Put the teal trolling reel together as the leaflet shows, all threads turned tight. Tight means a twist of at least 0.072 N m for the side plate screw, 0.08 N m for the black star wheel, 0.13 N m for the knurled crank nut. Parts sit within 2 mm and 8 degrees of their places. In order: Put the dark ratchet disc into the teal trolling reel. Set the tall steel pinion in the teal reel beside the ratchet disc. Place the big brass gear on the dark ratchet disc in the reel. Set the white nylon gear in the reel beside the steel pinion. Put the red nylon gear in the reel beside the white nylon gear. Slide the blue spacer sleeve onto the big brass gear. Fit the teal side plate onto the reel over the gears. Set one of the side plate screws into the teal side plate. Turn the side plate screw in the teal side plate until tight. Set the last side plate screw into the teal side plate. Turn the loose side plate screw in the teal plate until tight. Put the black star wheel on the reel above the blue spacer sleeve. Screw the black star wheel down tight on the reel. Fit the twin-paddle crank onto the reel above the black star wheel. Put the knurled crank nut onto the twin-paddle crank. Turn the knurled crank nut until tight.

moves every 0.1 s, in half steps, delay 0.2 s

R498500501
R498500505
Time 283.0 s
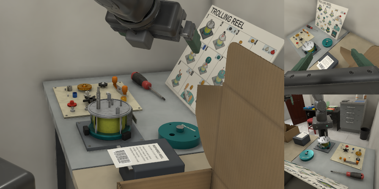C522 R511555451533558575591502458110e422465439

R502502523505496498500
R503504551510492493500
R503510582517488490500
R500512609524484489500
R497512631529484487500
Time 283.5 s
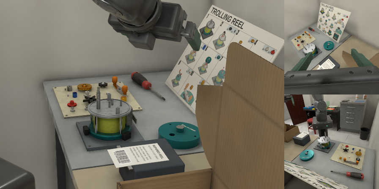C522 R511556461531551580593501463110e425466439

R490512645533486485500
R480512651534490487500
R473512647533494490500
R468516639529500491500
R464520625524504494500
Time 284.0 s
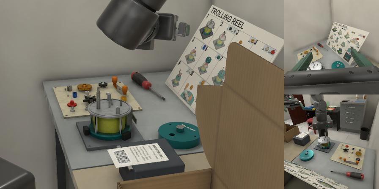C522 R508559498526522594597499474110e439468443

R461524609517506495500
R462528591510508498500
R465530575506508499500
R468528556503506501500
R475524537500506500500
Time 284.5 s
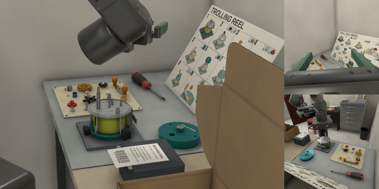C522 R499566526532508594595500468110e451473454

R484514523500504500500
hold
hold
R497500499
hold
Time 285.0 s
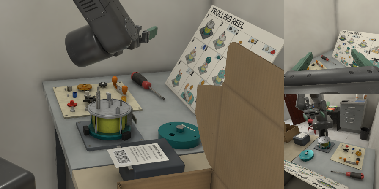C522 R496570532535508593594500465110e454475459

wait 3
R497498499
hold
R497498499
hold
hold
R496500511498498501500
R490502526495496502500
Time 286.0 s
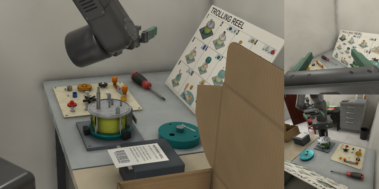C522 R495570532535508593594500465110e454475459

R483510549486488504500
R474522569478480505500
R467538584468470507500
R462550591460462509500
R463562589456458504500
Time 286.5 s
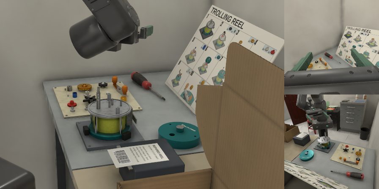C522 R491574544523521595597500476110e449474465

R467572583452458501500
R473582571453460497500
R476586559458464494500
R479582542467472495500
R485572526476478495500
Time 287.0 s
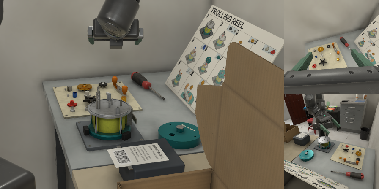C522 R483593567488559580599500514110e450482485

R490554513487486495500
R494540507495494498500
R496522502
R499508498
hold
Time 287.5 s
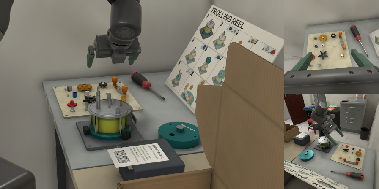C522 R480609573479570568596500529110e454489496

hold
hold
R497500508497496499460
R493500518492488497460
R487504530487474495460
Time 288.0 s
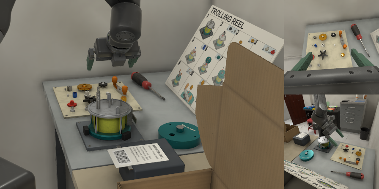C522 R480609573479571567595500530110e454490496

R483506540483462492500
R481512546479450487460
R481514546477440482460
R485516544478436479471
R487518541479436477500
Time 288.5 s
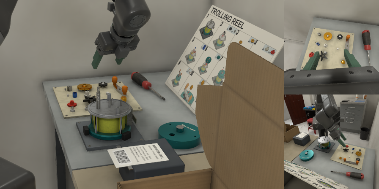C522 R476612584465583543577500564047e451497508

R490520537482438473500
R492520536485438472500
R493520538489436470500
R496524541493436468500
R497528543497438469500
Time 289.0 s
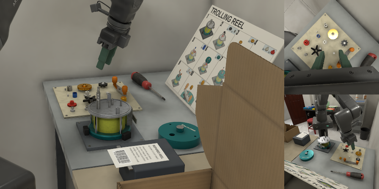C522 R473618595473596508527500596040e445512524

R496532541500442471500
R497536538502450475500
R498536534504460479500
R497534523502472486500
R499526513503486492500
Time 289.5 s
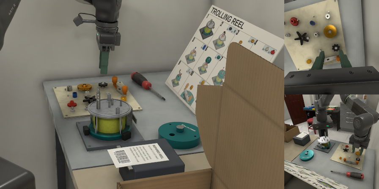C522 R473627606496600499477500597040e437523534

R501516506503494497500
R498506501
hold
hold
R501498497
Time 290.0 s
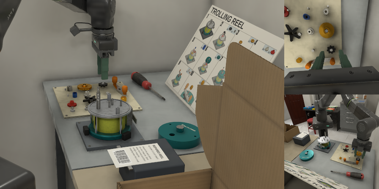C522 R472631608500600500470500595040e436526536

hold
hold
hold
R501498497
R502498495
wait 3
R500504500
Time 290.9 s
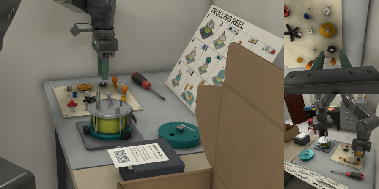C522 R473631608500600500470500595040e436526536

R500512500
R499520498
R501522497
R501520497
R501516497
R499512498
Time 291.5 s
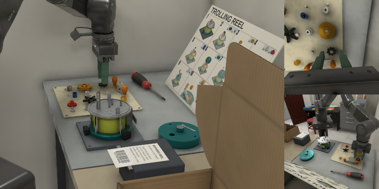C522 R473636608500600500470500595040e437529538

hold
hold
R501498497500500500483
hold
hold
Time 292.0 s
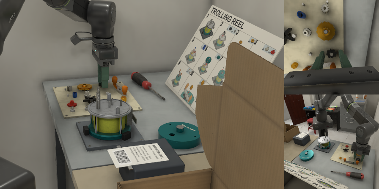C522 R473638608500600500470500595040e437530538

hold
hold
hold
hold
R499498498500500500493
R499498498500500500504
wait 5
R501488497
R501474497
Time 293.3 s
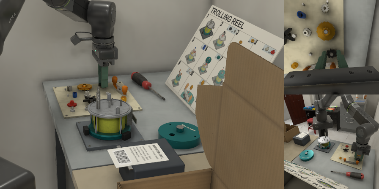C522 R473638608500600500470500595027e437530538

R500454491
R500438480
R501422462
R502418445
R503424429
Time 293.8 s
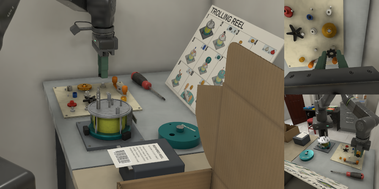C522 R473626604500600500470500595027e436520533

R504434420
R504444411
R502452407
R503460403
R504468400
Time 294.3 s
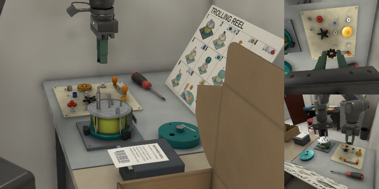C522 R473609583500600500470500595027e435498516

R503476398
R502480396
R504484395
R502488396
R503496398
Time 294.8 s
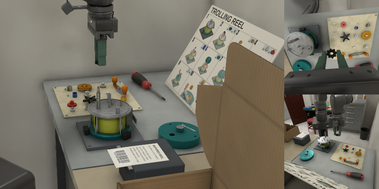C522 R474603556500600500470500595027e434483498

R502500405
R502504416
R501508429
R501512449
R500512465
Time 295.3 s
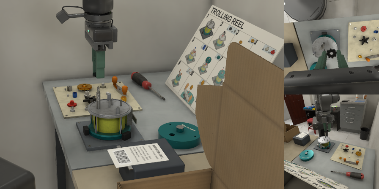C522 R475603532500600500470500595027e433476485

R500508480
hold
R499500498
hold
hold
R499498498
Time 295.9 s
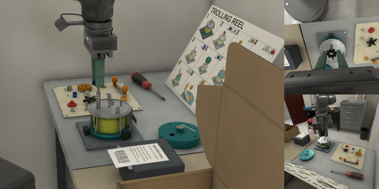C522 R475605527500600500470500595027e434476484

hold
R501504497
R502508499
R500510500
R500510500
R499512498
R499512498
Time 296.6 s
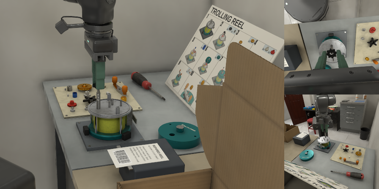C522 R476608527500600500470500595027e435477486

R499514498
R499516498
R499520498
R499522498
R499526498
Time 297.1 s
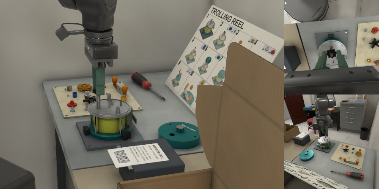C522 R476612527500600500470500595027e436479489

R499530498
R499530498
R499526498
R499520498
R499512498
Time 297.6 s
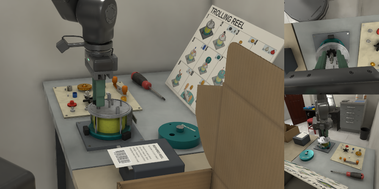C522 R476620527500600500470500595027e439483494

R499506498
R499502498
hold
hold
R499498498500500500510
R499498498500500500506
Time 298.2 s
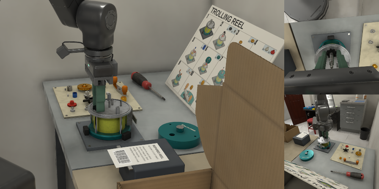C522 R476622527500600500470500595027e440484496

hold
hold
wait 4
R499488498
R499476498
R497454499
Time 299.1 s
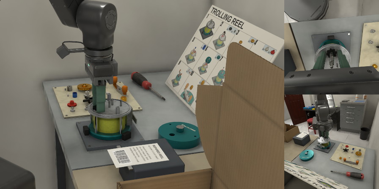C522 R476621527500600500470500595033e440483495

R497434499
R499414498
R497408503500500500489
R486430532500504500500
R471462568500506500500
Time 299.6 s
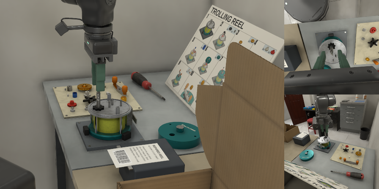C522 R475603527500600500470500595033e433475483

R464490591500510500500
R462506596500512500500
R463516593501514502500
R463522593503516501500
R462526591502518499500
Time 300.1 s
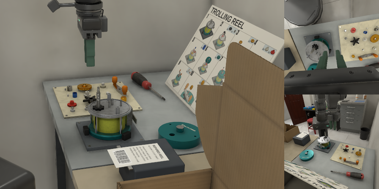C522 R466600550500600499479501598022e429479493

R461528590500516500500
R463532589501516502500
R465538588503518501500
R464542586502516499500
R465546583502514499500
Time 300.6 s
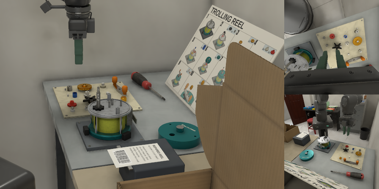C522 R456609575500600499496501600022e426491511

R469552577502514499500
R473558567503512501500
R478556554501510502500
R485552540
R491542524502504499500
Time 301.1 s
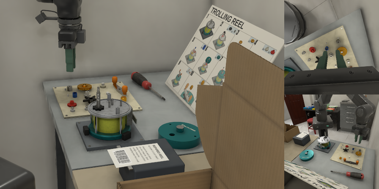C522 R448623595500600499508501600022e423507527

R494530511
R497516503
R500508500
hold
hold
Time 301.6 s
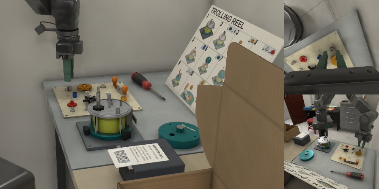C522 R447631599500600500510500600022e422513532

hold
R501504497
R502512499
R502518499
R501522497
R501522497
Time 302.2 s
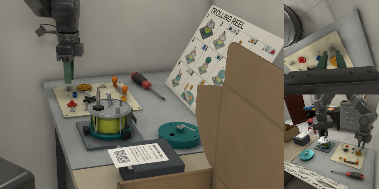C522 R447634599500600500510500600022e422515533

R501518497
R501510497
hold
R499500498
R499498498500500500486
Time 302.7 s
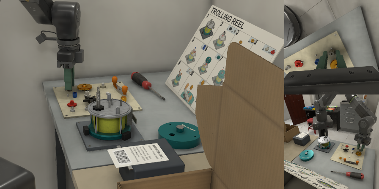C522 R447638599500600500510500600022e423517534

hold
R501498497
hold
hold
hold
R499498498500500500495
R499498498500500500504
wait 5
R501488497
R503474497500498500500
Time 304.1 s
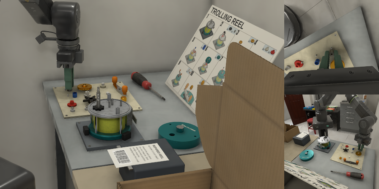C522 R447638599500600500510500600012e422517534

R506454489500494500500
R511436475501490502500
R521428454501484502500
R533430435500478500500
R539442421499472498500
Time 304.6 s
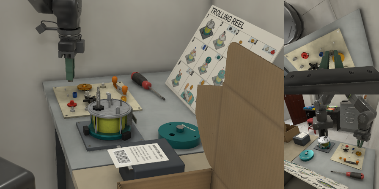C522 R449625594500600500502500600012e424507527

R544452413500468500500
R545464408500466500500
R546470407498466501500
R548478406497466499500
R549482404499464498500
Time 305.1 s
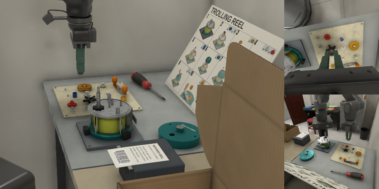C522 R461613571500600500473500596012e429492511

R547488403500466500500
R547492405500468500500
R548496406500470500500
R545500410499474498500
R539506419499480498500
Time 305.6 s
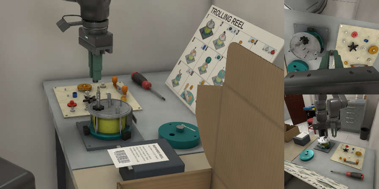C522 R474611546500600501444499583012e436483497

R532510433498486501500
R522512451498492501500
R516512467
R507508482
R503504492
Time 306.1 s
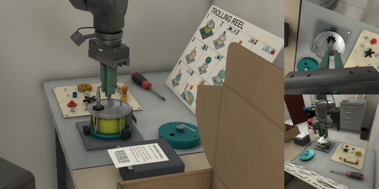C522 R482614530500600500435500576012e441481492

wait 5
R497498499
hold
hold
hold
R499502498
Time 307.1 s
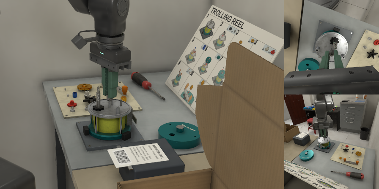C522 R482614529500600500435500576012e441482492

R499506498
R499506498
R497506499
R497508499
R499510498
R499512498
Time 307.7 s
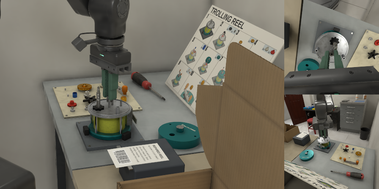C522 R482616529500600500435500576012e442483493

R499514498
R499512498
R499508498
hold
R499502498
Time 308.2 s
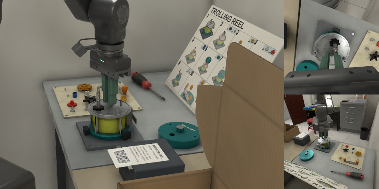C522 R482620529500600500435500576012e443484495

hold
hold
R499500498500500500510
R499500498500500500506
hold
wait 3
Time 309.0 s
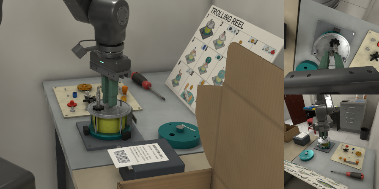C522 R482620529500600500435500576018e443485496

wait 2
R497490499
R498476501500500500511
R496460506500504500500
R491454519497512503500
R479470551493532510500
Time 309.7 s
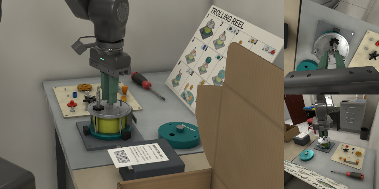C522 R482615530500600500436500577018e441482493

R468490580490550517500
R463504589489560525500
R463506584490566526500
R465508579495568528500
R468508576500568529500
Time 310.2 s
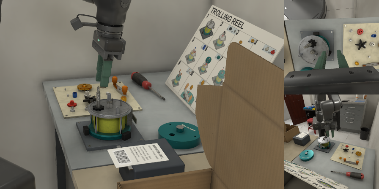C522 R474613549482598495477501597029e442489503

R472508574504568529500
R472510574506568528500
R472512576510568526500
R473514578513568525500
R476516579518570525500
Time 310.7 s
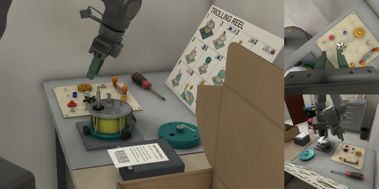C522 R466615570460590517539500592029e447496510

R477518582519568522500
R479522586522566519500
R481528585522564514500
R486532572518552512500
R488534556514538507500
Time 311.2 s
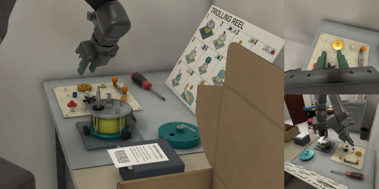C522 R460621593466576555585500553029e447501515

R491530539510522502500
R495526522506510499500
R498514510
R499506503
hold
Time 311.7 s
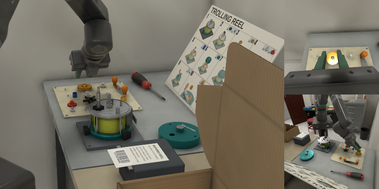C522 R457629603475571566593500536029e446507521

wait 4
R501498497
hold
R501498497
hold
hold
R498504496
R500510496
R501516497
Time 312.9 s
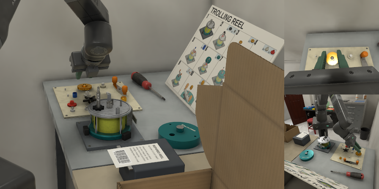C522 R458630603475571566593500536029e446508521

R499518498
R499516498
R499514498
R499508498
R499504498
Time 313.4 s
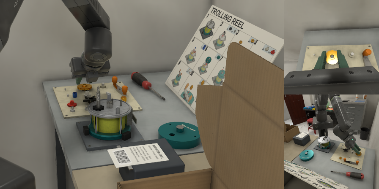C522 R458634603475571566593500536029e448511523

hold
hold
R501498497500500500482
hold
R499498498
hold
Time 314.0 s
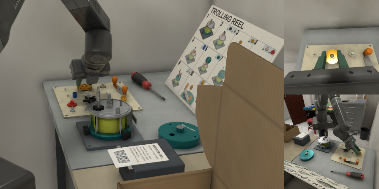C522 R458635603475571566593500536026e448511523

hold
hold
R499498498500500500493
R499498498500500500504
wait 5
R501488497
R500474496500502500500
R502450490500506500500
R504430481500508500500
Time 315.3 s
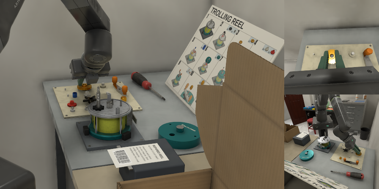C522 R458634603475571566593500536017e447510522

R511416460500512500500
R516414443500518500500
R520422426500522500500
R521434414500522500500
R522446407500524500500
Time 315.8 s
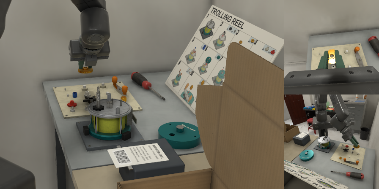C522 R460614593483571569597500524017e442492506

R524456402500524500500
R525466399500524500500
R524472397500526500500
R525480395500524500500
R525486393500522500500
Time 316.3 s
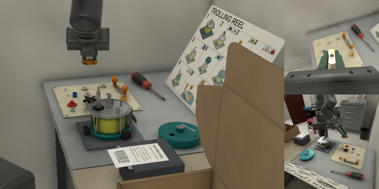C522 R467602568499571571600500502017e438478485

R525492395500522500500
R523498398498518501500
R519506410498514501500
R516510427500510500500
R511512447500506500500
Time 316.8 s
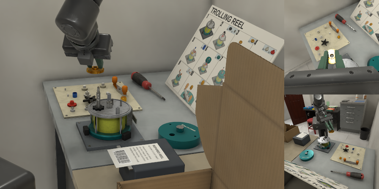C522 R474599540512571570598500482017e438472470

R507512462
R504510479
hold
R499502498
hold
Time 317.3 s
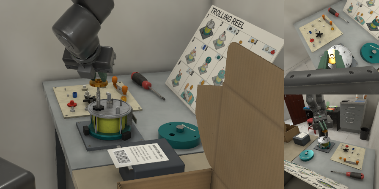C522 R476602529515571569598500479017e442472467

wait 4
R498500501
hold
hold
hold
R497500499
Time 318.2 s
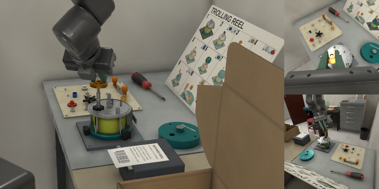C522 R476603529515571569598500479017e442472467

R497502497
R497506497
R499510498
R500512500
R499512498
R497514499
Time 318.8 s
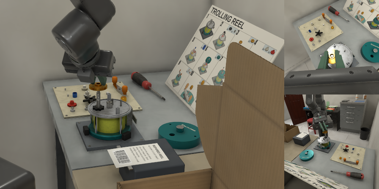C522 R476605529515571569598500478017e444473469

R497516499
R500518500
R500520500
R500524500
R497526499
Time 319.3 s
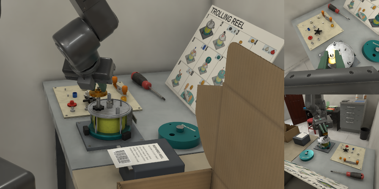C522 R476610529515571569598500478017e450477472

R497526499
R499522498
R499516498
R497510499
R497506499
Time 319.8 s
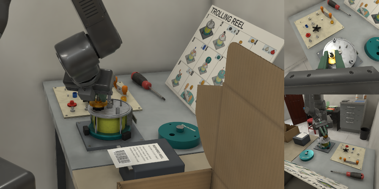C522 R476616529515571569598500479017e458481475

R497504499
hold
hold
R500500500500500500510
R500500500500500500508
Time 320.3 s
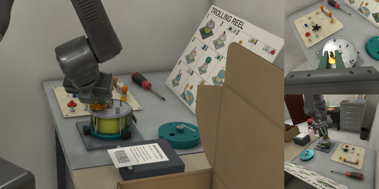C522 R476617529515571569598500479017e460482476

hold
R497500499
hold
hold
hold
hold
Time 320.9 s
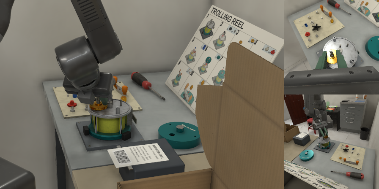C522 R476618529515571569598500478025e460482476

hold
R500488500
R500476500
R497456499
R497438499
R499418498
R498410505499500498497
R489434540499494498500
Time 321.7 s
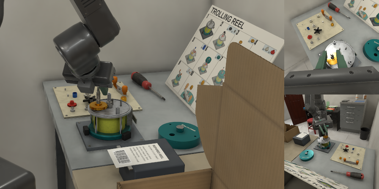C522 R476607529515571569598501479025e444473468

R482472578500488500500
R480502598498482501500
R477516602500478500500
R476524598500474500500
R476530594500472500500
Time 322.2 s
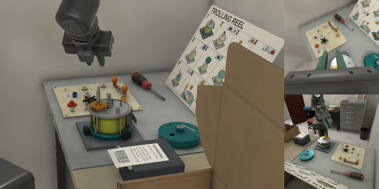C522 R472597545508571570599500489022e436473474

R475536592501472502500
R477540591501472502500
R477546587500474500500
R479552581500474500500
R480560574500476500500
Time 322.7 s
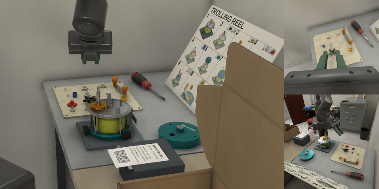C522 R466606571490572569599500515022e443484495

R484562566500480500500
R485560550502484499500
R491554535502488499500
R496544519
R496532511500498500500
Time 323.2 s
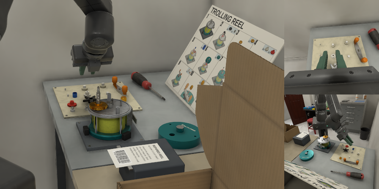C522 R461623589477572565594500533022e448500513

R497518503
R500506500
hold
hold
hold
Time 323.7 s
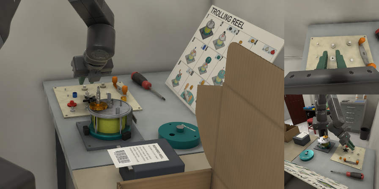C522 R461629592476572565594500535022e449504516

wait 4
R500506496
R500512496
R501518497
R499520498
R499522498
R499518498
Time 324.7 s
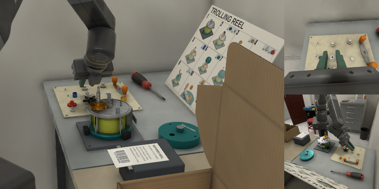C522 R461632591476572565594500535022e451506517

R501510497
R501504497
hold
hold
R500498500500500500485
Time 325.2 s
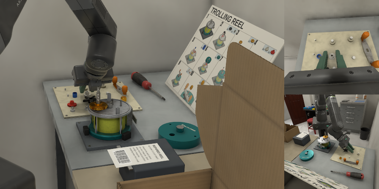C522 R461636591476572565594500535022e452508519

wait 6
R499498498500500500496
R499498498500500500504
hold
hold
hold
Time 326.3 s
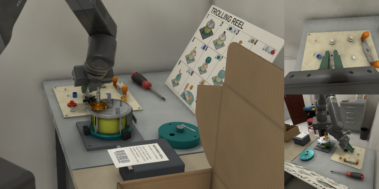C522 R461636591476572565594500535011e452508519

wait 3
R499490498
R498476496
R502454490500504500500
R507436482500508500500
R515426465500514500500
R522422446500518500500
R528430431500520500500
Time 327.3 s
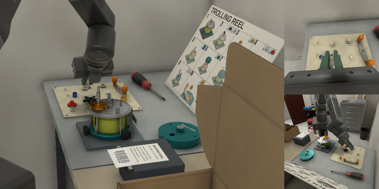C522 R462625589478572566595500531011e448498511

R532442420500522500500
R534456415500522500500
R536466409500524500500
R539476406500524500500
R538484404500522500500
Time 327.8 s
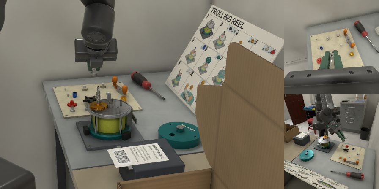C522 R471610568492572569599500512011e446483491

R537496405500520500500
R534504408500518500500
R531512421499514498500
R524516437499510498500
R515520456
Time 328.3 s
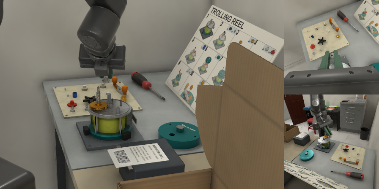C522 R481608543505572570600500492011e450479478

R509520472500502500500
R504514485
R501506493
hold
hold
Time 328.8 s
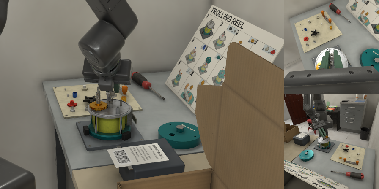C522 R484612535508572569599500489011e456480476

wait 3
R498498501
hold
hold
R497500499
hold
hold
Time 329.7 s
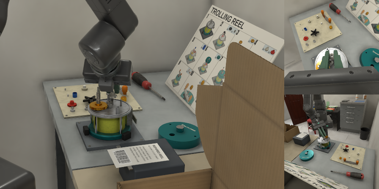C522 R484612535508572569599500489011e455480476

R497502499
R497504499
R497506499
R497506499
R499508498
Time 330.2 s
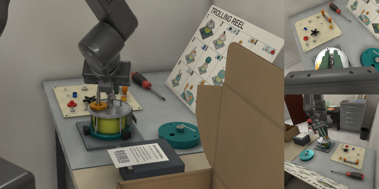C522 R484613535508572569599500489011e456481477

R499512498
R498516501
R498514501
R497510499
R497508499
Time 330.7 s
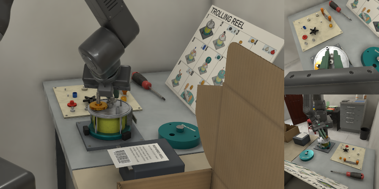C522 R484616535508572569599500489011e460483479

R497504499
R497502499
hold
hold
R497500499498500501510
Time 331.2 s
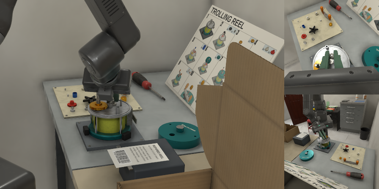C522 R484618535508572569599500489011e461484479

R497500499498500501505
hold
hold
hold
hold
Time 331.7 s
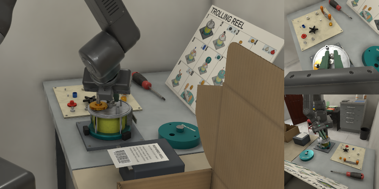C522 R484618535508572569599500489021e461484479

hold
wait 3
R499488498
R499476498500500500506
R496454502
R491440509500498500500
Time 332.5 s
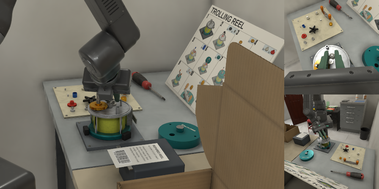C522 R484617535508572569599500489016e458483478

R469452533500490500500
R445478564500480500500
R433504580497472499500
R429518582496468500500
R429530577496466500500
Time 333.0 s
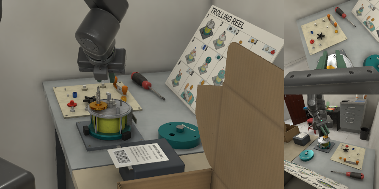C522 R476607544501572569600500499022e446478481

R432538574497464499500
R437546570498466501500
R442550563498470501500
R454552549499476498500
R467550534499484498500
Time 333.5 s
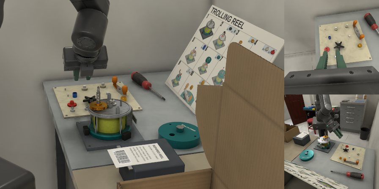C522 R458617565480575563595500530022e446488500

R478540520500490500500
R490530511
R495518504
R497508499
hold
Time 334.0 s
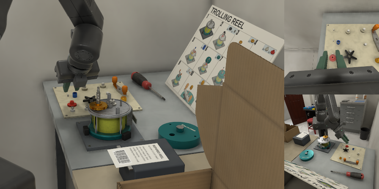C522 R452629572473576560591500541022e447496509

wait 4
R501498497
hold
hold
hold
R499506498
R500514500
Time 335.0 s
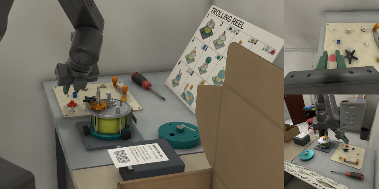C522 R451629572473576560591500541022e447496510

R502520499
R501522497
R499522498
R500518500
R499512498
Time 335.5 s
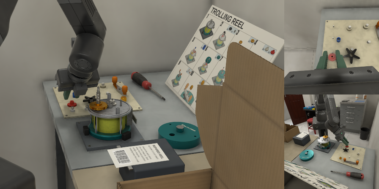C522 R452635572473576560591500541022e450500513

hold
R499500498
hold
R500498500500500500486
hold
R499498498
hold
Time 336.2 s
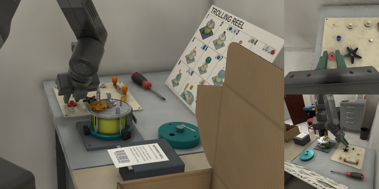C522 R452636573473576560591500540022e450502514

hold
hold
R499500498500500500496
R499500498500500500504
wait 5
R499488498500498500500
R499478498500494500500
R498466495502476499500
R498460490500456500500
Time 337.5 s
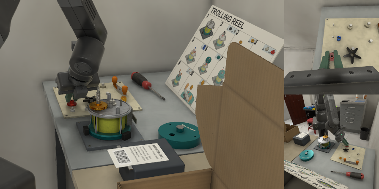C522 R452634572472576559591500542011e450500512

R502458484500438500500
R502460479500428500500
R504464474500426500500
R505468472500424500500
R509472470500424500500
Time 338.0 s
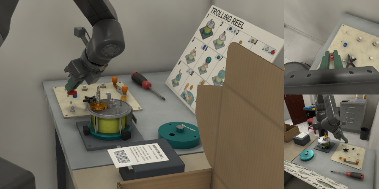C522 R452624568445575536554500584011e451499510

R510474469498424501500
R512476468498424501500
R514478468500424500500
R517482469500424500500
R519482468500424500500
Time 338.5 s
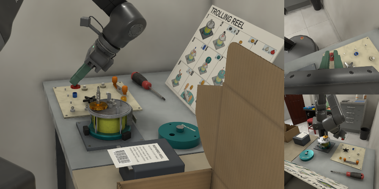C522 R455617560435576491485500599011e451505516

R521484469500424500500
R523486468500424500500
R524488470500424500500
R526488471500424500500
R526490471499424498500
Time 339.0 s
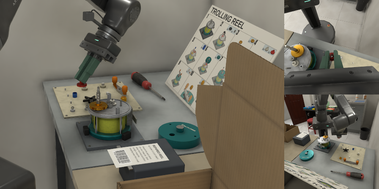C522 R462613552457576451424499565011e445509523

R529490472499424498500
R530490474500424500500
R531492475500424500500
R531492477500424500500
R532494479502424499500
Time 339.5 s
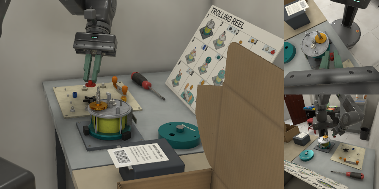C522 R470611545500575434400500500011e435506523

R532494479502424499500
R533494481500424500500
R533494481500424500500
R533496481502426499500
R533498481502426499500
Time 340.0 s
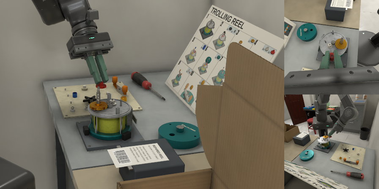C522 R479610540543575450425499434011e428496516

R533500481502426499500
R533500481502426499500
R530502480500432500500
R524506481500446500500
R519508483502460499500
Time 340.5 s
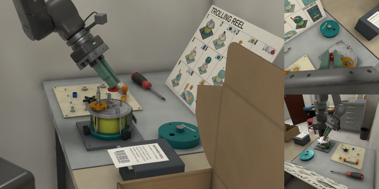C522 R488610536565575488483499402011e431486504

R516510486502476499500
R514512487500488500500
R509508491
R504504494500498500500
hold
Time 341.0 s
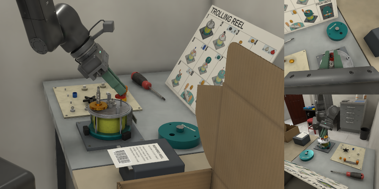C522 R492613532566575502504500400011e438485499

hold
hold
R499500498
R498502501
R500504500
R499506498
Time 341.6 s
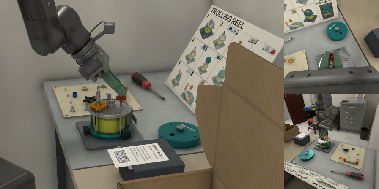C522 R492613532566575502504500400011e439486500

R499508498
R499510498
R499512498
R499514498
R499512498
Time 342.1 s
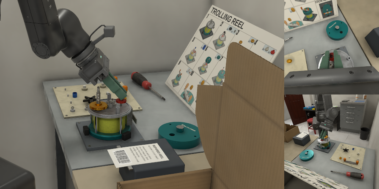C522 R492616532566575502504500400011e440487501

R499508498
R499504498
hold
R499500498
hold
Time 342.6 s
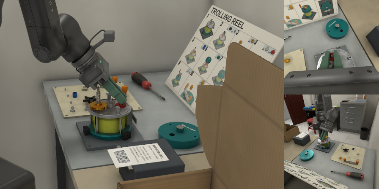C522 R492618532566575502504500400011e442489503

hold
R499500498501500502510
R499500498501500502506
R499500498500500500500
hold
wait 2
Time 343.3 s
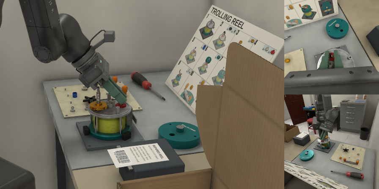C522 R491619532566575502504500400021e442489503

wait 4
R499488498
R499474498500500500506
R496452502
R491442510500498500500
R470458542502492499500
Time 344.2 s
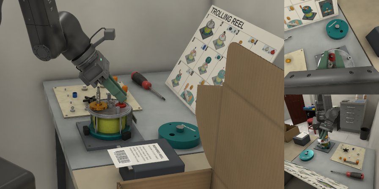C522 R492615532565576502504500400017e439485499

R449486573501484497500
R439506590499478498500
R438514591499476498500
R439518590502474499500
R439522588502470499500
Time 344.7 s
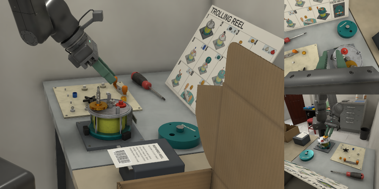C522 R481609548565575511517500401023e428486504

R439526588502470499500
R440530586501472497500
R442536582501474497500
R446540576502476499500
R456542563503480501500
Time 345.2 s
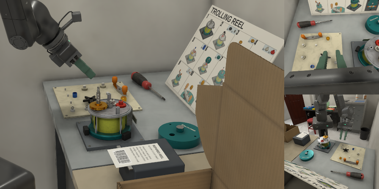C522 R464617573562573527541499409023e421495516

R466540548501486502500
R477536532500492500500
R486528517
R494516507
R498506501
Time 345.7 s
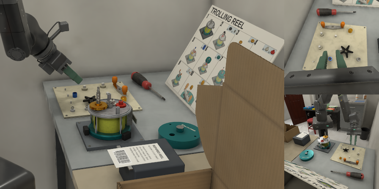C522 R454628587558573536553499415023e419504525

hold
hold
hold
hold
R501506497
R503514497
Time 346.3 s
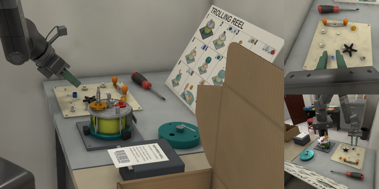C522 R454629588558573536553499415023e419505526

R503520497
R501524497
R499524498
R501520497
R501512497
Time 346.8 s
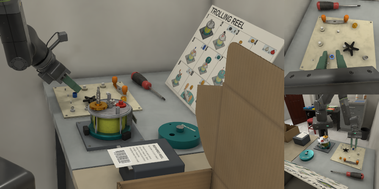C522 R454635588558573536553499415023e420510529

R501504497
hold
hold
R499498498500500500486
hold
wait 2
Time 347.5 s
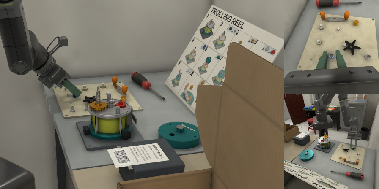C522 R454637588558573536553499415023e420511530

hold
hold
R501488497502500499495
R501474497502500499504
R504450489501502502500
R507428482501506502500
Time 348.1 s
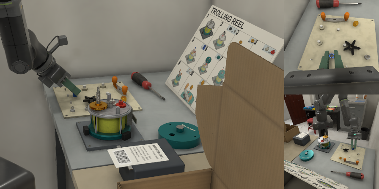C522 R454635588558573536553500415013e420509529

R513412466500510500500
R519410448499514498500
R526416431499518498500
R531426421500518500500
R535438412500518500500
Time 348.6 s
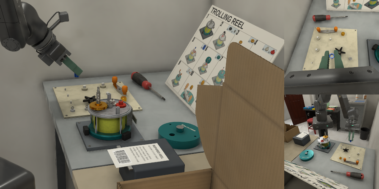C522 R458613577561573530544500410013e418492514

R538450404500520500500
R538462398500520500500
R539472395499518498500
R540482397499516498500
R539490400500516500500
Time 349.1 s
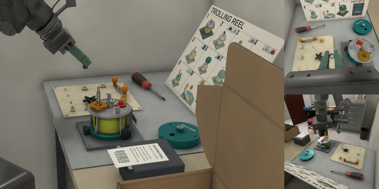C522 R468601551565573520529500404013e421479496

R533500411498512501500
R527508427498508501500
R520514447500504500500
R514514463
R506510480
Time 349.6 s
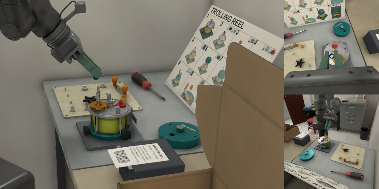C522 R476601530567573513520500402013e427476487

R502504490
hold
R500500500
hold
hold
R500502500
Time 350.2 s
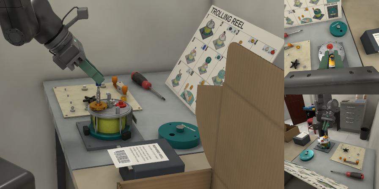C522 R477603527567573513520500402013e429476487

R500504500
R500508500
R499510498
R499512498
R499512498
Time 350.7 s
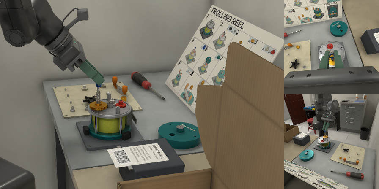C522 R477604528567573513520500402013e430477489

R499514498
R499516498
R500518500
R500520500
R499524498
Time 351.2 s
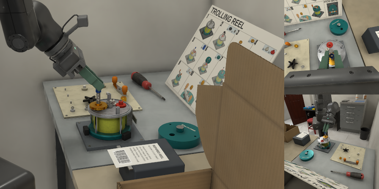C522 R477608528567573513520500402013e432480493

R499524498
R500520500
R500512500
R500506500
R500504500
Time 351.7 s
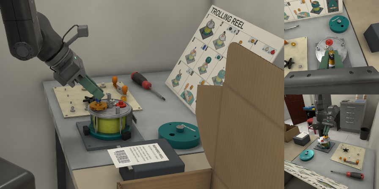C522 R477614528567573513520500402013e436484498

hold
hold
R500500500500500500510
R500500500500500500507
hold
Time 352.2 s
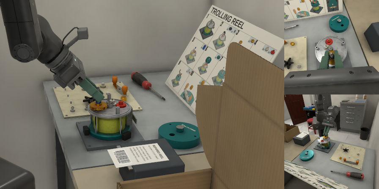C522 R477615528567573513519500402013e436484499

hold
hold
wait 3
R499488498
R499472498500500500512
R503450497
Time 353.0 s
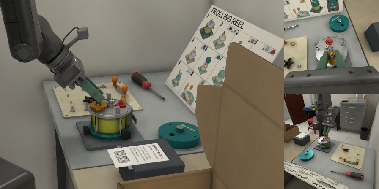C522 R477615528567573513519500402020e435484498

R512438497500500504500
R547458497498500514500
R581490495495500524500
R587512494493500529500
R573516496494500527500
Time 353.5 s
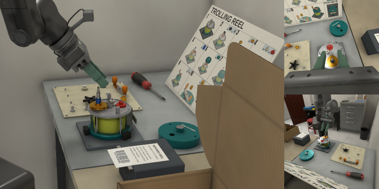C522 R484604527561578512520500402032e435476485

R556514497495498524500
R547514497495498522500
R542514497494500520500
R542516497494500520500
R548522494493500525500
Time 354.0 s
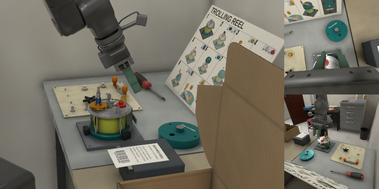C522 R502608527541591509520500402032e442480487

R557528495494498531500
R564536496494498536500
R568542496492498536500
R562548497493498529500
R550548495495498522500
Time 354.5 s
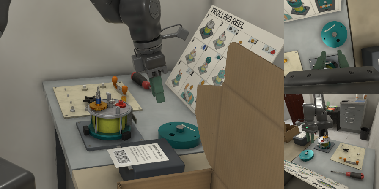C522 R517616526515599503521500402032e460490492

R533540496497500512500
R521532497498500505500
R508518499
R502506499
hold
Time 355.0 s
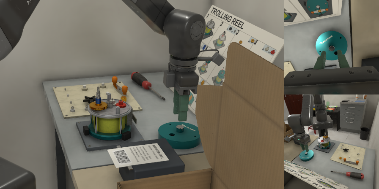C522 R528627525500600500522500402032e472501496

R497500499
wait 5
R497498499
hold
hold
hold
R498506501
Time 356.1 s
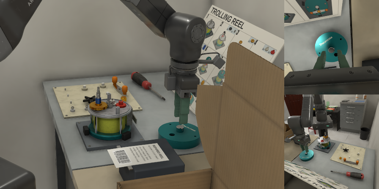C522 R528628525500600500522500402032e472501496

R498514501
R498522501
R497524499
R497524499
R497520499
R498512501
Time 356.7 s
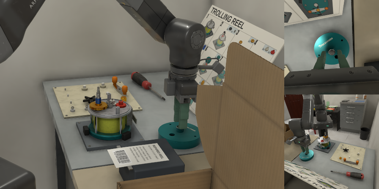C522 R528633525500600500522500402032e474505498

R498506501
R499502498
hold
R497498499500500500481
hold
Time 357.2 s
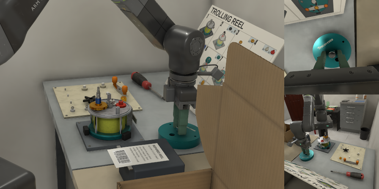C522 R528636525500600500522500402032e474506499

hold
hold
hold
hold
hold
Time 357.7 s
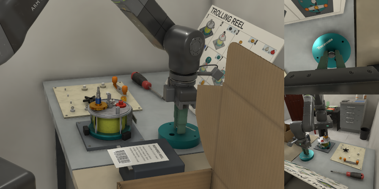C522 R528636526500600499522500402019e474506499

R499498498502500499493
R499498498502500499504
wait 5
R497488499500502500500
R497472499
R492446501500506500500
R486424502500510500500
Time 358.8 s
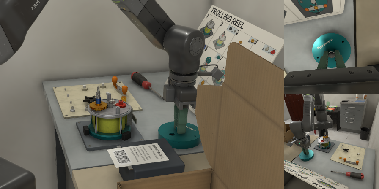C522 R528634525500600500521500402019e473504498

R474406501500516500500
R461398502500520500500
R447402504500522500500
R434410505500524500500
R420424507500524500500
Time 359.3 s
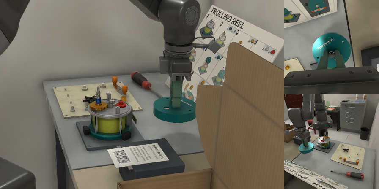C522 R521612526500600500508500400019e460489490

R407438506498524501500
R398456508499522503500
R398474508501520502500
R408496506500516500500
R424510505500512500500
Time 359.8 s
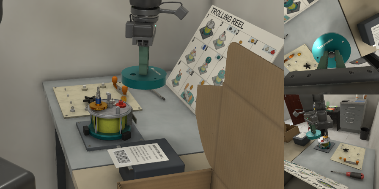C522 R498595528500600500486500401019e441477482

R445520505
R466520502501502502500
R482514499
R493506499
hold
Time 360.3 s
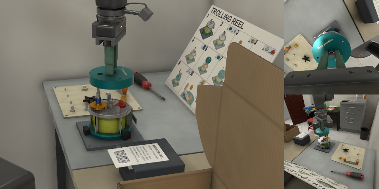C522 R482599529500600500478500402019e436476483

hold
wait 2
R501502497
R501508497
R499516498
R499522498
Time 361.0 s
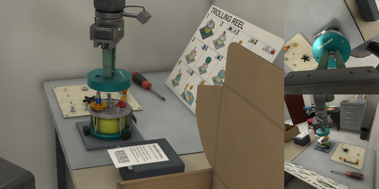C522 R482600529500600500478500402019e436476484

R499528498
R499532498
R499532498
R499530498
R499524498
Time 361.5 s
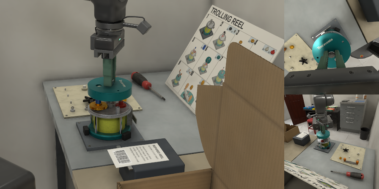C522 R482608529500600500478500402019e439479488

R499520498
R499516498
R499514498
R499510498
R497506499
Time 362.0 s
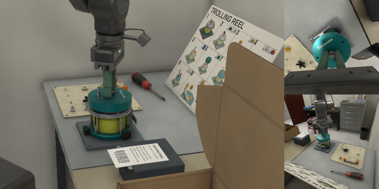C522 R482614529500600500478500402019e441482492

R497504499
R499504498
hold
R499500498500502500500
hold
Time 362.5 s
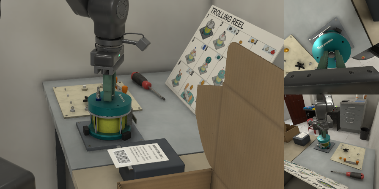C522 R482616529500600500479500402019e442483493

hold
R499500498500500500510
R499500498500500500507
hold
hold
hold
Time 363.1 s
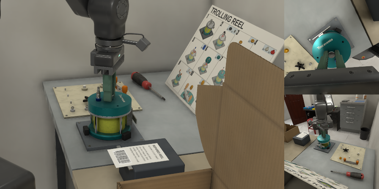C522 R482616529500600500478500403026e442483493

hold
R499488498
R499474498
R499452498
R498432501500500500493
R495414504500498500500
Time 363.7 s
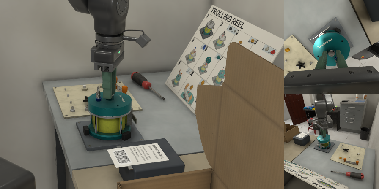C522 R482611529500600500478500403026e440480490

R491412515500496500500
R476446544500492500500
R460492572500486500500
R454530584500480500500
R455550581500478500500
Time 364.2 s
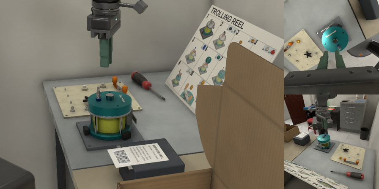C522 R477596538500600500484500401019e433476485

R460564572500478500500
R464572566500476500500
R470580555503478501500
R476582544503480501500
R481576530502484499500
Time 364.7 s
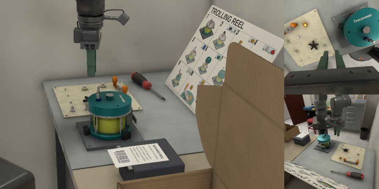C522 R467614558500600499505499400019e432487505

R487566521502490499500
R494550511501494502500
R498536505
R498520501502498499500
hold
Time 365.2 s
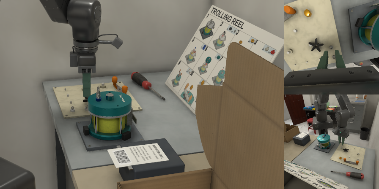C522 R464630564499600499514499401019e433498517

R498500496
hold
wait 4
R502498499
hold
R501498497
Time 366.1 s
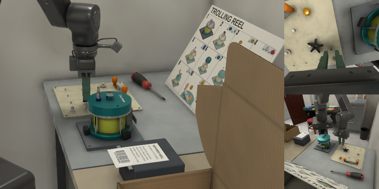C522 R464631564500600500515500401019e433498517

hold
hold
R501506497
R501514497
R501520497
R499522498
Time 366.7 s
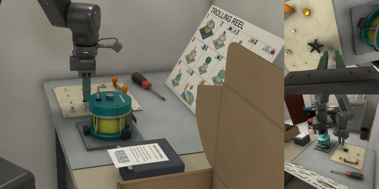C522 R464632564500600500515500401019e434499518

R500520500
R500516500
R499510498
R499506498
hold
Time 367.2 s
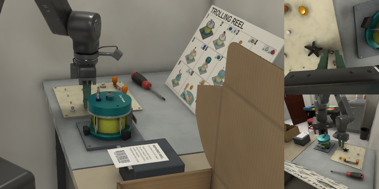C522 R464637564500600500515500401019e435502521

hold
R501498497500500500488
hold
hold
R499498498
hold
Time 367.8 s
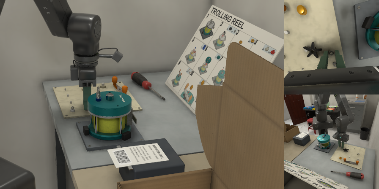C522 R464638564500600500515500401008e435503521

hold
R499498498500500500497
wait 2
R501488497
R501472497500498500500
R503448492500492500500
R509428485500484500500
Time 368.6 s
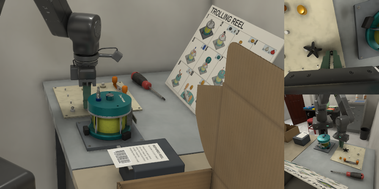C522 R464636564500600500515500401008e434501519

R519412474500476500500
R530410458500468500500
R542424442500464500500
R551442432500466500500
R551468432500472500500
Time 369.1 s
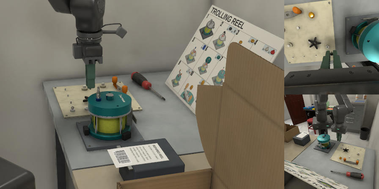C522 R469616557500600500535500406008e434487504

R545492438500480500500
R533510455498488501500
R520516471500494500500
R508514483
hold
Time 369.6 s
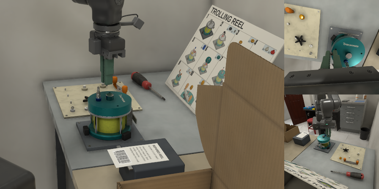C522 R481612542500600500553500415008e440484497

R499500498
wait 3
R500500500
R500502500
R499504498
R499504498
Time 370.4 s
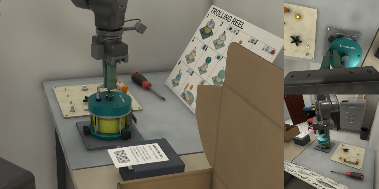C522 R482614541500600500554500416008e440484497

R499506498
R499506498
R499506498
R499506498
R499504498
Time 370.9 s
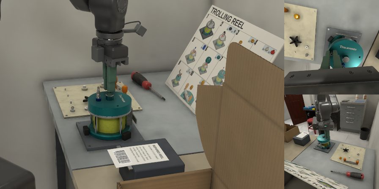C522 R482615541500600500554500416008e441485498

hold
R499500498
hold
hold
R499500498500530500500
R499498498500564500500
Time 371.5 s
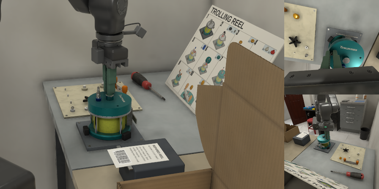C522 R482616541500600500554500416008e441486498

R499498498500588500500
R499498498500602500500
R499498498500610500500
R499498498500612500500
R500498500500610500500
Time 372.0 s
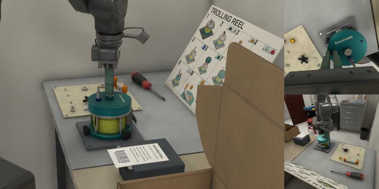C522 R482616541500600500476500403008e441486498

R500498500500610500500
R500498500500610500500
R500498500500610500500
R500498500500612500500
R500498500500612500500
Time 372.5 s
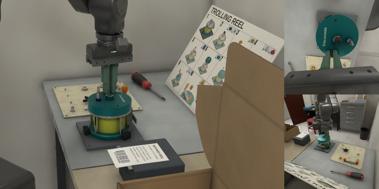C522 R482616540500600500404500471008e441486499

R500498500502610499500
R500498500502610499500
R500498500500610500500
R500498500500612500500
R502498499500612500500
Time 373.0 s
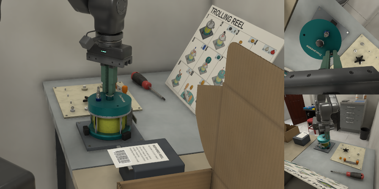C522 R481616540500600500426500567008e441486499

R502498499502610499500
R502498499501610497500
R502498499500610500500
R502498499500610500500
R502498499500612500500
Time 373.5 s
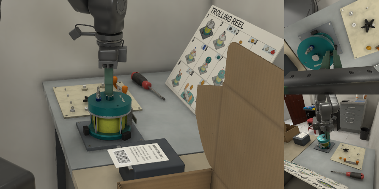C522 R481616541500600500520500598008e441486499

R502498499499612498500
R502498499501610497500
R502498499501610497500
R502498499500606500500
R501498497500584500500
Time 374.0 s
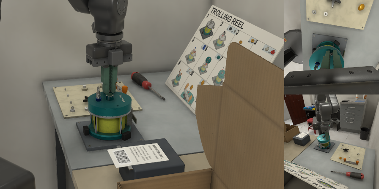C522 R481616541500600500594500533008e441486499

R501498497502558499506
R501498497501530497500
hold
R499500498500500500500
R499500498500494500500
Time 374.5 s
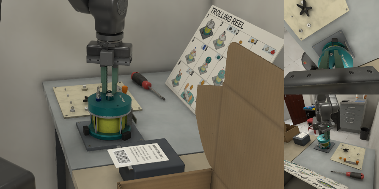C522 R482616541500600500599500487014e441486498

R499498498500468500500
R497498499500438500500
R499498498500414500500
R499498498500398500500
R499498498500390500500
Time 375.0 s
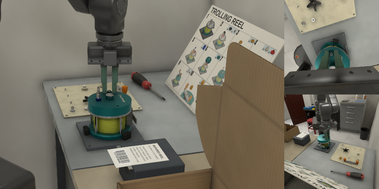C522 R482616541500600500596500527014e441486499

R499498498500390500500
R499500498500390500500
R499498498500390500500
R499498498500388500500
R500498500500388500500
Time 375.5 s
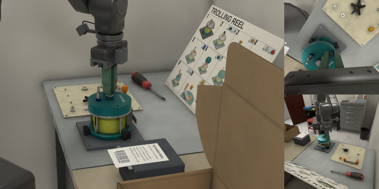C522 R482616541500600500527500596014e441486498

R500500500500390500500
R499498498500390500500
R499498498500390500500
R499498498500390500500
R499500498500388500500
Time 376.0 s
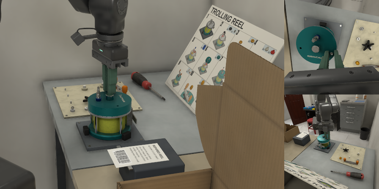C522 R482616541500600500431500572014e441486498

R499498498500388500500
R499498498500390500500
R499498498500390500500
R499498498500390500500
R499498498500390500500
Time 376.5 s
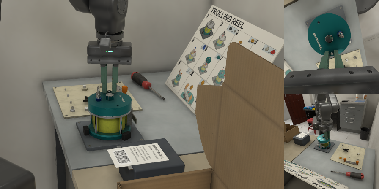C522 R482616541500600500403500477014e441486498

R499498498500388500500
R499498498502388499500
R499498498502390499500
R499498498500390500500
R500500500500390500500
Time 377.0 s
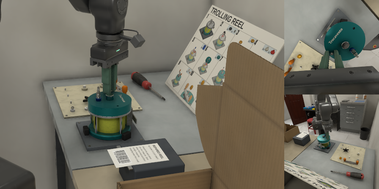C522 R482616541500600500470500405014e441485498

R500500500500394500500
R499498498500416500500
R499498498500442500500
R499498498500470500500
hold
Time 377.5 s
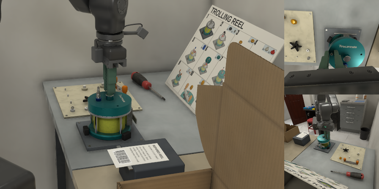C522 R482616541500600500550500414014e441486498

hold
R499498498502500499486
hold
hold
R499500498
hold
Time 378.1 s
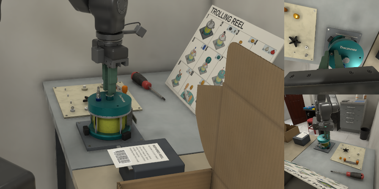C522 R482616541500600500554500416008e441485498

hold
R499500498500532500500
R499500498500564500500
R499500498500588500500
R499500498500602500500
R499500498500610500500
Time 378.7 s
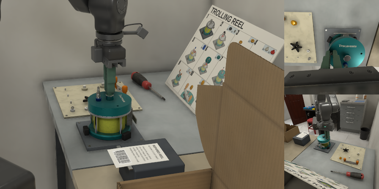C522 R482616541500600500525500403007e441485498

R499500498500610500500
R499500498500610500500
R500500500500612500500
R500500500500612500500
R500500500500610500500
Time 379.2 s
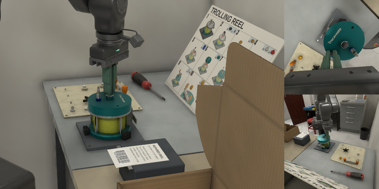C522 R482616540500600500431500428007e441485498

R500500500502610499500
R500500500502610499500
R501500502500610500500
R501500502500612500500
R501500502502612499500
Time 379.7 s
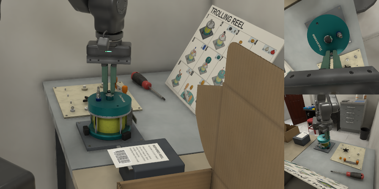C522 R481616540500600500402500522007e441486498

R503500501502610499500
R503500501502610499500
R503500501501612497500
R502500499499612498500
R502500499500610500500
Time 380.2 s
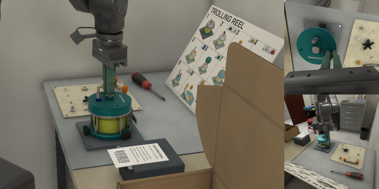C522 R481616540499600500469500595007e441485498

R502500499502610499500
R502500499501610497500
R502500499499610498500
R502500499500610500500
R501500497500612500500
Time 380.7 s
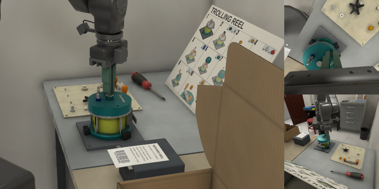C522 R481616541500600500566500575007e441486499

R501500497500608500500
R501500497500584500500
R501500497500556500510
R501500497499530498507
hold
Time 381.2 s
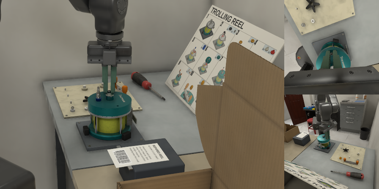C522 R481616541499600500600501495007e441486498

hold
R499498498500494500500
R499498498502468499500
R499498498502438499500
R499498498500414500500
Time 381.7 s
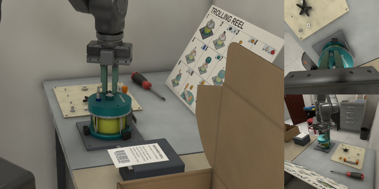C522 R482616541500600500600500491014e441486498

R499498498500398500500
R499500498500390500500
R499500498500388500500
R499500498500390500500
R499498498500390500500
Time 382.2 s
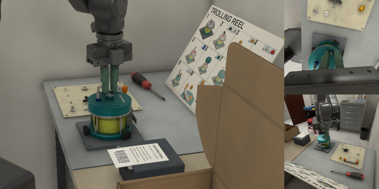C522 R482616541500600500571500571014e441486498

R499498498500390500500
R499498498500390500500
R500498500500388500500
R500498500500388500500
R499500498500390500500
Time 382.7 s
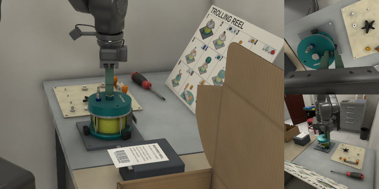C522 R482616541500600500476500597014e441485498

R499500498500390500500
R499498498500390500500
R499498498500390500500
R499498498500388500500
R499500498500388500500
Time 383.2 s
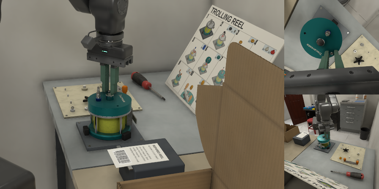C522 R482616541500600500404500529014e441486498

R499500498500390500500
R499498498502390499500
R499498498502388499500
R499498498500390500500
R499500498499390498500
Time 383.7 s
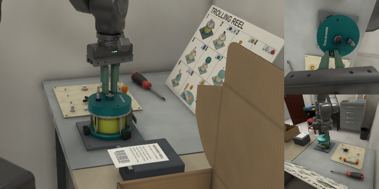C522 R482616541500600500426500432014e441485498

R499498498500390500500
R497498499500388500500
R500498500500394500500
R499500498500416500500
R499500498500442500500
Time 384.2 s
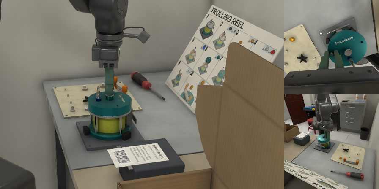C522 R482616541500600500520500402014e441486499

R499498498502470499500
hold
hold
R499500498500502500486
hold
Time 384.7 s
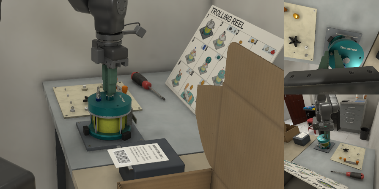C522 R482616541500600500554500416014e441485498

R499498498500500500500
R499498498
hold
hold
R499498498500530500500
R499498498500564500500
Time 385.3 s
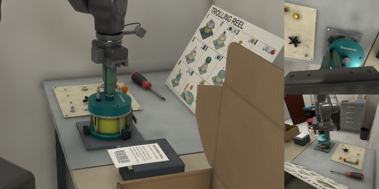C522 R482616541500600500554500416007e441486498

R499498498500588500500
R499498498500602500500
R499498498500610500500
R499498498500612500500
R500498500500610500500
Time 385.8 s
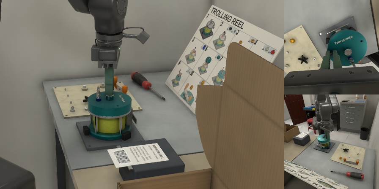C522 R482616540500600500476500403007e441486498

R500498500500610500500
R500498500500610500500
R500498500502612499500
R500498500502612499500
R500498500502610499500
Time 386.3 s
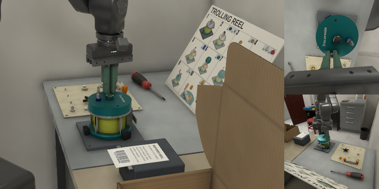C522 R482616540500600500404500471007e441486499

R500498500500610500500
R500498500500610500500
R500498500502610499500
R502498499502612499500
R502498499500612500500
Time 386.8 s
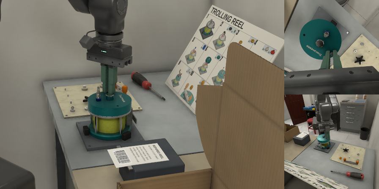C522 R481616540500600500426500567007e441486499

R502498499500610500500
R502498499499610498500
R502498499499610498500
R502498499501610497500
R502498499502612499500
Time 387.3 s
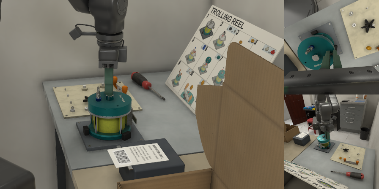C522 R481616541500600499520501598008e441486499

R502498499502612499500
R502498499500610500500
R501498497499610498500
R501498497499606498500
R501498497500584500500
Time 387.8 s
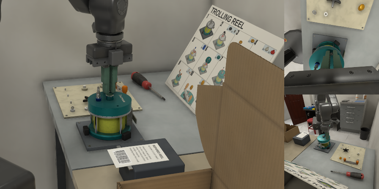C522 R481616541500600500594501533008e441486499

R501498497500558500510
R501498497499530498506
hold
hold
R499498498502494499500
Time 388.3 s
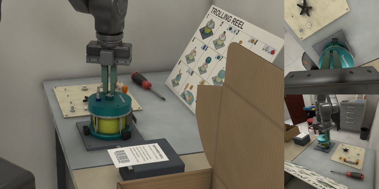C522 R482616541500600500599500487014e441486499

R499498498500468500500
R499498498500438500500
R499500498500414500500
R499500498500398500500
R499500498500390500500
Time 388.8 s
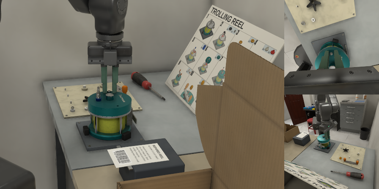C522 R482616541500600500596500527014e441486498

R499498498500390500500
R499498498500390500500
R499498498500390500500
R499500498500388500500
R499498498500388500500
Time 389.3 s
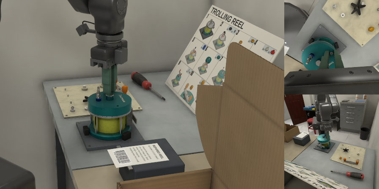C522 R482616541500600500527500596014e441486498

R499498498500390500500
R500498500500390500500
R500500500500390500500
R499500498500390500500
R499498498500388500500
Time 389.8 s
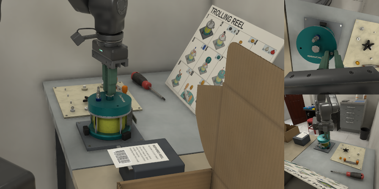C522 R482616541500600500431500572014e441486499

R499498498500388500500
R499498498500390500500
R499498498500390500500
R499498498500390500500
R499500498500390500500
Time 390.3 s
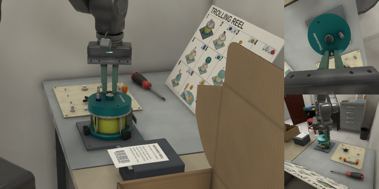C522 R482616541500600500403500477014e441486498

R499500498500388500500
R499498498500388500500
R499498498502390499500
R499498498502390499500
R499498498500390500500
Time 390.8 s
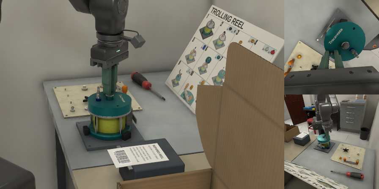C522 R482616541500600500470500405014e441486499

R500498500500394500500
R500500500500416500500
R499500498500442500500
R497498499500470500500
hold
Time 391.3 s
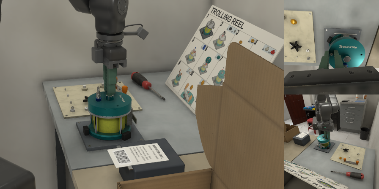C522 R482616541500600500550500414014e441486499

R499498498
R499500498502500499486
hold
R499498498
hold
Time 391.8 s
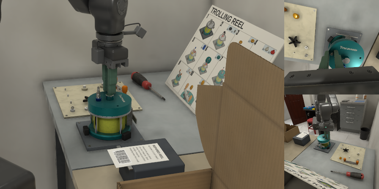C522 R482616541500600500554500416014e441486499

hold
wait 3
R499498498500532500500
R499498498500564500500
R499498498500588500500
R499498498500602500500
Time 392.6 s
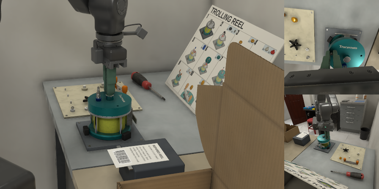C522 R482616541500600500533500406008e441486499

R499498498500610500500
R499498498500610500500
R500498500500610500500
R500498500500612500500
R500498500500612500500
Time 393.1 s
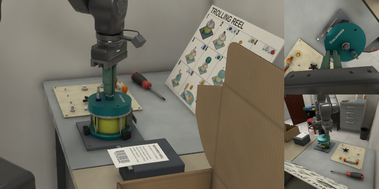C522 R482616540500600500439500421008e441486499

R500498500500610500500
R500498500500610500500
R500498500502610499500
R500498500502610499500
R500498500500612500500
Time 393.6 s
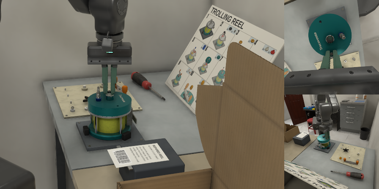C522 R481616540500600500401500512008e441486499

R500498500500612500500
R502498499500610500500
R502498499502610499500
R502498499501610497500
R502498499499610498500
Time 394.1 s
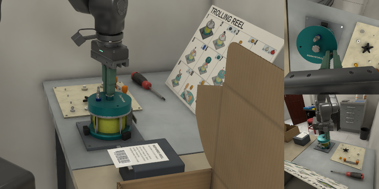C522 R481616540499600500460500591008e441486499

R502498499500612500500
R502498499502612499500
R502498499502610499500
R502498499500610500500
R502498499499610498500
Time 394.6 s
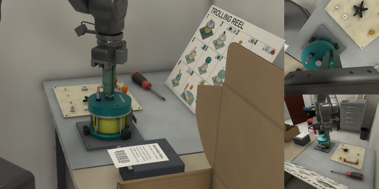C522 R481616541499600500558500582008e441486499

R501498497499610498500
R501498497500606500500
R501498497502586499500
R501498497499558498510
R501498497499530498506
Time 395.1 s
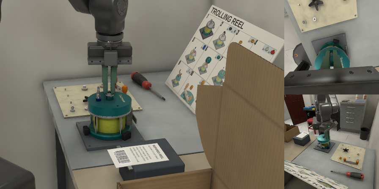C522 R481617541500600500600500500008e441486499

hold
hold
R499500498500494500500
R499500498500468500500
R499498498500438500500
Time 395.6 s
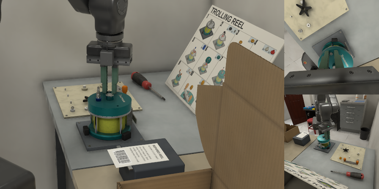C522 R482616541500600500599500488014e441486499

R499498498500412500500
R497498499500398500500
R497500499500392500500
R499498498500390500500
R499498498500388500500
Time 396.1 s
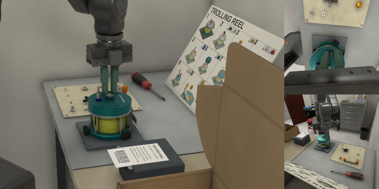C522 R482616541500600500578500563014e441486499

R500498500500388500500
R500500500500390500500
R499500498500390500500
R499498498500390500500
R499498498500390500500
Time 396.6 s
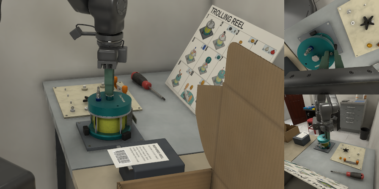C522 R482617541500600500485500599014e441486499

R499498498500390500500
R499498498500388500500
R499498498500388500500
R499500498500390500500
R499500498500390500500
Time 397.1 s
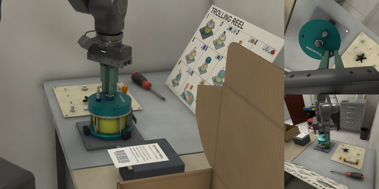C522 R482616541500600500407500538014e441486499

R499498498500390500500
R499498498500390500500
R499498498500388500500
R499500498500388500500
R500498500500390500500
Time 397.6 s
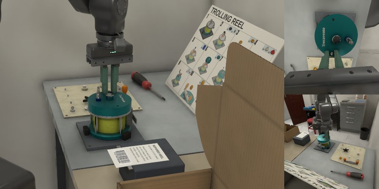C522 R482616541500600500420500440014e441486499

R500498500502390499500
R499498498502390499500
R498500496500390500500
R499500498500392500500
R500498500500414500500
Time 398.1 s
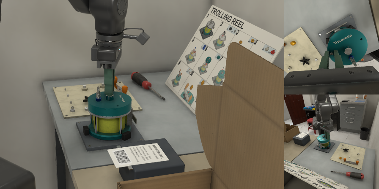C522 R482616541500600500510500401014e441486499

R499498498500444500500
R499498498502472499500
hold
hold
R499500498500500500486
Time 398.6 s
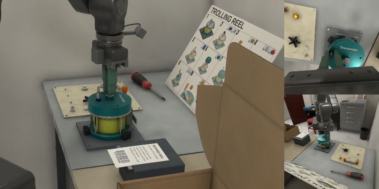C522 R482616541500600500554500416014e441486499

hold
hold
hold
R499498498
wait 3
R499498498500530500500
R499498498500564500500
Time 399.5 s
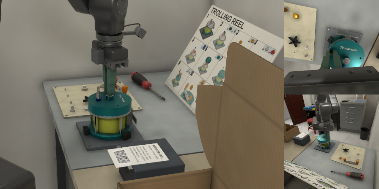C522 R482617541500600500554500416008e441486499

R499498498500590500500
R499498498500602500500
R499498498500608500500
R499498498500610500500
R500498500500612500500
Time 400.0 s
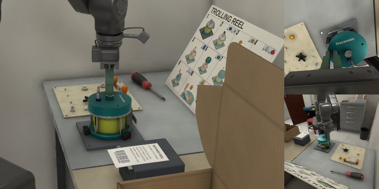C522 R482617541500600500486500401008e441486499

R500498500500612500500
R500498500500610500500
R500498500500610500500
R500498500500610500500
R500498500502610499500
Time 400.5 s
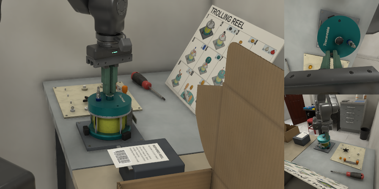C522 R482617540500600500408500461008e441486499

R500498500502612499500
R500498500500612500500
R500498500500610500500
R502498499502610499500
R502498499502612499500
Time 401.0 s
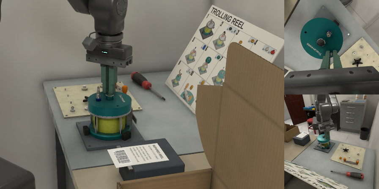C522 R481617540500600499420500560008e441486499

R502498499500612500500
R502498499500610500500
R502498499500610500500
R502498499500612500500
R500498500500612500500
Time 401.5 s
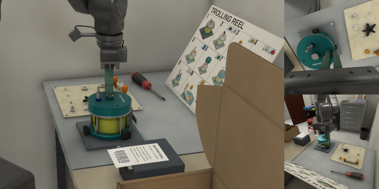C522 R481617541500600500509500600008e441486499

R500498500502612499500
R500498500501612497500
R500498500502612499500
R500498500502606499500
R500498500500584500500
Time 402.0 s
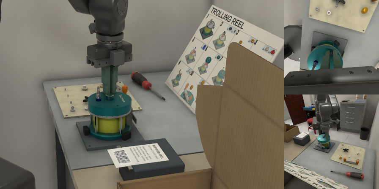C522 R482617540500600500591500542008e441486499

R500498500500558500500
R500498500502530499500
R500498500501510497500
hold
R500498500500500500500
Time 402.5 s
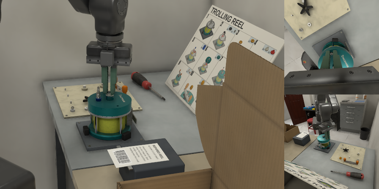C522 R481617541500600500599500487008e441486499

hold
hold
R502498499500500500510
R502498499500500500506
hold
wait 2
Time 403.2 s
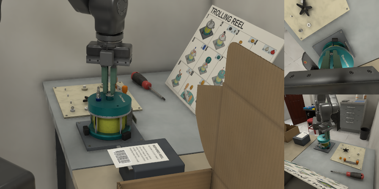C522 R481617541500600499599500487008e441486499

hold
hold
hold
hold
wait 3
R497500499
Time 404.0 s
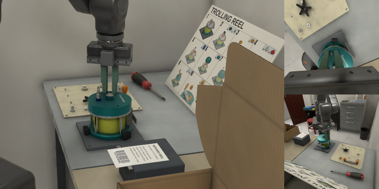C522 R482617541500600500599500487014e441486499

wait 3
R497488499502498499505
R496480500502494499500
R487476506500478500500
R476480515498458501500
R468488521500442500500
R466496522500432500500
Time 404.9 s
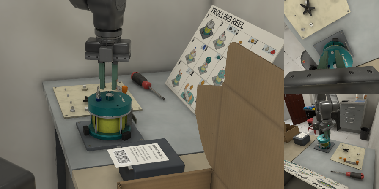C522 R480613542500600500600500499019e438484497

R468502521500428500500
R470506520500426500500
R473508518500426500500
R472508517501426502500
R474510516501426502500
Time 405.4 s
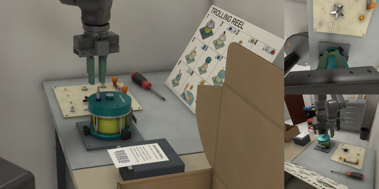C522 R471613548500600500580500560019e434485500

R476512515500426500500
R476514515500428500500
R476514515500428500500
R476514515500426500500
R478514514500426500500
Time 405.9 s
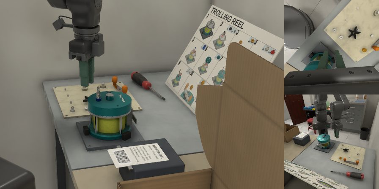C522 R465617553500600500524500597019e431487504

R478518514501426502500
R476520515501426502500
R479524516502428499500
R478526514502432499500
R481528511500440500500
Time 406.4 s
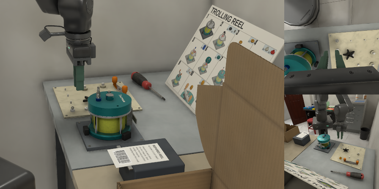C522 R458622557500600500456500590019e429490510

R484528509500450500500
R489528505500466500500
R493524503500480500500
R496514502
R499506498
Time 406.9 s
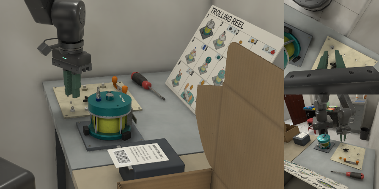C522 R454630560500600500421500562019e427495515

hold
hold
R500498500
hold
hold
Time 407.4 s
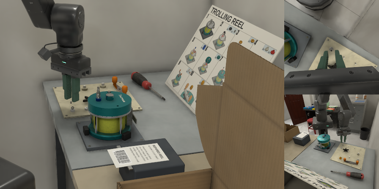C522 R454631561500600500420500560019e427496516

R501504497
R501512497
R501518497
R501522497
R501520497
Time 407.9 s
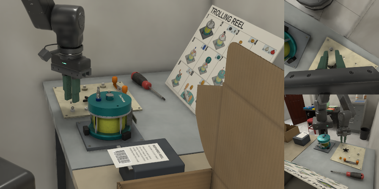C522 R454633561500600500420500560019e428497518

R501516497
R502510499
R502504499
R499500498
R499500498500498500488
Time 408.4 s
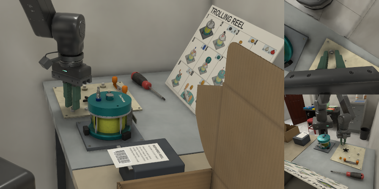C522 R454638561500600500420500560019e429500520

hold
hold
hold
hold
hold
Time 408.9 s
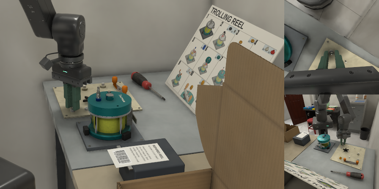C522 R454638561500600500420500560008e428500520

R499498498501500502497
hold
hold
R501488497
R501474497502494499500
R502450495502478499500
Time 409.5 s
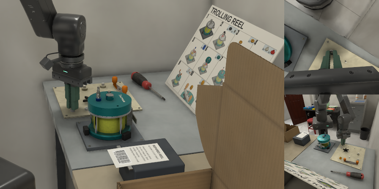C522 R454638561499600500420500560008e429500520

R505432491500460500500
R511420484500444500500
R515418480500432500500
R519424474499426498500
R522432471499424498500
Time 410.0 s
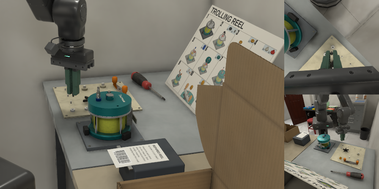C522 R456622559500600500404500529008e427488508

R525440467498424501500
R527446466498424501500
R529454463500424500500
R532460458500424500500
R534466454500424500500
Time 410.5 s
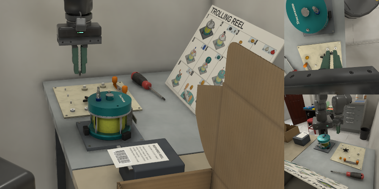C522 R463605551500600500408500460008e428480494

R536470453500424500500
R539480450500424500500
R542488446500424500500
R546498445499424498500
R545508443499424498500
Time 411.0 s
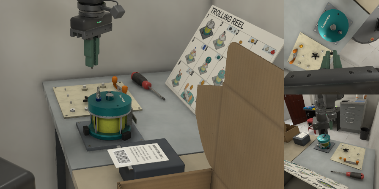C522 R472598538499600500457500410008e431476485

R545522443500426500500
R544536446500428500500
R536548453500440500500
R526552464502454499500
R516546477501472497500
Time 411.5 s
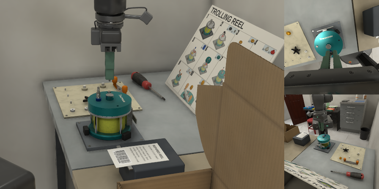C522 R485604524500600500523500403008e439477483

R508534488499488498500
R502520495
R500508496
hold
hold
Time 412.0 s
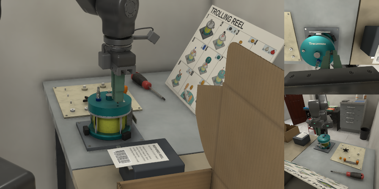C522 R488613520500600500540500408008e444480487

hold
R498502501
R498504501
R497504499
R499504498
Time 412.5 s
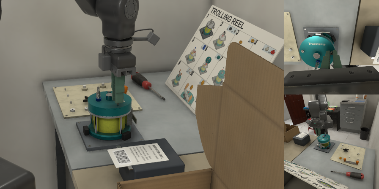C522 R488614520500600500539500408008e444480487

R499506498
R499506498
R497506499
R497506499
hold
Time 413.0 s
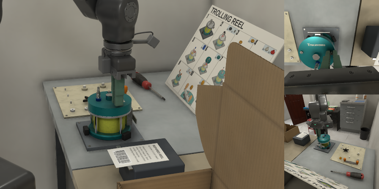C522 R488616520500600500539500408008e445481488

R500502500
hold
hold
R498500501500530500500
R498500501500564500500
R498500501502588499500
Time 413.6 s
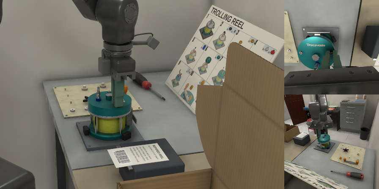C522 R488616520500600499532499405008e445481489

R498500501502604499500
R498500501500610500500
R500500500500612500500
R500500500500612500500
R500500500500612500500
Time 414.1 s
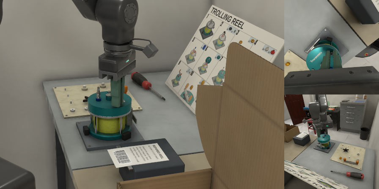C522 R488616520500600500443500418008e445481489

R500500500502610499500
R500500500502610499500
R500500500500610500500
R500500500500612500500
R500500500500612500500
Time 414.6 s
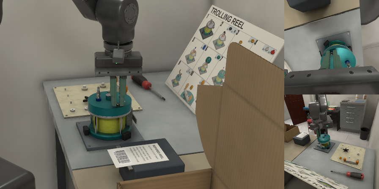C522 R488616520500600500400500507008e445481489

R500500500502610499500
R500500500502610499500
R499500498500610500500
R499500498500610500500
R497500499500612500500
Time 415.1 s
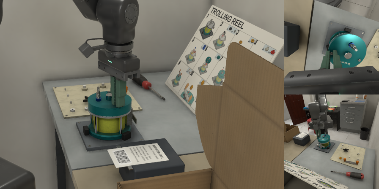C522 R488616520500600500455500589008e445482489

R497500499502612499500
R497500499502610499500
R497500499500610500500
R497500499500610500500
R498500501500610500500
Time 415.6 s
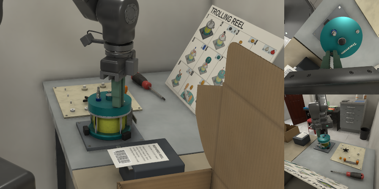C522 R488616519500600500554500584008e445481489

R498500501500612500500
R498500501502612499500
R498500501502606499500
R498500501502584499500
R498500501500558500506
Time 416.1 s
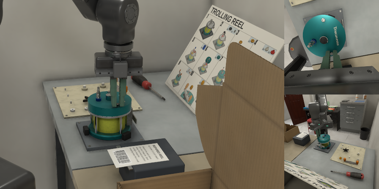C522 R488616519500600500600500498008e445481489

R498500501500530500500
hold
hold
hold
hold
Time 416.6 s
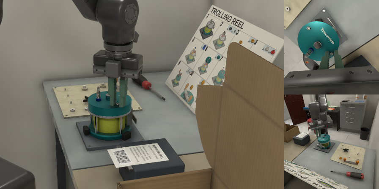C522 R488616520500600500596500471014e445482489

R499498498500494500500
R499498498500468500500
R499498498500438500500
R499498498500414500500
R499498498500398500500
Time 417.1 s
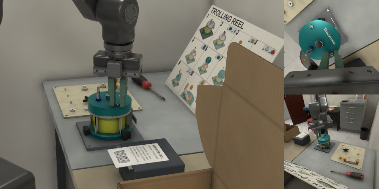C522 R488616520500600500600500494014e445482489

R500498500500390500500
R499498498501390502500
R497500499501390502500
R499500498500390500500
R499498498500388500500
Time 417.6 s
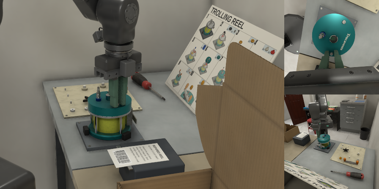C522 R488616520500600500559500580014e445482489

R499498498500388500500
R497498499502390499500
R497498499500390500500
R499498498500390500500
R499500498500390500500
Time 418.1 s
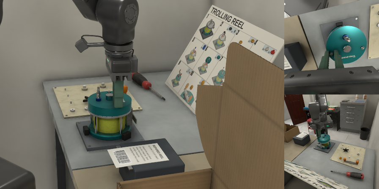C522 R488616520500600500461500592014e445481489

R499498498500388500500
R499498498500388500500
R499498498500390500500
R497500499500390500500
R498498501500390500500
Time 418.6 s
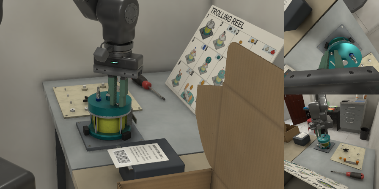C522 R488616520500600500401500514014e445481489

R499498498500390500500
R499498498500388500500
R499498498500388500500
R499498498502390499500
R499498498502390499500
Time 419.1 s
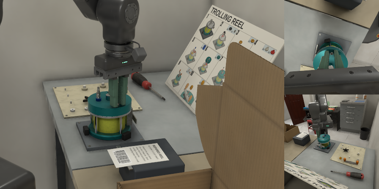C522 R488616520500600499438499422014e445481489

R499498498500390500500
R497498499500394500500
R497500499500416500500
R499500498500442500500
R499498498500470500500
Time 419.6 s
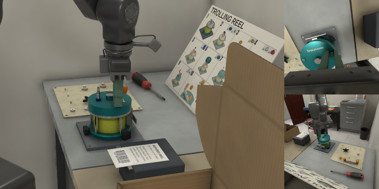C522 R488616520500600500527500404014e445481489

R499498498
hold
R499500498500500500486
hold
hold
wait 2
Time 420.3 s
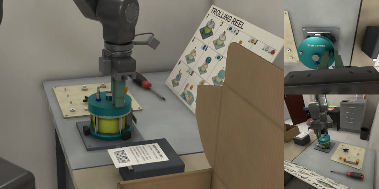C522 R488616520500600500540500408014e445481489

hold
hold
hold
R498498501502532499500
R498498501502564499500
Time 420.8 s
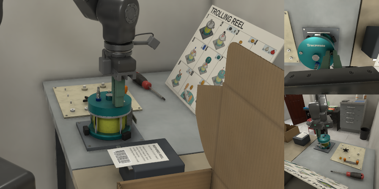C522 R488616520500600499540500408008e445481489

R498498501500588500500
R498498501500604500500
R498498501500610500500
R498498501500612500500
R498498501502612499500
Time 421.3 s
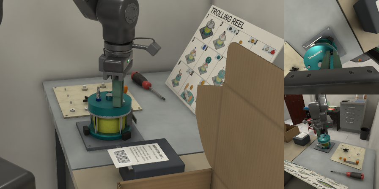C522 R488616520500600500461499408008e445481489

R498498501502612499500
R498498501500612500500
R498498501500610500500
R498498501500610500500
R498498501502612499500
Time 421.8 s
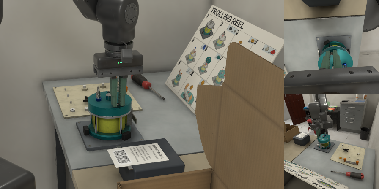C522 R488616520500600499401500486008e445481489

R498498501502612499500
R498498501500612500500
R498498501500612500500
R498498501502612499500
R498498501502612499500
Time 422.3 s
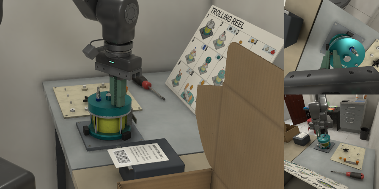C522 R488616520500600499438501578008e445481489

R500498500500612500500
R500498500500612500500
R500498500502610499500
R498498501502610499500
R498498501502610499500
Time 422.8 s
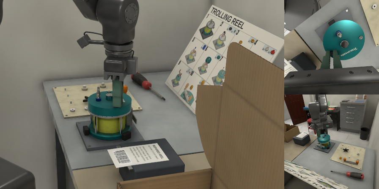C522 R488616520500600499536501593008e445481489

R498498501500610500500
R500498500500612500500
R500498500502612499500
R500498500502606499500
R498498501500584500500
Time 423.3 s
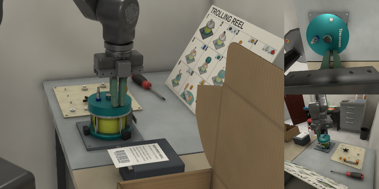C522 R488616520500600500599500517008e445481489

R498498501500556500510
R498498501500530500506
hold
hold
R498500496502494499500
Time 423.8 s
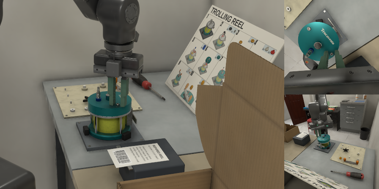C522 R488616520499600500596500471018e445481489

R498500496502468499500
R499498498500438500500
R499498498499412498500
R499498498500398500500
R497498499500392500500
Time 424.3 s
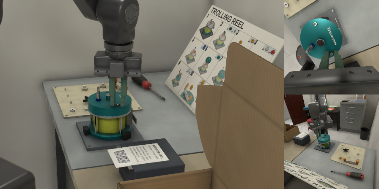C522 R488616520500600500599500512014e445481489

R499498498500390500500
R499500498500388500500
R499500498500388500500
R499498498500390500500
R497498499500390500500
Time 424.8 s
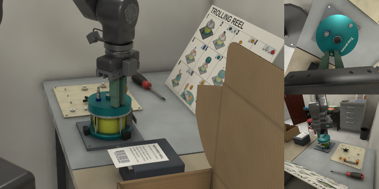C522 R488616520500600500541500591014e445481489

R499498498500390500500
R499500498500390500500
R499498498500390500500
R497498499500388500500
R497498499500388500500
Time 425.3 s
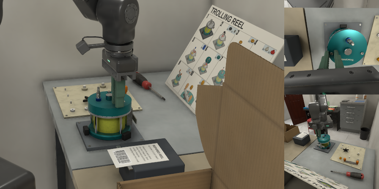C522 R488616520500600500443500582014e445481489

R499500498500390500500
R499500498500390500500
R499498498500390500500
R499498498500388500500
R500498500500388500500
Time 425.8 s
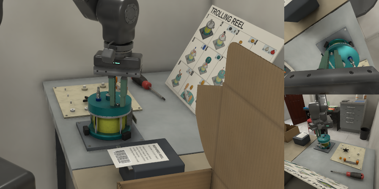C522 R488616520500600500400500493014e445481489

R500500500500390500500
R497500499502390499500
R497498499502390499500
R499498498500390500500
R499498498500388500500
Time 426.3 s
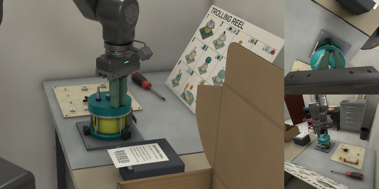C522 R488616520500600500455500411014e445481489

R499498498500394500500
R499498498500416500500
R499500498500442500500
R499500498500470500500
hold
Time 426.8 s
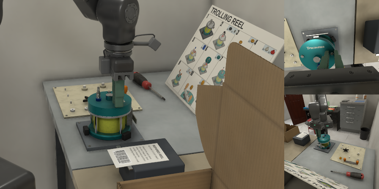C522 R488616520500600500536500407014e445482489

hold
R497498499502502499486
hold
R499498498500500500500
hold
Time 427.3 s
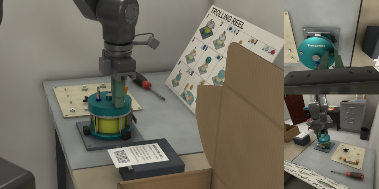C522 R488616520500600500539500408014e445481489

hold
hold
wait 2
R497500499500530500500
R497500499500564500500
R497500499500588500500
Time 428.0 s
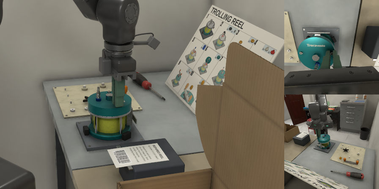C522 R488616520500600500537500407007e445481489

R497500499500604500500
R498500501500610500500
R498500501500610500500
R498500501500610500500
R498500501500612500500
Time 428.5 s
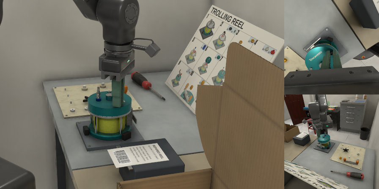C522 R488616520500600500452500413007e445481489

R498500501500612500500
R498500501500612500500
R498500501502612499500
R498500501502610499500
R498500501500610500500
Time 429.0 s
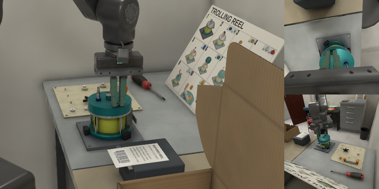C522 R488616519500600500400500497007e445481489

R498500501500612500500
R498500501500612500500
R500500500502610499500
R500500500502610499500
R500500500500612500500
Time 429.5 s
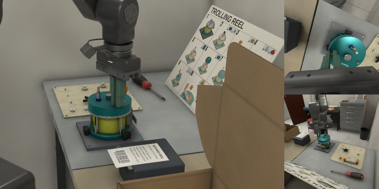C522 R488616519500600500446500584007e445481489

R500500500500612500500
R500500500500610500500
R500500500502610499500
R500500500502610499500
R500500500500612500500
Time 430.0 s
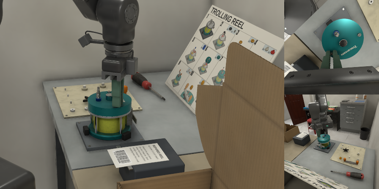C522 R488616520500600500545501589007e445481489

R500500500500612500500
R500500500500610500500
R499500498500606500500
R499500498499584498500
R499500498499558498510
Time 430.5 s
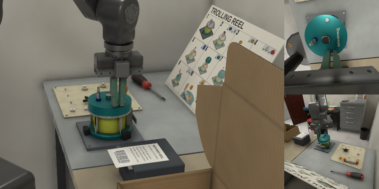C522 R488616520499600500600501508007e445481489

R499500498500530500507
hold
hold
hold
hold
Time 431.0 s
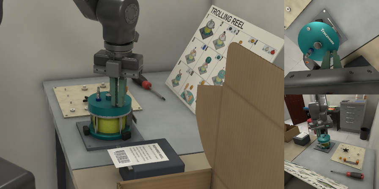C522 R488616520500600500596500471013e445481489

R497498499500494500500
R497498499500468500500
R499498498500440500500
R499498498502414499500
R500498500502398499500
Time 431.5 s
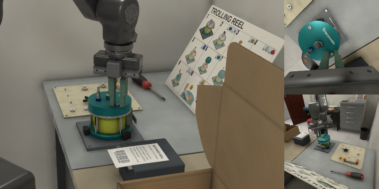C522 R488616520500600500599500487014e445482489

R499498498500390500500
R497500499500388500500
R497500499500390500500
R499498498500390500500
R499498498500390500500
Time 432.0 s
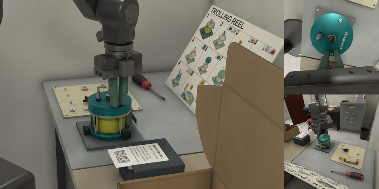C522 R488616520500600500567500574014e445481489

R499498498500390500500
R499500498500388500500
R499500498500388500500
R499498498500390500500
R497498499500390500500
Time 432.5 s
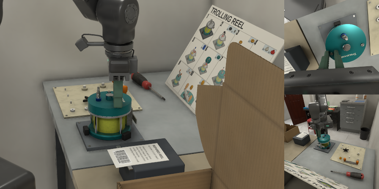C522 R488616520500600500470500596014e445482489

R497498499500390500500
R499500498500390500500
R499500498500388500500
R500498500500388500500
R499498498500390500500
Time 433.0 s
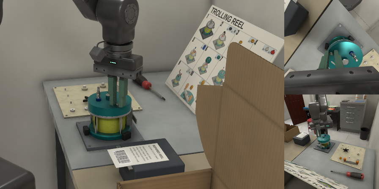C522 R488616520500600500403500524014e445482489

R499498498502390499500
R499498498502390499500
R497498499500390500500
R497500499500388500500
R499500498500388500500
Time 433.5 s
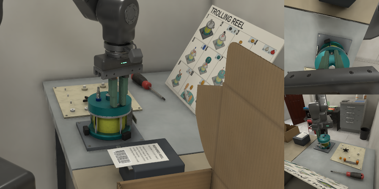C522 R488616520500600500430500429014e445481489

R499498498500390500500
R499498498500394500500
R499498498500416500500
R499500498500444500500
R499500498502470499500
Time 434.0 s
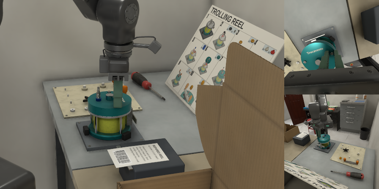C522 R488616520500600500522500402014e445482489

hold
R497498499
R498498501500502500486
hold
R499498498
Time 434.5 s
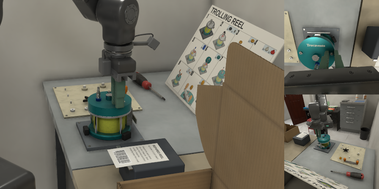C522 R488616520500600500540500408014e445481489

hold
hold
hold
hold
hold
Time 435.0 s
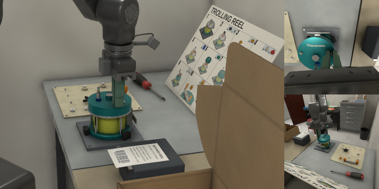C522 R488616520500600500539500408007e445481489

R497500499500530500500
R497500499500564500500
R497500499500588500500
R498500501500604500500
R498500501500610500500
R498500501500612500500
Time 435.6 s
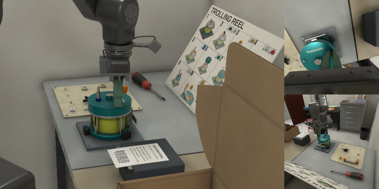C522 R488616520500600500491500400007e445481489

R498500501500612500500
R498500501502612499500
R498500501502612499500
R498500501500612500500
R498500501501612502500
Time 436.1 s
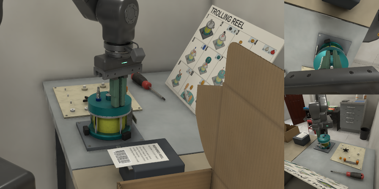C522 R488616519500600500410500457007e445481489

R498500501502612499500
R498500501502612499500
R498500501500612500500
R498500501500612500500
R498500501502612499500
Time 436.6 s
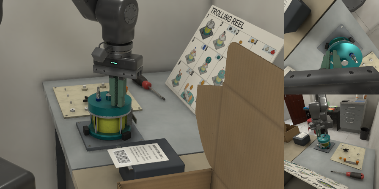C522 R488616519500600500417500555007e445482489

R500500500502612499500
R500500500502612499500
R500500500502612499500
R500500500500610500500
R500500500500610500500
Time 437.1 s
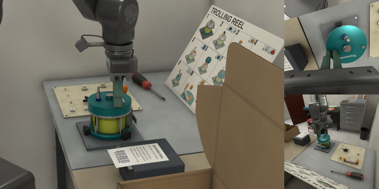C522 R488616520500600500505500600007e445481489

R500500500502610499500
R500500500502612499500
R500500500500612500500
R500500500500610500500
R500500500500606500500
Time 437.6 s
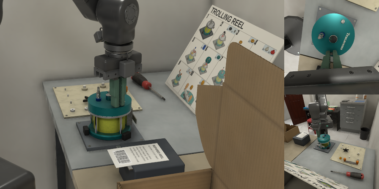C522 R488616520500600500589500546007e445482489

R500500500501584497500
R499500498501556497510
R497500499500530500507
hold
hold
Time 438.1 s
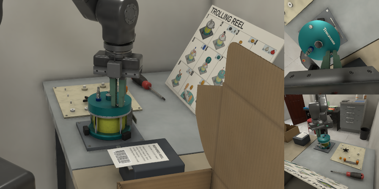C522 R488616520500600500596500473007e445482489

R499500498500494500500
R499498498500468500500
R499498498500438500500
R499498498502414499500
R499500498502398499500
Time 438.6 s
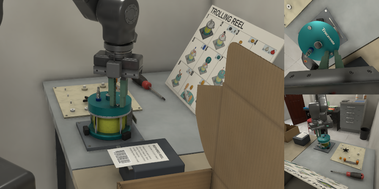C522 R488616520500600500599500487014e445482489

R499500498500390500500
R498498501500388500500
R498498501500390500500
R499498498500390500500
R499500498500390500500
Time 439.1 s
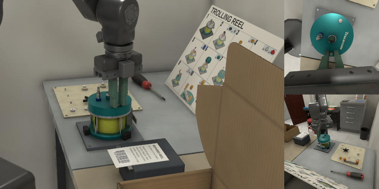C522 R488616520500600500567500574014e445482489

R499498498500390500500
R499498498500388500500
R499498498500388500500
R499500498500390500500
R497500499500390500500
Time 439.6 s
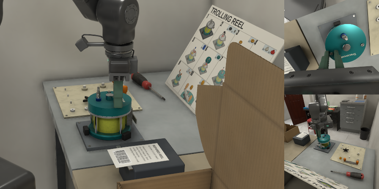C522 R488616520500600500470500596014e445482489

R497498499500390500500
R499498498500390500500
R499498498500388500500
R499500498500388500500
R499498498500390500500
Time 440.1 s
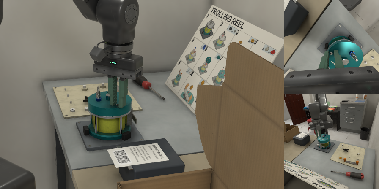C522 R488616520500600500403500524014e445482489

R499498498502390499500
R499498498502390499500
R497500499500390500500
R497500499500388500500
R499498498500388500500
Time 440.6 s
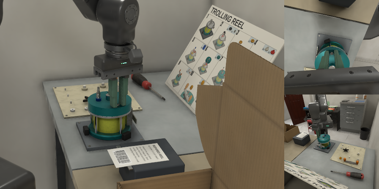C522 R488616520500600500430500429014e445482489

R499498498500390500500
R499498498500394500500
R499500498502416499500
R499498498502444499500
R499498498500470500500
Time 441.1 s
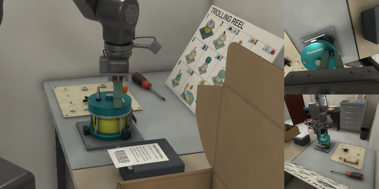C522 R488616520500600500522500402014e445482489

hold
hold
R497498499500502500486
hold
hold
R499500498
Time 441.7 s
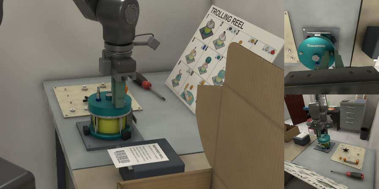C522 R488616520500600500540500408014e445482489

hold
hold
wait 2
R498500501502530499500
R498500501502564499500
R498500501500588500500
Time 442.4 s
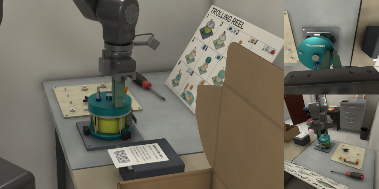C522 R488616520500600500532500405007e445482489

R500500500500604500500
R500500500500610500500
R498500501500612500500
R498500501500612500500
R498500501500612500500
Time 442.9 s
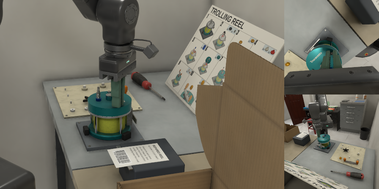C522 R488616520500600500443500418007e445482489

R498500501500612500500
R498500501500612500500
R498500501502612499500
R498500501502610499500
R498500501500610500500
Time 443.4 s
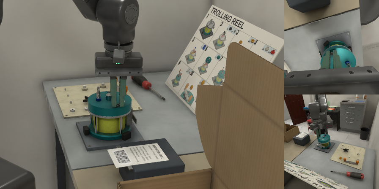C522 R488616520500600500400500507007e445482489

R498500501500612500500
R498500501500612500500
R498500501502612499500
R498500501502612499500
R498500501500612500500
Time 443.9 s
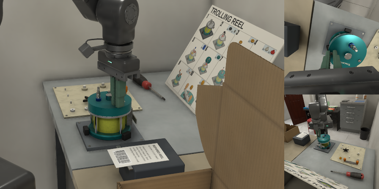C522 R488616520500600500455500589007e445482489

R498500501500612500500
R498500501502612499500
R498500501502612499500
R500500500502612499500
R500500500500612500500
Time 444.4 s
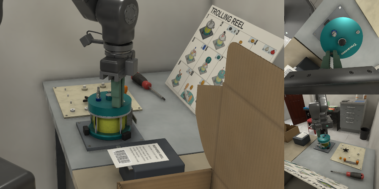C522 R488616520500600500554500584008e445482489

R500500500500612500500
R499500498500610500500
R499500498502606499500
R499500498502586499500
R499500498500558500500
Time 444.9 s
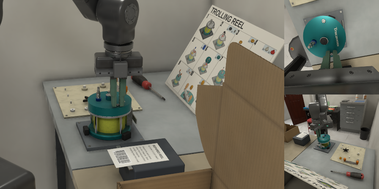C522 R488616520500600500600500498007e445482489

R499500498500530500500
hold
R499500498500502500500
hold
R499500498500500500510
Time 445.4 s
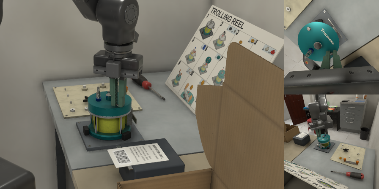C522 R488616520500600500596500471007e445482489

R499500498500500500507
hold
hold
hold
R497498499
hold
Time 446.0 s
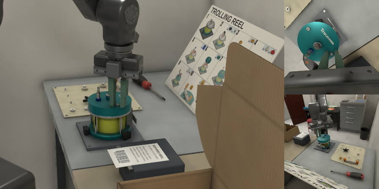C522 R488617520500600500596500471014e446482489

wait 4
R499488498500498500540
R498472501500494500540
R495450509500478500540
R490434522500458500540
R483432540500438500538
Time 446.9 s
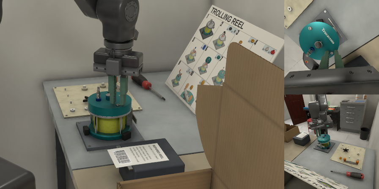C522 R488613520500600500597500475014e443479486

R477440556500428500500
R472458565500424500500
R472476565500422500500
R472490565500422500500
R474500564500422500500
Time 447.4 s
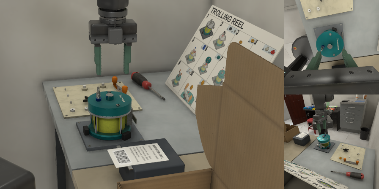C522 R482598534500600500593500536058e435477485

R475508562500422500500
R476514559501422502500
R475518557501422502500
R475522557502422499500
R476528554502422499500
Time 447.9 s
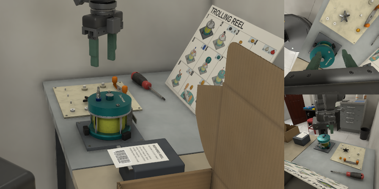C522 R476600551500600499545501589058e434482495

R477534552501422502500
R478542554501422502500
R480548553500422500500
R480558548502422499500
R480566544502426499500
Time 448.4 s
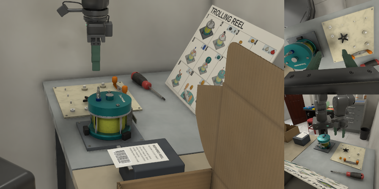C522 R470609566500600500474500596058e433490509

R483568536500438500500
R488566527500450500500
R494552516503470501500
R497538508503488501500
R499520503
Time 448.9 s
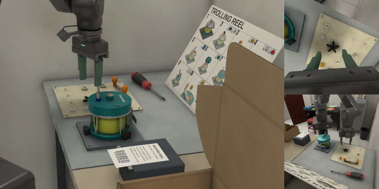C522 R465627577500600499425500566058e433502521

R498508501
hold
hold
hold
hold
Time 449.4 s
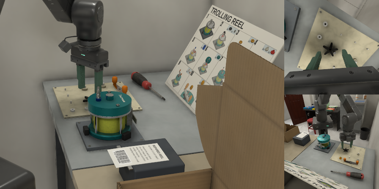C522 R465631578500600500423500564058e433504523

R501498497
hold
R501498497
hold
R501498497
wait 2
R499504498
R499512498
R501520497
R501522497
R499522498
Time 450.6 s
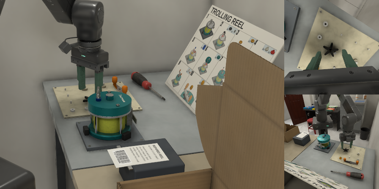C522 R465633577500600500423500564058e434506524

R499518498
R499510498
R501504497
hold
hold
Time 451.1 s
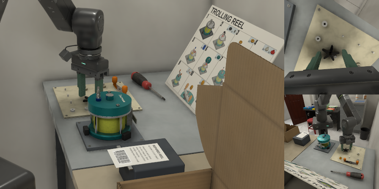C522 R465638577500600500423500564058e434508526

R499500498500500500483
hold
R499498498
hold
hold
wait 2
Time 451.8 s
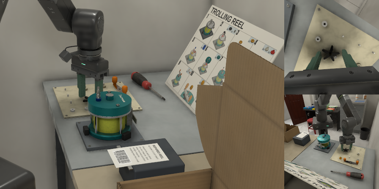C522 R465638577500600500423500564058e434509526

hold
hold
R501498497500500500495
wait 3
R499488498
R499476498500496500500
R499456494500480500500
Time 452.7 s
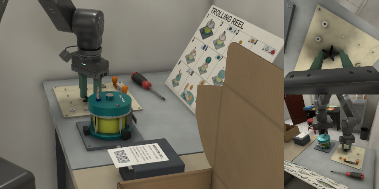C522 R465638577500600500423500564045e434508525

R501438488500460500500
R504430481500442500500
R507430475500432500500
R506438469500428500500
R507444466500428500500
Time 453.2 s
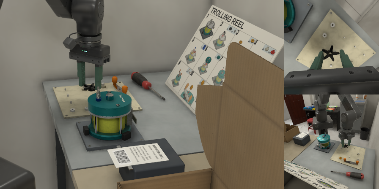C522 R466624575500600500406500535045e433498517

R507452462500426500500
R508456459500426500500
R509462457499426498500
R508466455499426498500
R509470452500426500500
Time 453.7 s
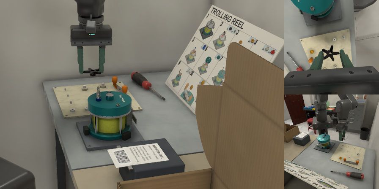C522 R468610565500600500405500468045e432488506

R511474451500426500500
R510476449500426500500
R510478448500426500500
R510482443500426500500
R512486438499428498500
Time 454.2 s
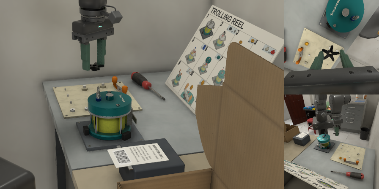C522 R470603552500600500448500415045e432481495

R513490435499428498500
R514496433498432501500
R514502433498440501500
R512506438500452500500
R508510453500470500500
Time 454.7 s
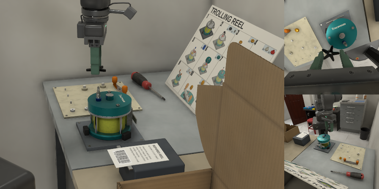C522 R474601536500600500511500401045e432476485

R505512467500486500500
R503510483
R500506491
hold
hold
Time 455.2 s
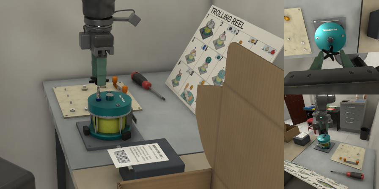C522 R476604526500600500530500405045e434475483

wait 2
R499502498
R499504498
R500508500
R500510500
R499510498
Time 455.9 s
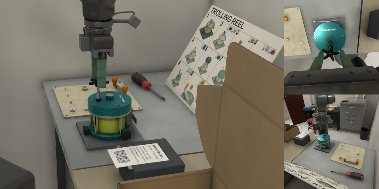C522 R476605526500600500530500404045e434476484

R498512496
R499512498
R499512498
R499512498
R499512498
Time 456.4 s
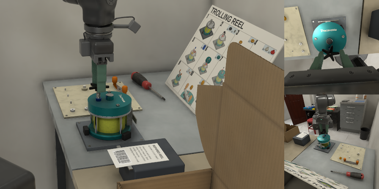C522 R476608526500600500530500404045e435477486

R499510498
R499514498
R500510500
hold
hold
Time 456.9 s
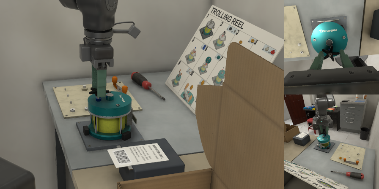C522 R476611526500600500530500404045e436478488

R499500498500528500500
R497500499500560500500
R497500499500584500500
R497500499500598500500
R498500501500604500500
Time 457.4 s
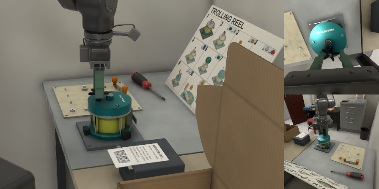C522 R476612526500600500501500400045e436478488

R496500502500606500500
R498500501500606500500
R499500503500606500500
R499500503500604500500
R499500503500604500500
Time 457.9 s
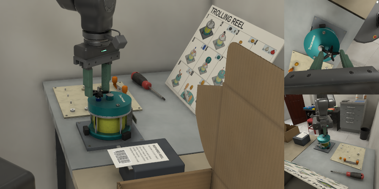C522 R475612527500600500418500442045e436478488

R499500503500604500500
R501500502500604500500
R502500504500606500500
R502500504500606500500
R503500501500604500500
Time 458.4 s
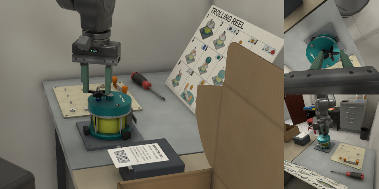C522 R475612527500600500406500535045e436478489

R503500501500604500500
R503500501500604500500
R504500500500604500500
R504500500500606500500
R504500498500606500500
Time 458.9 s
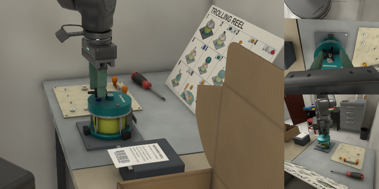C522 R475612528500600500477500597045e436479489

R504500498500604500500
R504500498500604500500
R503500497500604500500
R503500497500606500500
R503500497500606500500
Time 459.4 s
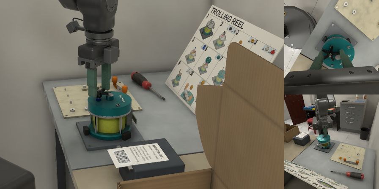C522 R476612528500600500568500573045e437479489

R500500496500600500500
R501500497500578500500
R501500497500554500521
R501500497500528500500
R500500500500510500500
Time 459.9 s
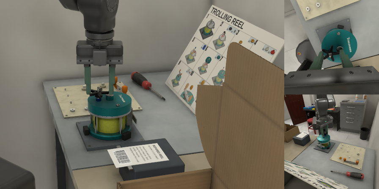C522 R476612527500600500600500498045e437479489

hold
hold
R499498498
R498498496500494500500
R499498498500470500500
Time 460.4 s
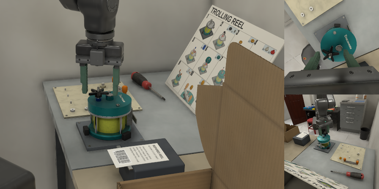C522 R477612527500600500599500489066e437479489

R498498501500442500500
R498498501500420500500
R498500501500406500500
R498500501500398500500
R496498502500396500500
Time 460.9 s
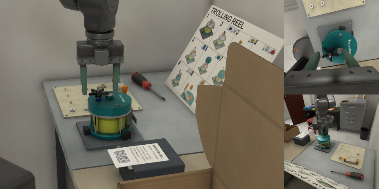C522 R476612527500600500593500536066e437479489

R496498502500398500500
R496498500500398500500
R497500499501398502500
R497500499501398502500
R497498499500398500500
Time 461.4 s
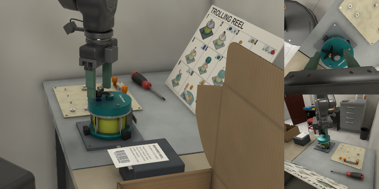C522 R476612528500600500524500597066e436479489

R495498498500396500500
R494498496500396500500
R496500495500398500500
R498500496502398499500
R498498496500398500500
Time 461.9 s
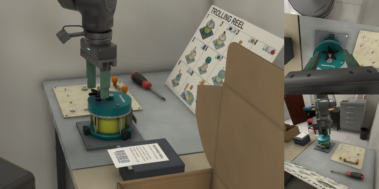C522 R475612528500600500434500575066e436479489

R498498495500398500500
R498498495500396500500
R499500494500396500500
R500500496500398500500
R500500496500398500500
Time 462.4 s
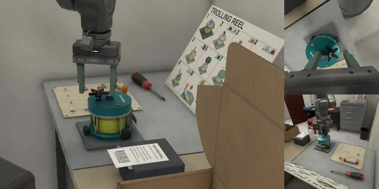C522 R475612527500600500401500489066e436478488

R500498496500398500500
R502498495500398500500
R503498497500396500500
R504498498500396500500
R502498499502402499500
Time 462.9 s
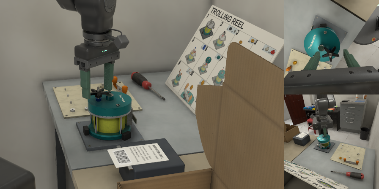C522 R475612526500600500451500413066e436478488

R501500497502422499500
R501500497500448500500
R499500498500474500500
R499498498
R499498498
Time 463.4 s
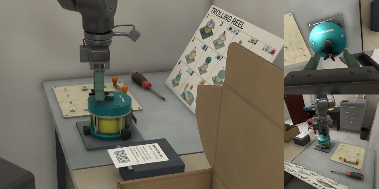C522 R476612526500600500519500402066e437478488

R499498498500500500475
hold
hold
hold
hold
hold
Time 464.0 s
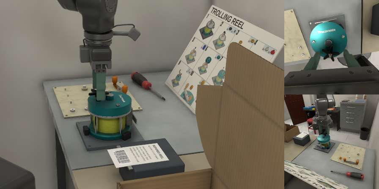C522 R476612526500600500521500402047e436478488

hold
hold
R499500498500528500495
R497500499500560500500
R497500499500582500500
R496500500500594500500
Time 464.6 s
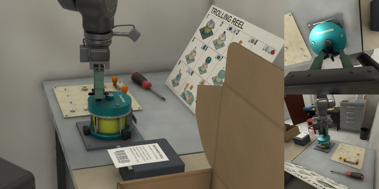C522 R476612526500600500499500400045e436478488

R496500502500602500500
R496500502500604500500
R497500503500602500500
R499500503500602500500
R499500503500602500500
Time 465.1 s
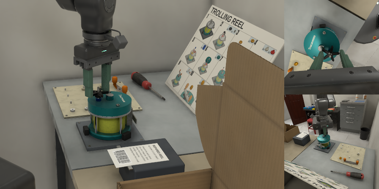C522 R475612526500600500420500440045e436478488

R499500503500602500500
R502500504500604500500
R502500504500604500500
R502500504500602500500
R503500503500602500500
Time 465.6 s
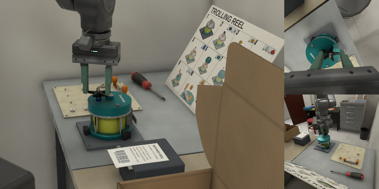C522 R475612527500600500405500532045e436479489

R503500503500602500500
R503500501502602499500
R504500500502604499500
R504500500500604500500
R504500500500602500500
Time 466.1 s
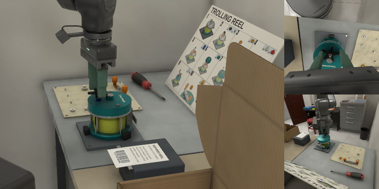C522 R475612528500600500471500596045e436479489

R504500498500602500500
R504500498500602500500
R503500497500602500500
R503500497500604500500
R503500497500604500500
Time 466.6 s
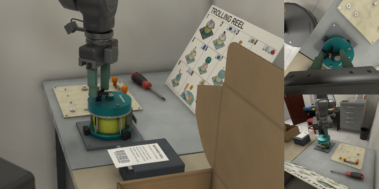C522 R476612528500600500562500579045e437479489

R502500495500602500500
R502500495500598500500
R500500496500578500500
R501500497500554500521
R499500498500528500500
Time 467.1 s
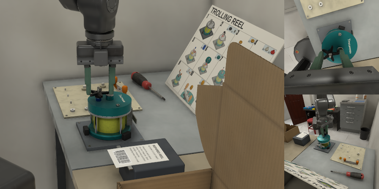C522 R476612527500600500600500502045e437479489

hold
hold
hold
R499498498
R499498498500494500500
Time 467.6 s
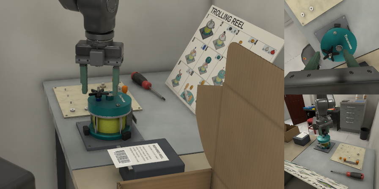C522 R477612527500600500599500489066e437479489

R499498498500472500500
R500498500500444500500
R498498501500420500500
R498500501500404500500
R498500501500398500500
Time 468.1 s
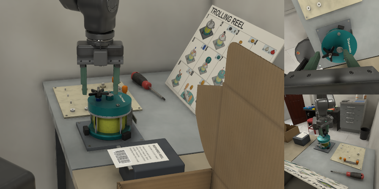C522 R477612527500600500596500527066e437479489

R498498501500398500500
R496498502500398500500
R496498502500396500500
R496500500500396500500
R495500498500398500500
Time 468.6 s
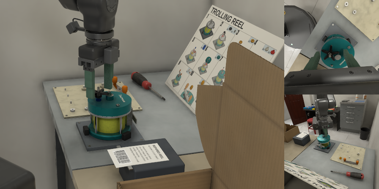C522 R476612528500600500533500594066e437479489

R495498498500398500500
R497498497500398500500
R497498497500398500500
R497500497500398500500
R496500495500396500500
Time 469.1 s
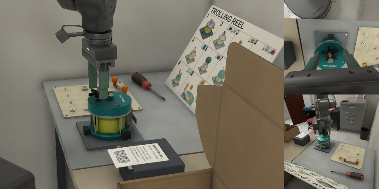C522 R475612528500600500442500582066e436479489

R498498495500396500500
R498498495500398500500
R499498494500398500500
R500500496500398500500
R500500496500398500500
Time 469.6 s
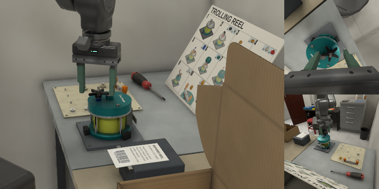C522 R475612527500600500400500499066e436478489

R500498496500396500500
R500498496500396500500
R501498497500398500500
R503500497500398500500
R503498497500398500500
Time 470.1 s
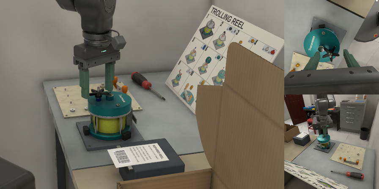C522 R475612526500600500443500418066e436478488

R503498497500402500500
R502498499500422500500
R500500500500446500500
R499500498502472499500
hold
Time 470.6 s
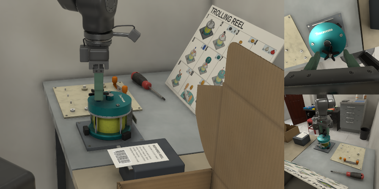C522 R476612526500600499517499402066e437479489

R499498498500500500500
R500498500500502500475
hold
R499498498500500500500
hold
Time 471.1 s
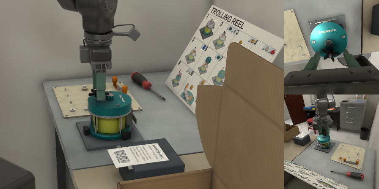C522 R476612526500600500521500402066e436478488

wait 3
R499500498500500500495
hold
hold
R497500499500528500500
R497500499500560500500
R496500500500582500500
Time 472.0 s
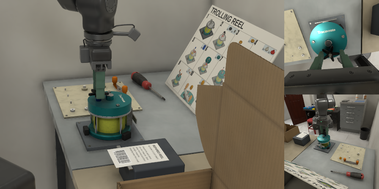C522 R476612526500600500513500401045e436478488

R496500500500596500500
R496500502500602500500
R496500502500602500500
R497500503500602500500
R497500503500602500500
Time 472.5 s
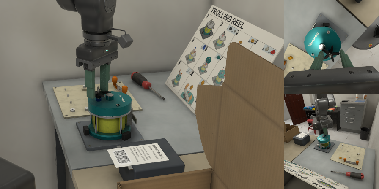C522 R475612526500600500433500426045e436478488

R499500503500602500500
R500500504500602500500
R500500504500604500500
R502500504502604499500
R502500504502602499500
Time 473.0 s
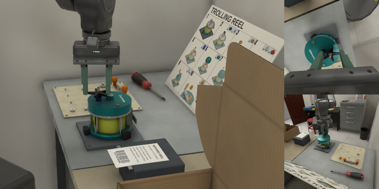C522 R474612527500600499401500513045e436479489

R503500503500602500500
R503500503500602500500
R503500503502602499500
R505500502501602497500
R504500500500604500500
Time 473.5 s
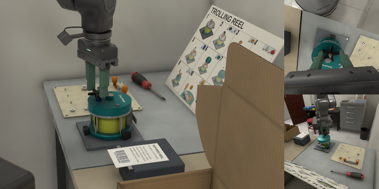C522 R475612528500600500453500588045e436479489

R504500500500604500500
R505500498499602498500
R505500498499602498500
R505500496500602500500
R505500496500602500500
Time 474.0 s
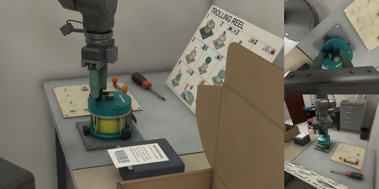C522 R476612528500600500546500589045e437479489

R503500497499604498500
R502500495499604498500
R502500495500598500500
R500500496500578500500
R500500496500552500521
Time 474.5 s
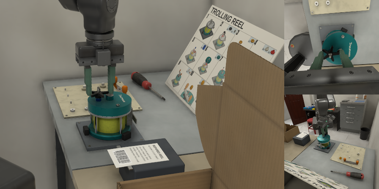C522 R476612527500600500599500514045e437479489

R501500497500526500500
hold
R499500498500502500500
hold
hold
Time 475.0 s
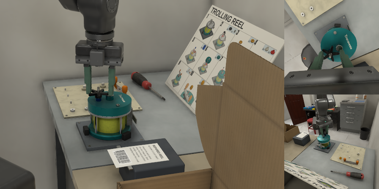C522 R477612527500600500599500489059e437479489

R499498498500494500500
R499498498500470500500
R500498500500442500500
R499498503500420500500
R499500503500406500500
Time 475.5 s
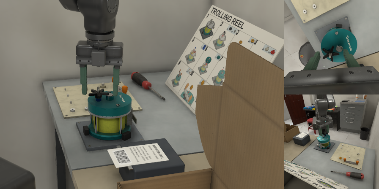C522 R477612527500600500599500511066e437479489

R498500501500398500500
R496498502500396500500
R496498500500398500500
R496498500500398500500
R496500500500398500500
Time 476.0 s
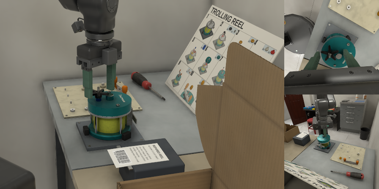C522 R476612528500600500551500586066e437479489

R496500500500398500500
R497498497500396500500
R497498497500396500500
R497498497500398500500
R496500495500398500500
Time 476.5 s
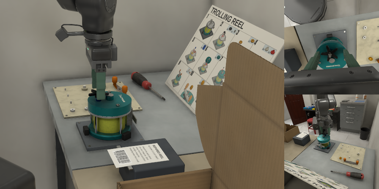C522 R475612528500600500458500591066e436479489

R496498495500398500500
R498498495500398500500
R498498496500396500500
R500500496500396500500
R500500496500398500500
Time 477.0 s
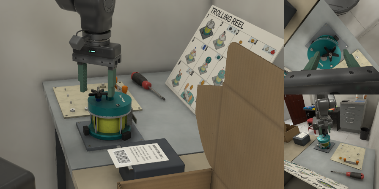C522 R475612527500600500402500518066e436479489

R499500494500398500500
R500498496500398500500
R501498497500398500500
R501498497500398500500
R502498495500396500500
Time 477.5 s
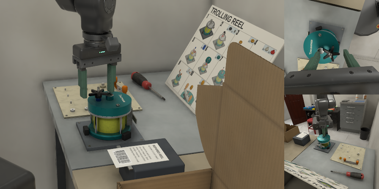C522 R475612527500600500428500430066e436479489

R503498497500396500500
R503500497500402500500
R502500499500422500500
R499498498500448500500
R499498498500474500500
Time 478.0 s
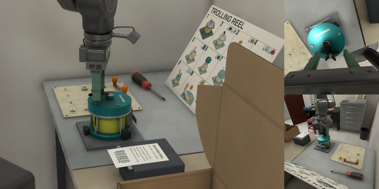C522 R476612526500600500509500400066e437479489

hold
hold
R499500498502500499475
hold
R499498498
hold
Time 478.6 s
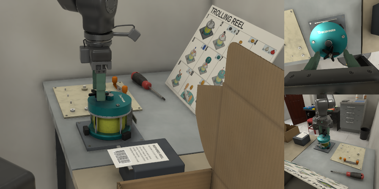C522 R476612526500600500521500402066e437479488

hold
hold
hold
hold
hold
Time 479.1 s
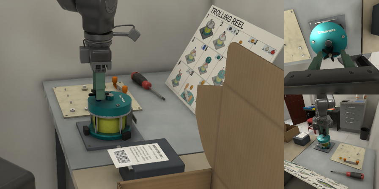C522 R476612526500600500521500402045e437479488

hold
R499498498500500500495
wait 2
R497498499500528500500
R497498499500560500500
R496498500500582500500
R496500500500596500500
R496500502500602500500
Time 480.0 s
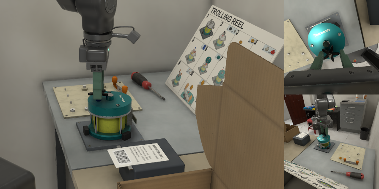C522 R475612526500600500483500401045e436478488

R496500502500602500500
R497500503500602500500
R497498503500602500500
R499498503500602500500
R500500504500602500500
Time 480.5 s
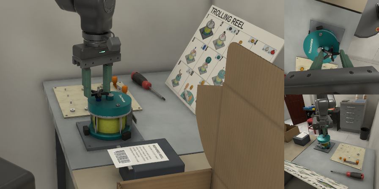C522 R475612527500600500410500457045e436479489

R500500504500604500500
R502500504502604499500
R502500504502602499500
R503498503500602500500
R503500503500602500500
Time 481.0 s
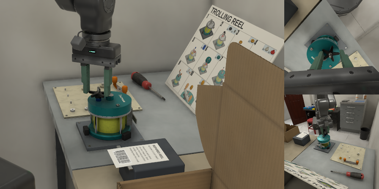C522 R475612527500600500413500549045e436479489

R503500503502602499500
R504500500502602499500
R504498500502604499500
R504500500499604498500
R505500498499602498500
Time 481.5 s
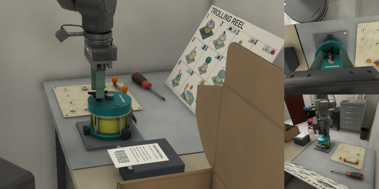C522 R475612528499600500490500600045e436479489

R505500498502602499500
R505500496500602500500
R505500496499602498500
R503498497499604498500
R502498495500604500500
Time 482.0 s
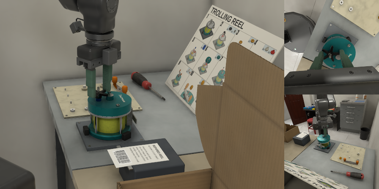C522 R476612528500600500576500565045e437479489

R502498495500598500500
R500498496499578498500
R500498496499552498521
R501498497500526500500
R499498498500510500500
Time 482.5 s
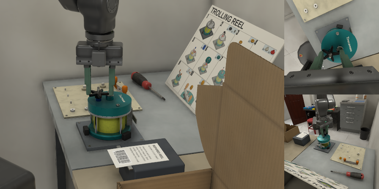C522 R476612527500600500600500494045e437479489

hold
R499500498
hold
R499500498500494500500
R499498498500470500500
R498498501500444500500
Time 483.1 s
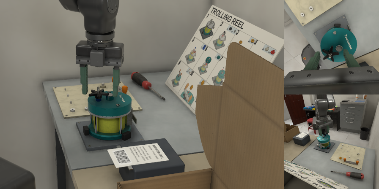C522 R477612527500600500599500490066e437479489

R498498501500420500500
R498500501500404500500
R498500501500398500500
R496498502500398500500
R496498502500398500500
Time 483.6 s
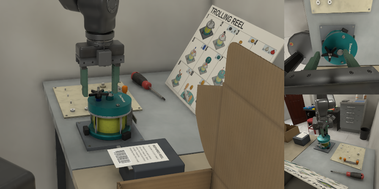C522 R476612528500600500585500553066e437479490

R497498499502398499500
R497500499500396500500
R495498498500396500500
R495498498500398500500
R497498497500398500500
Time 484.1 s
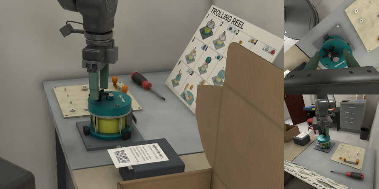C522 R476612528500600500505500600066e436479490

R497500497500398500500
R497500497500398500500
R496498495500398500500
R496498495500396500500
R498498495500396500500
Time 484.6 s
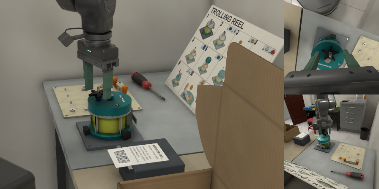C522 R475612528500600500421500562066e436479489

R500500496500398500500
R500500496500398500500
R500498496500398500500
R500498496500398500500
R500498496500396500500
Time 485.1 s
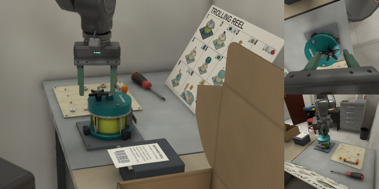C522 R475612527500600500404500471066e436479489

R503498497500396500500
R503498497500398500500
R503500497502398499500
R501500497502402499500
R501498497500422500500
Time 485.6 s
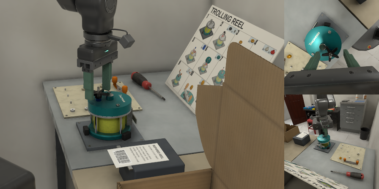C522 R475612526500600500469500405066e437479489

R502498499500446500500
R500500500500472500500
R499500498
hold
R499498498500502500475
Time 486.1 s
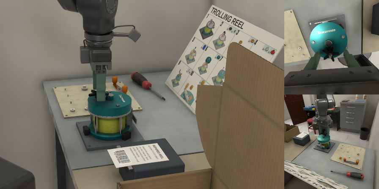C522 R476612526500600500521500402066e437479489

hold
hold
hold
hold
hold
hold
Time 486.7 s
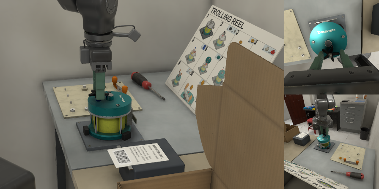C522 R476612526500600500521500402045e437479489

R499498498502500499495
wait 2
R497498499500528500500
R497498499500560500500
R496498500500584500500
R496498500500598500500
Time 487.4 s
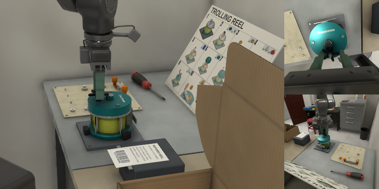C522 R476612526500600500506500400045e437479489

R496498502500602500500
R496498502500604500500
R497498503500604500500
R497498503500604500500
R499498503500606500500
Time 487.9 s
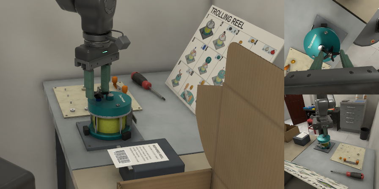C522 R475612526500600500425500434045e436479489

R500498504500606500500
R500498504500604500500
R502498504500604500500
R502498504500604500500
R503498503500604500500
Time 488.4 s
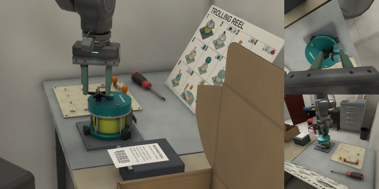C522 R474612527500600500403500526045e436479489

R503498503500604500500
R505498502499606498500
R504498500499606498500
R504498500501604497500
R504498500499604498500
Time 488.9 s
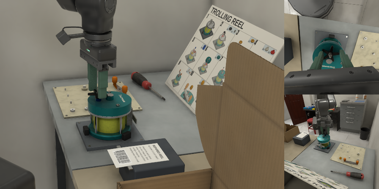C522 R475612528499600500468500595045e437479490

R505498498500604500500
R505498498500604500500
R505498496499604498500
R503498497499604498500
R502498495500604500500
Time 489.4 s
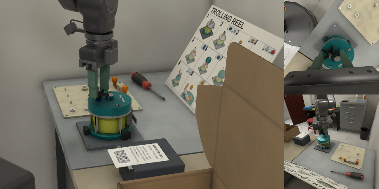C522 R476613528500600500560500580045e437479489

R502498495500594500500
R502498495500578500500
R500498496500558500500
R500498496500542500500
R501498497500528500500
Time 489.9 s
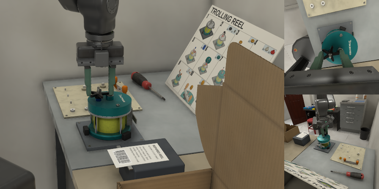C522 R476613527500600500600500509045e437479489

R499498498500520500500
hold
hold
hold
R501498502500504500521
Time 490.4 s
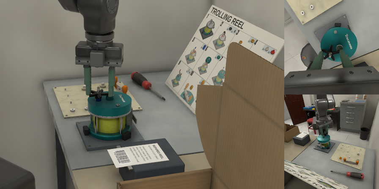C522 R476613527500600500600500491045e437479489

hold
R501498502502502499500
hold
hold
hold
hold
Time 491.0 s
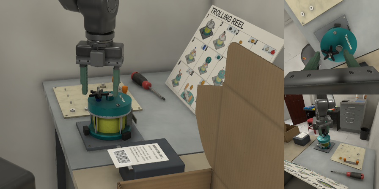C522 R477612527500600500599500490066e437479489

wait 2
R499490498
R498480501500500500461
R500470515500498500500
R505468535500496500500
R509482564500490500500
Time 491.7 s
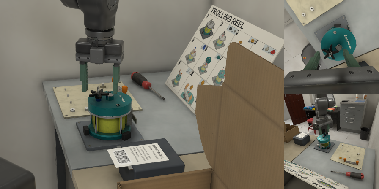C522 R477609528500600500600500490066e436478487

R511498589500486500500
R512510600500482500500
R512514600500480500500
R512518600502478499500
R513520599502476499500
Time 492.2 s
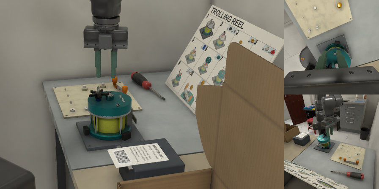C522 R480608551500600499600500504027e438485500

R513522597502476499500
R512524595500476500500
R513528593500476500500
R513534593503478501500
R511538589503480501500
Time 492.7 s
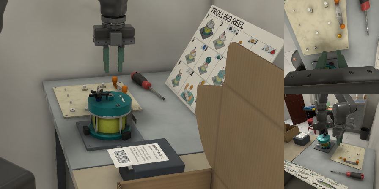C522 R483615578500600499597500526027e441501517

R510542581502482499500
R510544566502488499500
R507542551502492499500
R504534533
R502526519502498499500
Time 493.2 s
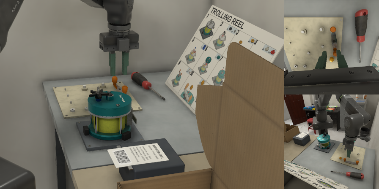C522 R486627599500600500592500539027e444521531

R501514508
R501506502
R502500499500500500500
hold
hold
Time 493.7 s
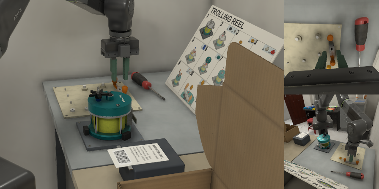C522 R486631602500600500591500540027e444525533

hold
R498506496
R498516496
R498524496
R499528498
R499528498
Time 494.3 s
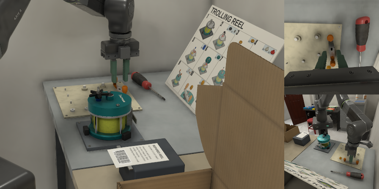C522 R486634601500600500591500540027e444527534

R501522497
R501514497
hold
R499500498
R499498498500500500486
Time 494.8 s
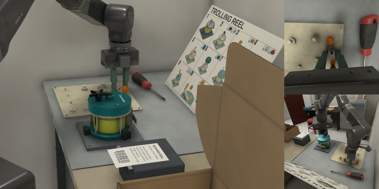C522 R486640601500600500591500540027e445530535

hold
hold
hold
hold
hold
hold
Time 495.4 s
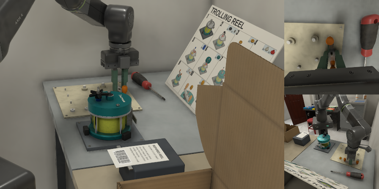C522 R486640601500600499591500540018e445530536

R501498497500500500493
R501498497500500500504
hold
R499498498
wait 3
R499486498
R498472496
R500448489
R497428479500502500500
R495410463500504500500
R492408447500504500500
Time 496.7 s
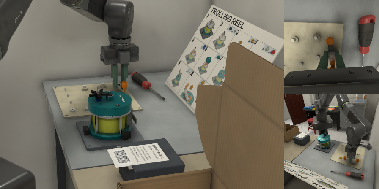C522 R486632600500600500592500540018e444523532

R491414430500504500500
R489424417500504500500
R487436407500504500500
R487448401498504501500
R485458397498504501500
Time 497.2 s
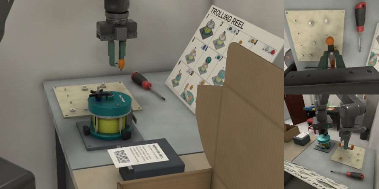C522 R484610583501600500593499537018e440499515

R483468394500506500500
R484476391500506500500
R484484389
R484492391498504501500
R484500395
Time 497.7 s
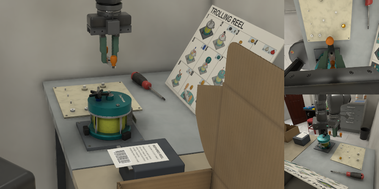C522 R480601555500600501595499532018e436482496

R487510407
R487516422500502500500
R491518445
R495516463
R498512481
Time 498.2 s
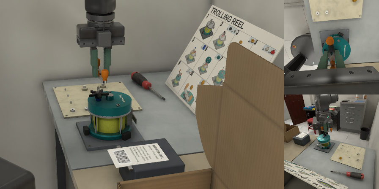C522 R476603530500600500595500530019e434476484

R499506492
hold
hold
hold
R499502498
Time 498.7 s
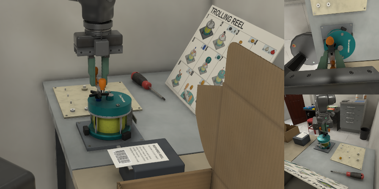C522 R476606527500600500595500530019e434476484

R500504500
R500506500
R499508498
R499510498
R499510498
R499508498
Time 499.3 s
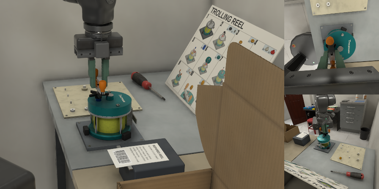C522 R476608527500600500595500530019e435477486

R499506498
R499506498
R499508498
hold
R499502498
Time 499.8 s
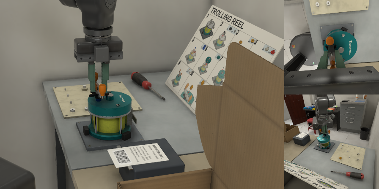C522 R476610527500600500595500530019e436478488

hold
hold
R499500498500500500510
R499500498500500500508
hold
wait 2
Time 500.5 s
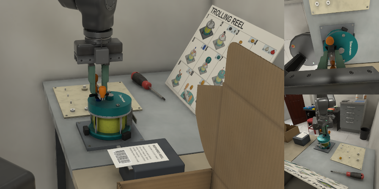C522 R476611527500600500595500530029e436478488

hold
hold
hold
R500488500
R499472498
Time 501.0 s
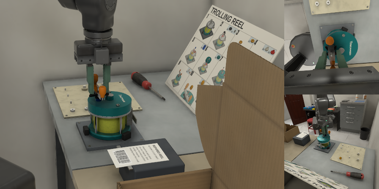C522 R476611527500600500595500530027e436478488

R497448499
R500432504500496500500
R508442534500472500500
R518468564500446500500
R521494576500430500500
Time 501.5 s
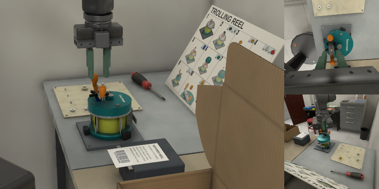C522 R476598530500600500592500538027e432474481

R519510573500424500500
R516516565500424500500
R515518559500422500500
R513522553500422500500
R512524552500422500500
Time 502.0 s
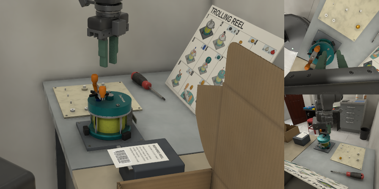C522 R481600549500600500547500588027e437482494

R514524551502422499500
R513524549502422499500
R512528547500422500500
R512530547500422500500
R514534546501422502500
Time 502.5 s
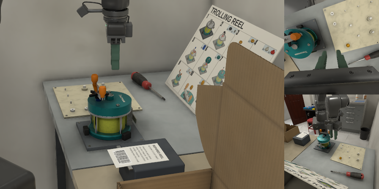C522 R485607563500600499476501597027e441491506

R512538547503422501500
R512546547502424499500
R511552545502426499500
R510556537500434500500
R509554529500446500500
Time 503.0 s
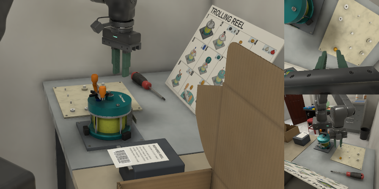C522 R489619576500600500418500557027e445503518

R504546520502466499500
R503536512502484499500
R502520505
R500508500
hold
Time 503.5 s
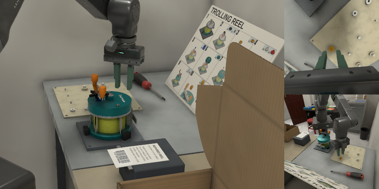C522 R490631582500600500405500532027e447513524

hold
hold
R501506497
R501516497
R502524499
R500526500
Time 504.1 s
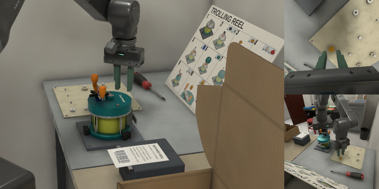C522 R490632582500600500405500532027e448514525

R499526498
R499522498
R499514498
R499506498
hold
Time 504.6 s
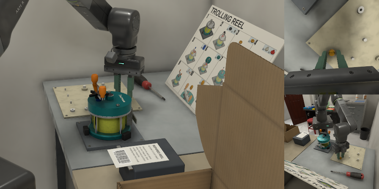C522 R490639582500600500405500532027e449518527

hold
R499500498500500500483
hold
hold
hold
hold
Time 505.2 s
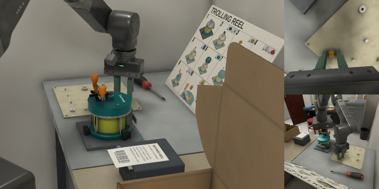C522 R490640582500600500405500532017e449518527

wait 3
R501486497
R501470497500494500500
R499444494500478500500
R497424488500460500500
R494410481500440500500
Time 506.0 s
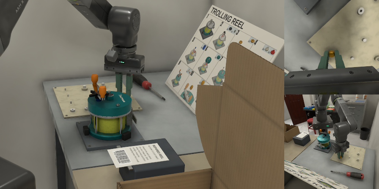C522 R490634581500600500403500525017e448514525

R492408473500426500500
R491414465500422500500
R490424458500420500500
R488434453500420500500
R486440449498420501500
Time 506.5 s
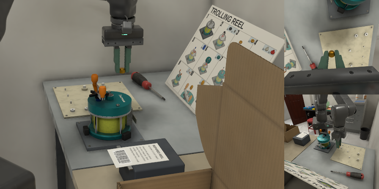C522 R488611574500600501408500460017e443498513

R485448446498420501500
R485454441500420500500
R482462436500420500500
R482468429500420500500
R480478426500420500500
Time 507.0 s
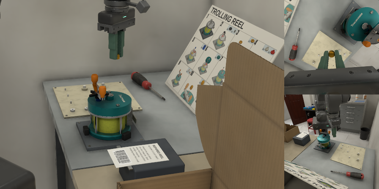C522 R484598559500600500460500408017e438485499

R478488420500420500500
R477502414500422500500
R476514412500424500500
R479528422500436500500
R483540437499452498500
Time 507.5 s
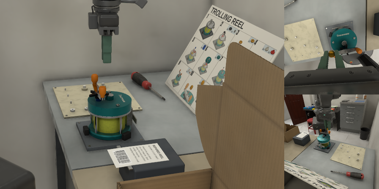C522 R478596537500600500531501405017e433476485

R488540459499472498500
R494534476500488500500
R497520488
R498508495
R499500498500500500500
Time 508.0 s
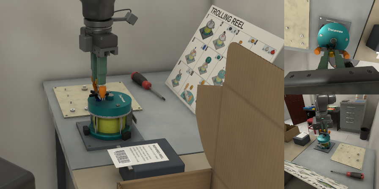C522 R476605527500600500553500415017e434476484

hold
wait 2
R499502498
R497504499
R497504499
R499504498
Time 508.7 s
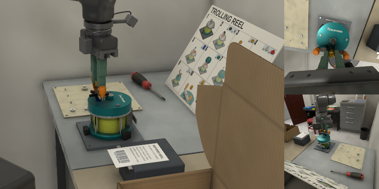C522 R476606527500600500553500415017e434476485

R499504498
R499504498
R500504500
R500504500
R499502498
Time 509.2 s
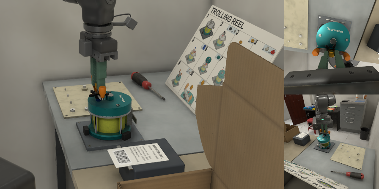C522 R476608527500600500553500415017e435477486

hold
hold
R500500500500530500500
R499500498500564500500
R499500498500588500500
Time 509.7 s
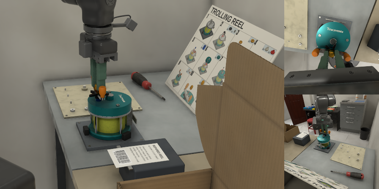C522 R476608527500600500546500411017e435477486

R499500498500602500500
R499500498500610500500
R499500498500612500500
R499500498500610500500
R499500498500610500500
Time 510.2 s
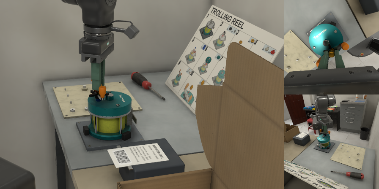C522 R476608527500600500456500410017e435477486

R499500498500610500500
R499500498500610500500
R499500498500612500500
R499500498500612500500
R499500498500610500500
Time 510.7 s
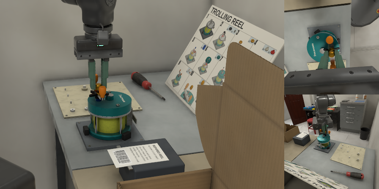C522 R475608527500600500400500492017e435477486

R499500498500610500500
R499500498500612500500
R499500498500612500500
R497500499500610500500
R497500499500610500500
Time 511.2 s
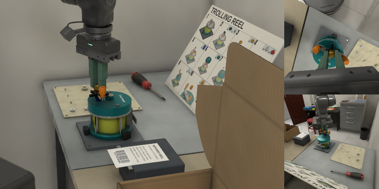C522 R475608527500600500442500582017e435477486

R497500499500610500500
R499500498500610500500
R499500498500612500500
R499500498500612500500
R500500500500610500500
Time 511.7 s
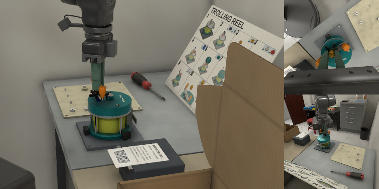C522 R475608527500600500540500592017e435477486

R500500500500610500500
R500500500500610500500
R500500500500606500500
R500500500502586499500
R500500500502558499510
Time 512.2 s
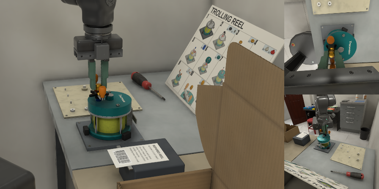C522 R475608527500600500599500514017e435477486

R500500500500530500507
hold
hold
R499498498502494499500
R498498496500468500500
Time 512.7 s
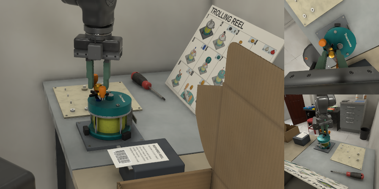C522 R476608527500600500599500486024e435477486

R498498496500438500500
R499500498500414500500
R499500498500398500500
R499498498500390500500
R499498498500390500500
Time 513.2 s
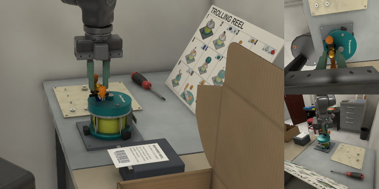C522 R476608527500600500589500546024e435477486

R499498498500390500500
R499500498500388500500
R499500498500388500500
R499500498500390500500
R499498498500390500500
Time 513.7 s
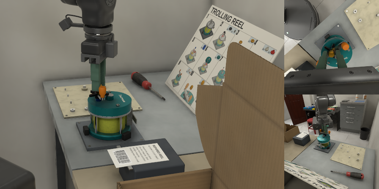C522 R476608527500600500506500600024e435477486

R499498498500390500500
R499498498500390500500
R499498498500390500500
R499498498500388500500
R497500499500388500500
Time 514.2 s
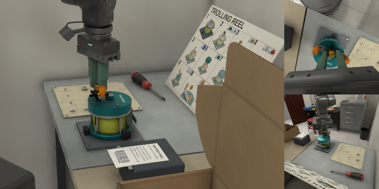C522 R476608527500600500418500557024e435477486

R497500499500390500500
R499500498500390500500
R499498498500390500500
R499498498500390500500
R499498498500388500500
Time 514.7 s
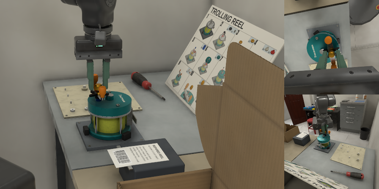C522 R475608527500600500409500458024e435477486

R500500500500388500500
R500500500502390499500
R499498498502390499500
R498498496500390500500
R499498498500394500500
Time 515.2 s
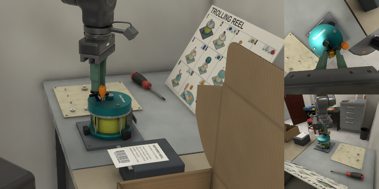C522 R475608527500600500489500401024e435477486

R500498500500416500500
R499498498500442500500
R499500498500470500500
hold
hold
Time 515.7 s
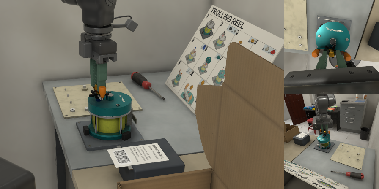C522 R475608527500600500553500415024e435477486

R499498498502500499476
hold
hold
hold
hold
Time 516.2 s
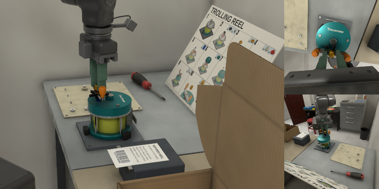C522 R476608527500600500554500416024e435477486

hold
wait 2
R499500498500532500500
R499500498500564500500
R499500498500588500500
R499500498500602500500
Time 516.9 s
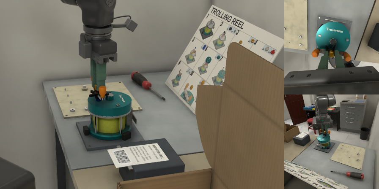C522 R476608527500600500540500408017e435477486

R499500498500610500500
R499500498500612500500
R499500498500610500500
R499500498500610500500
R499500498501610502500
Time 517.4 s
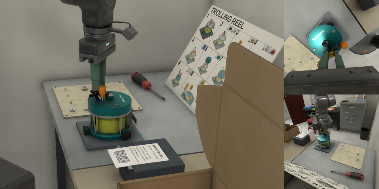C522 R476608527500600500447500415017e435477486

R499500498501612502500
R499500498500612500500
R499500498500610500500
R499500498500610500500
R499500498500610500500
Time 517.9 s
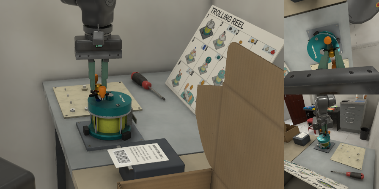C522 R475608527500600500400500502017e435477486

R499500498500610500500
R499500498500612500500
R499500498500612500500
R499500498500610500500
R499500498500610500500
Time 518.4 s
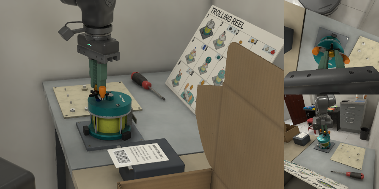C522 R475608527500600500451500587017e435477486

R499500498500612500500
R499500498500612500500
R499500498500610500500
R499500498500610500500
R499500498500610500500
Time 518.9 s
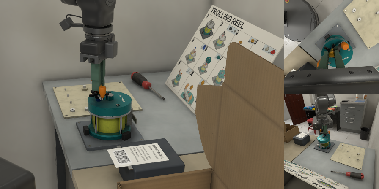C522 R475609527500600500549500587017e435477486

R499500498500612500500
R499500498500608500500
R499500498500584500500
R499500498500556500510
R499500498500530500507
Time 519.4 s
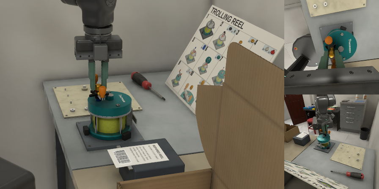C522 R475609527500600500600500506017e435477486

hold
hold
R499498498500494500500
R499498498500468500500
R499498498502438499500
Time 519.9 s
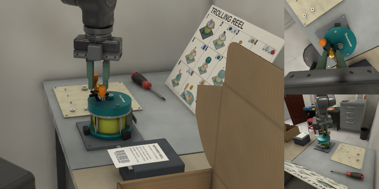C522 R475609527500600500599500487024e435477487

R500498500502414499500
R499498498500398500500
R499500498500390500500
R499500498500390500500
R499498498500390500500
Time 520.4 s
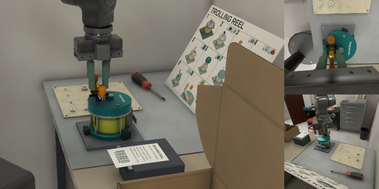C522 R475609527500600500584500555024e435477486

R499498498500388500500
R499498498500388500500
R499500498500390500500
R499500498500390500500
R499498498500390500500
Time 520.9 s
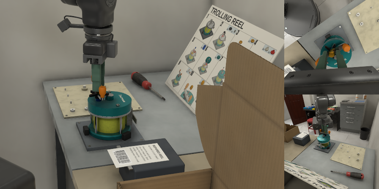C522 R476609527500600500496500600024e435477486

R499498498500390500500
R499498498500388500500
R500500500500388500500
R500500500500390500500
R497498499500390500500
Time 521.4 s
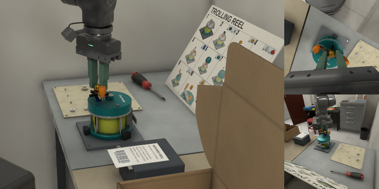C522 R476609527500600500412500547024e435477486

R497498499500390500500
R499498498500390500500
R499500498500388500500
R499500498502388499500
R499498498502390499500
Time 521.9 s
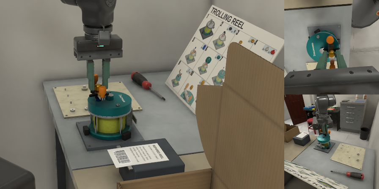C522 R475609527500600499414500449024e435477487

R499498498500390500500
R499498498500390500500
R499500498500390500500
R499498498500394500500
R499498498500416500500
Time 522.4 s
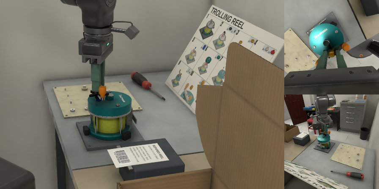C522 R475609527500600500500500400024e435477486

R499498498500442500500
R499500498500470500500
hold
hold
R499498498500500500476
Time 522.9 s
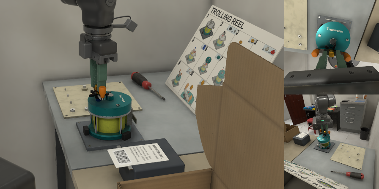C522 R475609527500600500554500416024e435477487

hold
hold
hold
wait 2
R499500498502532499500
R499500498502564499500
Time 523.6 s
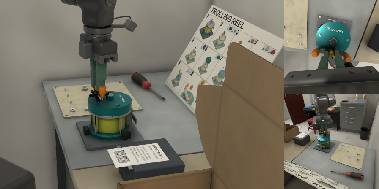C522 R475609527500600500554500416017e435477486

R499500498500588500500
R499500498500602500500
R499500498500610500500
R499500498500612500500
R499500498500610500500
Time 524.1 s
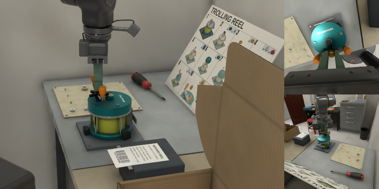C522 R475609527500600500486500401017e435477486

R499500498500610500500
R499500498500612500500
R499500498500612500500
R499500498500610500500
R499500498500610500500
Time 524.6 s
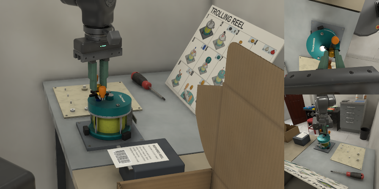C522 R475609527500600500407500462017e435477486

R499500498500610500500
R499500498500610500500
R499500498500612500500
R499500498500612500500
R499500498500610500500
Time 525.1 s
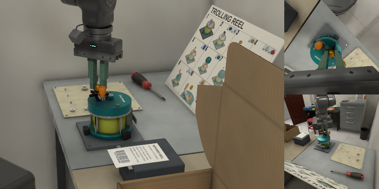C522 R476609527500600500420500560017e435477486

R499500498500610500500
R499500498500612500500
R499500498500612500500
R499500498500610500500
R499500498500610500500
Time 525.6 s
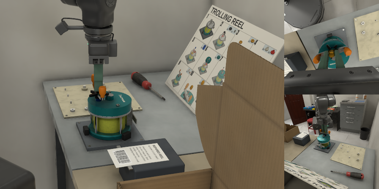C522 R476609527500600500511500599017e435477486

R499500498500610500500
R499500498500610500500
R499500498500612500500
R499500498500608500500
R499500498500584500500
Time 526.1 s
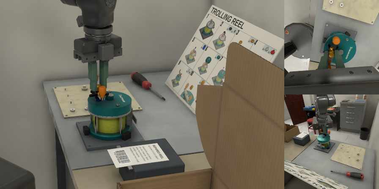C522 R475609527500600500591500542017e435477486

R499500498500556500510
R499500498500530500507
hold
hold
hold
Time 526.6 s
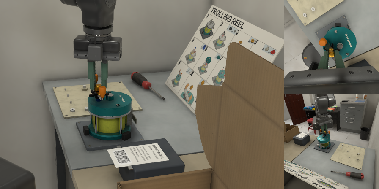C522 R475609527500600500599500486017e435477486

hold
R500498500500494500500
R500498500500468500500
R499498498500438500500
R499498498500414500500
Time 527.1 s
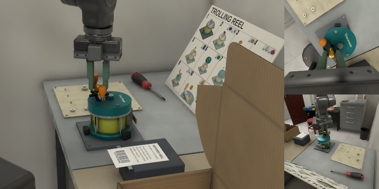C522 R476609527500600500600500496024e435477487

R499498498500398500500
R499500498500392500500
R497500499500390500500
R497498499500388500500
R499498498500388500500
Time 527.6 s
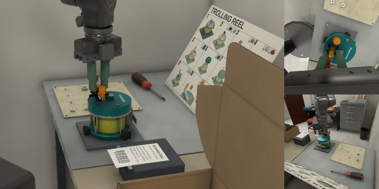C522 R475609527500600500563500577024e435477487

R499498498500390500500
R499500498500390500500
R499500498500390500500
R499498498500390500500
R499498498500388500500
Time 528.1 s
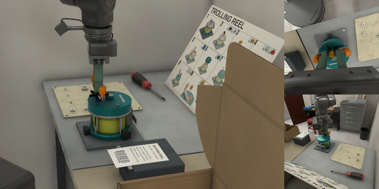C522 R475609527500600500466500594024e435477487

R499498498500388500500
R499500498500390500500
R499500498500390500500
R499498498500390500500
R499498498500390500500
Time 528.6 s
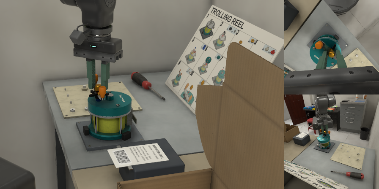C522 R475609527500600500402500519024e435477487

R499498498500388500500
R499500498500388500500
R500500500500390500500
R500498500500390500500
R499498498500390500500
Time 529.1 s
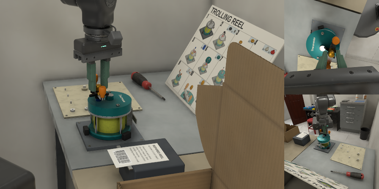C522 R475609527500600500434500425024e435477487

R499498498502390499500
R499500498502390499500
R499500498500394500500
R499498498500416500500
R499498498500442500500
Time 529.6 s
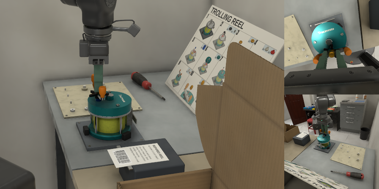C522 R476609527500600500529500404024e435477487

R499498498500470500500
hold
hold
R499500498500500500476
hold
hold
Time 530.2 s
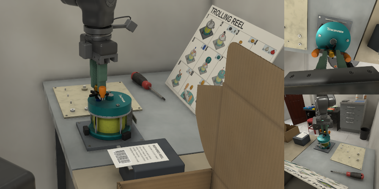C522 R476609527500600500554500416024e435477487

hold
hold
hold
R499498498502532499500
R499498498502564499500
R499498498500588500500
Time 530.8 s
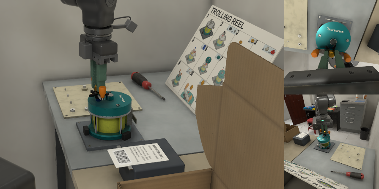C522 R476609527500600500546500411017e435477487

R499498498500602500500
R499498498500610500500
R499498498500610500500
R499498498500610500500
R499498498500612500500
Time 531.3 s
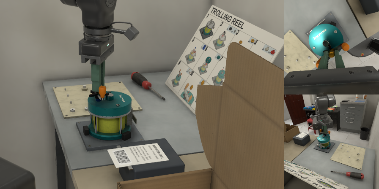C522 R476609527500600500456500410017e435477487

R499498498500612500500
R499498498500610500500
R499498498500610500500
R499498498500610500500
R499498498500610500500
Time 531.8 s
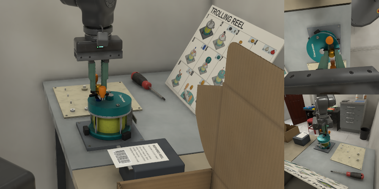C522 R475609527500600500400500492017e435477487

R499498498500612500500
R499498498500612500500
R499498498500610500500
R499498498500610500500
R499498498500612500500
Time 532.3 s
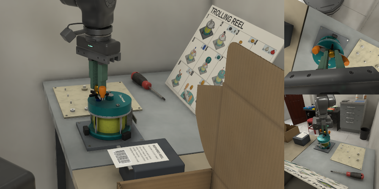C522 R475609527500600500442500581017e435477487

R499498498500612500500
R499498498500610500500
R499498498500610500500
R499498498500610500500
R499498498500610500500
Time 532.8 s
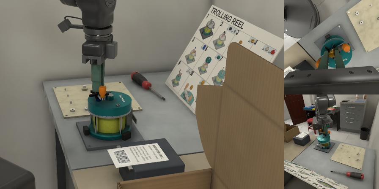C522 R475609527500600500540500592017e435477487

R499498498500612500500
R499498498500612500500
R499498498500606500500
R499498498500584500500
R499498498500558500510
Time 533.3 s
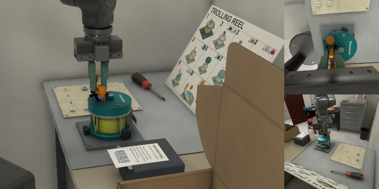C522 R475609527500600500599500514017e435477487

R499498498500530500507
hold
hold
hold
hold
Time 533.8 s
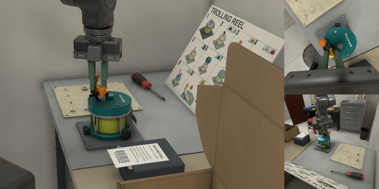C522 R475609527500600500599500487027e435477487

R499500498500494500500
R499500498500470500500
R499498498500440500500
R499498498500412500500
R499498498500396500500
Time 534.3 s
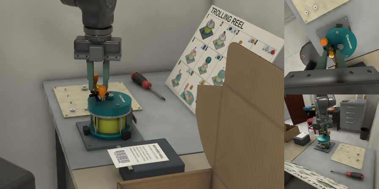C522 R476609527500600500600500509024e435477487

R499500498500392500500
R499500498500390500500
R499498498500388500500
R499498498500388500500
R499498498500390500500
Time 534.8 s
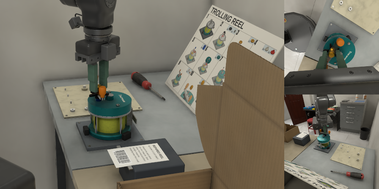C522 R476609527500600500546500589024e435477487

R499500498500390500500
R499498498500390500500
R499498498500390500500
R499498498500390500500
R499500498500388500500
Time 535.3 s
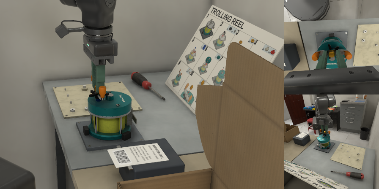C522 R476609527500600500447500585024e435477487

R497500499500388500500
R497498499500390500500
R499498498500390500500
R500498500500390500500
R500500500500390500500
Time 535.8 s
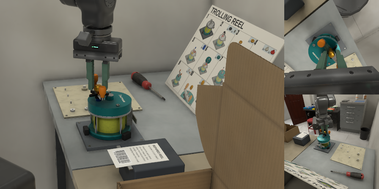C522 R475609527500600500400500498024e435477487

R499500498500388500500
R499498498500388500500
R499498498500390500500
R499498498500390500500
R499500498502390499500
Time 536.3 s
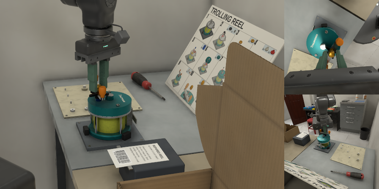C522 R475609527500600500451500413024e435477487

R499500498502390499500
R499498498500394500500
R499498498500416500500
R499498498500442500500
R499498498500470500500
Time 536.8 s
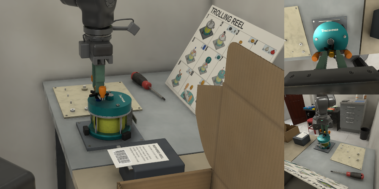C522 R475609527500600500542500409024e435477487

hold
hold
R499500498500500500476
hold
hold
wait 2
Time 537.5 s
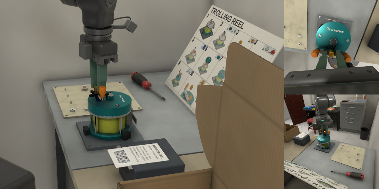C522 R475609527500600500554500416024e435477487

hold
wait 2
R499498498500532500500
R499498498500564500500
R499498498500588500500
R499498498500602500500
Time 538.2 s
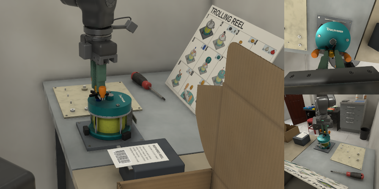C522 R475609527500600500540500408017e435477487

R499498498500610500500
R499498498500612500500
R499498498500610500500
R499498498500610500500
R499498498500610500500
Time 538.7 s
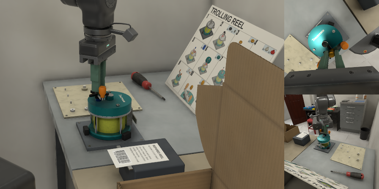C522 R475609527500600500447500415017e435477487

R499498498500610500500
R499498498500612500500
R499498498500612500500
R499498498500610500500
R499498498500610500500
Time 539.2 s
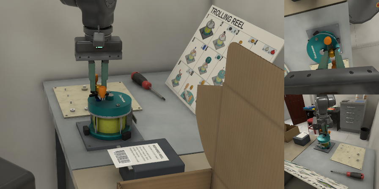C522 R475609527500600500400500502017e435477487

R499498498500612500500
R499498498500612500500
R499498498500610500500
R499498498500610500500
R499498498500612500500
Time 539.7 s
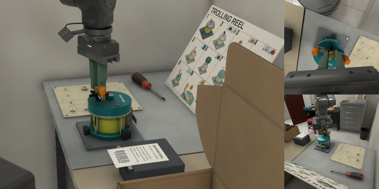C522 R475609527500600500451500587017e435477487

R499498498500612500500
R499500498500612500500
R499500498500612500500
R499500498500612500500
R499498498502612499500
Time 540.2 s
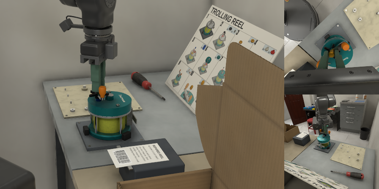C522 R476609527500600500549500587017e435477487

R499498498502612499500
R499498498500608500500
R499498498500586500500
R500500500500560500500
R500500500500532500500
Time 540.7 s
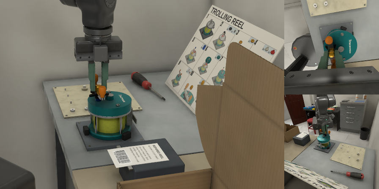C522 R475609527500600500600500507017e435477487

hold
hold
R499500498502500499510
R499500498502500499507
R499500498500500500500
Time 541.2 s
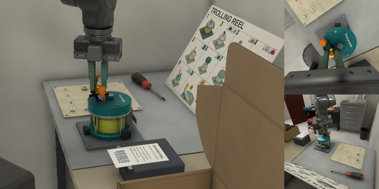C522 R475609527500600500599500487017e435477487

hold
hold
R499498498
hold
hold
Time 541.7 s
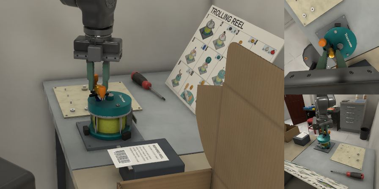C522 R476609527500600500599500487024e435478487

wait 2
R499488498
R499472498502500499536
R499448498508500499500
R501430497519498498500
R505418487540496496500
R509418476558496494500
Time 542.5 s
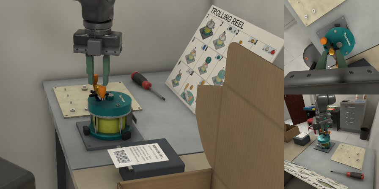C522 R476601527500600504599500487047e431473478

R512434468563496494500
R513456466554496494500
R512472464544496496500
R511482465538496496500
R510490467531498497500
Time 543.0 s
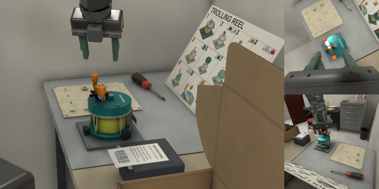C522 R478585520505586551600500491060e422466453

R509498470525498498500
R507506475517498499500
R507510482511498500500
R501510488
hold
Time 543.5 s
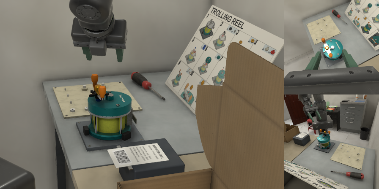C522 R481584512505571570600500492060e426466450

R497502499
hold
hold
hold
hold
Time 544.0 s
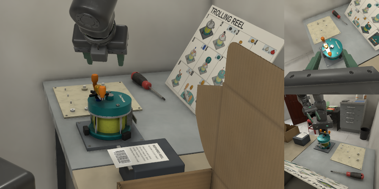C522 R481585511505571571600500493060e427466451

hold
R498500501
hold
R498500501
R498500501
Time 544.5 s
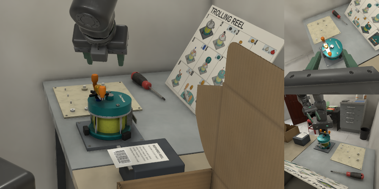C522 R481585511505571571600500493060e427466451

hold
hold
hold
hold
hold
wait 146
done
